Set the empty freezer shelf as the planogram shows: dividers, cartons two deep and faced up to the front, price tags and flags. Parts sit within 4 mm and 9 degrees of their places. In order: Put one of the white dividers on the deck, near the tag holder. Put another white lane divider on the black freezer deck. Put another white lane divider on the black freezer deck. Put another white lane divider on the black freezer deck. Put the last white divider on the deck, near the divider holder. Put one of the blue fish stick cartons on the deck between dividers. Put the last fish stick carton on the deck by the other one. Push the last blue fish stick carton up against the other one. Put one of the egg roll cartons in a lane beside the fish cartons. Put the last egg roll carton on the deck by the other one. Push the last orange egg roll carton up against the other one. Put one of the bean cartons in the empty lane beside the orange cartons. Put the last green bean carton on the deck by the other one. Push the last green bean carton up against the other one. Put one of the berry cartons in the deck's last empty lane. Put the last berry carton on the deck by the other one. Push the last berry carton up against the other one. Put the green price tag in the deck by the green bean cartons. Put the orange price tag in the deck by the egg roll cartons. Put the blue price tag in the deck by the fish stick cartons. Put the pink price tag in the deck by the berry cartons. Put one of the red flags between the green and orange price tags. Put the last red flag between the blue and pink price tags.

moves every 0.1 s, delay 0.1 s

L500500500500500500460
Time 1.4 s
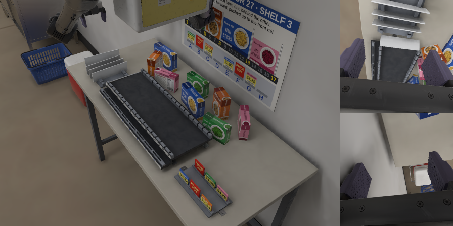C542 R491714678500600500417500445094e536676610 L403694629500600500583500555094e390659549

R502500495 L499502494500501500460
R505500487 L497506484500502500460
R511500471 L494512468500504500500
R516500456 L491518452500506500460
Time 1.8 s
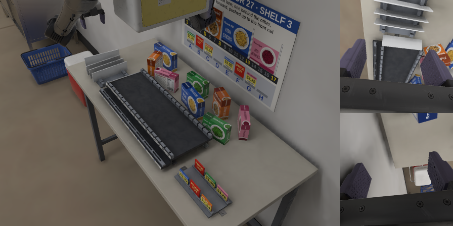C542 R492714675500600500417500445094e538677609 L402695625500600500585500553085e389660546

R500500500 L501500501500500500460
L505491525500497500460
hold
L499501498
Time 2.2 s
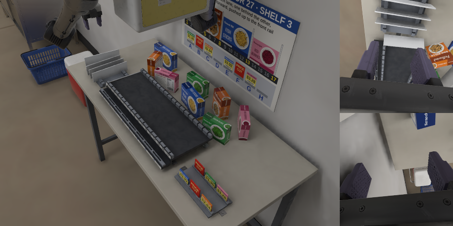C542 R493714673500600500416500445094e539678606 L402696624500600501585500552049e388661543

hold
hold
R495500496 L499502494500501500500
R488500489 L497505485500502500500
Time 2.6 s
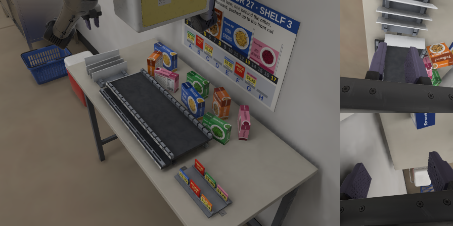C542 R493714673500600500417500445094e539678606 L402696622500600500585500552032e387662542

R477500475 L493512469500504500500
R469500462 L490517454500506500500
R473500449 L489521443500507500500
R485500440 L489521440500507500500
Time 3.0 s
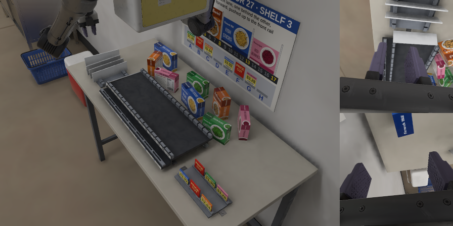C542 R482714659500600500417500445094e535681598 L398702605500600501589500546032e382665526

R502500438 L489521440500507500500
R515499438 L489522440499508500500
R522499439 L488522440499508500500
R524499440 L488522440500508500500
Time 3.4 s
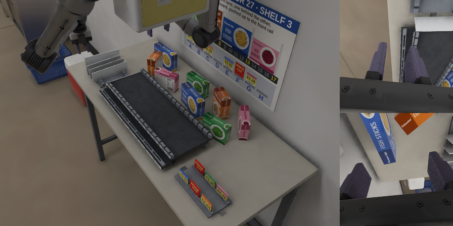C542 R486713633500600500417500445094e544686578 L393711581500600500593500536032e376664501

R524499440 L488521440500508500500
R524499440 L488521440500507500500
R524499440 L488521441500507499500e488473450
R524499440 L488522440500508500500
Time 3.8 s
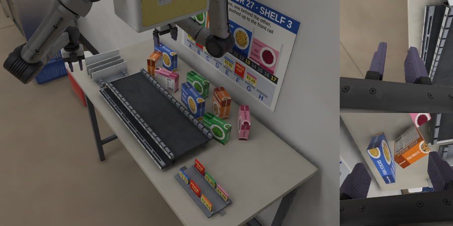C542 R496713608500600500417500445094e557684557 L388720556500600501597500525032e371656478

R523499441 L488521440500508500500
R524499442 L489522440499508500500
R519499453 L488521441499507500500
R513499467 L488520443500507500500
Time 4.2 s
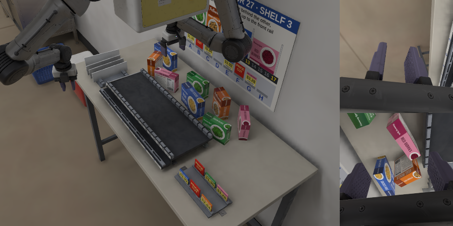C542 R504712587500600500416500445094e568678542 L384728534500600500599500515032e369646465

R506499483 L490516454500506500500
L494511468500504500500
L497506483500502500500
R500500501
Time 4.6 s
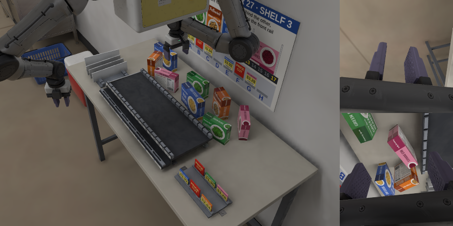C542 R506712581500600500416500445094e574673535 L381734517500600500600500508032e367636456

L500501499
hold
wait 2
B500500499
B500500494
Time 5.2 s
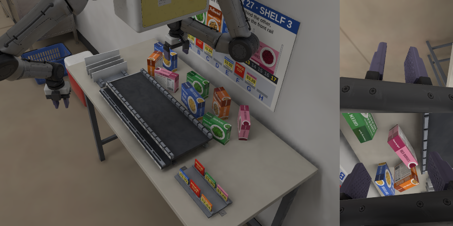C542 R506712581500600500416500445094e574673535 L380734516500600500600500508032e367635455

B499500485
B498500475
B496500465
B496500456
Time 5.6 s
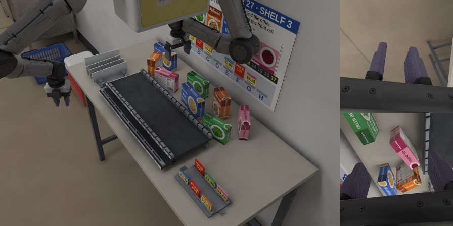C542 R509712580500600500414500449094e574673529 L380734522500600500600500503032e363635463

B495500447
B495499440
B494499433
B493499427
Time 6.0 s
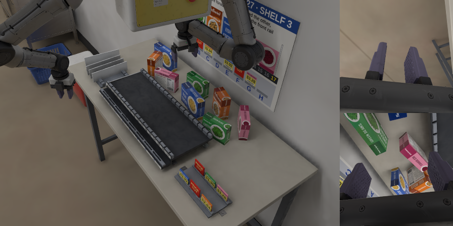C542 R517712575500600500408500461094e575673518 L382734535500600500599500490032e358635477

B492498422
B492497419
B492497417
B493497415
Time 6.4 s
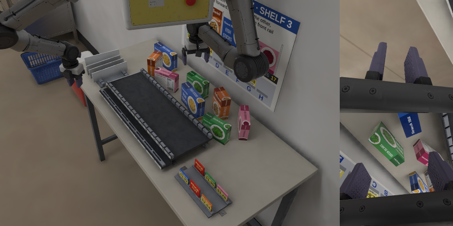C542 R530712566500600500402500482094e574673497 L389734556500600500595500468032e353635505

B493497414
B493496415
B493495417
B494495421
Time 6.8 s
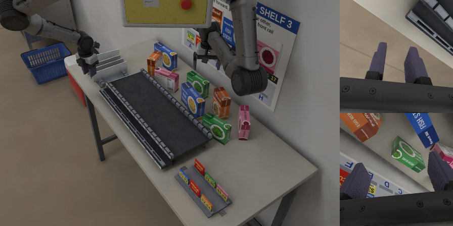C542 R543712552500600500400500510094e565673471 L404734581500600500582500443032e357635545

B495496426
B495496432
B496496438
B497496445
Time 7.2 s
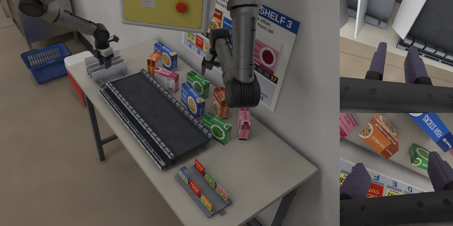C542 R550712539500600500405500530094e556673456 L421734596500600500569500428032e366635571

B498497453
B498497462
B498498471
B499498481
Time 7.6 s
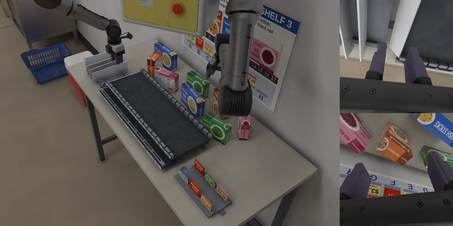C542 R554712531500600500409500542094e549673449 L433734604500600500559500419032e375635584

B500499491
hold
hold
hold
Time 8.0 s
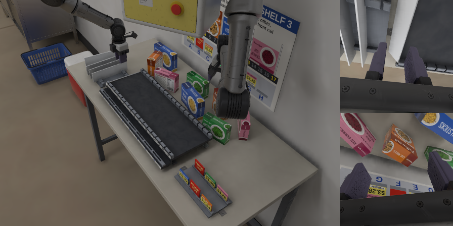C542 R554712529500600500410500544094e548673448 L435734605500600500557500418032e376635586

hold
hold
hold
Re516501499
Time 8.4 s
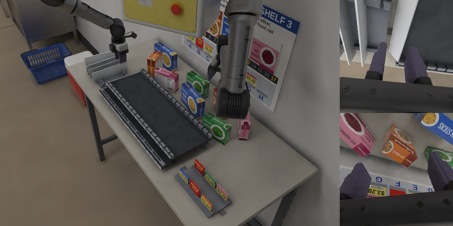C542 R554712529500600500410500544094e548673448 L435734605500600500557500418032e376635586

Re536501500
Re548501502
Re549499505
Re548498507
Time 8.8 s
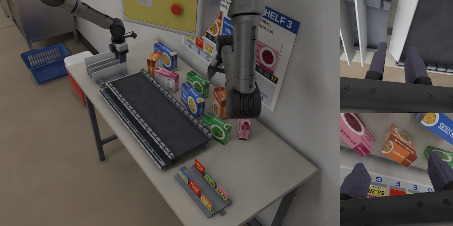C542 R554712529500600500410500544094e565673448 L435734605500600500557500418032e376635586

Re547497510
Re546496513
Re544495515
Re542494517
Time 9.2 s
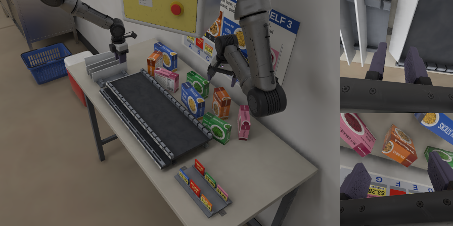C542 R554712529500600500410500544094e584671453 L435734605500600500557500418032e376635586

Re540493519
R501500500e537492519 L500500500500500500488
R507500496e530488509 L501505498
R516500492e525483496 L503511495
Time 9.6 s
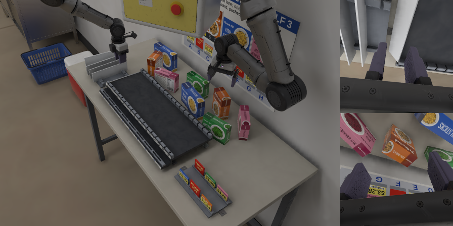C542 R555712529500600500410500544094e599668459 L435734605500600500557500418032e376636586

R532500483 L506521490
R546500477 L507528489
R554500472 L507527491500501500500
R556500471 L504519495
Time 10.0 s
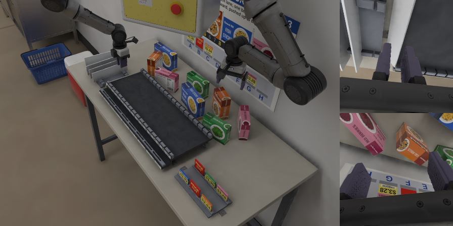C542 R566712523500600500410500544094e609657454 L437742602500600500557500418020e379642583

R556500471 L501510500
R555499469
R548499462 L500500500
R538500454
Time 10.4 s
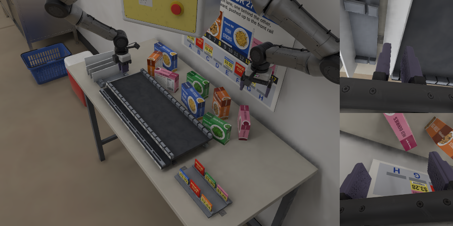C542 R592712509500600500410500544094e631622448 L438747601500600500556500417020e381646582

R516500447e527440517
R495500444e516462515
R475500444
R465500447
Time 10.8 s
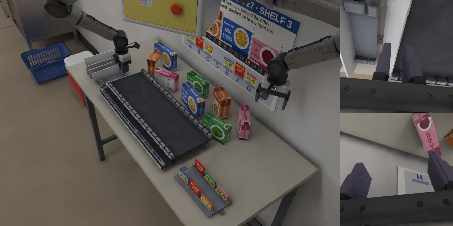C542 R596712487500600500410500544094e639604453 L438747601500600500556500417020e381646582

R461500449e490508485
R461500450e488512484
R462500451e487514484
R461500451e485515481
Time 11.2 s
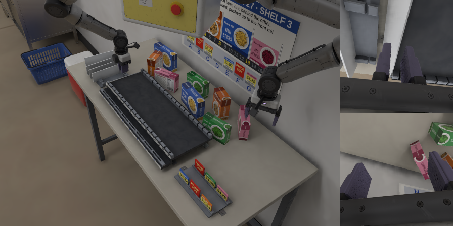C542 R582712468500600500410500544094e635607448 L438747601500600500556500417020e381646582

R462500451e482516480
R463500453e482516481
R472500464e484514486
R481500476e489510491
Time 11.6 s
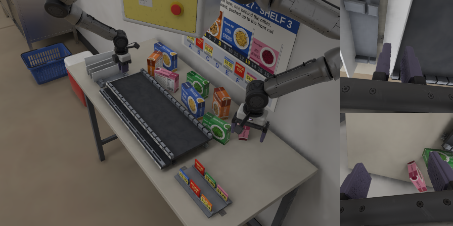C542 R566712448500600500410500544094e629613441 L438747601500600500556500417020e381646582

R491500488
hold
hold
hold
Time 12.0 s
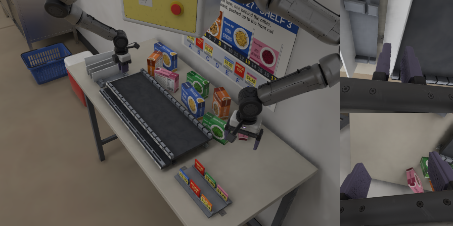C542 R561712442500600500410500544094e626616438 L438747601500600500556500417020e381646582

hold
L500510498500501500500
L499520497500502500500
L500524497500502500500
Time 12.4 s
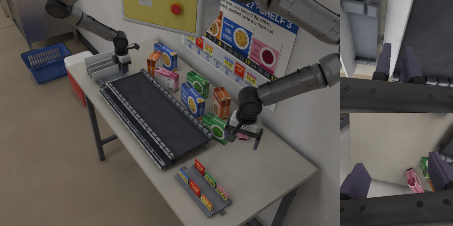C542 R561712442500600500410500544094e626616438 L438750601500600500556500417020e381646581

L500520499
R500500500 L500513500
L500507500
hold
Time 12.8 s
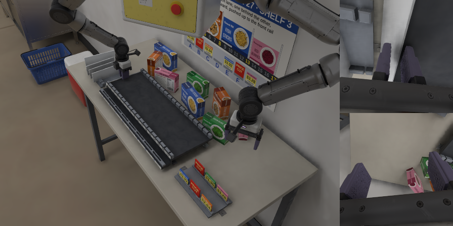C542 R561712442500600500410500544094e626616438 L438757600500600500554500416020e385652580

hold
L498500502
L496500504
L494500508
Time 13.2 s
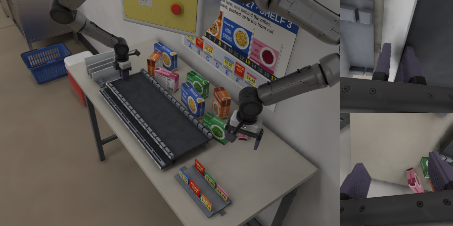C542 R561712442500600500410500544094e626616438 L438757601500600500555500416020e385652580

L493500510
L492500511
L493500510
L495503506
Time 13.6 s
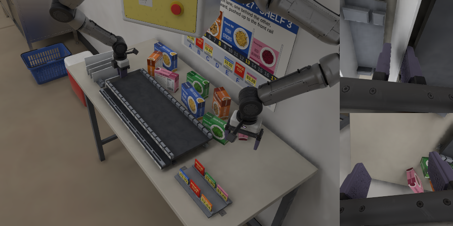C542 R561712442500600500410500544094e626616438 L434757605500600500555500416020e385650582

L498506502
L500507500
L501506500
hold
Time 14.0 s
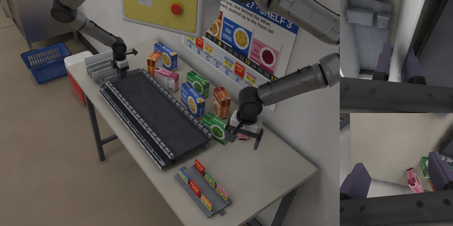C542 R561712442500600500410500544094e626616438 L434760606500600500555500416020e385651582

hold
hold
L500500500500500500480
hold
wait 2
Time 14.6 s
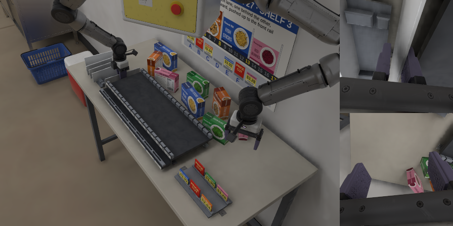C542 R561712442500600500410500544094e626616438 L434760606500600500555500416016e386652581

hold
hold
hold
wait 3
L500489500
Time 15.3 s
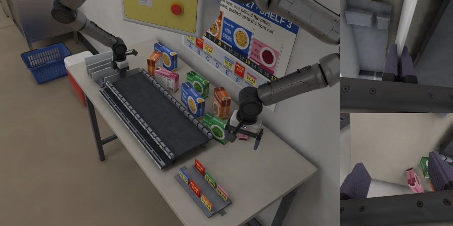C542 R561712442500600500410500544094e626616438 L434760606500600500555500416003e386652581

L500476500
L499457501
L501445498
L509446487
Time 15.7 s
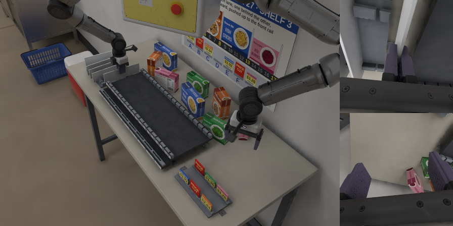C542 R561712442500600500410500544094e626616438 L434748606500600500555500416003e379642584

L519458472
L530477456499500500500
L535492447
L539501442
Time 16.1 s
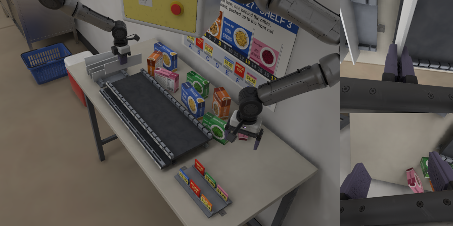C542 R561712442500600500410500544094e626616438 L442733593500600500554500416003e377641581

L539503441
L539502443
L538502443
L538501443e526536467
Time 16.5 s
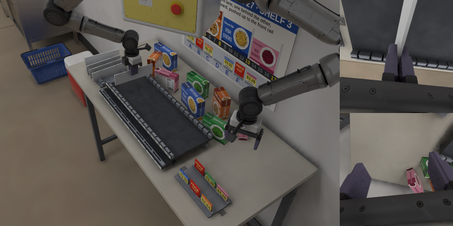C542 R561712442500600500410500544094e626616438 L456734572500600500554500416003e382653571

L538502443499500501500e529535465
L539501443e532533462
L538502442e534529459
L538502443e535525458
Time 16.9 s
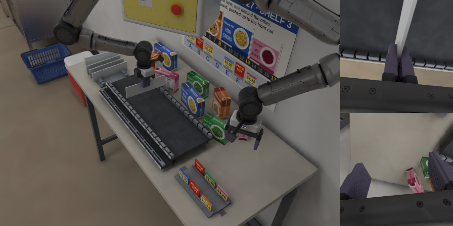C542 R561712442500600500410500544094e626616438 L474734545499600499555500416003e397670552

L538501443500499500500e537521458
L539501443
L538501443
L538502443
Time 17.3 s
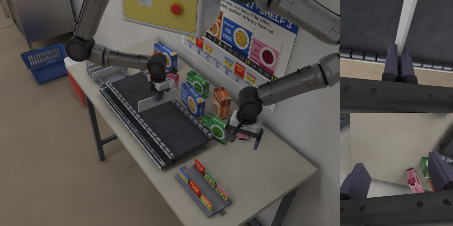C542 R561712442500600500410500544094e626616438 L489735522498600499555500417003e413677534

L538501443
L538501443e543504463
L538501443499500500500e544501465
L537503445e545498466
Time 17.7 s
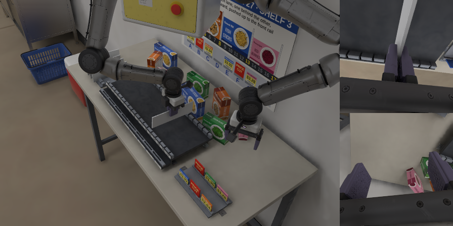C542 R561712442500600500410500544094e626616438 L505736498498600499555500417003e430679518

L535504448e543495469
L525508461
L515511477
L505509492
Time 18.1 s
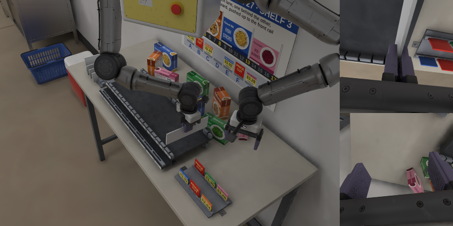C542 R561712441500600500410500544094e626616438 L517738480498600499555500417003e442678509

L501504498
L500501500500500501500
hold
hold
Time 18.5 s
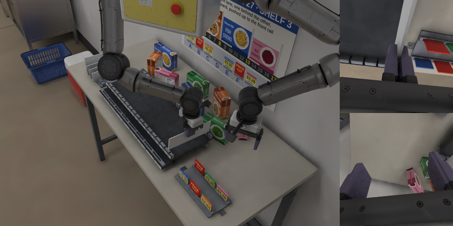C542 R561712442500600500410500544094e626616438 L518740478497600499555500417003e445677508

hold
L500502501
L500505501
L500506500500500499500
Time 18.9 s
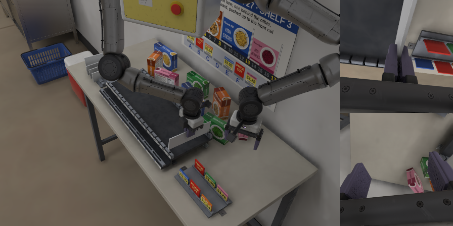C542 R561712442500600500410500544094e626616438 L518741478497600499555500417003e446677508

L500506500
L501505501
L502505502
L503504502
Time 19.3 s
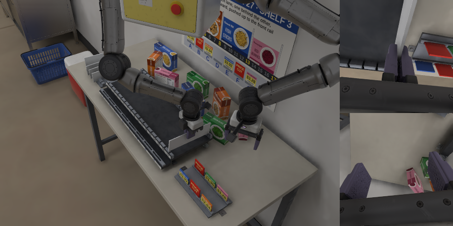C542 R561712442500600500410500544094e626616438 L519743478498600499555500417003e446678509

L503505502
L502505501501499500500
L502506501
L502506501501500498500
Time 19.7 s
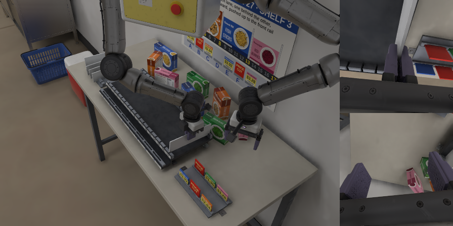C542 R561712441500600500410500544094e626616438 L519746478498600499556500417003e447678509

L501506501501500498500
L500505501502500497500
L500505500502500497500
L499505500502500497510
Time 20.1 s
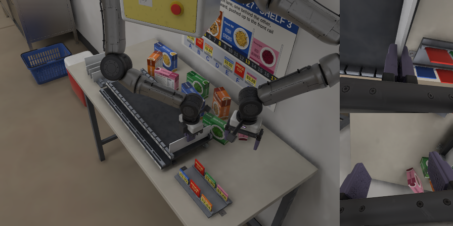C542 R561712442500600500410500544094e626616438 L519748478501600501555500417003e447678509

hold
hold
L500501500
hold
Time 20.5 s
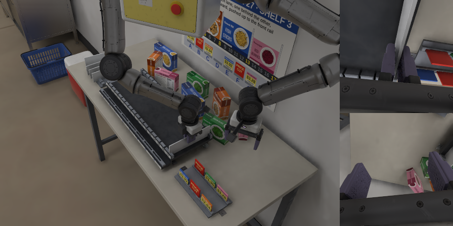C542 R561712442500600500410500544094e626616438 L519749478503600502555500417013e447678510

hold
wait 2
L500490500
L500479500
L499466501e489499497
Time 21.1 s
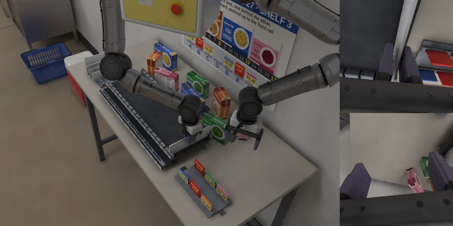C542 R561712442500600500410500544094e626616438 L519746478503600502555500417013e445678509

L496461505500500500518e486499499
L487471517
L477487531
L467501544
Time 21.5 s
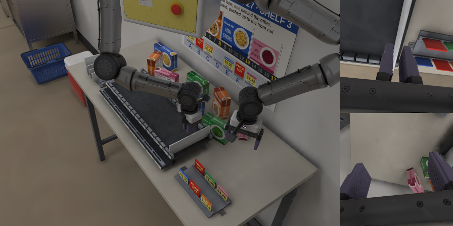C542 R561712441500600500410500544094e626616438 L517734481503600501555500417013e440677509

L463505550500500501500
L461506553e458502538
L461506553e459499541
L461506553e460495540
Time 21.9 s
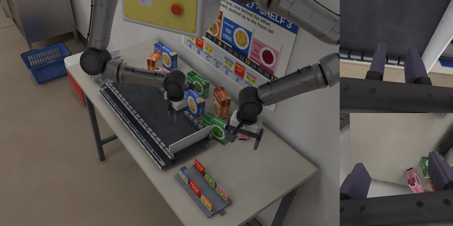C542 R561712442500600500410500544094e626616438 L501735503502600501555500417031e419679526

L461506552e461491539
L461506552e462488539
L461506552500500501500e464485540
L461506552
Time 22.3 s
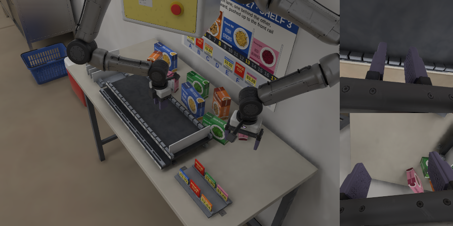C542 R561712442500600500410500544094e626616438 L484737525502600501555500417031e403674543

L462506552
L461506552
L461505552
L461505552
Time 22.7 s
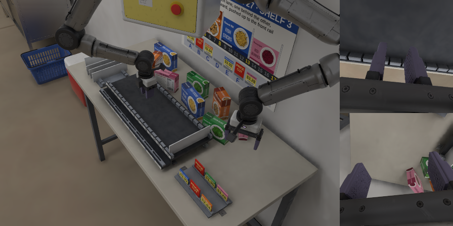C542 R561712442500600500410500544094e626616438 L471739543501600501555500417031e393667555

L462506552
L461506552499500501500e480470537
L461505553
L461505553
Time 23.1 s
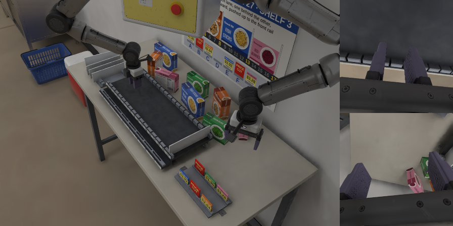C542 R561712442500600500410500544094e626616438 L453742568501600500555500417031e382652573

L461506551
L461506551
L461505552
L461505552
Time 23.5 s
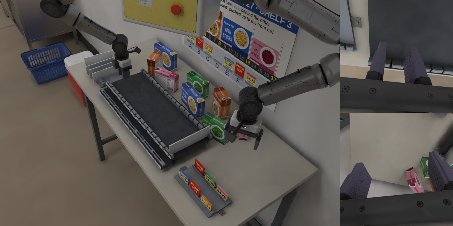C542 R561712442500600500410500544094e626616438 L437744589501600500555500417031e377640583

L462505552
L463506550500500501500
L466507546
L476511532
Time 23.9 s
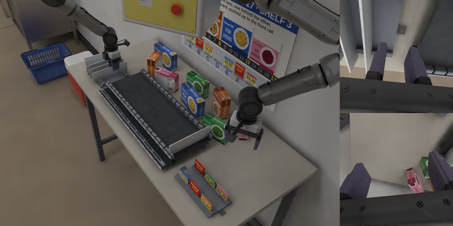C542 R561712442500600500410500544094e626616438 L421746611500600500555500417031e377635589

L487514517
L496511505
hold
hold
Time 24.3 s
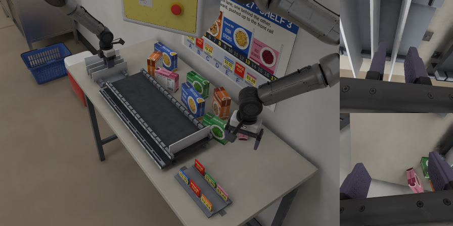C542 R561712442500600500410500544094e626616438 L416751617500600500555500417031e379637590

hold
L500508498
L500516498
L500519498
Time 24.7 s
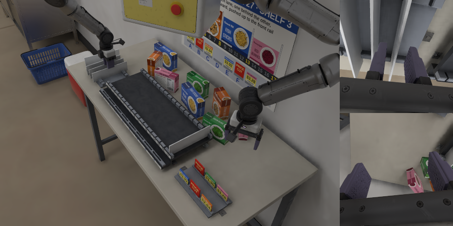C542 R561712442500600500410500544094e626616438 L416753617500600500555500417031e380640589

L500516499500500500469
L500511500
L501506500
L500502501
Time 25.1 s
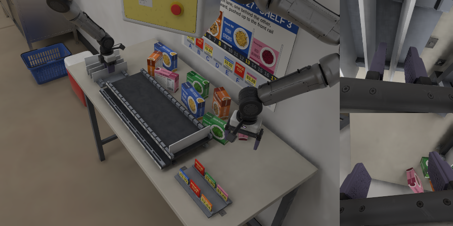C542 R561712442500600500410500544094e626616438 L416759617500600500555500417027e382644588

hold
L500500500
hold
hold
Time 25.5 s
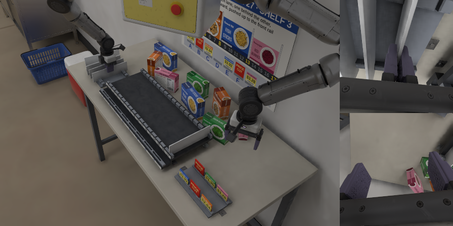C542 R561712442500600500410500544094e626616438 L416759617500600500555500417004e383644588

hold
L500491500
L501479499
L503463496
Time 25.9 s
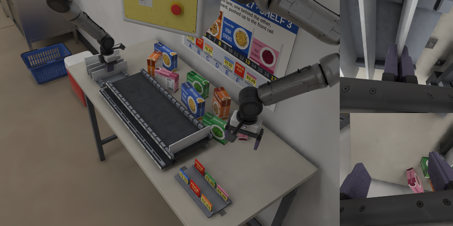C542 R561712442500600500410500544094e626616438 L416757617500600500555500417003e382643588

L508455489
L518462475
L529477461499500500500
L538490451
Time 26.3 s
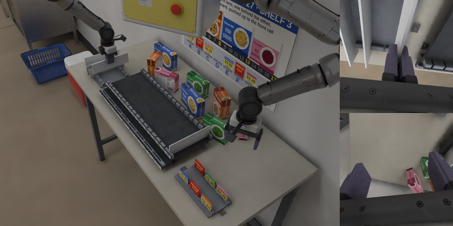C542 R561712442500600500410500544094e626616438 L421741610500600500555500417003e375631589

L540496448
L539499448499500501500
L540499448e510528485
L540498449
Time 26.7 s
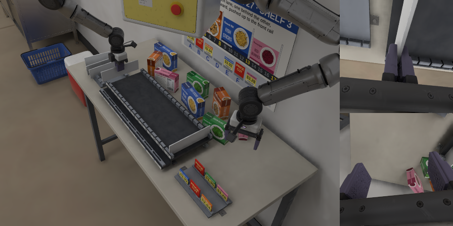C542 R561712442500600500410500544094e626616438 L437739589499600499555500417003e376637584

L539498449
L538498448499500501500
L539498448
L540498449
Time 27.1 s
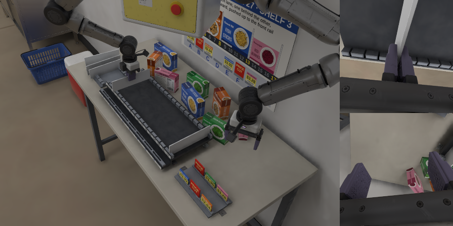C542 R561712442500600500410500544094e626616438 L453738567498600498555500417003e382651575

L540498449
L540498449
L539498449499500501500
L538498448e535528466
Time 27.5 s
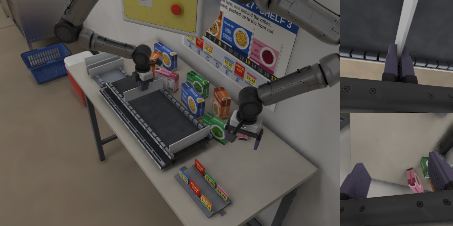C542 R561712442500600500410500544094e626616438 L469737546498600498555500417003e392665561

L539498449
L539498449
L539498448499500501500
L538499450
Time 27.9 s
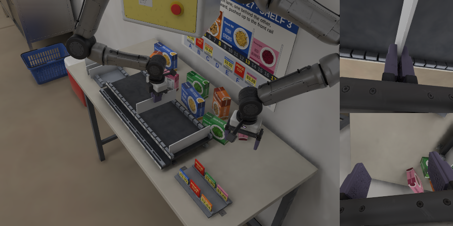C542 R561712442500600500410500544094e626616438 L487737522496600497555500417003e411677542

L536501454e538512468
L526506466
L515510481
L505508492
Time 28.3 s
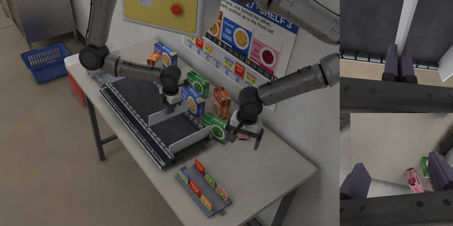C542 R561712441500600500410500544094e626616438 L498738508496600497555500417003e422681532

hold
hold
L500500501
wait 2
L500501500
L500504500500500501500
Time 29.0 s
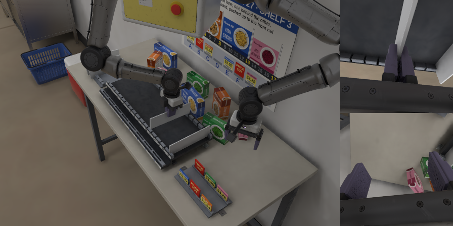C542 R561712442500600500410500544094e626616438 L499740507496600497555500417003e423681531

L501506500
L501506500
L501506500
L501505501
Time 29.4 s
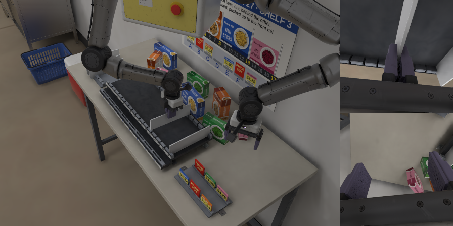C542 R561712442500600500410500544094e626616438 L499742507495600497555500417003e424681531

L503504502
L503504502
L503505502
L501505501
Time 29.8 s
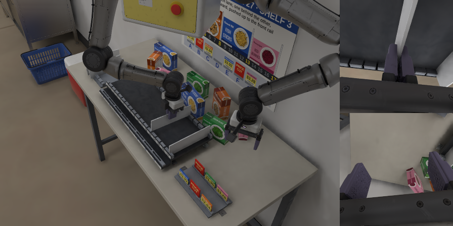C542 R561712442500600500410500544094e626616438 L500744507495600497555500417003e426682531

L501506501501500499500
L501506501
L500506501501500498500
L500505500502500498500
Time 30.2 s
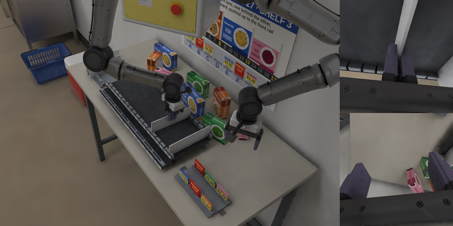C542 R561712442500600500410500544094e626616438 L500747507495600497555501417003e426682531

L499505500502500497500
L499505499502500497510
hold
hold
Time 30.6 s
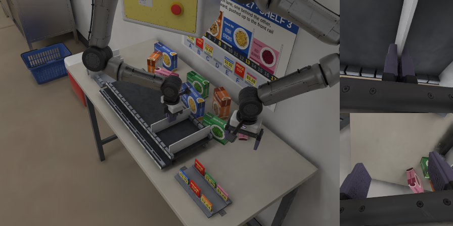C542 R561712442500600500410500544094e626616438 L500748507499600500555500417003e425681531

hold
hold
hold
hold
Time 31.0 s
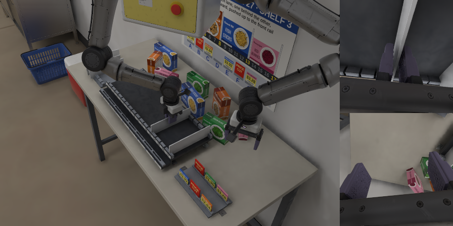C542 R561712442500600500410500544094e626616438 L499749507499600500555500417013e425681531

hold
L500490500
L500479501
L498466502e492497501
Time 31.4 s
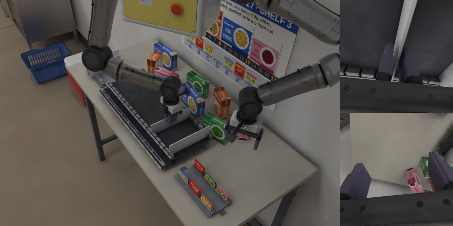C542 R561712442500600500410500544094e626616438 L500746507499600500555500417013e424681531

L496461505500500500518e490497503
L486472517
L476489531
L466501545
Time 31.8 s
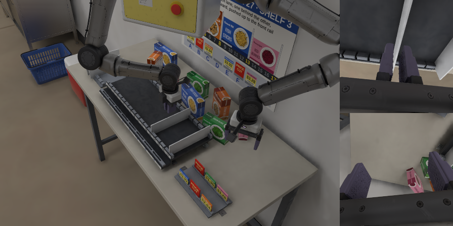C542 R561712441500600500410500544094e626616438 L496733512500600500555500417013e416679535

L462506550
L460507552e462483542
L460507553
L460507554
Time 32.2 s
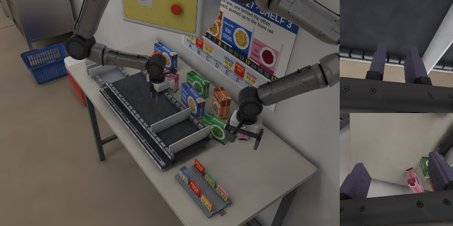C542 R561712442500600500410500544094e626616438 L483735529500600500555500417031e404675547

L460507552
L460506552
L461506553
L460507552
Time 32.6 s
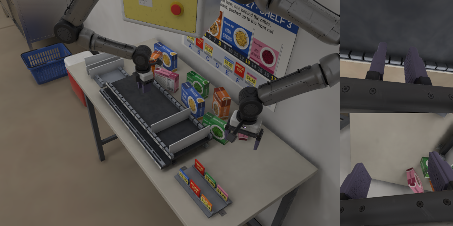C542 R561712442500600500410500544094e626616438 L466738551500600500555500417031e391664563

L460507552
L460506552e482466531
L460506552
L460507552
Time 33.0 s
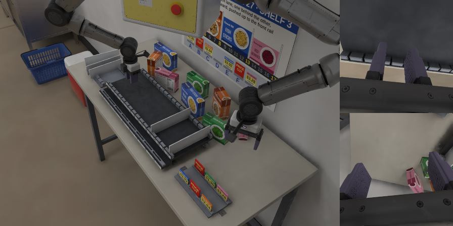C542 R561712442500600500410500544094e626616438 L448741576500600500555500417031e380647579

L461507552
L461506552
L460506553
L460506552
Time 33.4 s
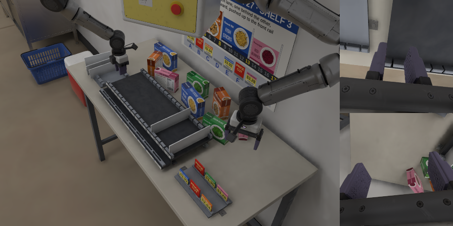C542 R561712442500600500410500544094e626616438 L434743595500600500555500417031e378639585

L460506552
L462507550
L465508546
L476511532
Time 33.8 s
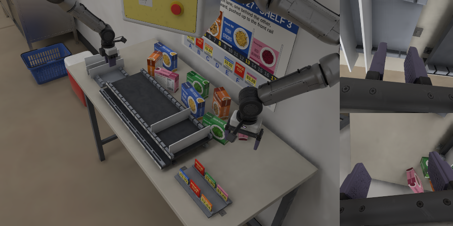C542 R561712442500600500410500544094e626616438 L416746619500600500555500417031e378633592

L487514517
L496511505
L499505501500500500500
L500500500
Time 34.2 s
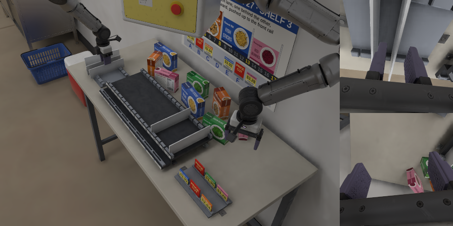C542 R561712442500600500410500544094e626616438 L411751626500600500555500417031e380636592

hold
L501501499
L501508499
L501515499
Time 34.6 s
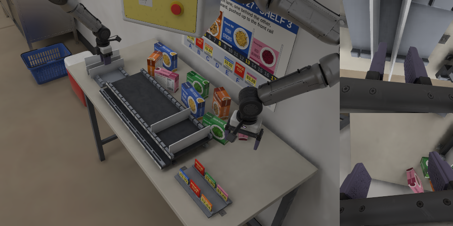C542 R561712442500600500410500544094e626616438 L411751626500600500555500417031e380636592

L501518499
L500517499500501500469
L499511500
L500506500
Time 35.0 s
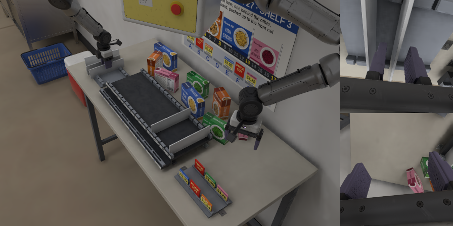C542 R561712442500600500410500544094e626616438 L411758625500600500555500416031e384643592

hold
hold
hold
hold
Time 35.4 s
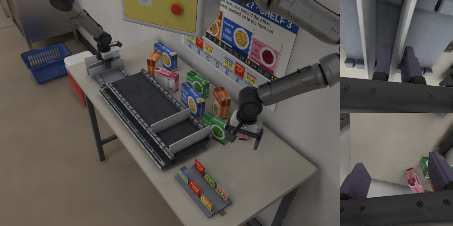C542 R561712442500600500410500544094e626616438 L411759625500600500555500416011e384643592

hold
hold
L500490499
L501477499
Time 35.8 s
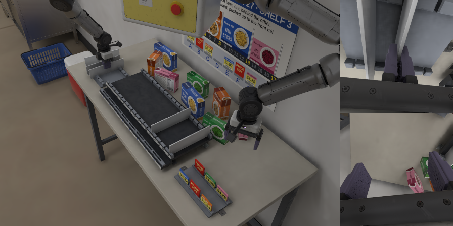C542 R561712442500600500410500544094e626616438 L411759625500600500555500416003e383642592

L503460495
L509452489
L520460475
L533476459
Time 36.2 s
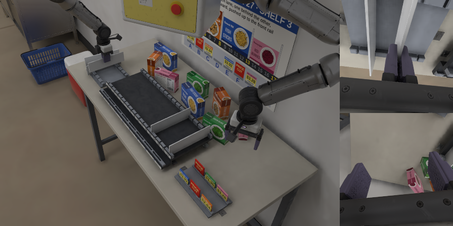C542 R561712442500600500410500544094e626616438 L413742622499600500555501416003e376629592

L542490448499499500500
L543496446499499501500
L542498447499500501500
L543499447e509527488
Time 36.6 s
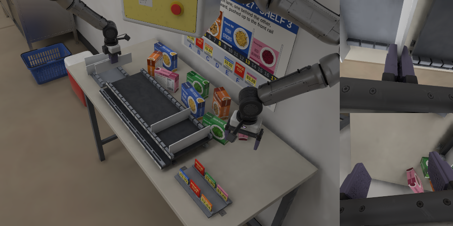C542 R561712442500600500410500544094e626616438 L429738601498600499555500417003e376634588

L543499446499500501500
L543498447
L543498446499500501500
L543498446
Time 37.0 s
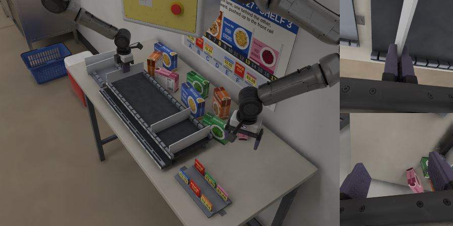C542 R561712442500600500410500544094e626616438 L447737579497600499555500417003e381647580

L543498446499500501500
L542498447
L541500448499500501500
L539502451e532534471
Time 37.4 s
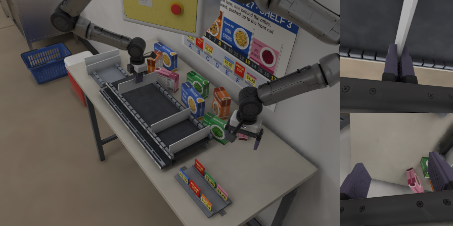C542 R561712442500600500410500544094e626616438 L464736557496600498555500417003e392664567

L529506464
L518510478
L506508491
L502503497
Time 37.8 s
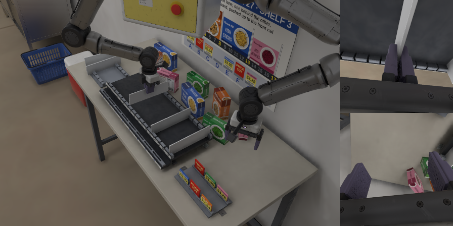C542 R561712442500600500410500544094e626616438 L475739544495600497555500417003e400671560

hold
hold
hold
L500503501
L500505501
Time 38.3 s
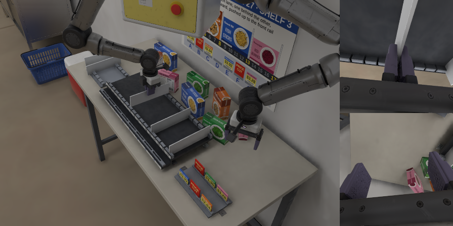C542 R561712442500600500410500544094e626616438 L475740543496600497555500417003e400671560

L500506501500500501500
L500505500
L501506500
L502505501
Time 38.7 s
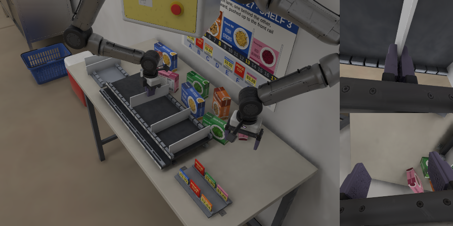C542 R561712442500600500410500544094e626616438 L475742544495600497555501417003e401672560

L503505502
L503504503
L502505502
L501505501
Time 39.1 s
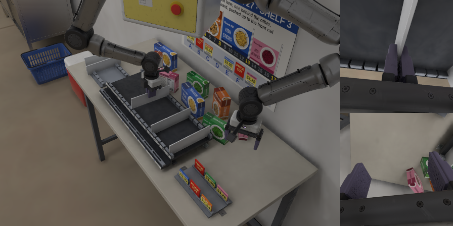C542 R561712442500600500410500544094e626616438 L476744544495600497555500416003e403673560

L501506501501499499500
L500506500501499498500
L500506500502500497500
L499505500502500497500
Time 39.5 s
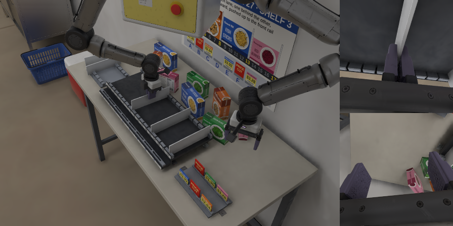C542 R561712442500600500410500544094e626616438 L476746544496600497556500417003e403673560

L499505499502500498510
L499504499501500499500
hold
L499501500500500500500
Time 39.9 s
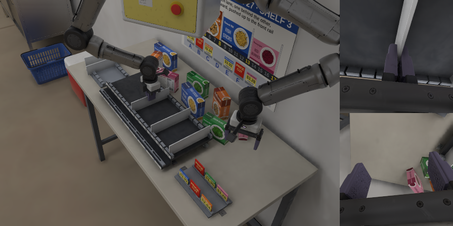C542 R561712442500600500410500544094e626616438 L476748544499600500555500417003e402672559

hold
hold
hold
hold
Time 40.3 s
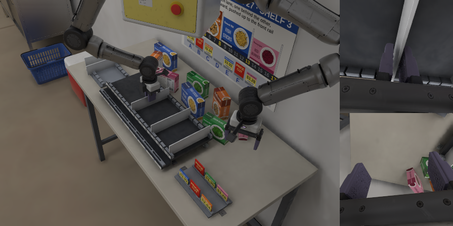C542 R561712442500600500410500544094e626616438 L476749544499600500555500417013e401672559

L500491500
L500480500
L499467501
L497461504500500500518
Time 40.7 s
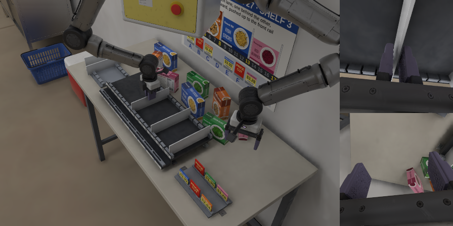C542 R561712442500600500410500544094e626616438 L476745544499600500555500417013e400671559

L488471515e484486516
L478487526
L468501539
L463506546
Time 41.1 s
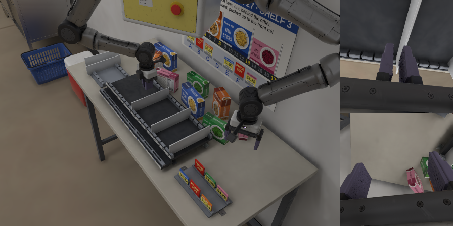C542 R561712442500600500410500544094e626616438 L470733551499600500555500417017e391663567

L461508550
L461508550
L461508550
L461508550
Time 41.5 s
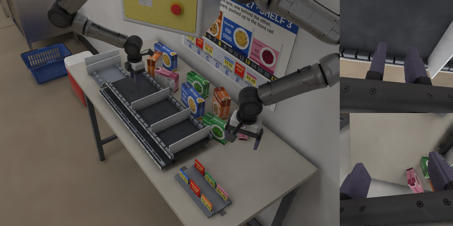C542 R561712442500600500410500544094e626616438 L456736569499600500555500417031e384653576

L461508550
L461508549
L461508549
L461508549
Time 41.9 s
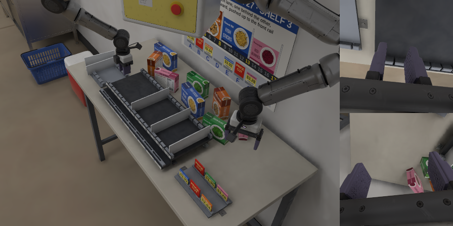C542 R561712442500600500410500544094e626616438 L438740592499600500555500417031e378638586

L461508549
L461508549
L460508550
L461508549
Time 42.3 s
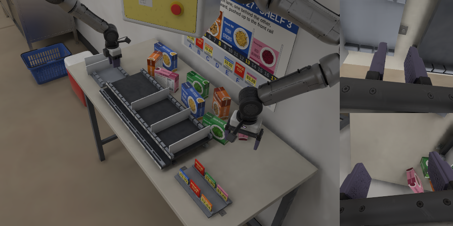C542 R561712442500600500410500544094e626616438 L422743613500600500555500417031e377632591

L462508547
L466509543
L477512530
L489515515
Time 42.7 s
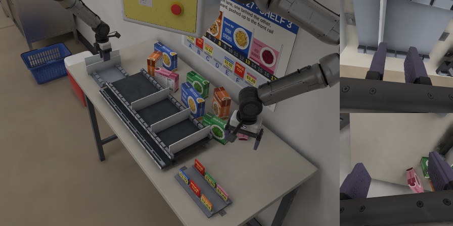C542 R561712442500600500410500544094e626616438 L408747630500600500555500417031e379633594

L497511504
hold
L499500500
hold
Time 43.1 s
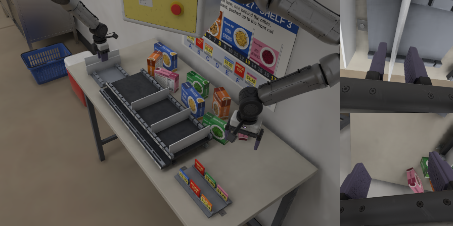C542 R561712442500600500410500544094e626616438 L405750634499600500555500417031e382637595

hold
hold
L500508500500500499500
L501516499e509511502
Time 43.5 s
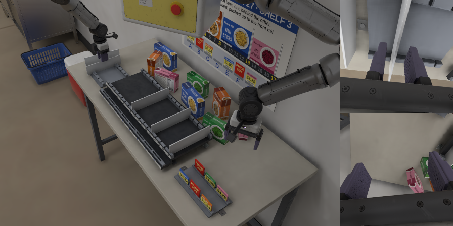C542 R561712442500600500410500544094e626616438 L405751634499600500555500417031e382637594

L501520499
L501517500500501500469
L500511500
L500506500
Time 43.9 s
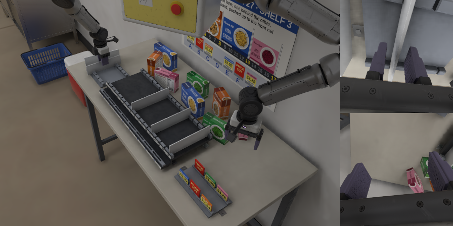C542 R561712442500600500410500544094e626616438 L405758634500600500555500416031e386642595

hold
hold
hold
hold
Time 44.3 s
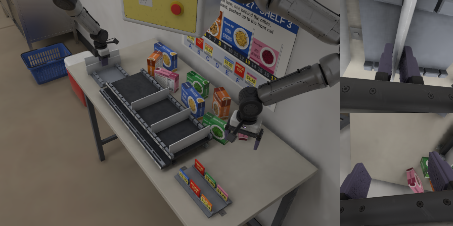C542 R561712442500600500410500544094e626616438 L405759634500600500555500416006e387643595

hold
hold
L500490500
L501478499
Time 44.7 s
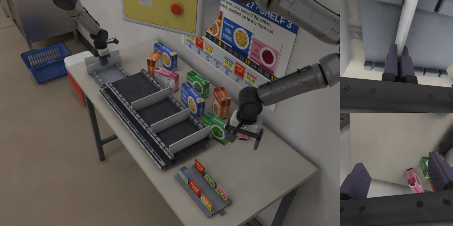C542 R561712442500600500410500544094e626616438 L405759634500600500555500416003e386642595

L504462495
L510454487
L521462473499500500500
L533477460
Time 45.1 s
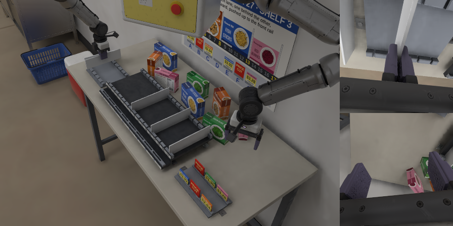C542 R561712442500600500410500544094e626616438 L408743630500600500555500416003e377629595

L541490450499500501500
L543495448
L543497448499499501500
L543498448
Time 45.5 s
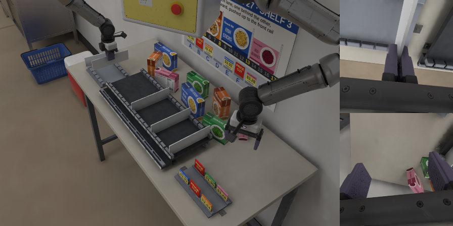C542 R561712442500600500410500544094e626616438 L422739613499600500554500416003e376629592

L543497449499500501500
L542497449
L543497449499500501500
L542498448
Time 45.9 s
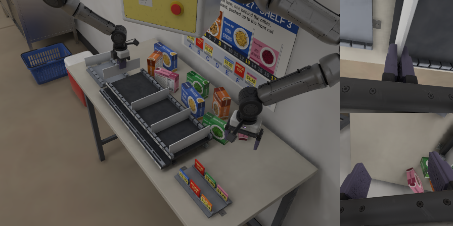C542 R561712442500600500410500544094e626616438 L442738589497600499555500416003e380642585

L542499449499500501500
L538501453e521536481
L529505465e519528486
L517509480
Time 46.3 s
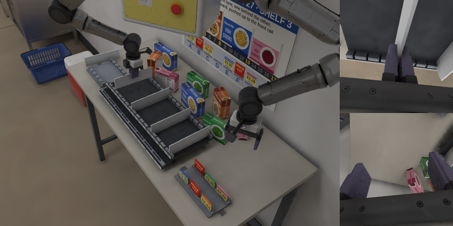C542 R561712442500600500410500544094e626616438 L458738569496600498555500417003e388656578

L506508492
L501504497
hold
hold
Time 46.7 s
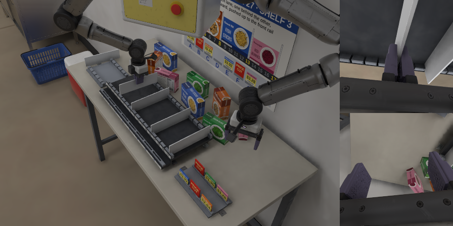C542 R561712442500600500410500544094e626616438 L461740565496600497555500416003e389658576

hold
L501502501
L501505501500500501500
L501506500
L500506500
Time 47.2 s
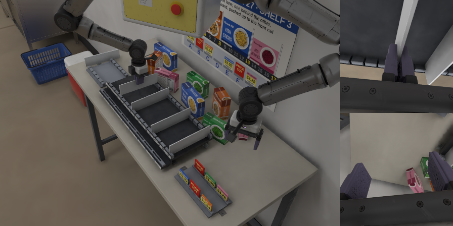C542 R561712442500600500410500544094e626616438 L461741566495600497555500416003e390659576

L501505501
L502505502
L503505502
L503505502
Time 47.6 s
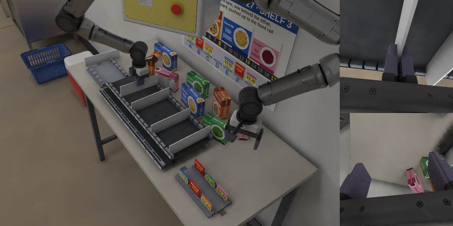C542 R561712442500600500410500544094e626616438 L462744566495600497555501416003e392661576

L502505501
L501505501
L501505501501500499500
L500505500501500498500
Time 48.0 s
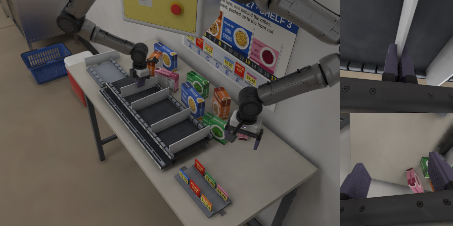C542 R561712442500600500410500544094e626616438 L462746566495600497555501417003e392661575

L500505500502500497500
L499506500502500497500
L499505500502500497510
L499503500
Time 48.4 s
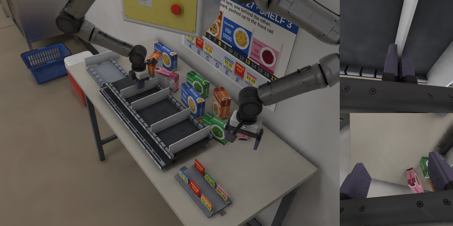C542 R561712442500600500410500544094e626616438 L461748566499600500555500417003e391661574

hold
hold
hold
hold
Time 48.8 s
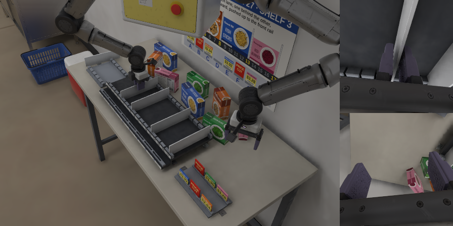C542 R561712442500600500410500544094e626616438 L461749566500600500555500417013e391661574

hold
hold
L500490500
L500479500
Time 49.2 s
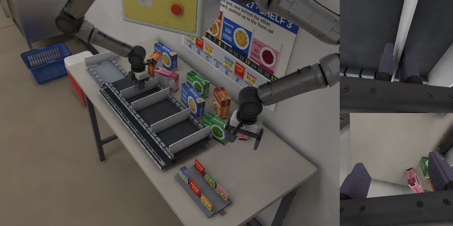C542 R561712442500600500410500544094e626616438 L461748566500600500555500417013e391661574

L498466502
L496461505500500500518
L487473518
L477491533500501500500
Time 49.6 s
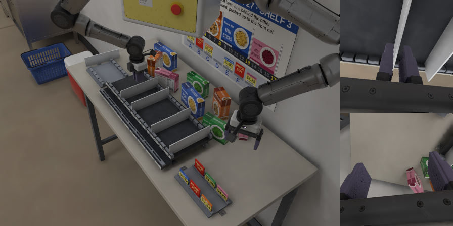C542 R561712442500600500410500544094e626616438 L459734569500600500555500417019e385654578

L468504546500502500500
L464508552500502500500
L462510555500502500500
L462510555500503500500
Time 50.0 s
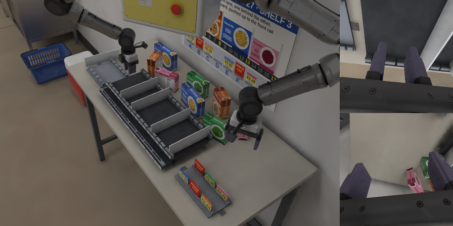C542 R561712442500600500410500544094e626616438 L445737589500600500553500415031e380642586

L462510555
L462510554500502500500
L462510554500502500500
L462510554500503500500
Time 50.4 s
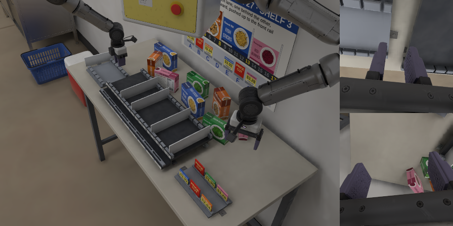C542 R561712442500600500410500544094e626616438 L430741612500600500550500413031e379634592

L462510554
L462509554500502500500
L462510554500503500500
L462510554
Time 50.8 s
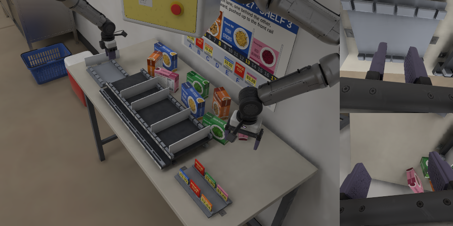C542 R561712442500600500410500544094e626616438 L414745634500600500547500412031e381634597

L464510552500502501500
L467510548500502501500
L477514534500502500500
L487516518
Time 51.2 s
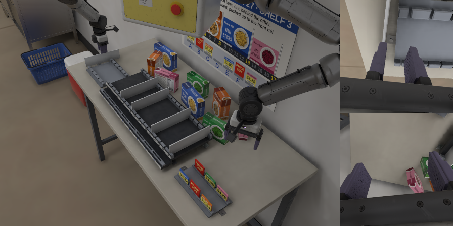C542 R561712442500600500410500544094e626616438 L401749654500600500545500411031e390642601

L496513505
hold
hold
hold
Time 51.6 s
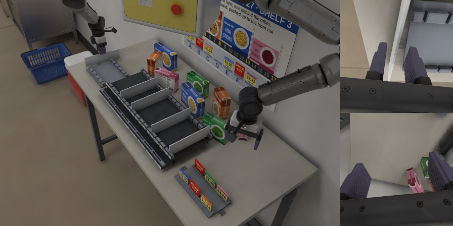C542 R561712442500600500410500544094e626616438 L400753655500600500544500410031e393645601

hold
L500500500
L500504500
L500512500501501500500
L501518499
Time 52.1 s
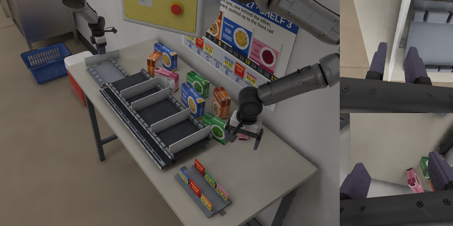C542 R561712442500600500410500544094e626616438 L399753655500600500544500410031e394646601

L500519499
L500514500500500500469
L500508501
L500504500
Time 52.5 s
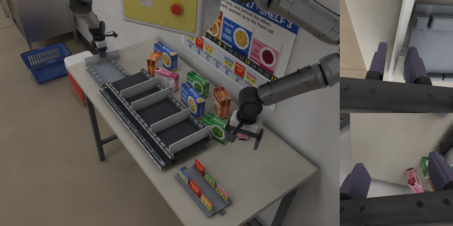C542 R561712442500600500410500544094e626616438 L400760655500600500544500410031e401653601

hold
hold
hold
hold
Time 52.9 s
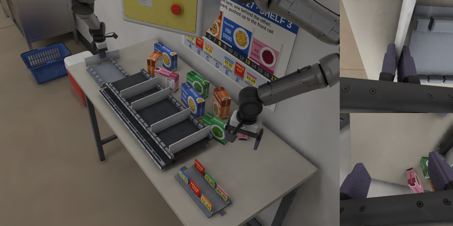C542 R561712442500600500410500544094e626616438 L400761655500600500543500410004e401653601

hold
hold
L500490501
L500477500e476476502
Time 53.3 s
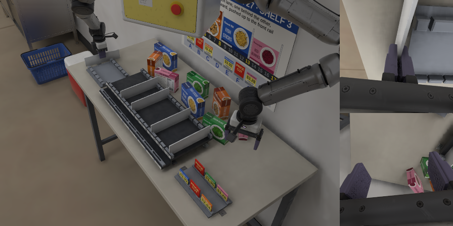C542 R561712442500600500410500544094e626616438 L400760655500600500544500410003e400652601

L501460497500499501500
L506451489
L518458473499498500500
L529473458499498500500
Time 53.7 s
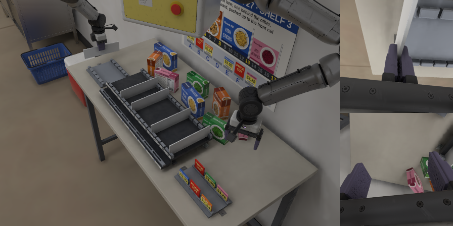C542 R561712442500600500410500544094e626616438 L403743650499600501545501411003e384634600

L538487447499497500500
L539494444499497501500
L539496444499496501500
L540496445499496500500
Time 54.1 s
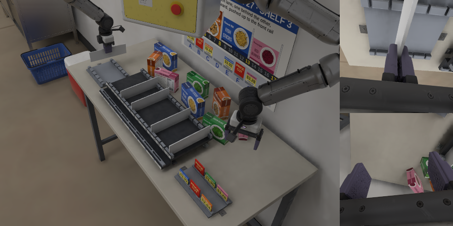C542 R561712442500600500410500544094e626616438 L418739628497600500549501413003e379629597

L539496445499496500500
L538496445498497501500
L538498446499497501500
L536500450499497501500
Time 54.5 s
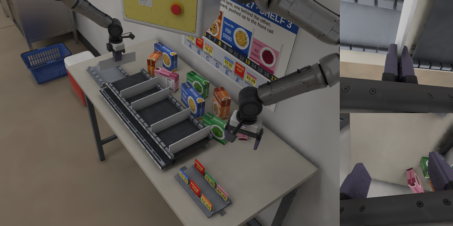C542 R561712442500600500410500544094e626616438 L434737606496600498553501415003e379634593

L526505463499497501500
L515509478
L506508491
L502503497
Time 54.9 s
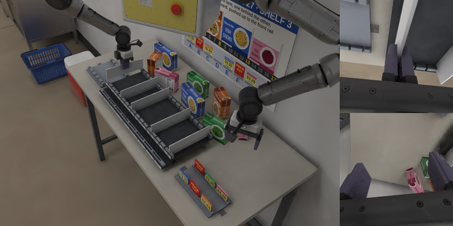C542 R561712442500600500410500544094e626616438 L441740595495600497555500417003e381641589

L500500500
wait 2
L500502500
L500505500
L501506500
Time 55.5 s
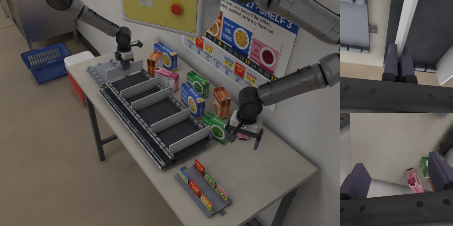C542 R561712442500600500410500544094e626616438 L441741595495600497555500417003e382642589

L501506500
L501505501
L502505502
L503505502
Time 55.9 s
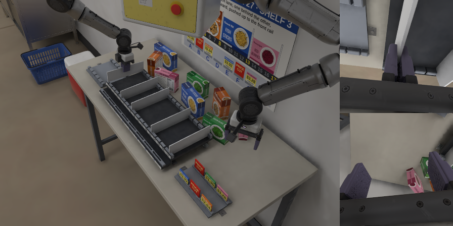C542 R561712442500600500410500544094e626616438 L442743595495600497555500417003e383643589

L503505502
L502505501
L501505501501500499500
L500506501501500498500
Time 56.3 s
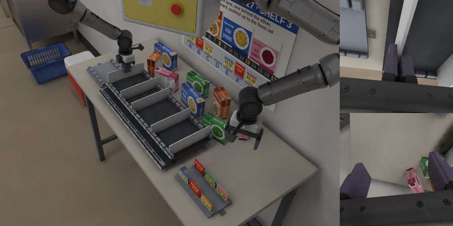C542 R561712442500600500410500544094e626616438 L442745595495600497555500417003e384645589

L500506500502500497500
L499505500
L499505499502500498500
L499504499501500498510
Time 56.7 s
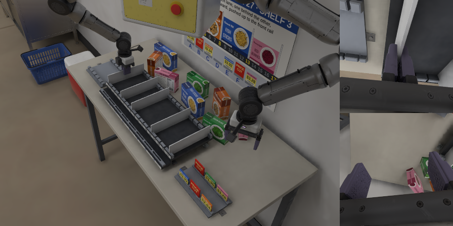C542 R561712442500600500410500544094e626616438 L442748595498600499555500417003e384646587

L499503499
hold
hold
hold
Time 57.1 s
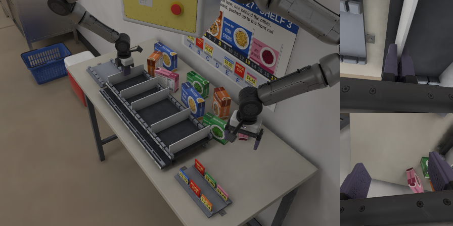C542 R561712442500600500410500544094e626616438 L442749595500600500555500417008e383646587

hold
hold
hold
L500489500
L500477500
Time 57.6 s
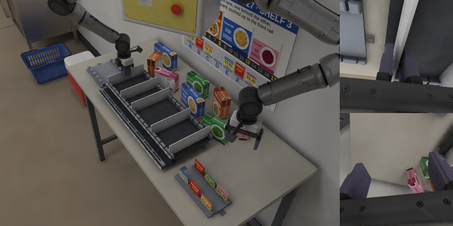C542 R561712442500600500410500544094e626616438 L442747595500600500555500417013e383645587

L501464503500501500500
L506459506500505500540
L519468519500516500540
L531484531500526500540e517505522
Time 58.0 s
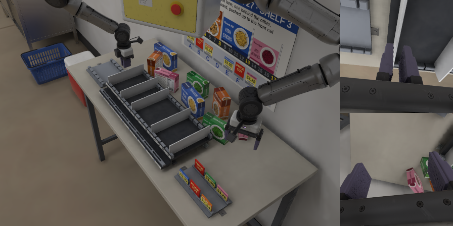C542 R561712442500600500410500544094e626616438 L445733598500600500547500412013e380637591

L542495541500534500540
L545497544500537500540
L546497546500539500538
L546497546500539500500
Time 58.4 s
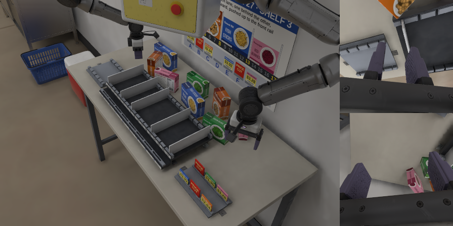C542 R561712442500600500410500544094e626616438 L460731613500600500505500400039e389642599

L545497546500539500500
L546496545500539500500
L545496545500539500500
L544498543500537500500
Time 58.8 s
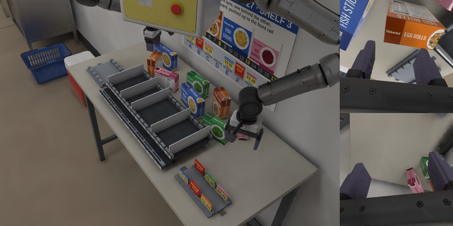C542 R561712442500600500410500544094e626616438 L482730634500600500445500416063e411648614

L535506535500530500500
L525515524501521500500
L511523512501511500500
L503524504
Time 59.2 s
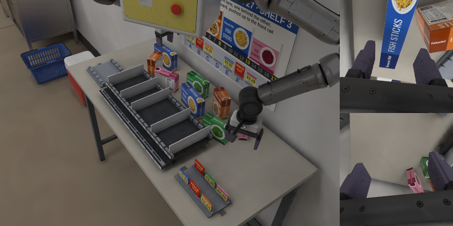C542 R561712442500600500410500544094e626616438 L493735645500600500422500438063e425650619

L499516500500501500500
hold
hold
hold
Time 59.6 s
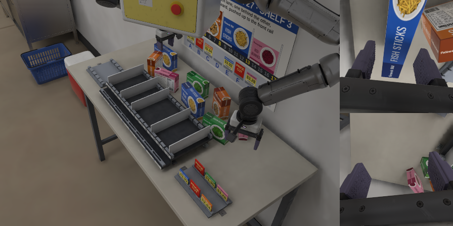C542 R561712442500600500410500544094e626616438 L493739645500600500421500439063e427652618

L500508499
L500515500
L500517499
L500514500500499500472
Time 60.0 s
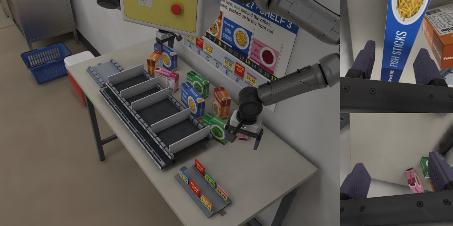C542 R561712442500600500410500544094e626616438 L493743645500600500421500439063e429654617

L500510500
L501506500
hold
hold
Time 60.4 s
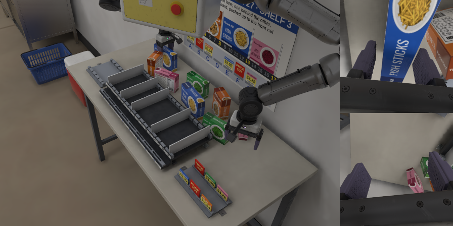C542 R561712442500600500410500544094e626616438 L493746645500600500422500438057e431656616

L499500500
hold
hold
hold
L499489500
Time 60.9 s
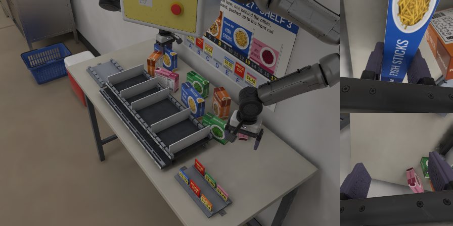C542 R561712442500600500410500544094e626616438 L493746645500600500422500438039e431656616

L499476500
L501456502e481479512
L501441501e477473514
L501431501e476470513
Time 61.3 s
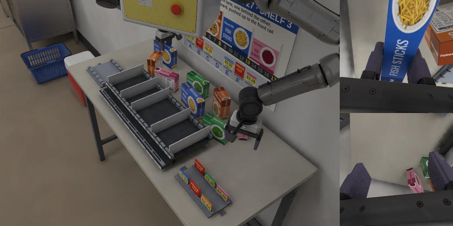C542 R561712442500600500410500544094e626616438 L493734645500600500422500438039e424649620

L500432496e478471511
L499445482
L496461464500501500500
L493481446
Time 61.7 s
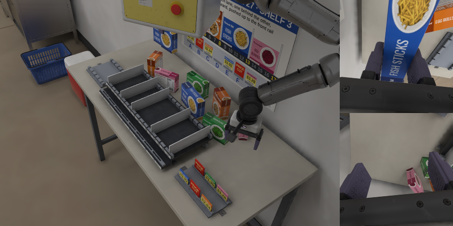C542 R561712442500600500410500544094e626616438 L492711642500600500422500438039e417640623

L493496437500501500500
L493504432500502500500
L493505432
L492505432
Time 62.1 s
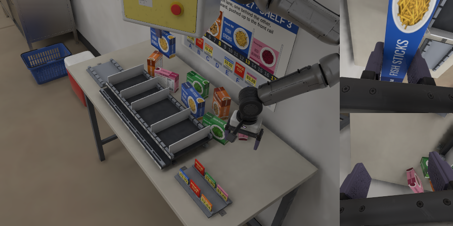C542 R561712442500600500410500544094e626616438 L489708618500600501421501439039e410642618

L492504432499501500500
L492504432
L492504432500502500500
L492505432
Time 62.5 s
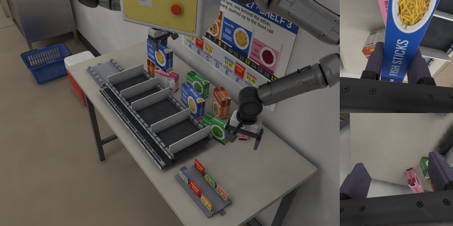C542 R561712442500600500410500544094e626616438 L486710590500600501420500440039e408650611

L493504431
L493504432499501500500
L492504432499502501500
L492505432e511528464
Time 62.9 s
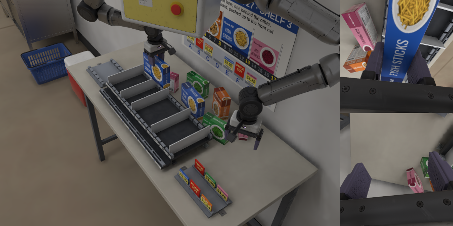C542 R561712442500600500410500544094e626616438 L482712558500600501418501442039e411664595

L492504432500501500500e512527461
L492504433500501500500
L492504436
L494503450499501500500
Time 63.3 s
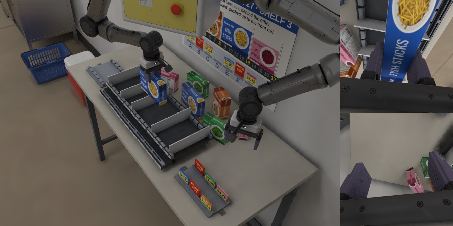C542 R561712442500600500410500544094e626616438 L479714530499600502418500443039e415675578

L496501467
L498500485500501500500
hold
hold
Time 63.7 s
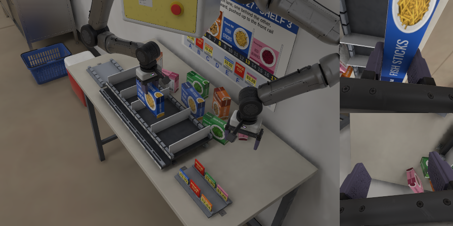C542 R561712442500600500410500544094e626616438 L477715518499600501417500444039e416677572

hold
L497508499
L495517497
L492527495
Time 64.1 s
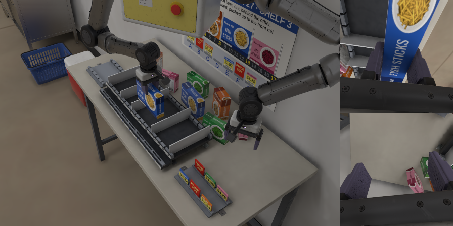C542 R561712442500600500410500544094e626616438 L477717518499600501417500444039e416677572

L492530495
L492529496
L494523497e500500500
L496515498e502501501
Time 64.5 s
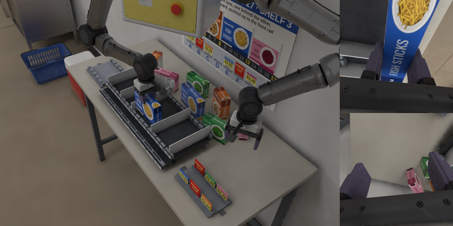C542 R561712442500600500410500544094e626616438 L474728516499600501417500444039e414677571

L498510499500500500510e502501500
L499506499500500500509e501500499
L499503499
hold
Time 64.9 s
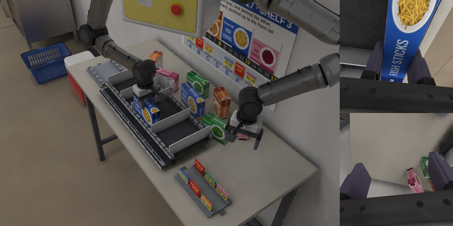C542 R561712442500600500410500544094e626616438 L473734516499600502417500444039e415677571

hold
hold
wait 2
L500491500
L500480500
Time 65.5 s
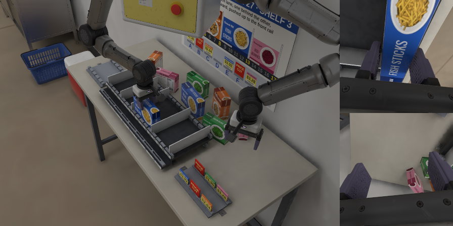C542 R561712442500600500410500544094e626616438 L473734515499600502417500444048e415677571

L501469501
L505465504500500501516
L518477511500501500500
L532495519500503500500
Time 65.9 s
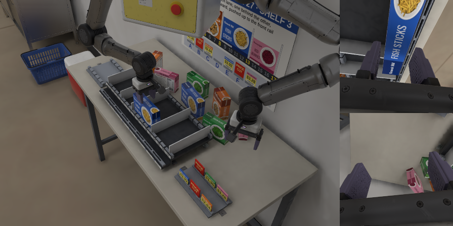C542 R561712442500600500410500544094e626616438 L474721516499600501417500445048e415677571

L544509527500504500500
L550514531500504500500e539507519
L553516533500504500500
L553517533500504499500
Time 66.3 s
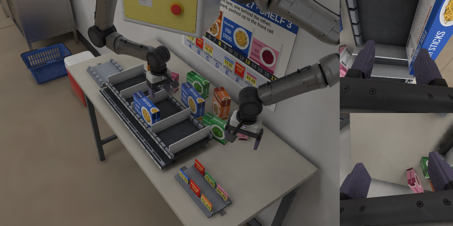C542 R561712442500600500410500544094e626616438 L492725527499600501414500449064e430680578

L553517532499504499500
L553516532499504500500
L552516532499504500500
L547517529500504499500
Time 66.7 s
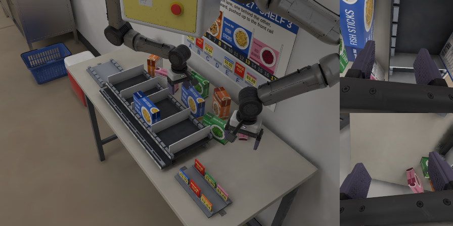C542 R561712442500600500410500544094e626616438 L511731539499600501411500454064e443680582

L532518521500503499500
L517517511
L505511503
hold
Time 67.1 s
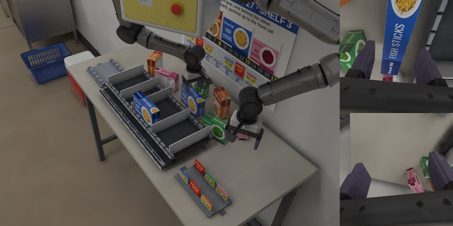C542 R561712442500600500410500544094e626616438 L526738548500600500410500457064e454680585

hold
hold
hold
L500507500
L499514500
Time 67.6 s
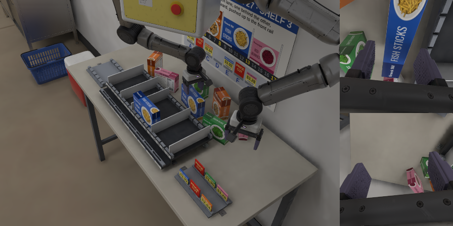C542 R561712442500600500410500544094e626616438 L526739548500600500410500457064e454680585

L499517499500501500500
L500514499500501500472
L500510500500500500500
L500505500
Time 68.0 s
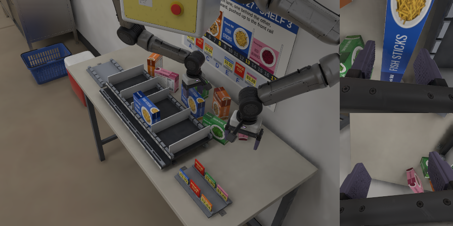C542 R561712442500600500410500544094e626616438 L526745548500600500409500458064e455681583

hold
L500501500
hold
L500500500
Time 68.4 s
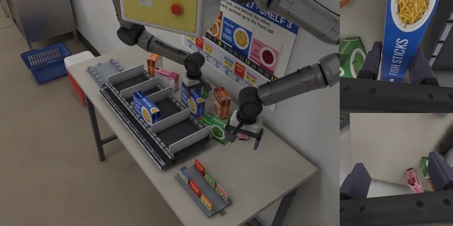C542 R561712442500600500410500544094e626616438 L526746548500600500409500458040e455681583

hold
hold
L500491500
L500479500
L501461501
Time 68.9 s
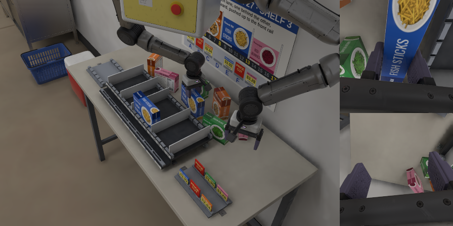C542 R561712442500600500410500544094e626616438 L526743548500600500409500458039e454680584

L500446500
L496440497
L488443493500499500500
L473457484500497500500
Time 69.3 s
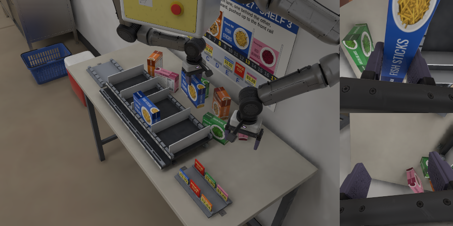C542 R561712442500600500410500544094e626616438 L525723547500600500409500458039e454679587

L459473475500495500500
L448486469500494500500
L446492468500493500500
L447495469500493501500e460500485
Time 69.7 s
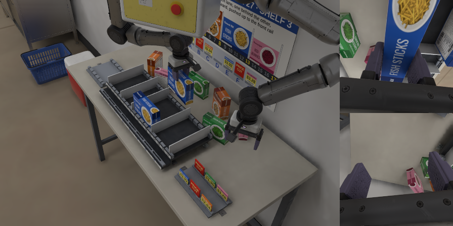C542 R561712442500600500410500544094e626616438 L505713536501600501413501450039e439680582

L451498470500494501500
L464504479500496500500
L478508487500498500500
L491506495
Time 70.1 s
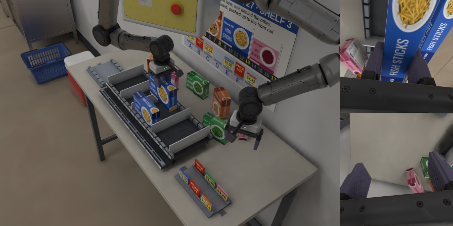C542 R561712442500600500410500544094e626616438 L489714527500600501417501445039e427679578

L498502498
L500500500
hold
L500501500
L498508499
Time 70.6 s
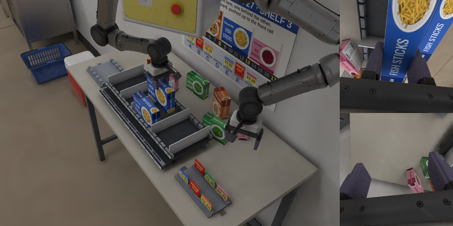C542 R561712442500600500410500544094e626616438 L488715526500600501417501445039e426679578

L496517497499500500500
L492525495
L491530494
L491529494
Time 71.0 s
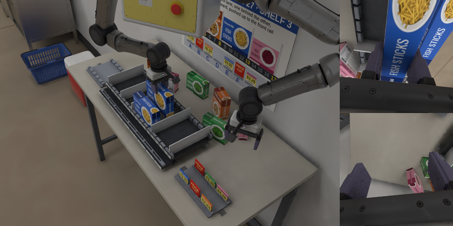C542 R561712442500600500410500544094e626616438 L486723525500600500417500445039e423678577

L494524496
L497516498
L499510500500500500510
L500506500500500500506
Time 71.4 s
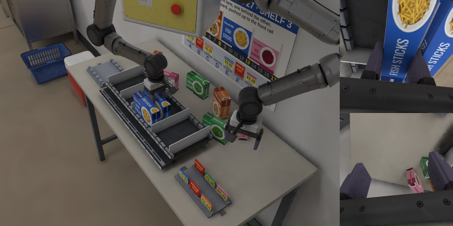C542 R561712442500600500410500544094e626616438 L484733523500600500417500445039e422678576

L500503500
L500501500
hold
hold
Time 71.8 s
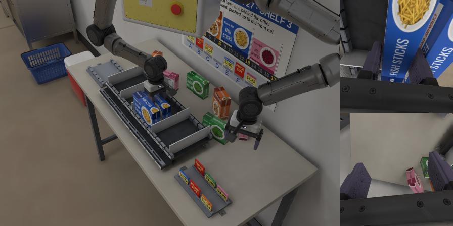C542 R561712442500600500410500544094e626616438 L484734523500600500417500444045e422678576

hold
L500500500
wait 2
L500490500
L501481501500500501511
L508480506498500504500
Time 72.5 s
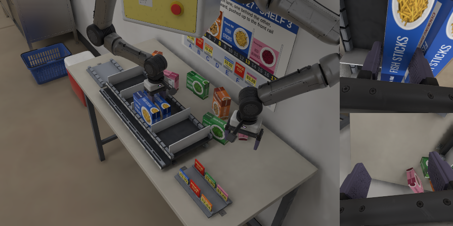C542 R561712442500600500410500544094e626616438 L484731523500600500417500445045e422678576

L517485511495500507500
L528494518492500511500e531505512
L532503521490500514500
L525519517493500511500
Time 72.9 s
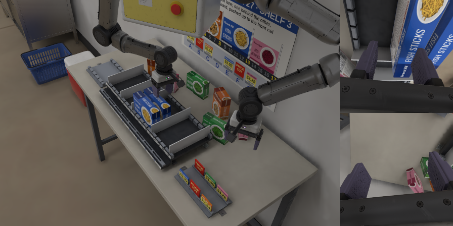C542 R561712442500600500410500544094e626616438 L494727530485598490418482446056e433680580

L512532508496500506500
L502542501
L500543500
L496534497
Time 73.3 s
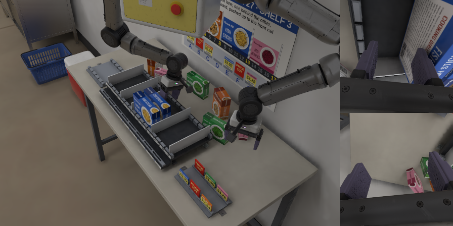C542 R561712442500600500410500544094e626616438 L497743532480597487419476446056e437681578

L491521495
L490510493
L490505494
L492502495
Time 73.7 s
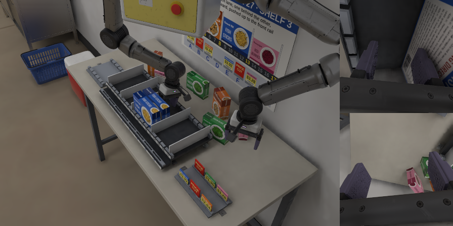C542 R561712442500600500410500544094e626616438 L494748530480597487419476446056e436681576

hold
hold
hold
L506494503
L515487506500501499514
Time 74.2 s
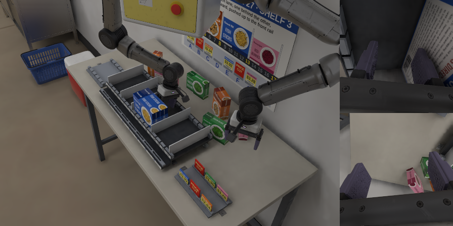C542 R561712442500600500410500544094e626616438 L493748529480597487419476446056e435681576

L534483509501504497500
L550482509502506495500
L561481509502508494500
L562480510502508494500
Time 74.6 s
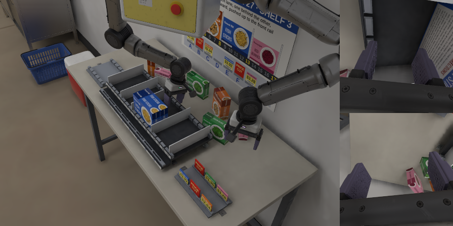C542 R561712442500600500410500544094e626616438 L508742532484598490415481451068e449682578

L563480511503508494500
L563480510503508493500
L563482509503509493500
L561485510503509494500
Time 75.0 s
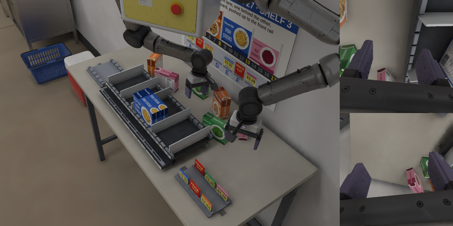C542 R561712442500600500410500544094e626616438 L531734536491599494409489459070e464681579

L558492510503508495500
L552500509503507495500
L535510506502505496500
L517516503
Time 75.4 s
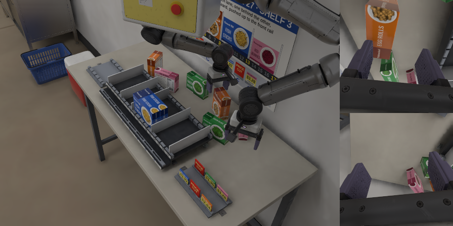C542 R561712442500600500410500544094e626616438 L555731540498600499405498470070e484676578

L504513501501500499500
hold
L500501500
hold
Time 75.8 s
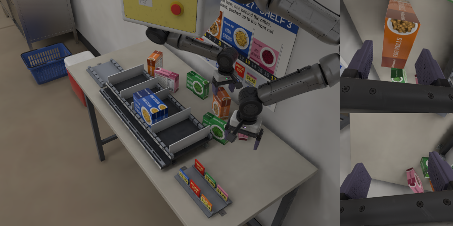C542 R561712442500600500410500544094e626616438 L560735540500600500404500472070e487675576

L499502500
L499507499
L499514499
L500516499
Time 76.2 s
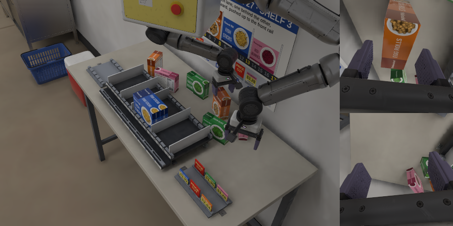C542 R561712442500600500410500544094e626616438 L559737540500600500404500472070e487676575

L500515500499501500472
L500510500
L500506500500500500500
hold
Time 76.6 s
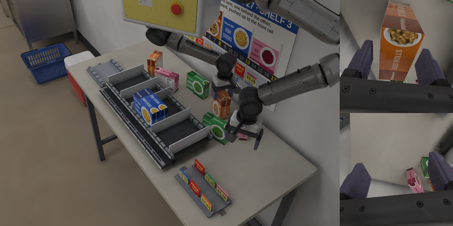C542 R561712442500600500410500544094e626616438 L559742540500600499404500473070e487676574

hold
hold
hold
hold
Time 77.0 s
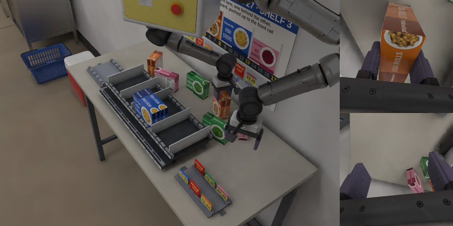C542 R561712442500600500410500544094e626616438 L559743540500600500404500472046e488676573

hold
L500489500
L499476500
L497457501
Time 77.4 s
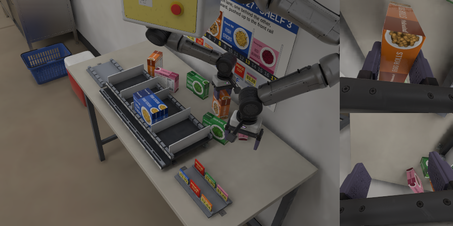C542 R561712442500600500410500544094e626616438 L559738540500600500404500472045e487676575

L490444503500499500500
L476442506500497500500
L461450508500496500500
L446466511500495500500
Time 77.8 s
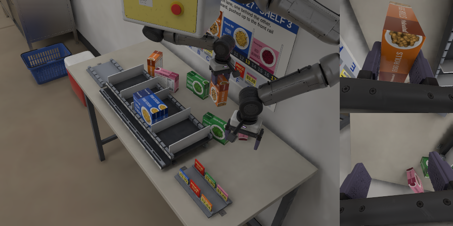C542 R561712442500600500410500544094e626616438 L553719542500600500405500470045e483675581

L438480513500494500500
L433493514499493500500
L431498514499493500500
L431500514500493501500
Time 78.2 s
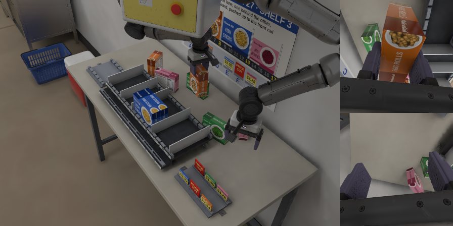C542 R561712442500600500410500544094e626616438 L528711547501600499408501462045e462677590

L432500514500493501500
L432501514500493500500
L432500514499493500500
L433500514499493501500e429469509
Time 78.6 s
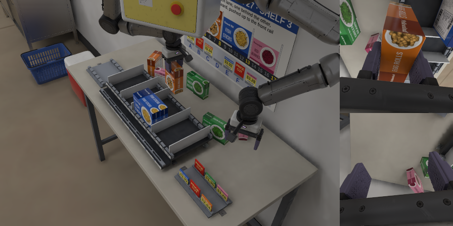C542 R561712442500600500410500544094e626616438 L496712554501600499413501452045e425670596

L437500513500493501500e434464507
L450500510500495500500
L466499507500497500500
L485499504
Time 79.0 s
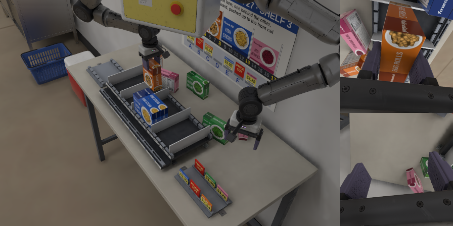C542 R561712442500600500410500544094e626616438 L475711559501600499416501445045e403657598

L496499501500499501500
hold
L500500500
L498500499
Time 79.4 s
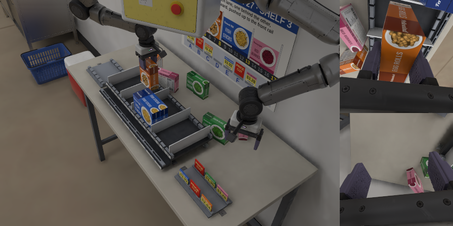C542 R561712442500600500410500544094e626616438 L474711559501600499417500444045e402656598

L493501495
L486502490500500499500
L475504484
L468506480
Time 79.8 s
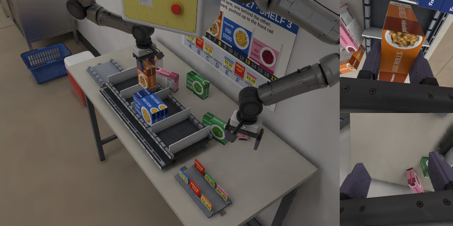C542 R561712442500600500410500544094e626616438 L470712556501600499417501444045e400655597

L466511478
L470516480
L478523485
L487528491
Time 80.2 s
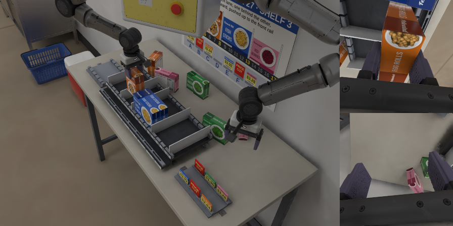C542 R561712442500600500410500544094e626616438 L457718548501600499417501444045e390651591

L493527495
L495522497
L497514498
L498509499500500500509
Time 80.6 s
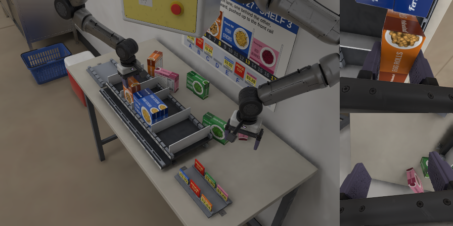C542 R561712442500600500410500544094e626616438 L454729546501600499417501444045e390652588

L499505500
L499503500
L500502500
hold
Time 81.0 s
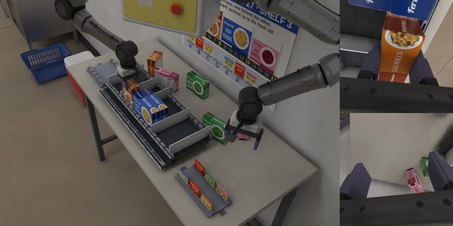C542 R561712442500600500410500544094e626616438 L453730545501600499417501444048e390653588

hold
hold
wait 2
L500490500
L500479500
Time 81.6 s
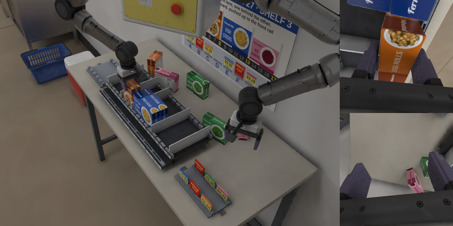C542 R561712442500600500410500544094e626616438 L454730545501600499417501444054e390652588

L500468502500501500500e494489507
L502464507500503500516e495488511
L507477521500508500500
L512496537500514500500
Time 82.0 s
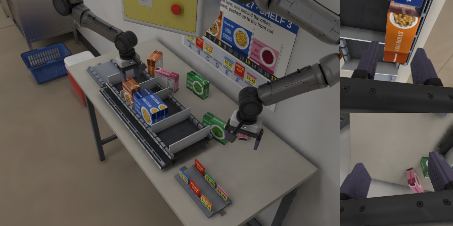C542 R561712442500600500410500544094e626616438 L454717549501600499414501449054e388648592

L517509551501519500500
L518514558501522500500
L519516560500524500500
L520516561500524500500
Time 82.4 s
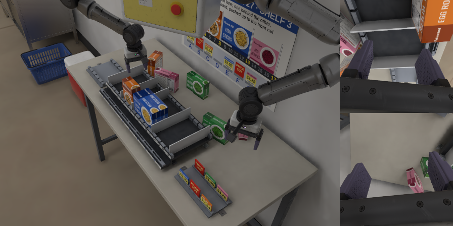C542 R561712442500600500410500544094e626616438 L462722571501600499403501477070e394643604

L520515561501524500500
L520515560501524500500
L520515560501524500500
L519515560501524500500e527492525
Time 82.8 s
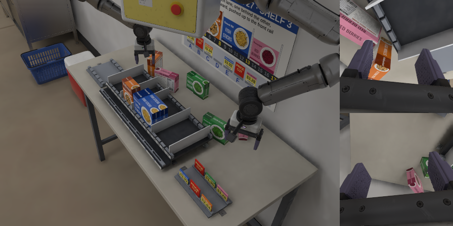C542 R561712442500600500410500544094e626616438 L469728593501600499400501506070e400641612

L519515559500523500500
L518514556500522500500
L514511543501517500500
L509507529501512500500
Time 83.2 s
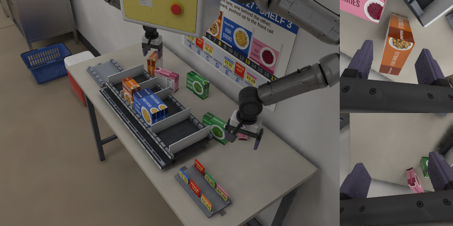C542 R561712442500600500410500544094e626616438 L478734618501600500408501539070e413638622

L504504513
L501501505
hold
hold
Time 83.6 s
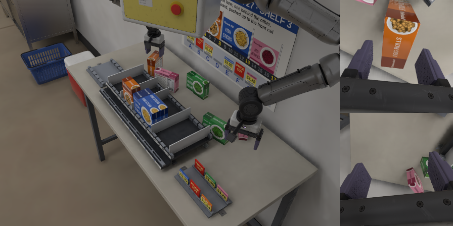C542 R561712442500600500410500544094e626616438 L479735622500600500410500544070e415637624

L500507499
L500514498500500501500
L500517498
L500514499500500500472
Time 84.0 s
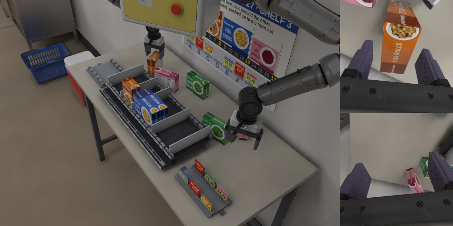C542 R561712442500600500410500544094e626616438 L479739621500600500410500544070e416639623

L499510500
L500506500
hold
hold
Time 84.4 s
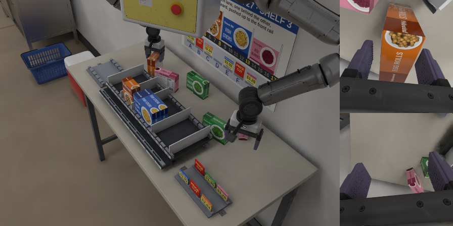C542 R561712442500600500410500544094e626616438 L479743622500600500410500544066e418641622

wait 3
L500500500
hold
hold
L500491500
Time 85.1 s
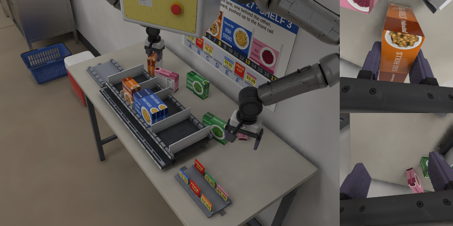C542 R561712442500600500410500544094e626616438 L479743622500600500410500544045e418642622

L500480500
L500462501
L500449500
L500442500
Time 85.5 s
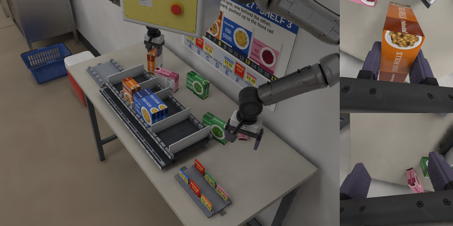C542 R561712442500600500410500544094e626616438 L479729621500600500410500544045e413634624

L500445497500499500500
L500460486500493500500
L498478470500486500500
L497492453499479500500
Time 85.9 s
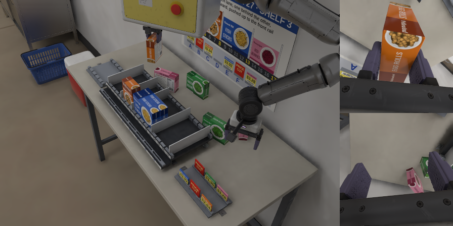C542 R561712442500600500410500544094e626616438 L478712618500600500407500538045e407627625

L497498443499474500500
L497500438500471500500
L496500436500470500500e500527484
L496500437499470500500e502529482
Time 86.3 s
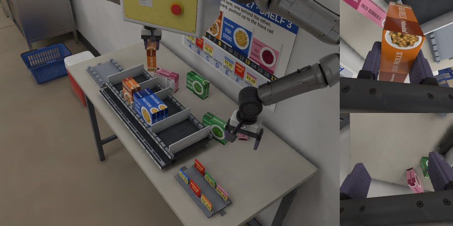C542 R561712442500600500410500544094e626616438 L477711591500600500400500496045e405637618

L496500438499470500500
L496499439499470500500
L497499443500472500500
L498499456500479500500
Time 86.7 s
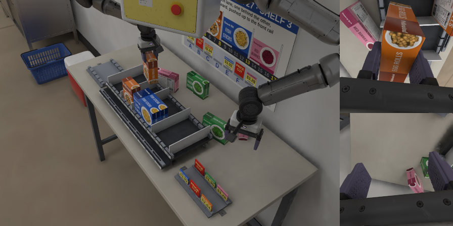C542 R561712442500600500410500544094e626616438 L475711569500600500408500460045e405647610

L498500471499486500500
L499500487
hold
L500499500500500500500
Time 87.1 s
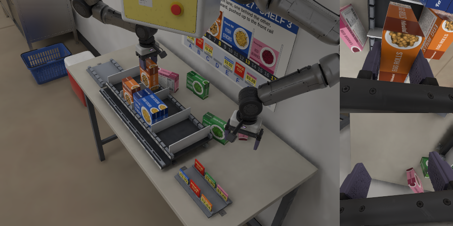C542 R561712442500600500410500544094e626616438 L474712558500600499416500445045e406656602

hold
L499501499
L496508497
L491516494
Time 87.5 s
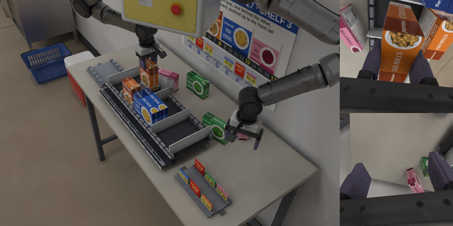C542 R561712442500600500410500544094e626616438 L474713558500600499416500445045e405656602

L485524491500500501500
L483529489
L486529491
L490525494
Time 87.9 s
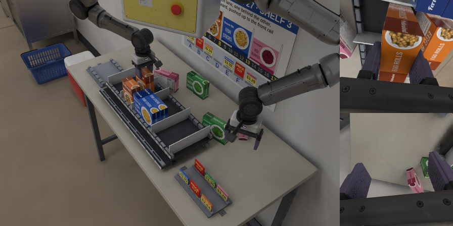C542 R561712442500600500410500544094e626616438 L468724554499600499416499445045e402657598

L495517497
L498511499500500500506
L500506500
L500503500
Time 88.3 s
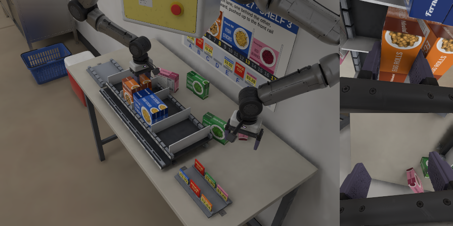C542 R561712442500600500410500544094e626616438 L466730554500600500416499445045e402658596

L500501500
hold
hold
hold
hold
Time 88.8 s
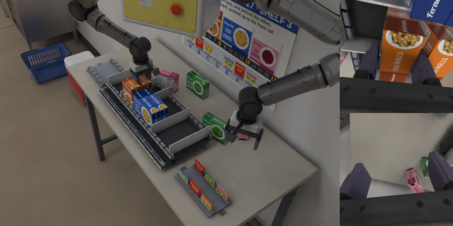C542 R561712442500600500410500544094e626616438 L466730553500600500416499445051e402658596

hold
L500491500
L501483500500500500505e500495506
L506480504498500502500e506497509
L512483509496500505500
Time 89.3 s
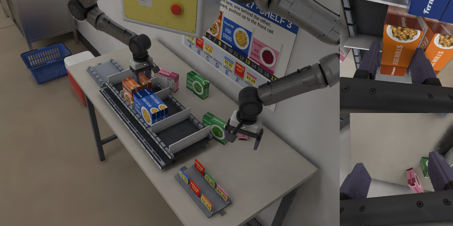C542 R561712442500600500410500544094e626616438 L467725554498600499416498445051e402656598

L523491516494500510500
L530500520492500513500
L529511519493499512500
L519521513494499508500
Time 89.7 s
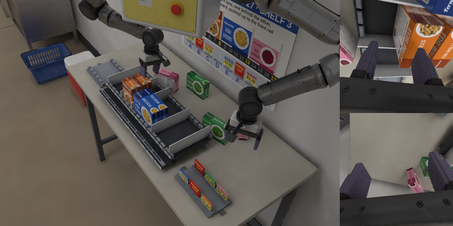C542 R561712442500600500410500544094e626616438 L478724561483598489418480446056e415660604

L508532506497500504500
L503539502
L500542499
L498540499
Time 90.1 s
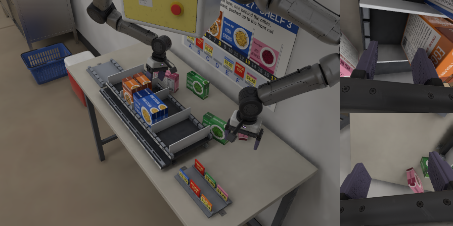C542 R561712442500600500410500544094e626616438 L480739562480597487419476446056e421665602

L496530498
L492518495
L491508493
L491504494
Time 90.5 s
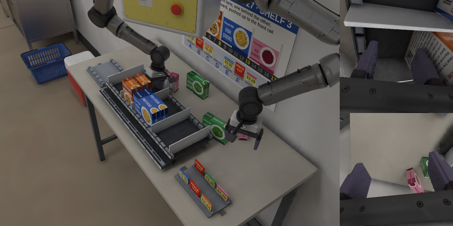C542 R561712442500600500410500544094e626616438 L478748561480597487419476446056e421667599

hold
hold
hold
L503494502
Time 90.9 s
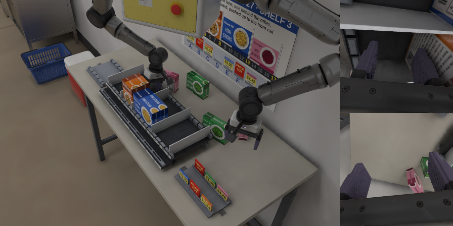C542 R561712442500600500410500544094e626616438 L476749560480597487419476446056e420667598

L506487505
L508482510501500498500
L509481515503500495500
L512481527507500491500
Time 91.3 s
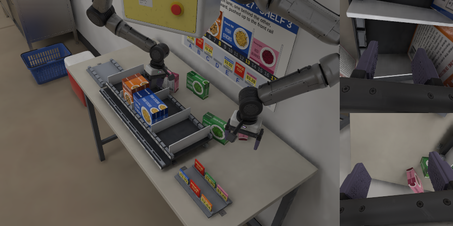C542 R561712442500600500410500544094e626616438 L478743563482598488419478446056e420666600

L516481536509500487500
L515485533508500488500
L510490522506500491500
L506496510
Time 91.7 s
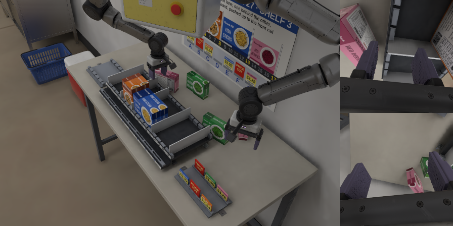C542 R561712442500600500410500544094e626616438 L485736576499600499417498445056e415659605

hold
hold
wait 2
B497495500
B491485500
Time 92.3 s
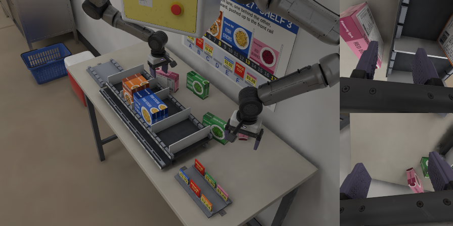C542 R561712442500600500410500544094e626616438 L485736577500600500417500445056e415659605

B484473500
B479463500
B474455500
B470448500
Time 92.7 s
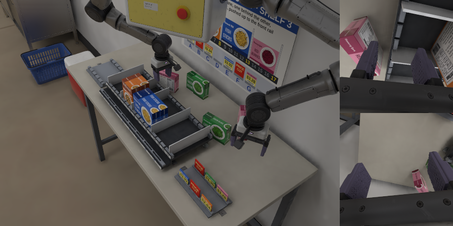C542 R567712433500600500410500544094e632616429 L491736568500600500417500445056e421659596

B467443500
B465441500
L500500500 B466442500
B468444500
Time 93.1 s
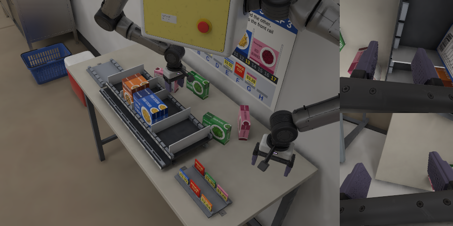C542 R582712411500600500410500544094e646616407 L506736546500600500417500445056e435659574

B470449500
B474455500
B479463500
B485474500
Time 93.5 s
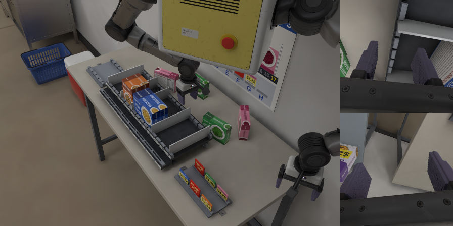C542 R597712387500600500410500544094e663616383 L521736523500600500417500445056e451659550

B491485500
hold
hold
hold
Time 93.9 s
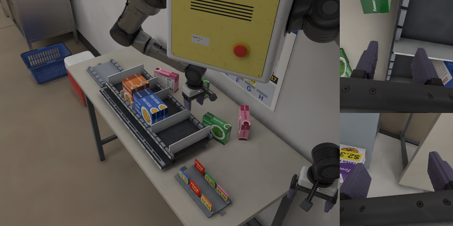C542 R600712382500600500410500544094e665616379 L524736517500600500417500445056e454659546

hold
hold
hold
L508499495500498500506
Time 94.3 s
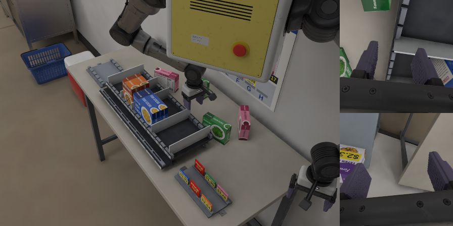C542 R600712383500600500410500544094e665616379 L524736518500600500417500445056e454659546

L519498489500495500500
L535498480500491500500
L545499474500489500500
L549505471500488500500
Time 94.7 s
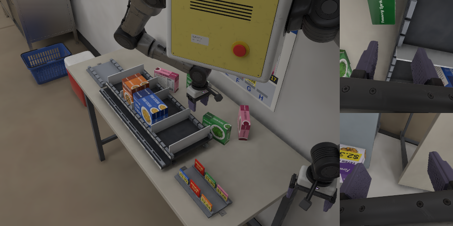C542 R600712383500600500410500544094e665616379 L534735512500600500422500437061e464667542

L545512474500488500500
L530518482500492500500
L515519491500496499500
L504513498
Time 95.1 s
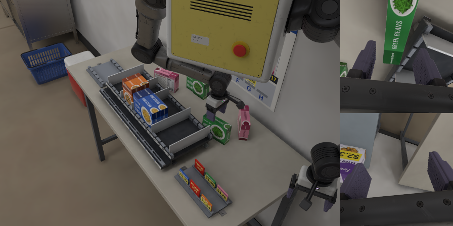C542 R600712383500600500410500544094e665616379 L550740503500600500431500427062e477675534

hold
hold
hold
hold
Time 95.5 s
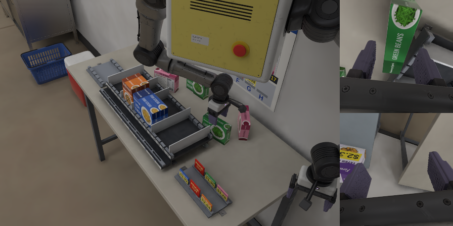C542 R600712383500600500410500544094e665616379 L550743503500600500432500427062e477675533

hold
L499507500
L499514501
L499517500
L500514500501500500472
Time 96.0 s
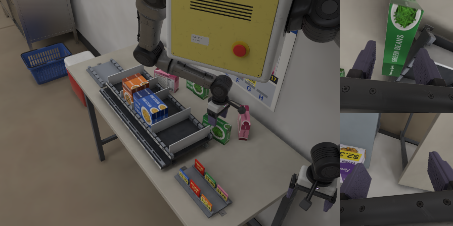C542 R600712383500600500410500544094e665616379 L550746503500600500432500427062e477676532

L500510500
L501506500
hold
L500500500
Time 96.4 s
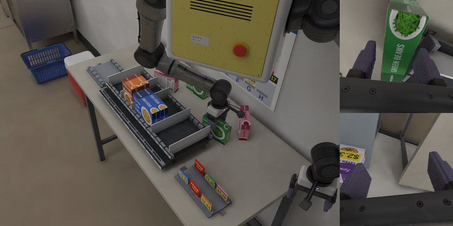C542 R600712383500600500410500544094e665616379 L550750503500600501432501427058e478677531

hold
hold
hold
hold
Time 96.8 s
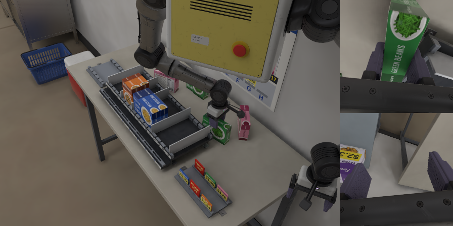C542 R600712383500600500410500544094e665616379 L550750503500600501432501427037e478677531

L500490500
L500476500
L501456501e496492514
L500442502
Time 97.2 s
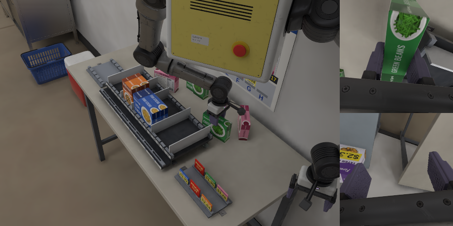C542 R600712383500600500410500544094e665616379 L550741503500600501432501427037e477675534

L494438506
L484445513499501501500
L470464526500502501500
L458482539500503500500
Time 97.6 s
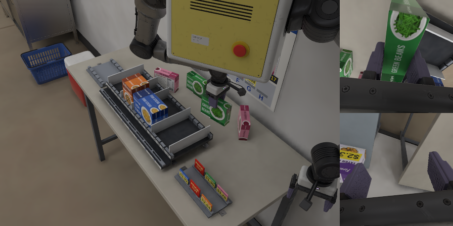C542 R600712383500600500410500544094e665616379 L544719508500600500431500428037e469668542

L450495545500504500500
L448498546500504500500
L449500546500504500500
L449500546500503500500
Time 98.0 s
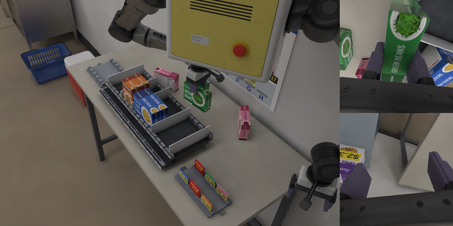C542 R600712383500600500410500544094e665616379 L526718525500600500427500431037e452656548

L448500546501503501500
L449499547501504501500
L449500546500504501500
L449500546500503500500
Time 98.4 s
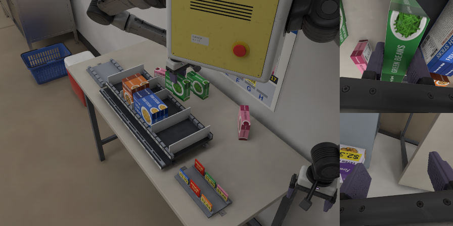C542 R600712383500600500410500544094e665616379 L502718546500600500423500436037e430634549

L448499546500503500500
L448499546501504500500
L449499547501504500500
L449500546500504501500
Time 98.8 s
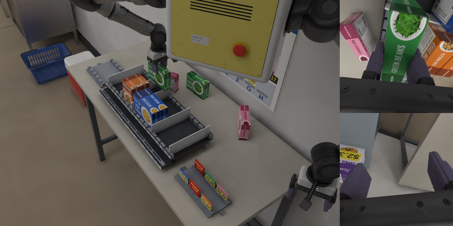C542 R600712383500600500410500544094e665616379 L481718565500600500420500440037e420620547

L450499545500504501500
L453499543501504500500
L462499534
L474499523500502500500
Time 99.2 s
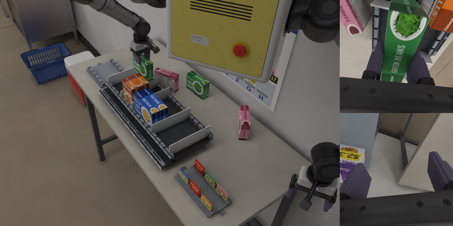C542 R600712383500600500410500544094e665616379 L462718583500600501417500444037e417615545

L489499511
hold
hold
hold
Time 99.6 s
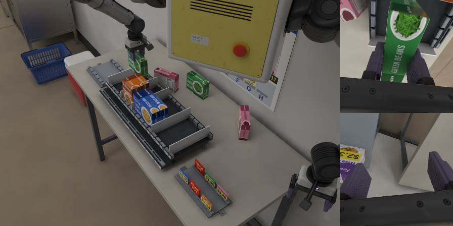C542 R600712383500600500410500544094e665616379 L459718585500600500417500445037e417614545

L492501495
L483502489
L471504481
L466506477
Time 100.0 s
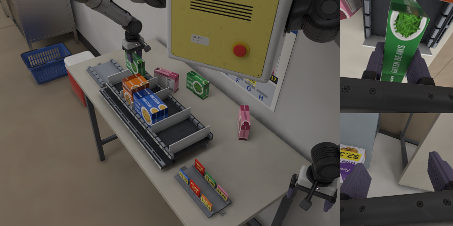C542 R600712383500600500410500544094e665616379 L453720581500600500417500445037e415612543

L464508475
L466512477
L474521483
L483528489
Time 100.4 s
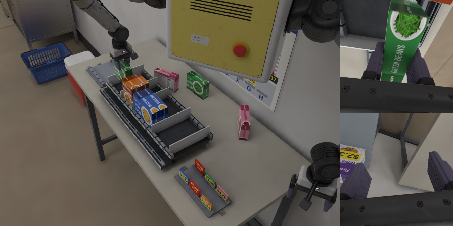C542 R600712383500600500410500544094e665616379 L439725572500600500417500445037e412610539

L491528494e508519506
L494524496e508515506
L497516499
L498510499500500500510
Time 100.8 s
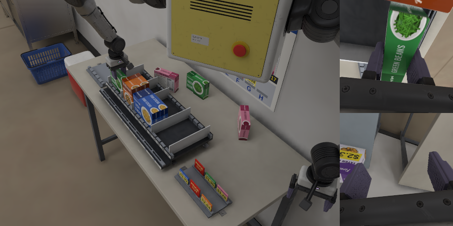C542 R600712383500600500410500544094e665616379 L437735570500600500417500445037e414615541

L498505499500500500508
L498503499
L500501500
hold
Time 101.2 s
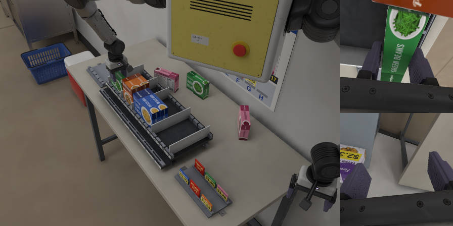C542 R600712383500600500410500544094e665616379 L436737570500600500417500445045e416617541

hold
L500500500
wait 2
L500491500
L500480500
L501463501
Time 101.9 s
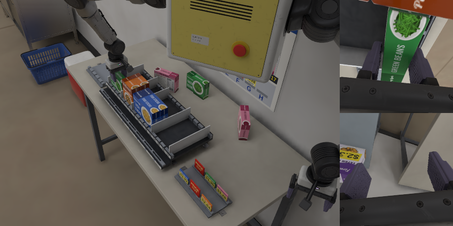C542 R600712383500600500410500544094e665616379 L436736570500600500417500445045e415617541

L507453501500500500517
L523460504500499500500
L540477505
L555495506499499500500
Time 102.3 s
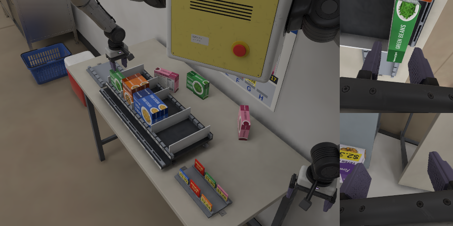C542 R600712383500600500410500544094e665616379 L440720571500600501417500444049e410605538

L561505507499498500500
L563511508500498500500
L564511508500498500500
L563511507500498500500e530533523
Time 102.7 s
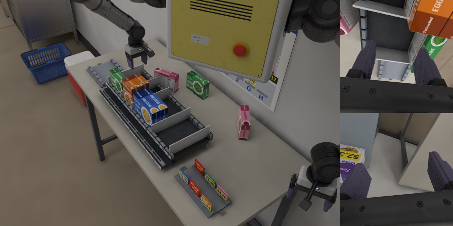C542 R600712383500600500410500544094e665616379 L467721574499600500418500442062e419618546

L563510508500498500500
L563510508500498499500
L563511508500498499500
L562511507500498500500
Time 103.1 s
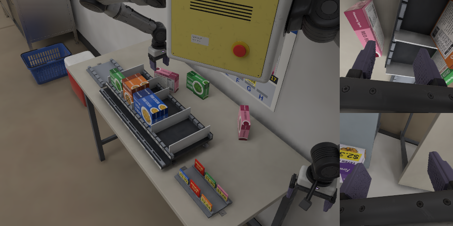C542 R600712383500600500410500544094e665616379 L489725577500600500420500440062e430628553

L563511507500498500500
L563511508501498500500
L561512508501498500500
L554519506500498500500
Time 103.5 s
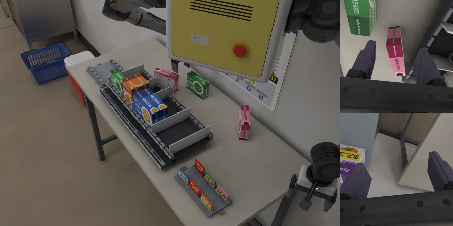C542 R600712383500600500410500544094e665616379 L516730580500600500422500438062e449641559

L544527505
L527528503
L511524501e520510498
L501514500
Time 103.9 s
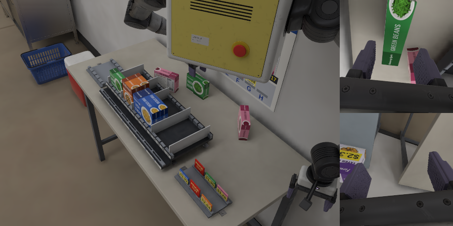C542 R600712383500600500410500544094e665616379 L535740582500600500423500436062e469651561

hold
hold
L499500500
hold
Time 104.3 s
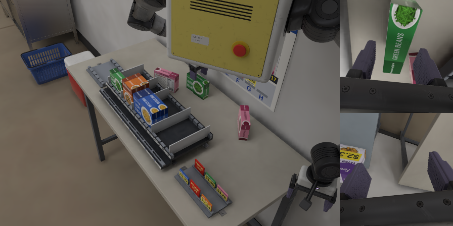C542 R600712383500600500410500544094e665616379 L535743582500600500423500436062e470652560

hold
hold
L499500501
hold
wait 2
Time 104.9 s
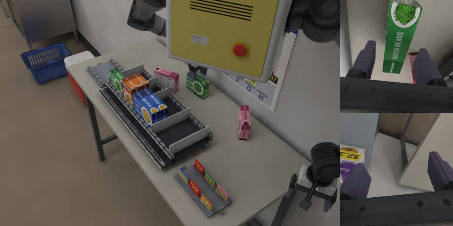C542 R600712383500600500410500544094e665616379 L534743582500600500423500436062e469652560

L501507499500499500500
L501514499
L501517498
L501515499500500500472
L500510500
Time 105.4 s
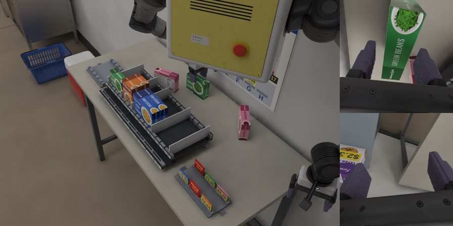C542 R600712383500600500410500544094e665616379 L535747581500600500424500436062e472654559

L500505500
L500502500
hold
hold
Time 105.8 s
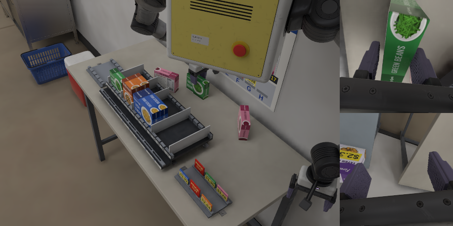C542 R600712383500600500410500544094e665616379 L535750582500600500424500436042e473655558

hold
hold
L500500500500500500496
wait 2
L500490500
L500478500
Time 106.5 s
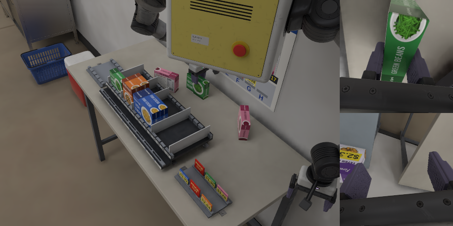C542 R600712383500600500410500544094e665616379 L535750581500600500424500436037e472655559

L500459502
L499444502
L493439501
L483445501500501500500
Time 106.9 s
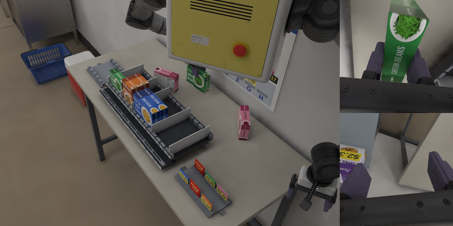C542 R600712383500600500410500544094e665616379 L534736581500600500424500436037e466649562

L463463502500502500500
L447480503500502500500
L436493502500502500500
L434498502500503500500
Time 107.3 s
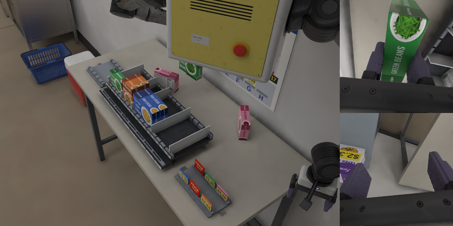C542 R600712383500600500410500544094e665616379 L518719582500600500422500437037e445636560

L434500503500503500500e458472484
L434499503500503500500
L434499504500502500500
L433499503500503501500
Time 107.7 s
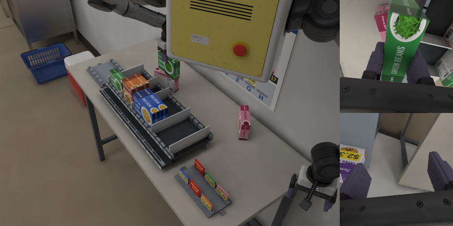C542 R600712383500600500410500544094e665616379 L494719583501600501420501440037e432627555

L435499503500503501500
L439499502
L453499502500502500500
L469499502
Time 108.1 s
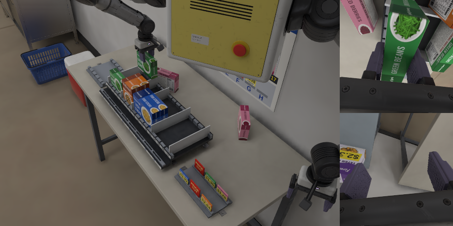C542 R600712383500600500410500544094e665616379 L465719584500600500418500443037e419615546

L486499502
L495499500
hold
hold
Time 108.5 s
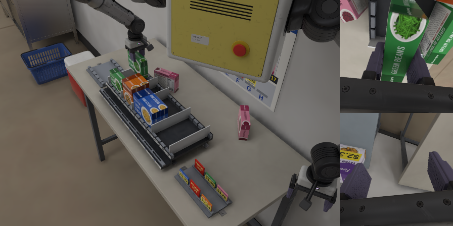C542 R600712383500600500410500544094e665616379 L459719585500600500417500444037e417614545

L493502496
L486506491
L478512486
L476517485
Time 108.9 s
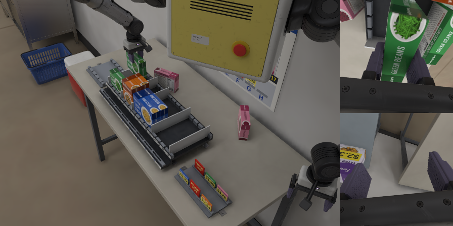C542 R600712383500600500410500544094e665616379 L455721582500600500417500444037e416613544

L479525487
L486529490
L494527495
L496521497
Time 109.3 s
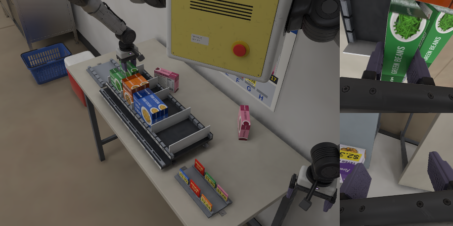C542 R600712383500600500410500544094e665616379 L448731578500600500417500444037e417618544

L497514499
L499509500500500500510
L500505501500500500506
L500503500
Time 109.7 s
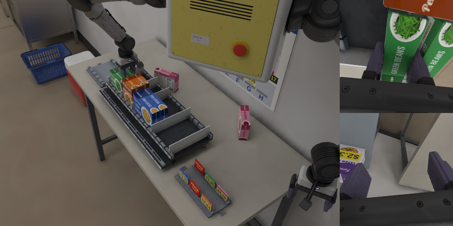C542 R600712383500600500410500544094e665616379 L447737577500600500417500444037e419621544

hold
hold
hold
hold
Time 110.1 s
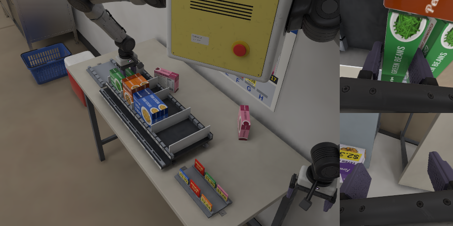C542 R600712383500600500410500544094e665616379 L447738577500600500417500444043e419622544

hold
L500491500
L501483501500500501513
L506479505498500503500
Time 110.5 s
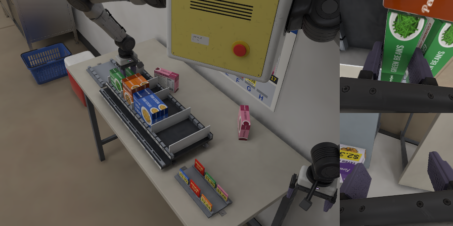C542 R600712383500600500410500544094e665616379 L447736577500600500417500445043e419621544

L513483510496500506500
L524492516493500510500
L530501520491500513500e530522526
L527514518492501511500e534527525
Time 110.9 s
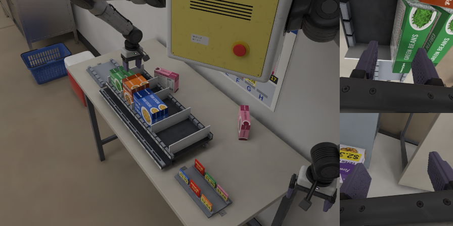C542 R600712383500600500410500544094e665616379 L455731583487599491418484445056e424623549

L516525512495501508500
L505536503497500504500
L501538500
L496530497
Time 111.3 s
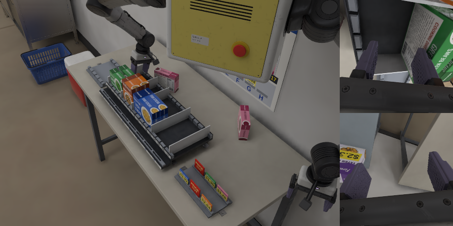C542 R600712383500600500410500544094e665616379 L460743586480597486419476447056e435635554

L492518494
L490508494
L491504494
L493503495
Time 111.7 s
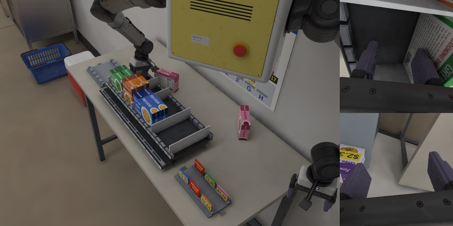C542 R600712383500600500410500544094e665616379 L457748584480597486419476447056e436637553

hold
hold
hold
L503493502
L507486504
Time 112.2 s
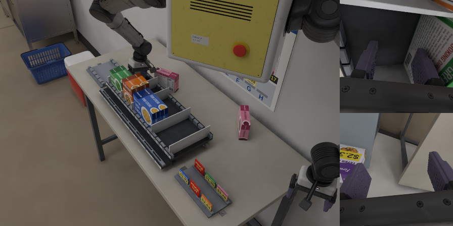C542 R600712383500600500410500544094e665616379 L456749583480597486419476447056e435637552

L508477506501499500500
L510474505502497499506
L523479507504492497500
L541489510506487495500
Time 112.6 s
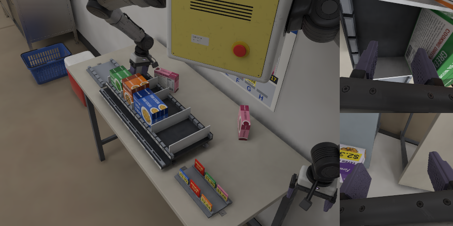C542 R600712383500600500410500544094e665616379 L459741585480597488420477445056e433633553

L554498512507484493500
L557502513508482492500
L555504514508481492500
L550507513506483493500
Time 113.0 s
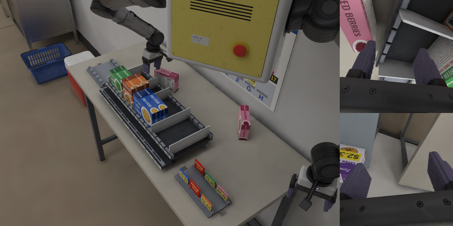C542 R600712383500600500410500544094e665616379 L478738590491599494432490427062e437635555

L535510509504489495500
L519512505502494497500e515509503
L506508502501497498500
L501503501
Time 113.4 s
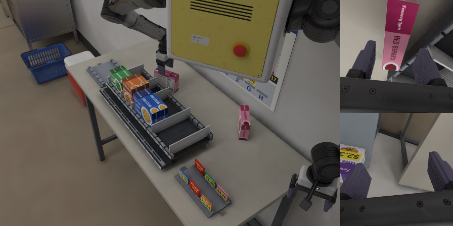C542 R600712383500600500410500544094e665616379 L494742593499600499446499416062e445641557

hold
hold
L500507500500501501500
L501514499
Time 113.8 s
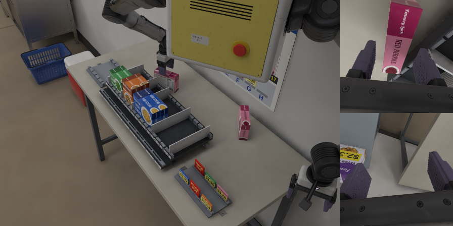C542 R600712383500600500410500544094e665616379 L494743594500600500447500415062e446642557

L501517499
L500514499501500500472
L499509500
L500505500500500500500
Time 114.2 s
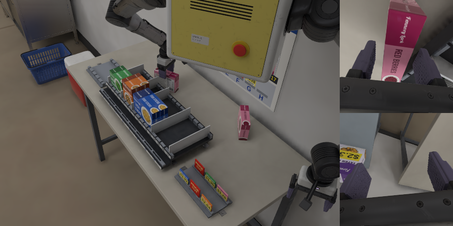C542 R600712383500600500410500544094e665616379 L494749593500600500446500416062e449645556

hold
L500501501
hold
hold
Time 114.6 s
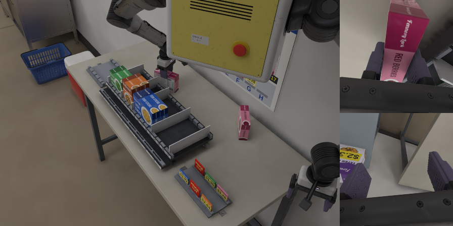C542 R600712383500600500410500544094e665616379 L494750593500600500446500416037e450646556

hold
L500500500500500500497
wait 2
L500491500
L500479500
L499460502
L500446501
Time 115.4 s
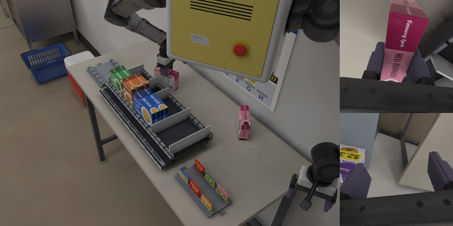C542 R600712383500600500410500544094e665616379 L494742593500600500446500416037e445641557

L501439496500497500500
L502442490500492500500
L505459478500482500500
L507478466500473500500
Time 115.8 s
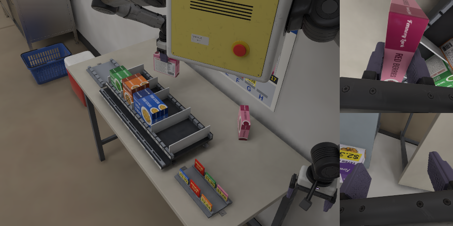C542 R600712383500600500410500544094e665616379 L495721591499600501453500412037e437632557

L509493457499467500500e489498492
L510497456500464499500
L510499456500463499500
L509500454500463500500
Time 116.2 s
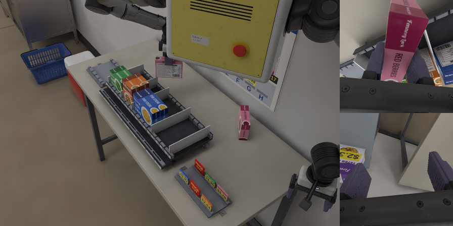C542 R600712383500600500410500544094e665616379 L498718574500600501498501400037e431630553

L510500454500463500500
L510500455500463500500
L510500455499463500500
L510500455499463500500
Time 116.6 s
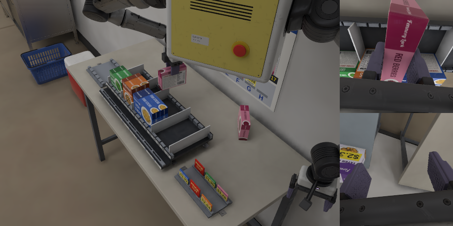C542 R600712383500600500410500544094e665616379 L502718552499600500554501416037e429636547

L510500455500464500500
L509500455500463500500
L509500455500463499500
L510499455500463500500e503522480
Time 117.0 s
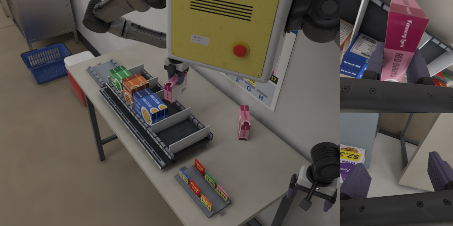C542 R600712383500600500410500544094e665616379 L506718534500600500589500454037e430645540

L510499455500464500500e505524478
L510500455500464500500e505526474
L509500455500464500500e505527469
L509500455499463500500e506526465
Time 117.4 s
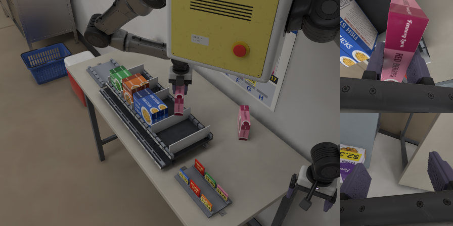C542 R600712383500600500410500544094e665616379 L510719518499600500600501498037e431653532

L510499456500464500500e506525461
L509500458500466500500e506522460
L507499467500474500500
L504500479500483500500
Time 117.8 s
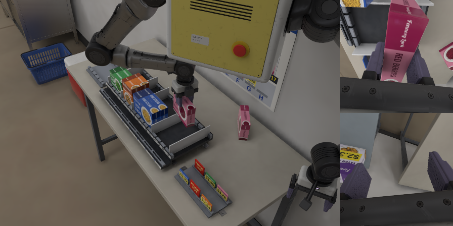C542 R600712383500600500410500544094e665616379 L513719500499600500589501546037e433663517

L502499491500492500500
hold
hold
hold
L493501495
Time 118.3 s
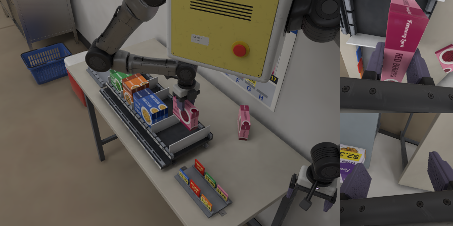C542 R600712383500600500410500544094e665616379 L514719496499600500583501555037e434666510

L485502489
L474504482500499500500
L469506479
L467510478e476479494
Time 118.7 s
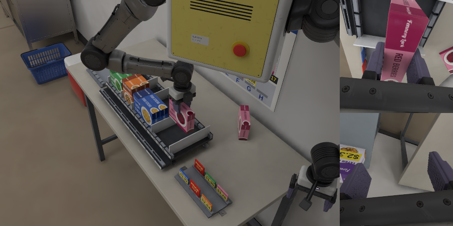C542 R600712383500600500410500544094e665616379 L507720491500600500583500556037e427660507

L470515480e481482496
L478523486e490490496
L487528491e497498495
L493526495e501503496
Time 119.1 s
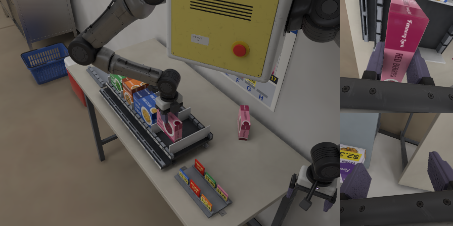C542 R600712383500600500410500544094e665616379 L496728484500600500583500556037e422656505

L495521496
L497514498
L499509499500500500509
L500505500
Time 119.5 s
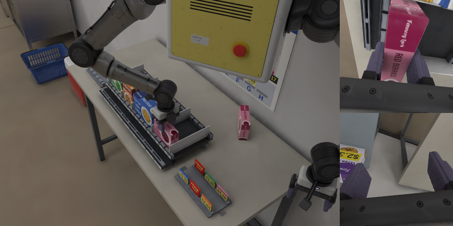C542 R600712383500600500410500544094e665616379 L494736483499600500583500556037e423657504

L499503500
L499501500
hold
hold
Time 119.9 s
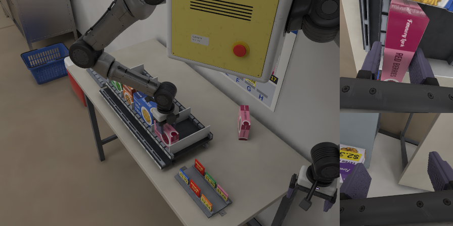C542 R600712383500600500410500544094e665616379 L494737483500600500583500556046e423657504

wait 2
L500491500
L501480500
L502468501
L507463502500502500516e496494507
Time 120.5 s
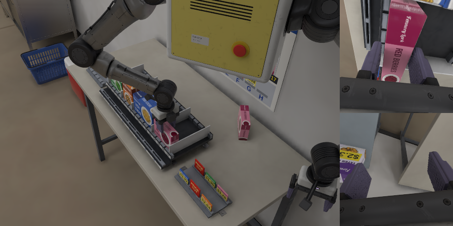C542 R600712383500600500410500544094e665616379 L494734483500600500583500556046e422656504

L522475507500505500500
L538493514500509500500
L553507518500512500500
L559511520500513500500
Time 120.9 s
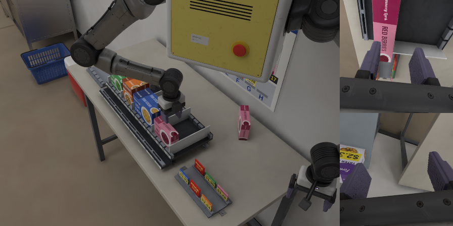C542 R600712383500600500410500544094e665616379 L502724485500600500587500550053e426659506

L562512521500514499500e555537513
L562511521500514499500e558531517
L561511522500514500500e559526518
L561511521500514500500e560521516
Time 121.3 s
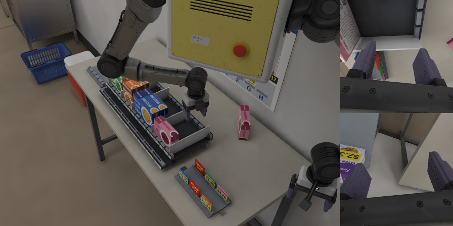C542 R600712383500600500410500544094e665616379 L530729495500600500595500530062e454677512

L561512520500514500500e560516516
L561511520500514500500e560511516
L561511521500514500500e560506515
L561511521500514499500e559502514
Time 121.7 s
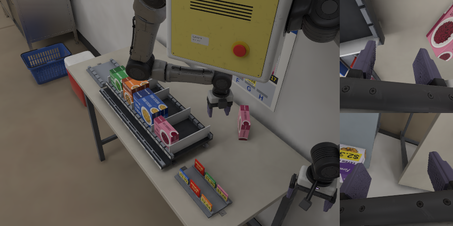C542 R600712383500600500410500544094e665616379 L556734503500600500600500510062e479682519

L559511520500513499500e558499513
L554512519500512500500
L538514513500508500500
L520515507500505499500
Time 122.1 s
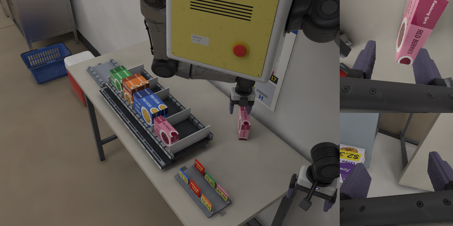C542 R600712383500600500410500544094e665616379 L577738510500600500600500494062e497681522

L505511502
L501505501
hold
hold
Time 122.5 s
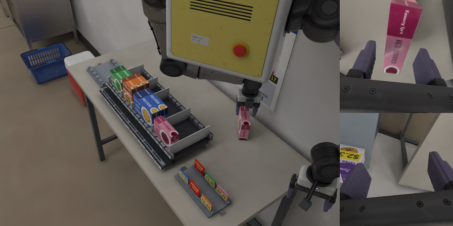C542 R600712383500600500410500544094e665616379 L582743512500600500599500489062e502681522

L499507499
L499513499
L499516499500500501500
L500514500500500501472
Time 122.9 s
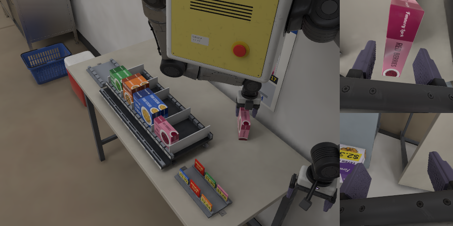C542 R600712383500600500410500544094e665616379 L582746512500600500599500489062e503681521

L500510500
L500505500
L500502500
hold
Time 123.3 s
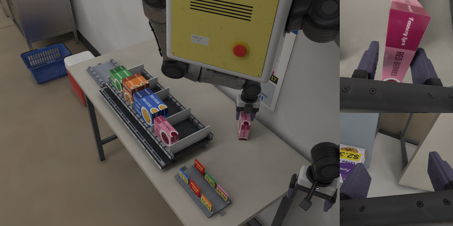C542 R600712383500600500410500544094e665616379 L582750512499600500599501489044e504681520

hold
hold
hold
hold
L500490500
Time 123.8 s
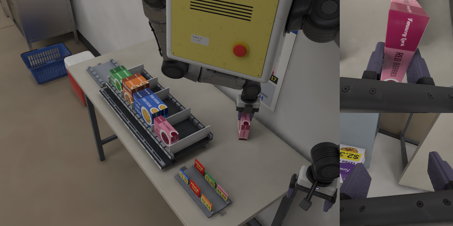C542 R600712383500600500410500544094e665616379 L582750512500600500599500489037e504681520

L499478500
L497459499500499500500e490497511
L492446498500497500500e486496513
L479442495500493500500e476498509
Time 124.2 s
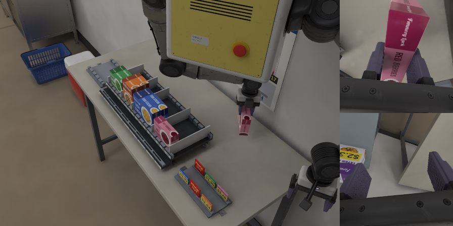C542 R600712383500600500410500544094e665616379 L580735511500600500600500491037e500680523

L465449491500490500500e466501502
L450464487500486500500e453503495
L442478486500483500500
L437490485499481501500
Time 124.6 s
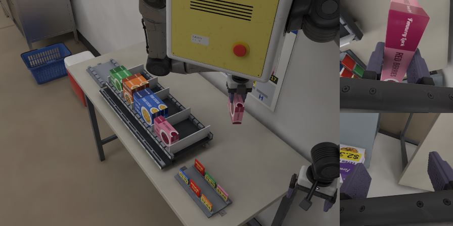C542 R600712383500600500410500544094e665616379 L562719507500600500600500509037e482681522

L435497484499480501500
L435500483500481500500e433488481
L435500484500481500500e433482482
L436499484500481501500e435476483
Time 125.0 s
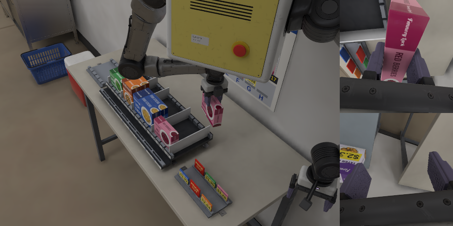C542 R600712383500600500410500544094e665616379 L536719501500600500593500536037e455677514

L440500485500482501500
L454500488500487500500
L469499493500491500500
L486499497
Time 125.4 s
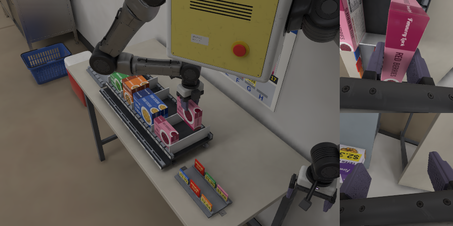C542 R600712383500600500410500544094e665616379 L517719496500600499585500553037e438668509

hold
L500500500
hold
L499500500
L494502496500500501500
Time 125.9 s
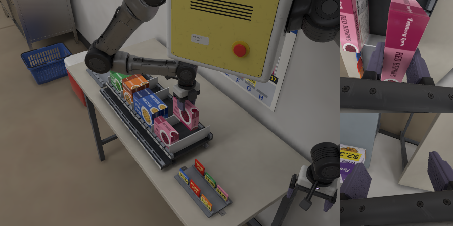C542 R600712383500600500410500544094e665616379 L515719496500600500583500555037e434666509

L488506492
L483514489
L481521488
L484526490e492495497
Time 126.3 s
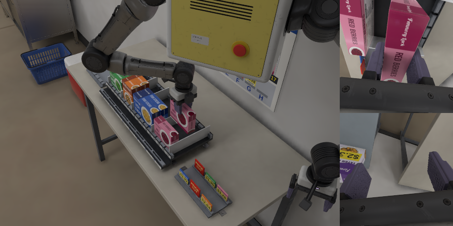C542 R600712383500600500410500544094e665616379 L510723492499600499583501555037e430663506

L490527493e498499498
L495524497e502502498
L497519498e502502497
L498513499e502502498
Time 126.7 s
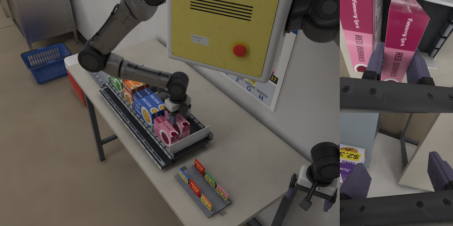C542 R600712383500600500410500544094e665616379 L505734490499600500583501555037e429663505

L500508500500500500506e502501499
L500504500
L500503500
hold
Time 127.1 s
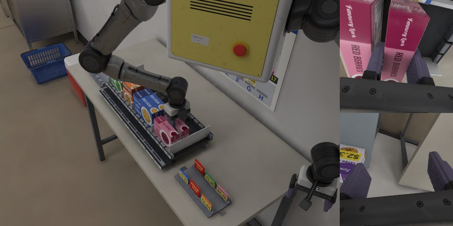C542 R600712383500600500410500544094e665616379 L505737490499600500583501555037e430664505

hold
hold
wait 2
L500491500
L501482501500500500513
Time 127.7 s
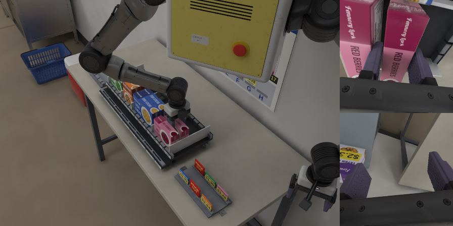C542 R600712383500600500410500544094e665616379 L505738490499600500583501555043e430664505

L506480504498500503500
L513484509496500506500
L524492516494500510500
L529501520491500513500e543528514
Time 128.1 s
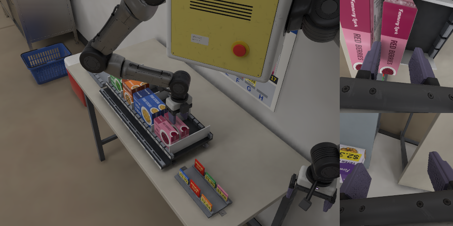C542 R600712383500600500410500544094e665616379 L509730492494600496583508555056e435667507

L526514518492500511500e540524512
L516526512495500507500e529516506
L505536503e517509499
L501538500500500501500
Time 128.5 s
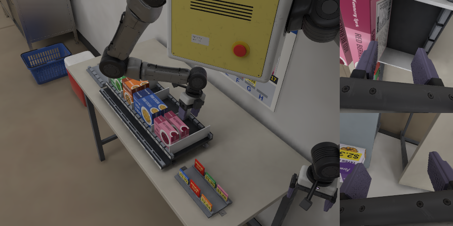C542 R600712383500600500410500544094e665616379 L517735498481597487581523554056e446674510

L496529497
L491518494
L490509494
L491504494
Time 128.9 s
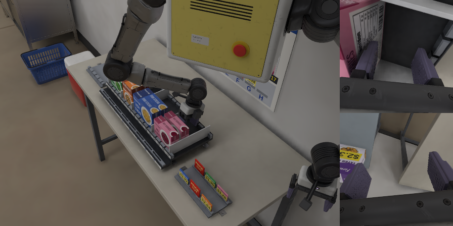C542 R600712383500600500410500544094e665616379 L516748497480597487581524554056e448675508

L494502496
hold
hold
hold
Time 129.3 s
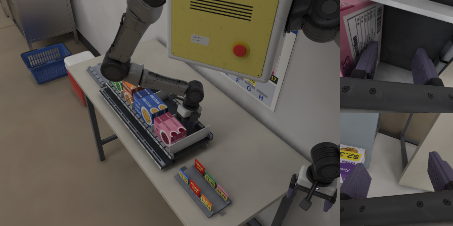C542 R600712383500600500410500544094e665616379 L514749496480597487581524554056e447675507

L504491502
L507481504
L507469502
L505462494500500499476e495497503
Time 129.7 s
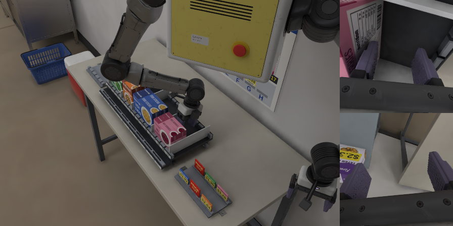C542 R600712383500600500410500544094e665616379 L515745496480597487581524554056e447675508

L509466475501500498500e499501492
L516475457503500496500e507507478
L521485443503500495500e513512466
L522491439504500494500e516512462
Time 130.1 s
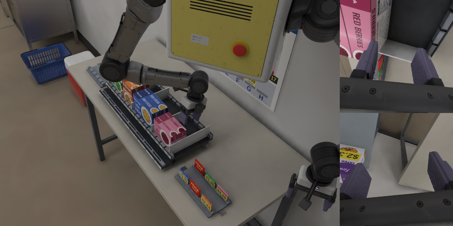C542 R600712383500600500410500544094e665616379 L520731484484598490582519554054e448677500

L522495439504500494500e518511460
L522497439504500494500e519509459
L522502440503500494500e520507460
L521508443503500494500e521505462
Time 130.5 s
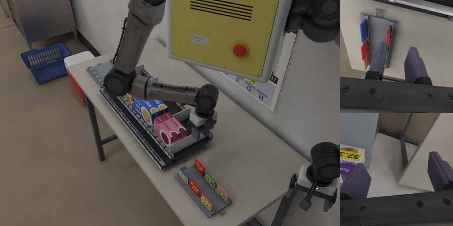C542 R600712383500600500410500544094e665616379 L529729459492600495583509555032e456680484

L519520449503500495500e521503468
L516532458503500496500e520503475
L510542471502500497500e518503484
L506546483e516504492
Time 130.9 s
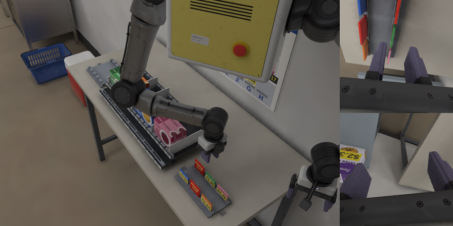C542 R600712383500600500410500544094e665616379 L536737441498600499583502555032e463681474

L502540493500500499500e512503498
L501529498
L500515500
hold
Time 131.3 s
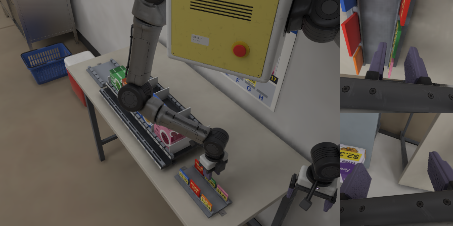C542 R600712383500600500410500544094e665616379 L538754436500600500583500555032e469683472

hold
hold
L499507501
L499513501
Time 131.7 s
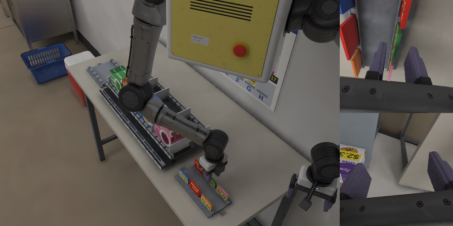C542 R600712383500600500410500544094e665616379 L538754436500600500583500555032e468683472

L499515501500501500500
L500513500499501500468
L500509500
L500505500
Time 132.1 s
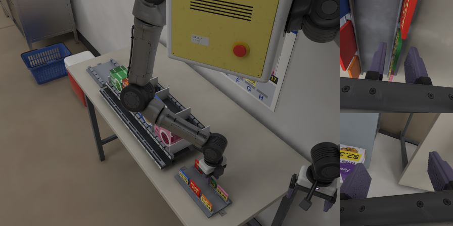C542 R600712383500600500410500544094e665616379 L537760436500600500584501555032e470683472

L500502500
hold
hold
hold
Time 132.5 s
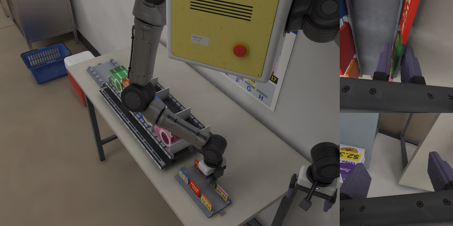C542 R600712383500600500410500544094e665616379 L537761437500600499584501555014e471683472

hold
hold
L500489500
L500476500e492498502
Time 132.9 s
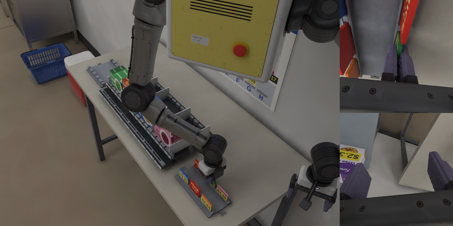C542 R600712383500600500410500544094e665616379 L537761437500600499584501555004e471683472

L500458499e487497502
L499446500e484496500
L492448502e481495500
L482461504501500500500e476493503
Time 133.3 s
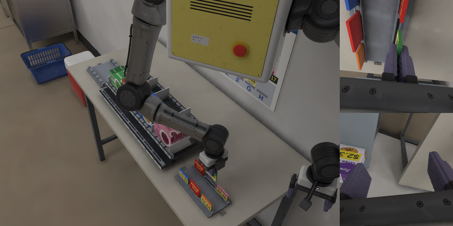C542 R600712383500600500410500544094e665616379 L537746436500600499584500555004e466682472

L463479508e464489510
L445493512e452483518
L434500515502500501500e446478524
L433501517e447473527
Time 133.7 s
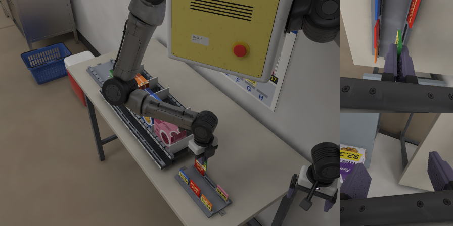C542 R600712383500600500410500544094e665616379 L524735439500600500584500555004e451678476

L435500521e449470530
L437500527501500500500e453467534
L441501535502500500500e458465538
L446501542e464463540
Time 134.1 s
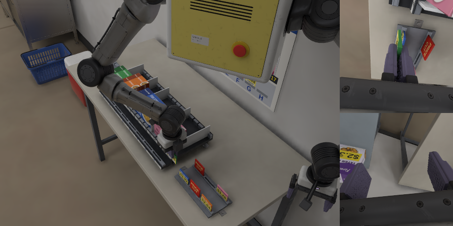C542 R600712383500600500410500544094e665616379 L494735450500600502584499555004e426662493

L453501549e469462541
L457500554501500501500e474461541
L460500556502500501500e479460540
L461500557e482459538
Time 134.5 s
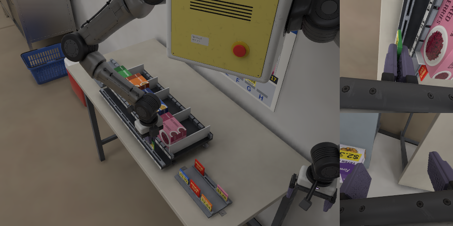C542 R600712383500600500410500544094e665616379 L474735471499600504584499555004e415646510

L461500557501500500500e485458534
L462500557501500500500e488459530
L462500557502500500500
L462500557
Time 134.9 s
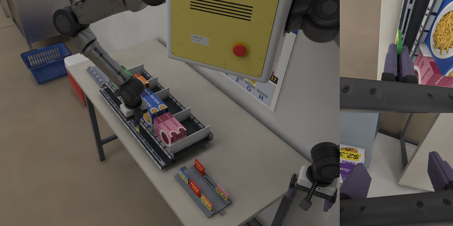C542 R600712383500600500410500544094e665616379 L461735491499600505584498555004e411633520

L461500557501500501500
L462500557501500501500
L462500557502500500500
L461500556
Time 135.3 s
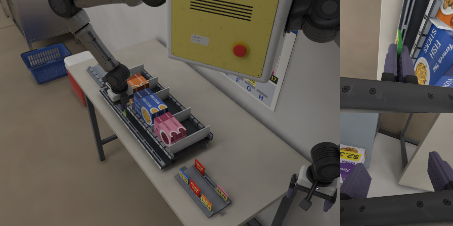C542 R600712383500600500410500544094e665616379 L443735518498600507584497555004e408615529

L461501557
L462502557501500501500
L466507555
L470512553501500501500
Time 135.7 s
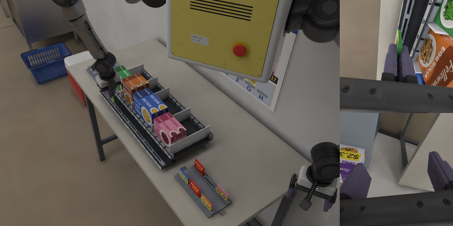C542 R600712383500600500410500544094e665616379 L429735539499600509584496555004e408611532

L477518547501500500500
L484522539501500500500e514522514
L488524533e518525518
L492523529e519524517
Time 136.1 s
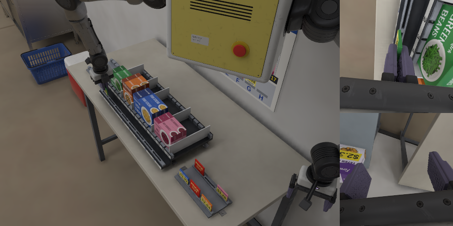C542 R600712383500600500410500544094e665616379 L419742558499600510583496555004e412617536

L494520522e518522515
L497513512
L499506505501500500500
hold
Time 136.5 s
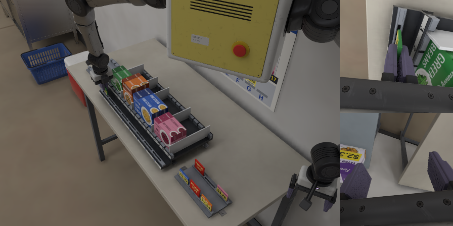C542 R600712383500600500410500544094e665616379 L417750568498599510584496555004e419626542

L500500499
hold
hold
hold
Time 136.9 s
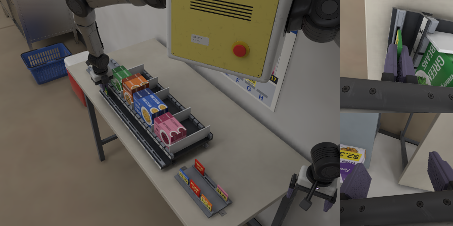C542 R600712383500600500410500544094e665616379 L417750568498599511584495555004e419626541

Le496502493
Le494503490
Le494503489
Le495503490
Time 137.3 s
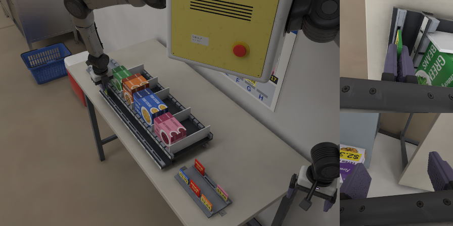C542 R600712383500600500410500544094e665616379 L417750568498599511584495555004e417626538

Le495503489
hold
Le496504491
Le496505490
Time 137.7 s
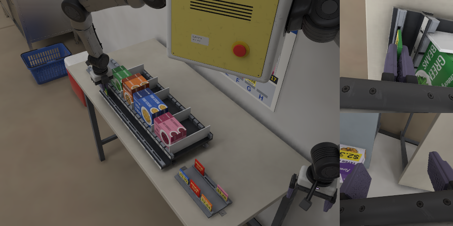C542 R600712383500600500410500544094e665616379 L417750568498599511584495555004e416627536

Le495505487
L500501500
L501503501
L501505501500500501500
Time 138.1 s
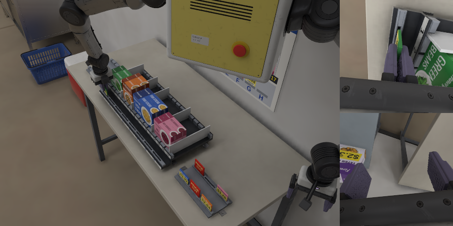C542 R600712383500600500410500544094e665616379 L417751568498599511584495555004e414629531

L501506500
L501505498
L501505498
L501505498499500500500
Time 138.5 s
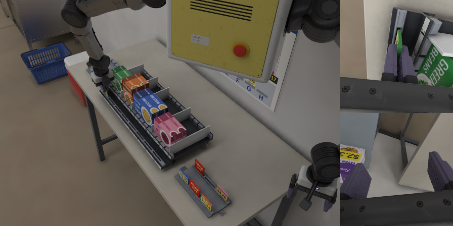C542 R600712383500600500410500544094e665616379 L417753568497599511584496555004e415632531

L500505499497500499500
L500504501495500497500
L499505501494500496500
L499504502495500496500
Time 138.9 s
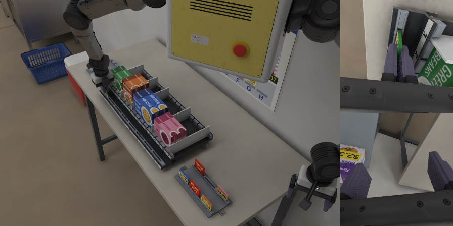C542 R600712383500600500410500544094e665616379 L417755568500600506583497555004e416633531

L500503501497500497500
L500501501
hold
hold
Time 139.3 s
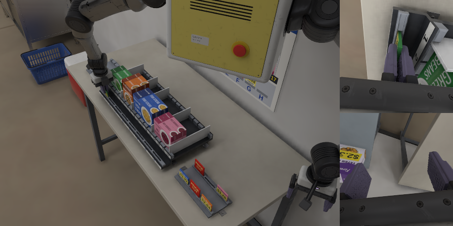C542 R600712383500600500410500544094e665616379 L417755568504600502583496555004e417636531

L500501500500500500510
hold
hold
hold
L500500500
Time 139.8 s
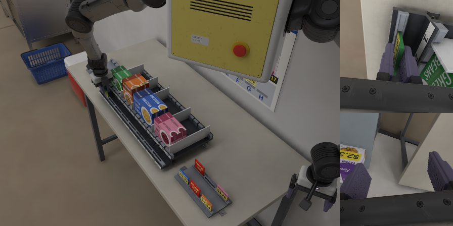C542 R600712383500600500410500544094e665616379 L417756568504600502583496555014e417636531

hold
hold
hold
L500490500
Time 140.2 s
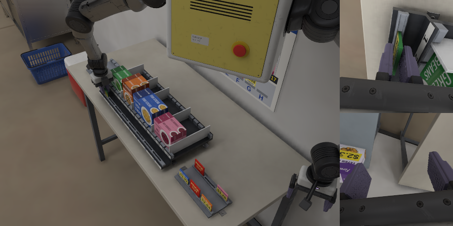C542 R600712383500600500410500544094e665616379 L417756568504600502583496555014e417636531

L500478499
L499461497500502500500
L500451491500504500518
L502457481500509500500
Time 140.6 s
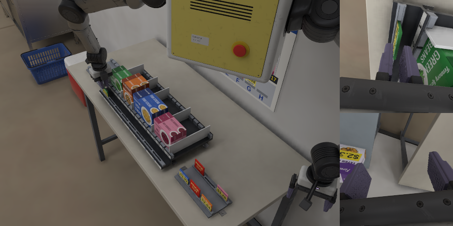C542 R600712383500600500410500544094e665616379 L417744567503600502584496554014e413627532

L506473470500514500500
L513489462500518500500
L519497458500521500500
L522500457500522500500
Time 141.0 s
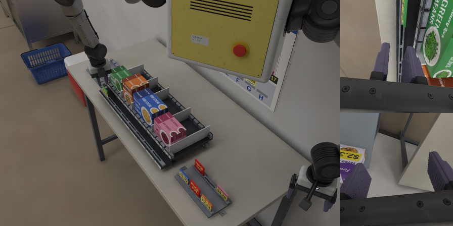C542 R600712383500600500410500544094e665616379 L421734553503600502595496531032e408610532

L525500456500523501500
L528500456501524501500e496502491
L532500453501526500500e496506489
L534500448500528500500
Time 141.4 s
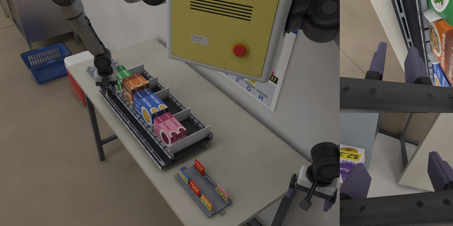C542 R600712383500600500410500544094e665616379 L432734534503600501600497498032e407610529

L536500448501530501500
L537501447501530501500
L537500446500530500500
L536500446500530500500
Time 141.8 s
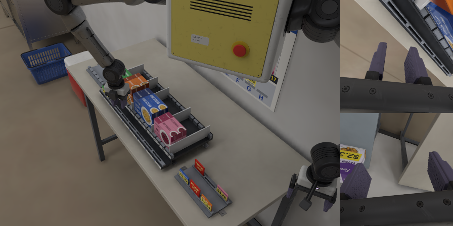C542 R600712383500600500410500544094e665616379 L447734511502600501590498456032e406618523

L536500447501530500500
L537500446501530501500
L537500446500530501500
L537500446500530501500
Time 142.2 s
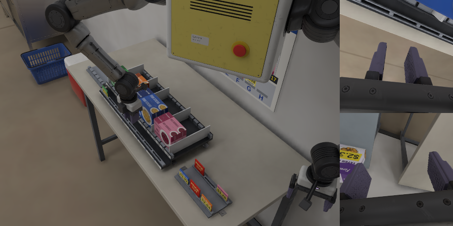C542 R600712383500600500410500544094e665616379 L462734489502600501563500423032e408631513

L536500446500530500500
L537500445500529500500
L537501446500529501500e522540470
L538502447500530501500e526541470
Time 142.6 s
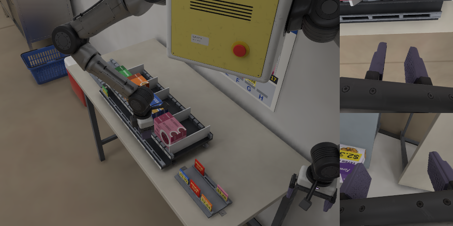C542 R600712383500600500410500544094e665616379 L475734469502600501531500405032e412643503

L539504449500530500500e530540470
L540505449500530500500e534539468
L542508451500530501500e540538470
L544511453500529501500e546537471
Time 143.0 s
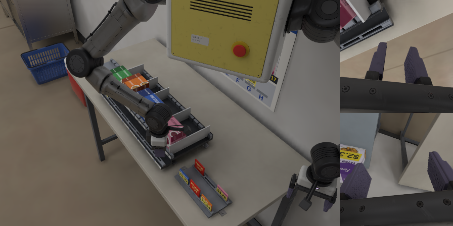C542 R600712383500600500410500544094e665616379 L494737445501600501482501402032e428664487

L546514456500529500500
L547516457499529500500
L547517460499528501500
L546518461499528501500
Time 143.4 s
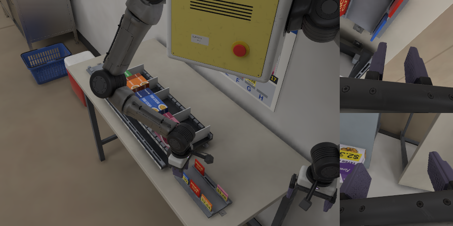C542 R600712383500600500410500544094e665616379 L510742430501600500449501414032e444674478

L544519462500527500500
L541520464500525500500e557514480
L532519473500519500500
L520517484499512500500
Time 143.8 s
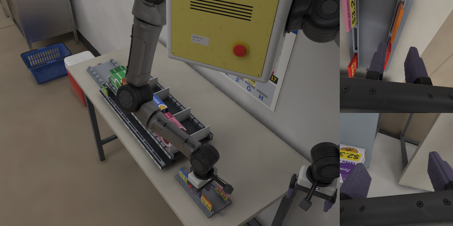C542 R600712383500600500410500544094e665616379 L530751413500600501419501441032e472683467

L507511493
L502504498
L500500500500500500500
hold
L500501500
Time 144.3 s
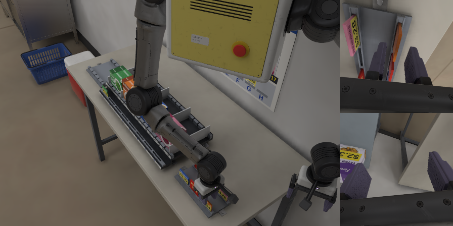C542 R600712383500600500410500544094e665616379 L531754411500600500417500445032e476683466

L500506500
L499512499
L499514500
L500513500500500500468
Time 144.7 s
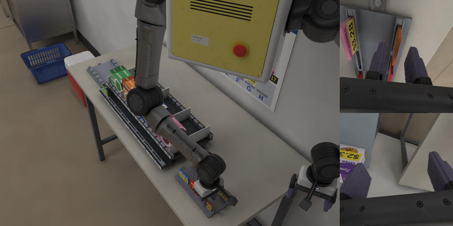C542 R600712383500600500410500544094e665616379 L531757411500600500417500445032e477683465

L500510500
L500507500
hold
hold
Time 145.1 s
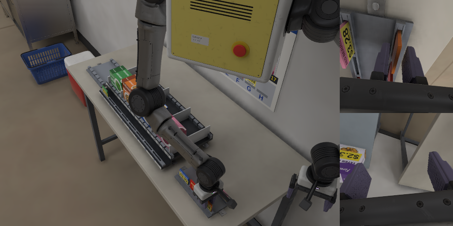C542 R600712383500600500410500544094e665616379 L531761411500600500417500445019e478683465

hold
hold
hold
hold
L500489500
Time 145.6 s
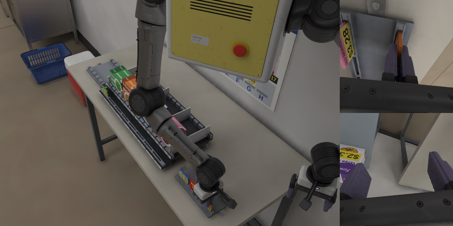C542 R600712383500600500410500544094e665616379 L531761411500600500417500445004e478683465

L500476500
L499458499
L499446501e484498504
L495449506
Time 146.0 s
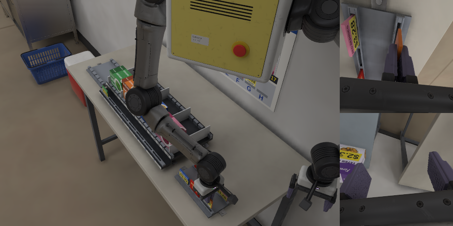C542 R600712383500600500410500544094e665616379 L531749411500600500417500445004e473682466

L489461515
L475479529
L464493543501500501500
L457501552502500501500
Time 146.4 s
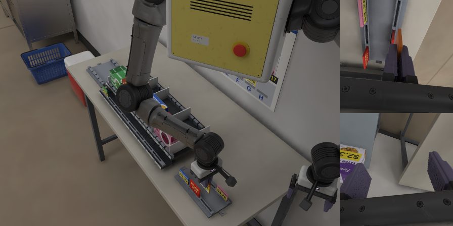C542 R600712382500600500410500544094e665616379 L524735419500600500417500445004e461681475

L456501554e458488549
L456501553502500500500
L456501554502500500500
L456500552502500500500
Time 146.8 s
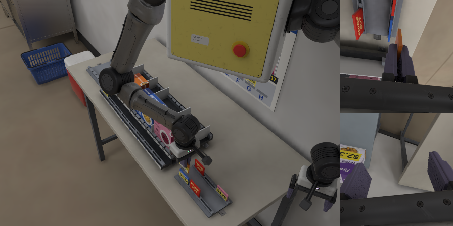C542 R600712383500600500410500544094e665616379 L507735441500600502417501445004e443674495

L456500553
L457501553502500501500
L456501554e468461542
L456500553502500500500e470457539
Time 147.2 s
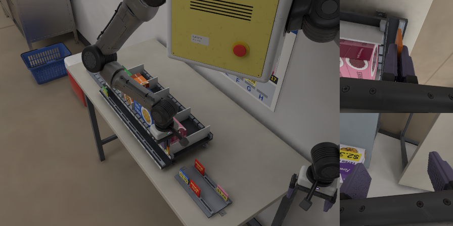C542 R600712383500600500410500544094e665616379 L491735461499600504417502445004e431664508

L456500553502500500500e471454535
L456500552
L457500553501500501500
L456500553502500501500
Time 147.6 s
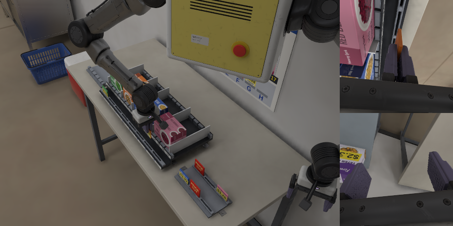C542 R600712383500600500410500544094e665616379 L473735483499600506416502445004e419645523

L456500553
L456501553502500500500
L457502554
L459507553501500500500
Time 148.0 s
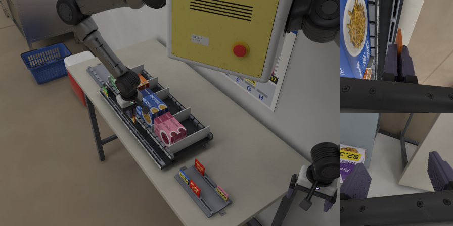C542 R600712383500600500410500544094e665616379 L453735508498600509417503445004e411623531

L463514554501500500500
L470524554502500501500
L478531549
L488529537501500500500
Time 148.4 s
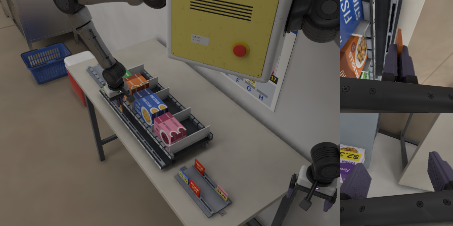C542 R600712383500600500410500544094e665616379 L439741527498599510417504445004e411619533

L495522524
L498512511
hold
hold
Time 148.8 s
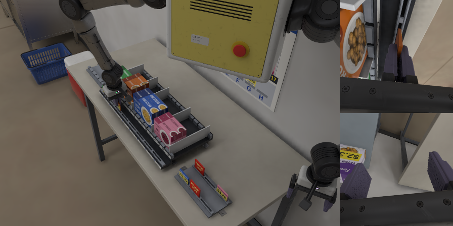C542 R600712383500600500410500544094e665616379 L436750539498599511417504445004e415626535

hold
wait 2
L500501499
L500504499
L500506499
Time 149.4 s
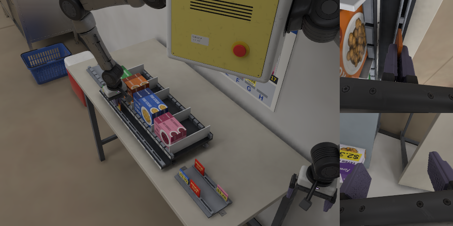C542 R600712383500600500410500544094e665616379 L436751538498599511417504445004e415626535

L500506499501500500500
L500505499
L501504498
L502505498
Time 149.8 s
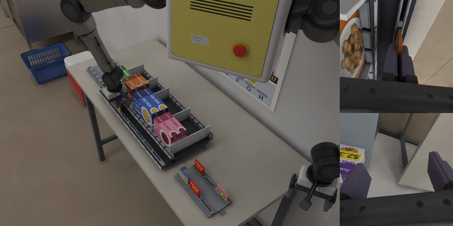C542 R600712383500600500410500544094e665616379 L436753538498599512417505445004e415628534

L501505499498500499500
L500505500495500498500
L499504500494500496500
L499504501494500496500
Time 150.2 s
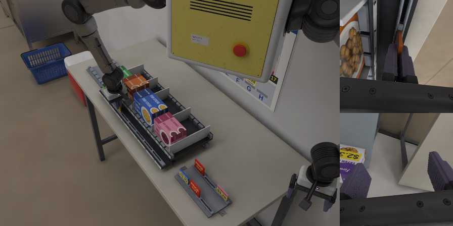C542 R600712383500600500410500544094e665616379 L436755538500600508417504445004e417629536

L499503501496500497500
hold
hold
hold
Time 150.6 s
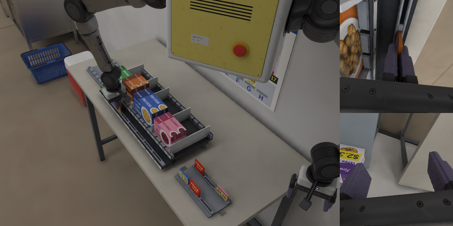C542 R600712383500600500410500544094e665616379 L436755538504600503417505445004e418629537

L500500500500500500500
hold
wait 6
L500500500500500500510
hold
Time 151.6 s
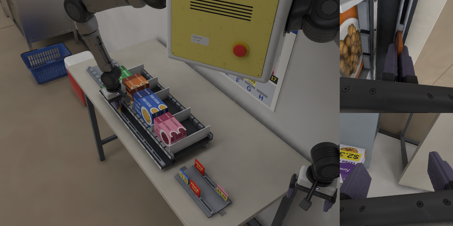C542 R600712383500600500410500544094e665616379 L436755538504600503417505445004e417629537

hold
hold
hold
hold
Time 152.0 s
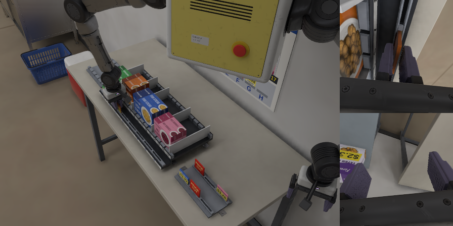C542 R600712383500600500410500544094e665616379 L436755538504600503417505445014e417629537

hold
hold
hold
hold
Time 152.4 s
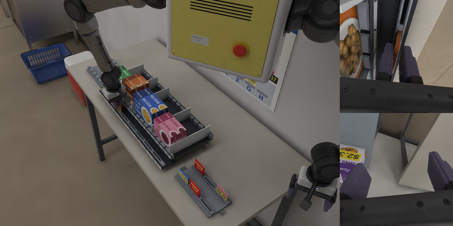C542 R600712383500600500410500544094e665616379 L436755538504600503417505445014e417629537

L500491499
L500480499
L500462497500500501500
L501451492500500500518
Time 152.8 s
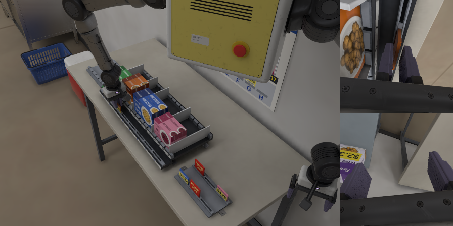C542 R600712383500600500410500544094e665616379 L436750538504600503417505445014e414622537

L503457481500500500500
L506473470
L516489456499500500500
L524497448
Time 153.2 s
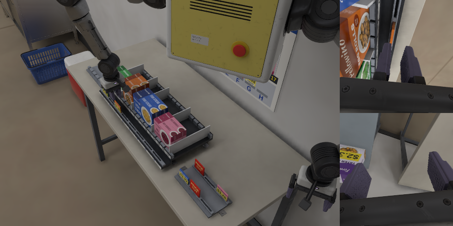C542 R600712383500600500410500544094e665616379 L437735531503600503417504445023e410612535

L531501444
L535501445
L536500445499500501500
L537500446
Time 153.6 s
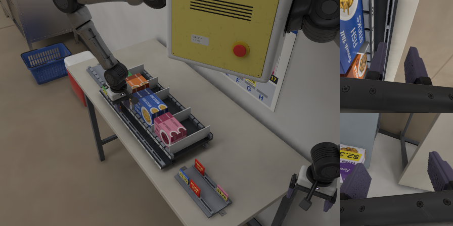C542 R600712383500600500410500544094e665616379 L449735509503600503417504445032e410620532

L537500446e513541489
L536500446e516544486
L536500446
L536500446499500501500
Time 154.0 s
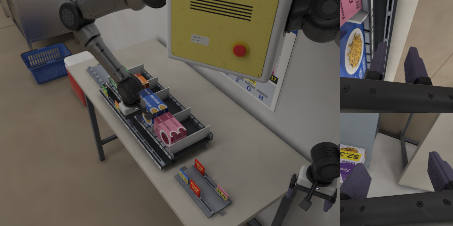C542 R600712383500600500410500544094e665616379 L464734487502600502417503445032e415636527

L537500446
L538502447
L539506449
L542511453
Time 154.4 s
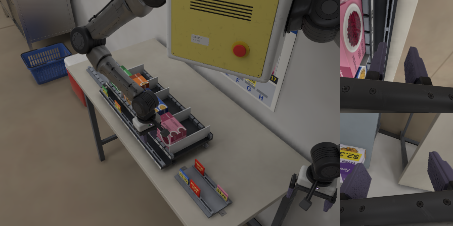C542 R600712383500600500410500544094e665616379 L479735464501600501417502445032e424655515

L546519459499501501500e541542466
L547525465e546538470
L547532474e547532473
L543533480e543525476
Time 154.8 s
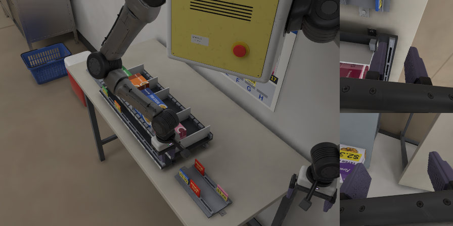C542 R600712383500600500410500544094e665616379 L499743445500600501416500445032e445675498

L534528488e534518483
L523519494e523511490
L510510498
L503503499
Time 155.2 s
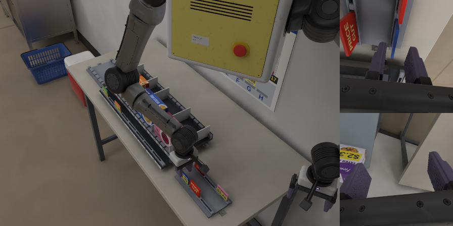C542 R600712383500600500410500544094e665616379 L512754441500600500416500445032e455680492

hold
hold
hold
hold
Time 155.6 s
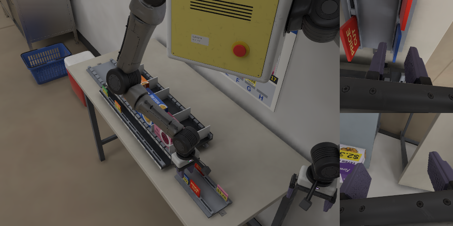C542 R600712383500600500410500544094e665616379 L512754440500600500416500445032e455680492

hold
L499506500
L499513501
L500515501
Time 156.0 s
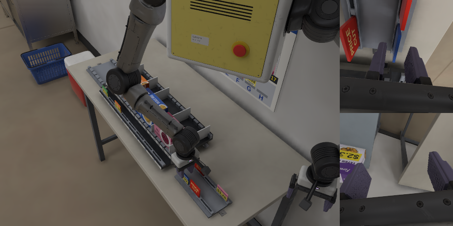C542 R600712383500600500410500544094e665616379 L512755440500600500416500445032e456680492

L500512501499500500468
L500508500
L500505500
hold
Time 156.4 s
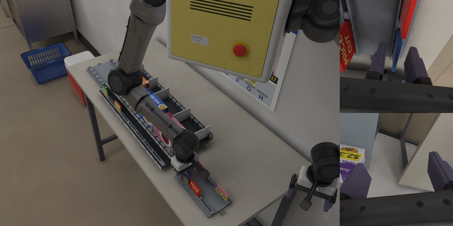C542 R600712383500600500410500544094e665616379 L512760441500600499416500445029e457681492

L500501500
hold
hold
hold
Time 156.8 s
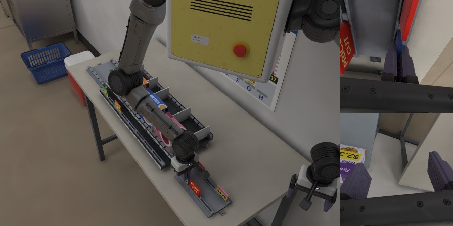C542 R600712383500600500410500544094e665616379 L512761441500600499416500445004e457681492

hold
L499490500
L495480501
L479471506501500500500
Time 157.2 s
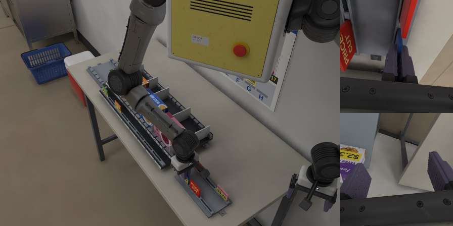C542 R600712383500600500410500544094e665616379 L512757441500600499416500445004e455680492

L463469512502500501500
L450476521502500501500e459477524
L446487528502500500500e459473529
L448494539503500500500e461469533
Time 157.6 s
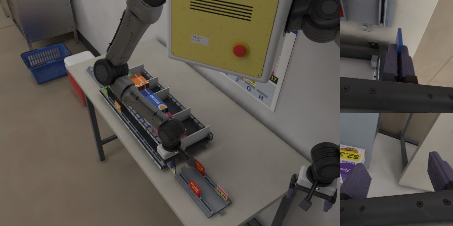C542 R600712383500600500410500544094e665616379 L494747449500600502416501445004e440672501

L452497545e465467534
L458499551502500501500e470465535
L461500554502499501500e473464533
L462500554503499500500e476463531
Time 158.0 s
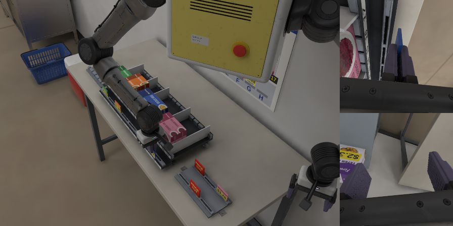C542 R600712383500600500410500544094e665616379 L478746466499600504416502445004e429661512

L462500554503500500500
L464500555
L466500557502500501500
L472501558503500501500
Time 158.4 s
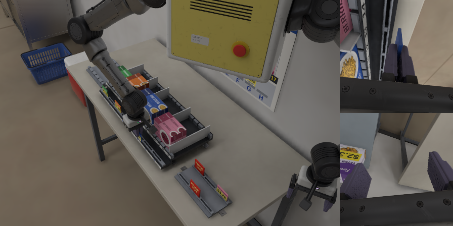C542 R600712383500600500410500544094e665616379 L461746492499600508417503445004e419642526

L479502555
L489508540
L495512523501500500500
L500510508
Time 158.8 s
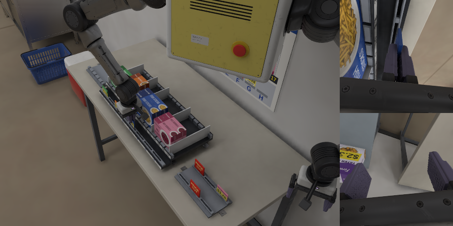C542 R600712383500600500410500544094e665616379 L455749509498599510416504445004e417636531

hold
hold
L500500500
hold
L500502500
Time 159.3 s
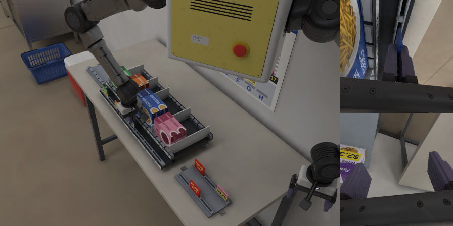C542 R600712383500600500410500544094e665616379 L455750510498599511416504445004e418637531

L501504499
L501506499
L502506498
L501505498
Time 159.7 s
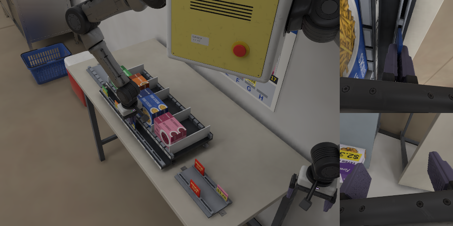C542 R600712383500600500410500544094e665616379 L456752509498599511416504445004e419639530

L501505498
L501505498500500499500
L500504500498500498500
L500504500495500496500
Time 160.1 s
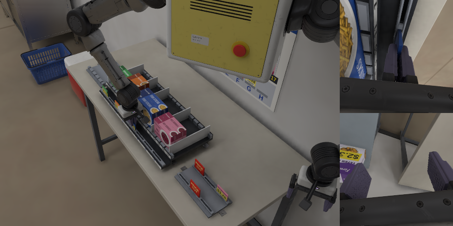C542 R600712383500600500410500544094e665616379 L456754509499599510417505445004e419640530

L499504501493500496500
L499504501494500496500
hold
hold
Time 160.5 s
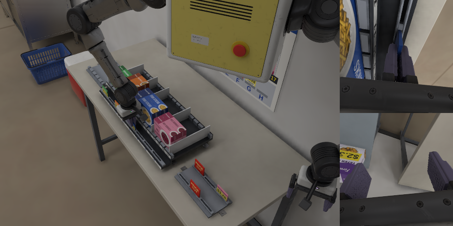C542 R600712383500600500410500544094e665616379 L455755509505600502417505445004e419639531

hold
L500500500
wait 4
L500500500500500500510
hold
hold
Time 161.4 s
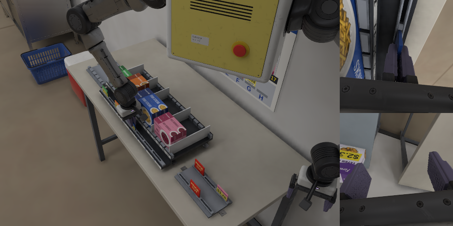C542 R600712383500600500410500544094e665616379 L455755509504600502417505445004e419639531

hold
hold
hold
hold
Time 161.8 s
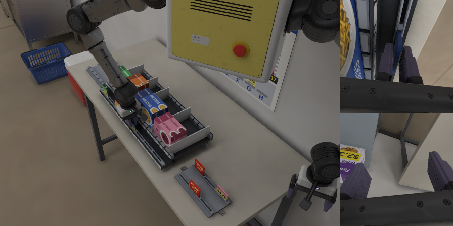C542 R600712383500600500410500544094e665616379 L455755509504600502417505445014e419639531

hold
L500491500
L500479499
L499462496
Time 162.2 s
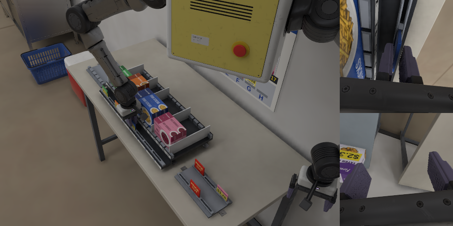C542 R600712383500600500410500544094e665616379 L455751509504600502417505445014e418636532

L501451491500500500518
L503458480
L506474469
L516489455499500500500
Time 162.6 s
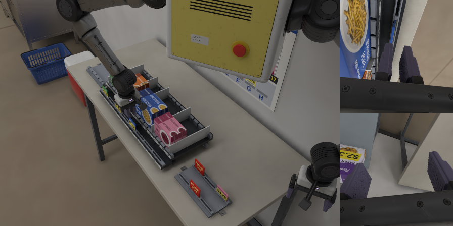C542 R600712383500600500410500544094e665616379 L456735502504600503417505445024e412626531

L525497447
L533500443
L536500443500500501500e518547479
L537500445
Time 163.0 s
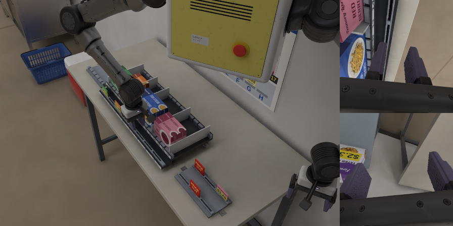C542 R600712383500600500410500544094e665616379 L468734479503600502417504445032e417641523

L538501447
L538501447499500501500
L540503448
L545506452e536543463
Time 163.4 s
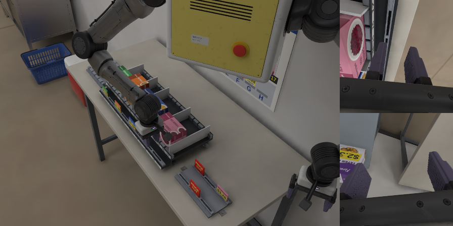C542 R600712383500600500410500544094e665616379 L482735460502600501417503445032e424656514

L548509456e541541464
L552512462
L554515466499500501500
L556517470
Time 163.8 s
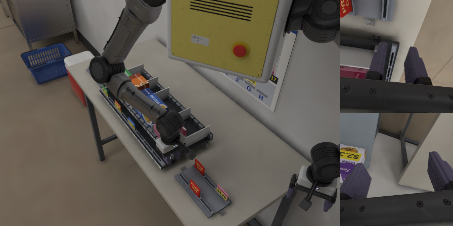C542 R600712383500600500410500544094e665616379 L505740441502600501417502445032e445676494

L557519474
L557519475
L557519475499501501500e556515473
L557519476e558511474
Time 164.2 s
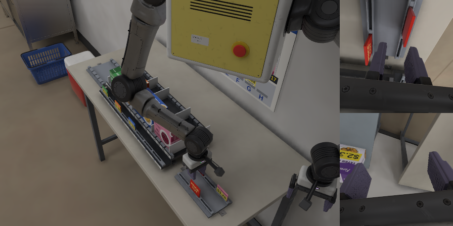C542 R600712383500600500410500544094e665616379 L528748430501600500416501445032e467684481

L554518478e555506474
L540513482
L526508488
L512504495
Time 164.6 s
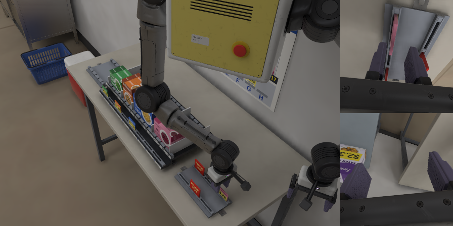C542 R600712382500600500410500544094e665616379 L545753422500600500416500446032e483685473

hold
hold
hold
L500507500500499500500
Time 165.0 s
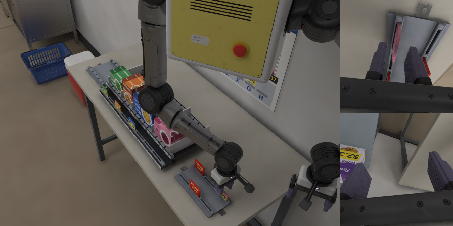C542 R600712383500600500410500544094e665616379 L547754422500600500416500446032e486685471

L501514500
L500516500
L500513500500500500468
L499510500
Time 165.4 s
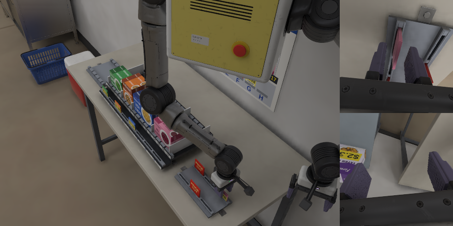C542 R600712383500600500410500544094e665616379 L547760422500600500417500445032e488685470

L500506500
hold
hold
hold
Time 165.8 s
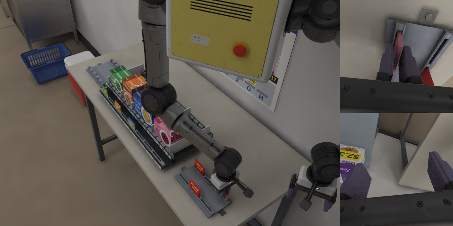C542 R600712383500600500410500544094e665616379 L547761422500600500417500445005e488685470

hold
hold
hold
L500491500
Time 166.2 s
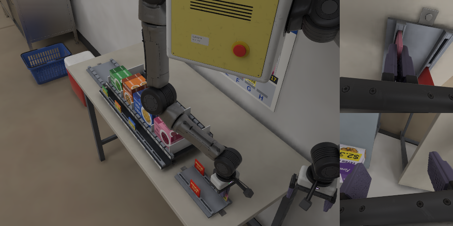C542 R600712383500600500410500544094e665616379 L547761422500600500417500445004e488685470

L497481501
L488468505
L476461511501500501500
L461465517e459499522
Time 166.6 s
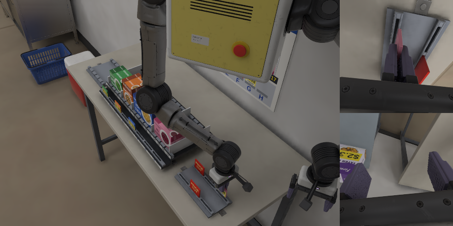C542 R600712383500600500410500544094e665616379 L543749424500600500417500445004e480685473

L450476522502500501500
L444488526503500501500
L442495525
L442500525502500500500
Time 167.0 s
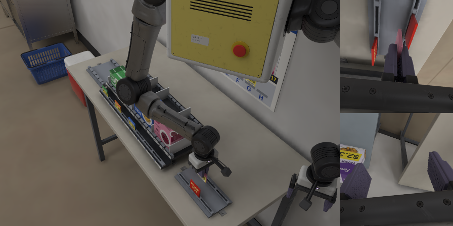C542 R600712383500600500410500544094e665616379 L521743433499600503417501445004e460682484

L443501526502500500500
L443501528503500501500e457479531
L444500530e460476532
L448500535502500500500e462473533
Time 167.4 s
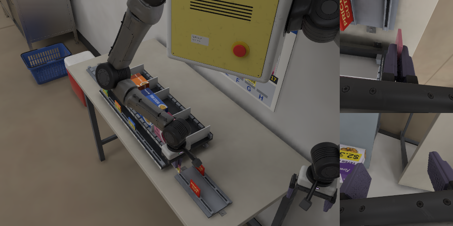C542 R600712383500600500410500544094e665616379 L501743443499600506417502445004e446676493

L451501539502500500500e464471533
L458503544503500501500e470471533
L465505549e476471533
L474512552502500501500e483475532
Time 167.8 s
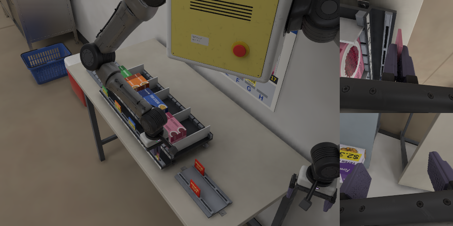C542 R600712383500600500410500544094e665616379 L482743460498600509417503445004e432665507

L481517550502500500500
L489517538
L494513525501500500500
L498507512
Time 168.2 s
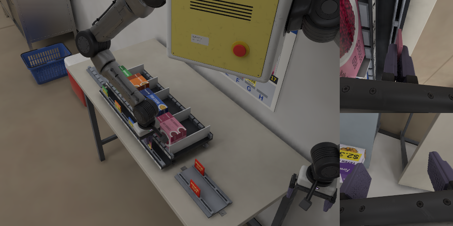C542 R600712383500600500410500544094e665616379 L475749478498599511417504445004e427656518

hold
hold
hold
L501501499
L501504500
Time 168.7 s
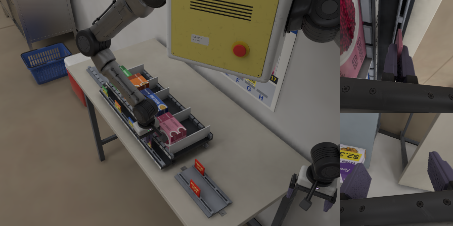C542 R600712383500600500410500544094e665616379 L474751480498599511417504445004e427656519

L501505500
L502505499
L502505498
L502505498
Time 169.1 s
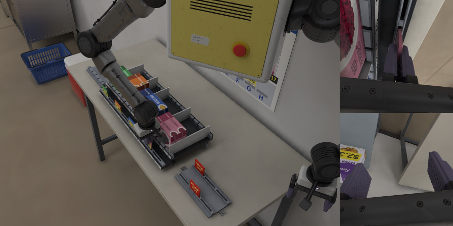C542 R600712383500600500410500544094e665616379 L475753480498599511417504445004e428657518

L501505498
L500505499498500498500
L500504500495500497500
L499504501494500496500
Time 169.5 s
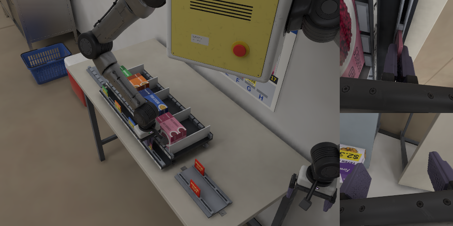C542 R600712383500600500410500544094e665616379 L475755480500600508417504445004e428657519

L499503501494500496500
L499502501
hold
hold
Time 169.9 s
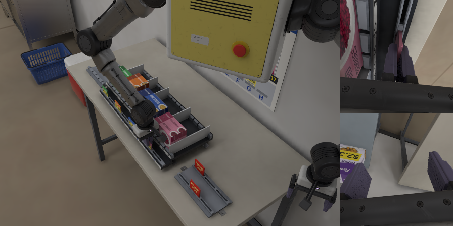C542 R600712383500600500410500544094e665616379 L475756480503600503417504445004e427656520

hold
L500500500500500500510
hold
hold
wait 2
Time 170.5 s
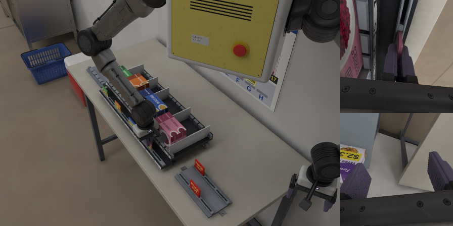C542 R600712383500600500410500544094e665616379 L475756480503600503417504445011e427656520

hold
hold
hold
L500492500
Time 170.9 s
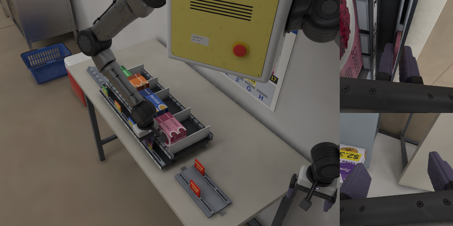C542 R600712383500600500410500544094e665616379 L475756480503600503417504445014e427656520

L500481499
L500468494
L502463486500500500518
L507472472e498501492
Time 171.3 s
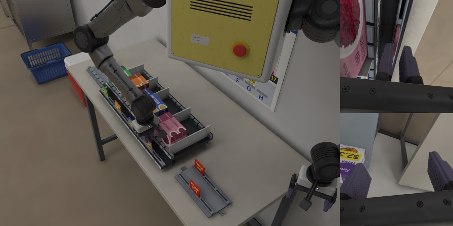C542 R600712383500600500410500544094e665616379 L475746479503600503417504445014e425653521

L514487461499500500500
L527497454499500501500
L537500453
L544501455
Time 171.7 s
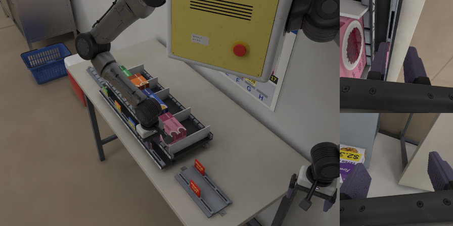C542 R600712383500600500410500544094e665616379 L482741463502600502417503445032e427658515

L545501457499500501500
L546500458e539533466
L546500458
L547501459499501501500
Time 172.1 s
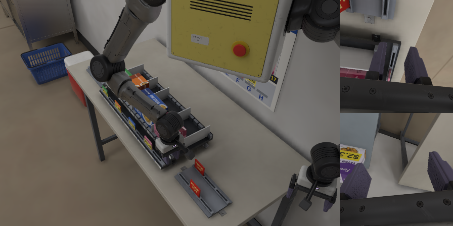C542 R600712383500600500410500544094e665616379 L501741445501600501417502445032e441672500

L544503459
L540511465
L532520472
L519524484
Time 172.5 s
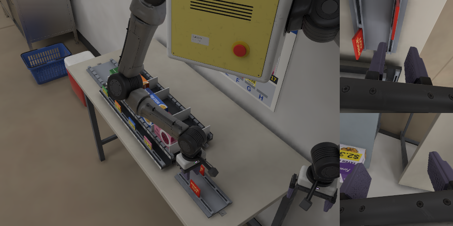C542 R600712383500600500410500544094e665616379 L520746428500600501416501445032e461682482

L508521493
L501513498
hold
hold
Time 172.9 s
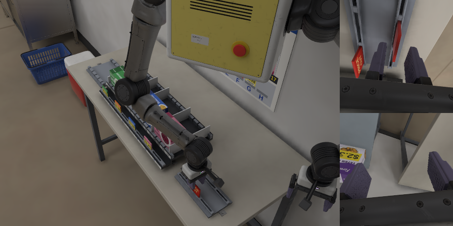C542 R600712383500600500410500544094e665616379 L522752426500600500416500445032e464683479

hold
hold
hold
hold
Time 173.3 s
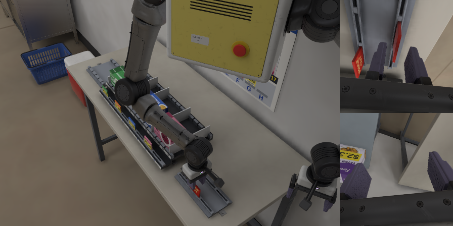C542 R600712383500600500410500544094e665616379 L522752426500600500416500445032e464683479

hold
hold
hold
hold
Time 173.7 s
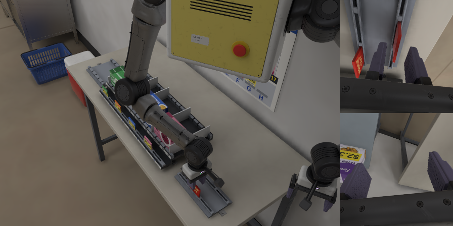C542 R600712383500600500410500544094e665616379 L522752426500600500416501445032e464683479

hold
hold
hold
hold
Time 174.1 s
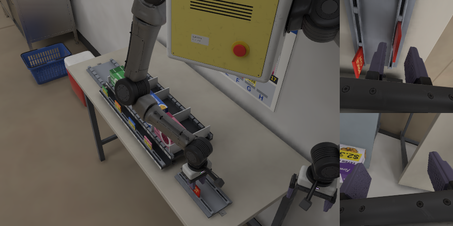C542 R600712383500600500410500544094e665616379 L522752426500600500416501445032e464683479

hold
hold
hold
hold
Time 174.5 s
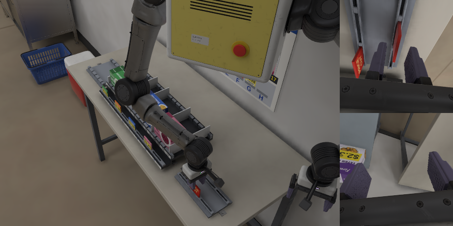C542 R600712383500600500410500544094e665616379 L522752426500600500416501445032e464683479

L499501500
L499506501500500501500
L499512501e505502503
L500515501
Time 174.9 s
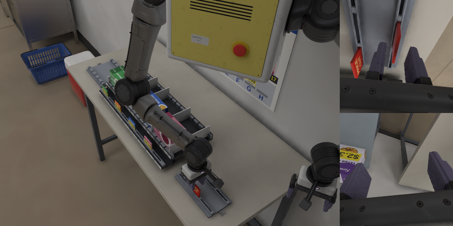C542 R600712383500600500410500544094e665616379 L522754426500600500416500445032e465683480

L500513501500500500468
L499509500
L500505500
hold
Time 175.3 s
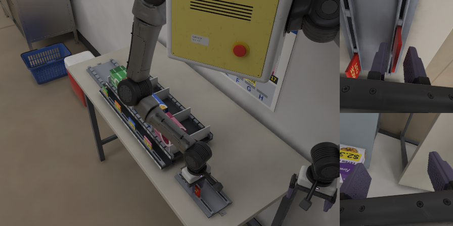C542 R600712383500600500410500544094e665616379 L521758426499600500416500445020e467684480

L500501500
hold
hold
hold
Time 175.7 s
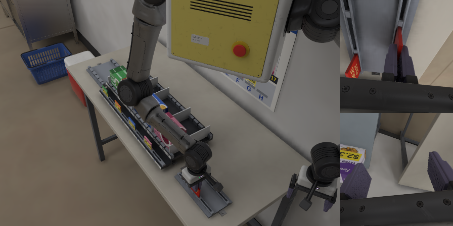C542 R600712383500600500410500544094e665616379 L522758426500600500416500445004e467684479

hold
L499491500
L499479501
L495462505
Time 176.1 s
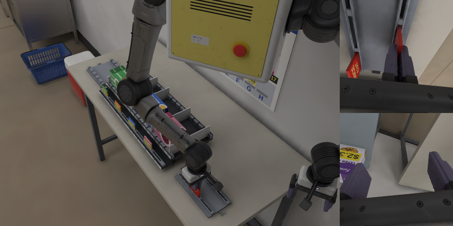C542 R600712383500600500410500544094e665616379 L522756426500600500416500445004e466684480

L490451512
L480451524
L471460535501500500500e465488531
L464474544e462483540
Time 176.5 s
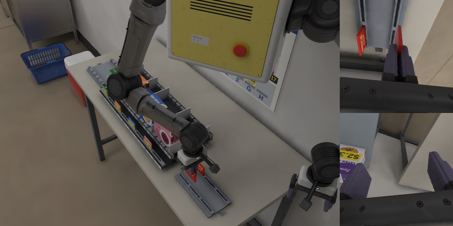C542 R600712383500600500410500544094e665616379 L514736435500600500416500445004e453679488

L460486549502499501500e461478543
L458494550
L458498550502500500500
L458500551
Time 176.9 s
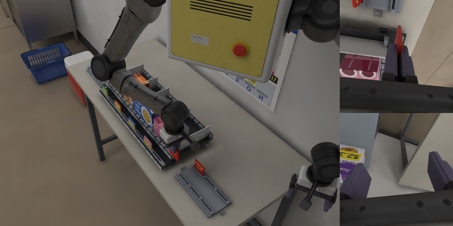C542 R600712383500600500410500544094e665616379 L497732455499600502417500445004e437669506

L458500551502500500500
L459499551
L459499550502500501500
L458499550
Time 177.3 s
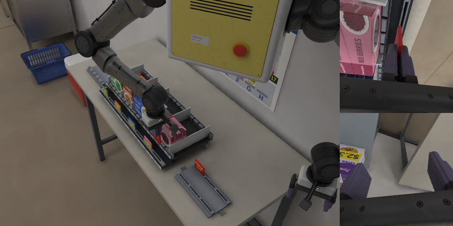C542 R600712383500600500410500544094e665616379 L481731476499600504416501445004e423651520

L458499549
L458499550501500500500
L459499550502500500500
L458499550502500500500
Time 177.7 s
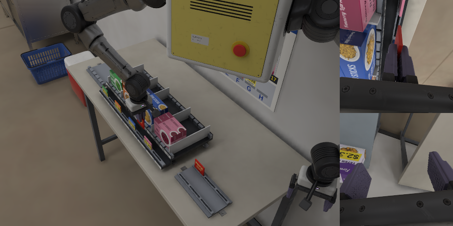C542 R600712383500600500410500544094e665616379 L465731494498600506416502445004e416636528

L458499550
L458499550502500501500
L459499550
L459499550
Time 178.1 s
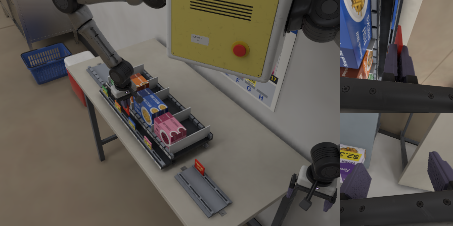C542 R600712383500600500410500544094e665616379 L446731518498600508416503445004e409615532

L459498551501500500500
L461498552502500500500
L465500552
L475504548502500500500
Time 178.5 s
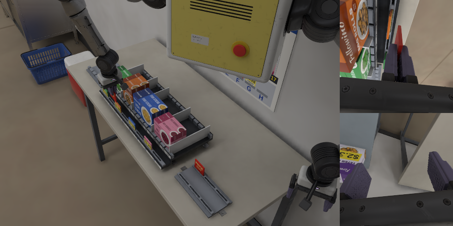C542 R600712383500600500410500544094e665616379 L430730539498599510416504445004e408606533

L485510542
L493526530
L497540518
L500539506500500501500e515536509
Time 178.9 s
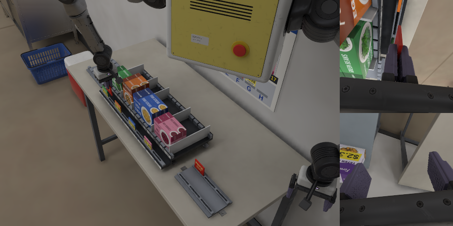C542 R600712383500600500410500544094e665616379 L426740553499599511416505445004e411614536

L500528501
L500514501
L499506499
hold
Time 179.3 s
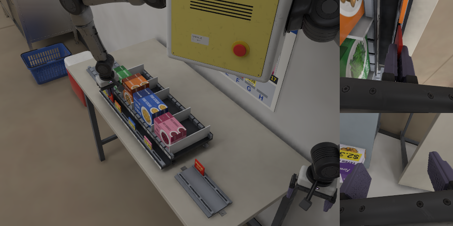C542 R600712383500600500410500544094e665616379 L426748553497599511416504445004e414621537

hold
hold
L501501499
L502502499501499499500
L502504499
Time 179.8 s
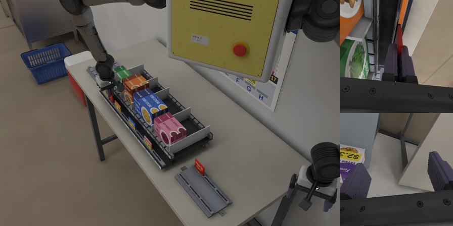C542 R600712383500600500410500544094e665616379 L426748553498599512417505445004e414622537

L501505499500500500500
L501505499
L502505499
L501505498
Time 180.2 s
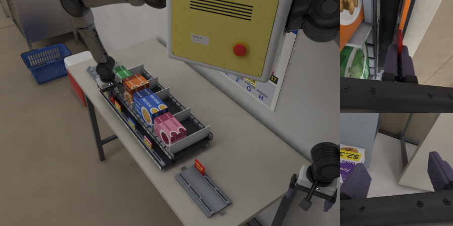C542 R600712383500600500410500544094e665616379 L427750552498599511417505445004e415624537

L501505498
L500505499497500498500
L500505500495500496500
L500505500493500496500
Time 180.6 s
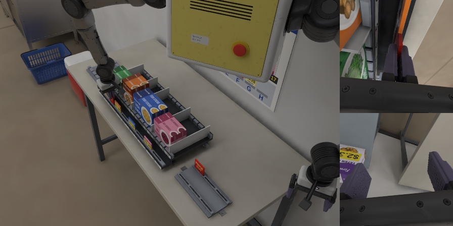C542 R600712383500600500410500544094e665616379 L427752552500600509417505445004e416625537

L500504501494500497500
L499502501496500498500
L500501501499500499500
L500501500
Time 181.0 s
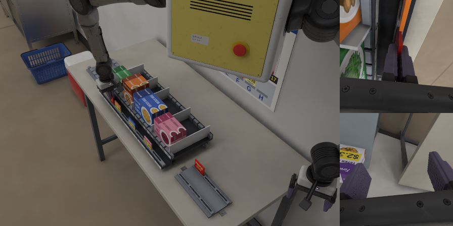C542 R600712383500600500410500544094e665616379 L426753553504600503417505445004e421625544

hold
hold
L500501500500500500510
hold
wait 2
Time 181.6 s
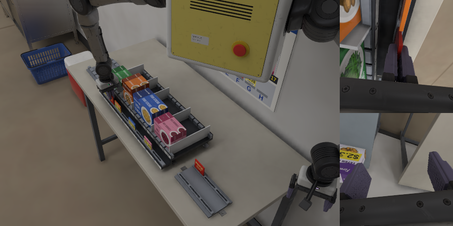C542 R600712383500600500410500544094e665616379 L426753553504600503417505445004e421625544

hold
hold
hold
hold
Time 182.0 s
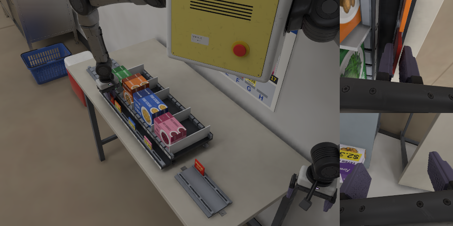C542 R600712383500600500410500544094e665616379 L426753553504600503417505445014e421625544

L500490500
L500478499
L499459499
L500447496500500500518e473452482
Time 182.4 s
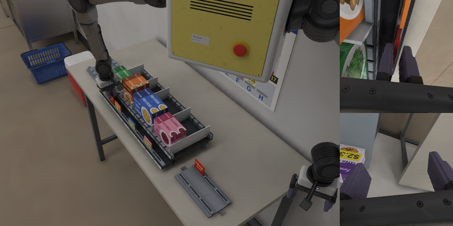C542 R600712383500600500410500544094e665616379 L426747553504600503417505445014e417617543

L501444490
L503451481
L511469470
L519488461
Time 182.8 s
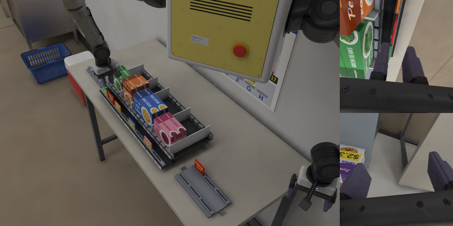C542 R600712383500600500410500544094e665616379 L427726548503600503417505444032e407600532

L531499454499501500500
L540501453
L547501453
L549501454
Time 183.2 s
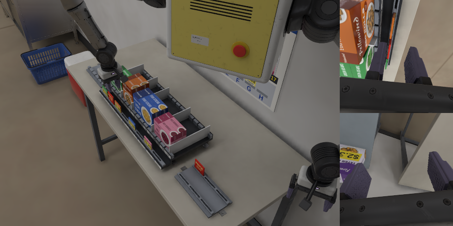C542 R600712383500600500410500544094e665616379 L440724529503600502416504445032e408604534

L550501456499500501500
L550501456
L550501456
L549501456
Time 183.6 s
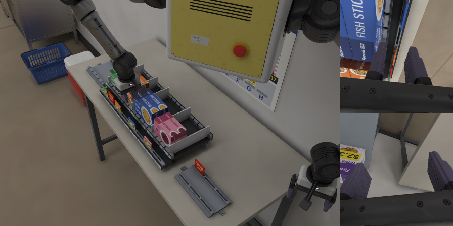C542 R600712383500600500410500544094e665616379 L458725513502600502416503445032e413615539

L549501456
L550500456
L550500456499500501500
L550501456
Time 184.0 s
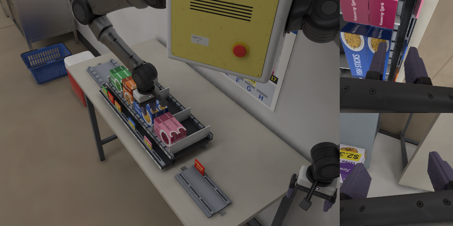C542 R600712383500600500410500544094e665616379 L481725492502600502416503445032e429644540

L549501456e547559483
L548501456e550555478
L549501456e552550472
L549501456499500501500
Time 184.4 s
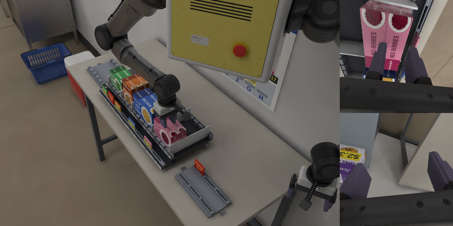C542 R600712383500600500410500544094e665616379 L501725474501600501416502445032e449667531

L548505457
L546512460
L540523465
L533533471
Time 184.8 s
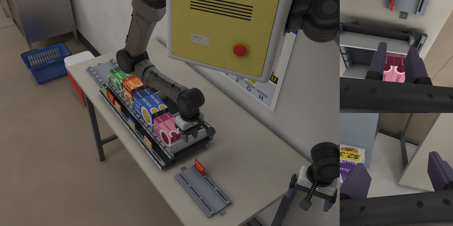C542 R600712383500600500410500544094e665616379 L521729456500600500416500445032e468681515

L522543480e527512480
L514547487499501500500
L506540495
L502528499
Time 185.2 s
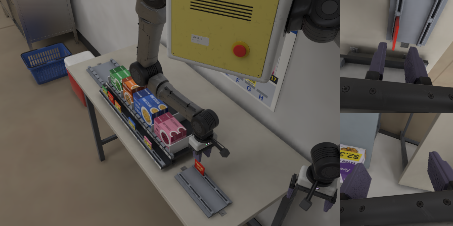C542 R600712383500600500410500544094e665616379 L529744449500600500416500445032e476684509

L499515500500500500500
hold
L500500500
hold
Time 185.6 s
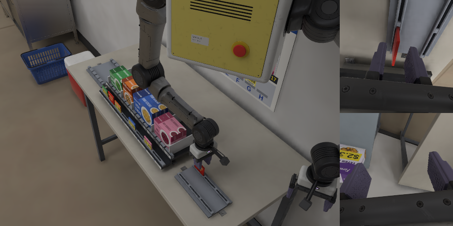C542 R600712383500600500410500544094e665616379 L529752448500600500416500446032e477685508

hold
L500500500
L500502500
L500508500
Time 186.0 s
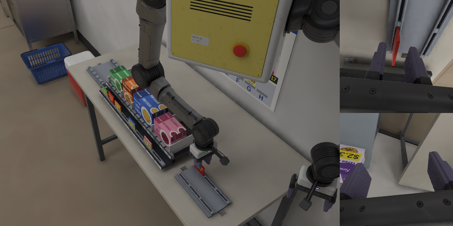C542 R600712383500600500410500544094e665616379 L529752449500600500416500446032e477685508

L500513500
L500515500
L500513500500500500468
L500509500
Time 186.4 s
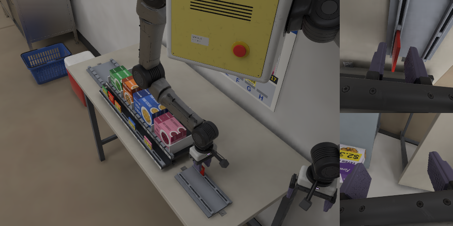C542 R600712383500600500410500544094e665616379 L529756449500600500416500446032e478685507

L500505500
hold
hold
hold
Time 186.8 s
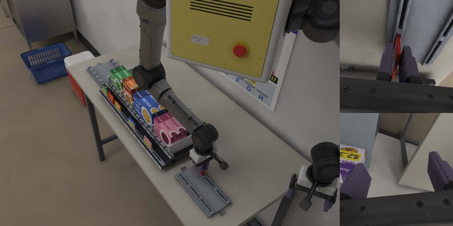C542 R600712383500600500410500544094e665616379 L529759449500600500416500446005e478685506

L500500500
hold
hold
hold
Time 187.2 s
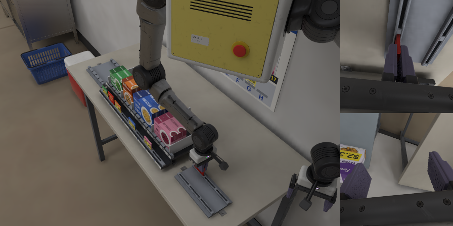C542 R600712383500600500410500544094e665616379 L529759449500600500416500446004e478685506

L500491500
L499480500
L494464500
L488452500501500500500e486495510
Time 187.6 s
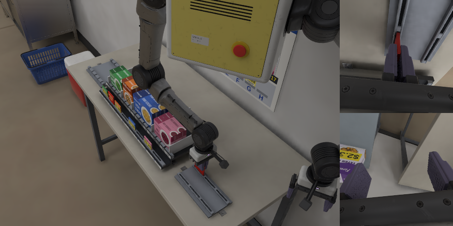C542 R600712383500600500410500544094e665616379 L529755448500600500416500446004e477685507

L474449499e478493510
L462456498502500500500e470491508
L448471498502499501500e461488507
L441484499502500501500e457485507
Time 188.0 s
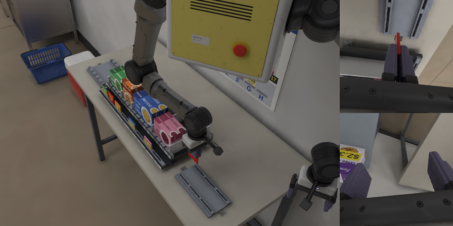C542 R600712383500600500410500544094e665616379 L520736448500600501416501446004e468682511

L438493506502500501500e455480512
L439496514503500501500e455475518
L443498526
L448499535502500500500e450461522
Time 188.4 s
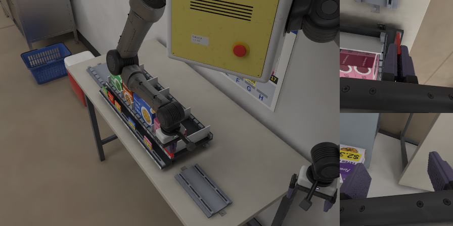C542 R600712383500600500410500544094e665616379 L492731452499600505416502445004e446671518

L455500544503500500500e452456524
L460500548503500501500e461455527
L466500553503500501500e470454530
L470501554e475455527
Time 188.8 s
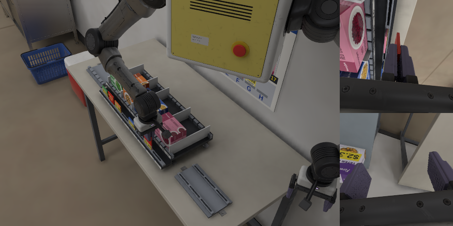C542 R600712383500600500410500544094e665616379 L476731468499600508416503445004e432657526

L478505548502499500500e482464521
L488512540502500500500
L496527527
L498539516
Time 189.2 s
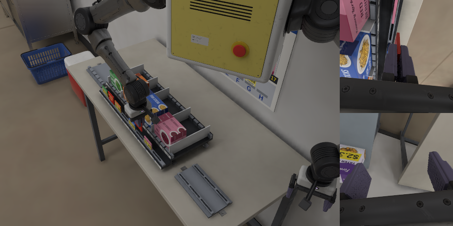C542 R600712383500600500410500544094e665616379 L467734489498599511416504445004e425643536

L500538507
L500527502
L500514500
hold
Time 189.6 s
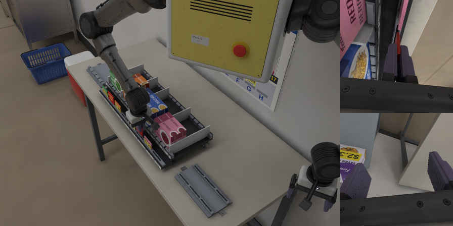C542 R600712383500600500410500544094e665616379 L466748492498599511416504445004e429648535

hold
hold
L500501500
L500503501500499500500
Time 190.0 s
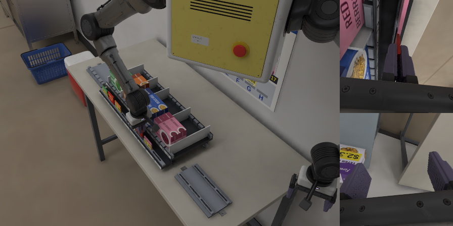C542 R600712383500600500410500544094e665616379 L466748492498599511416504445004e429648535

L501505501
L501506500
L502505498
L502505497
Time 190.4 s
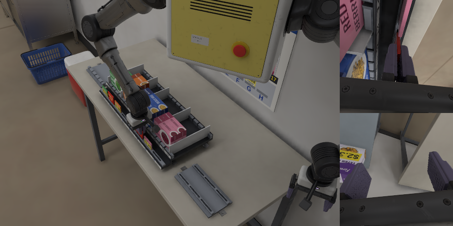C542 R600712383500600500410500544094e665616379 L467751492498599511417504445004e430650535

L501505498500500499500
L500504500498500498500
L498503502495500497500
L498503502494500496500e499493507
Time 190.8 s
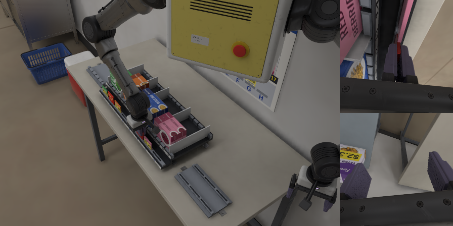C542 R600712383500600500410500544094e665616379 L467752492500600509417505445004e430651534

L498503502494500496500
hold
L499500501
hold
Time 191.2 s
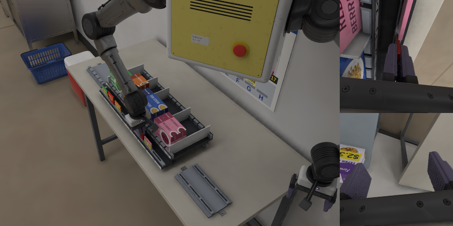C542 R600712383500600500410500544094e665616379 L467753492504600502417505444004e430648536

hold
L500500500500500500510
hold
hold
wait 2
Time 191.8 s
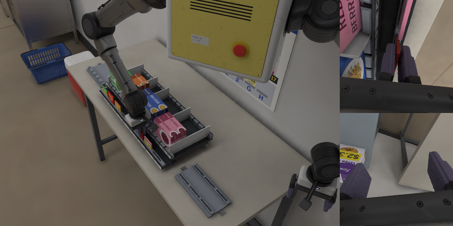C542 R600712383500600500410500544094e665616379 L467753492504600502417505444014e430648536

hold
hold
hold
L500491500
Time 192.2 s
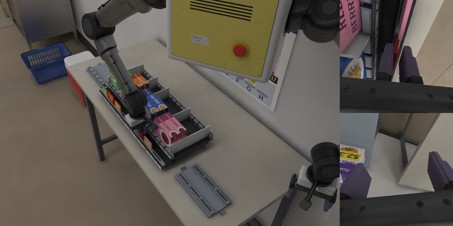C542 R600712383500600500410500544094e665616379 L467753492504600502417505444014e430648536

L499479499
L494462497
L489451493500500501540
L478449485499500501540e469461491
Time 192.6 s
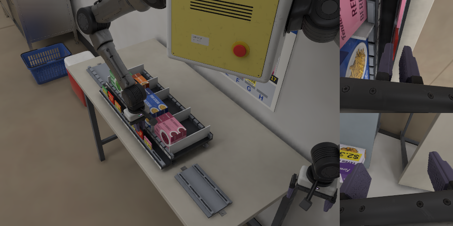C542 R600712383500600500410500544094e665616379 L465742492504600502417504444014e426643537

L469457479498500502540e470463486
L463476476498500502540e480475488
L467495478499500502540e490491490
L479511485500500501540
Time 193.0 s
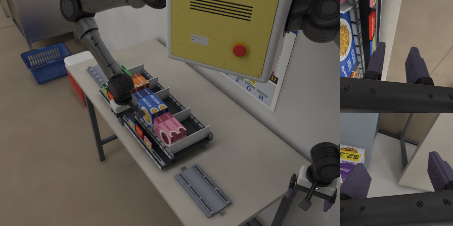C542 R600712383500600500410500544094e665616379 L451728483501600500417501444044e414629532

L490517492500500501540
L498514498500500500540
hold
L499500500
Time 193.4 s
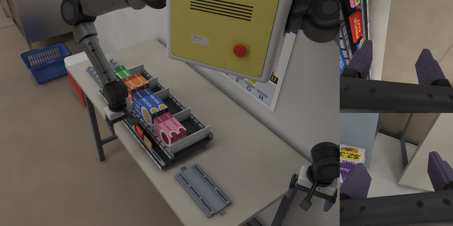C542 R600712383500600500410500544094e665616379 L449733480500600500417500444076e415632531

hold
hold
hold
hold
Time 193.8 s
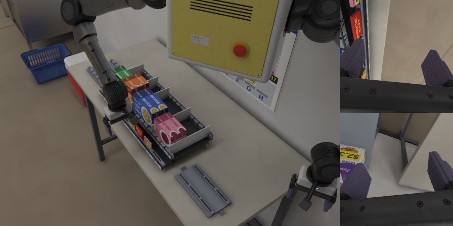C542 R600712383500600500410500544094e665616379 L448733480500600500417500444093e415632531

hold
hold
hold
hold
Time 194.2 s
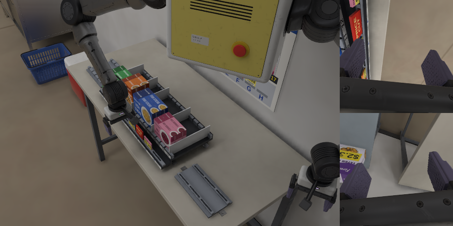C542 R600712383500600500410500544094e665616379 L448733481500600500417500444093e415632531

hold
hold
hold
hold
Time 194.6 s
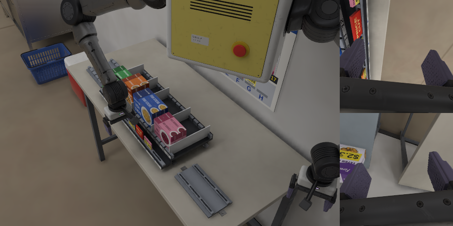C542 R600712383500600500410500544094e665616379 L448733481500600500417500444093e415632531

hold
hold
hold
hold
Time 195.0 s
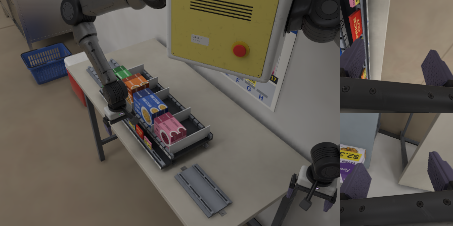C542 R600712383500600500410500544094e665616379 L448733481500600500417500444093e415632531

hold
hold
hold
hold
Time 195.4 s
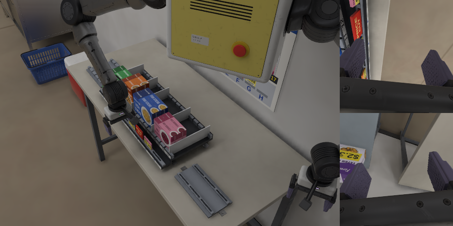C542 R600712383500600500410500544094e665616379 L448733481500600500417500444093e415632531

done
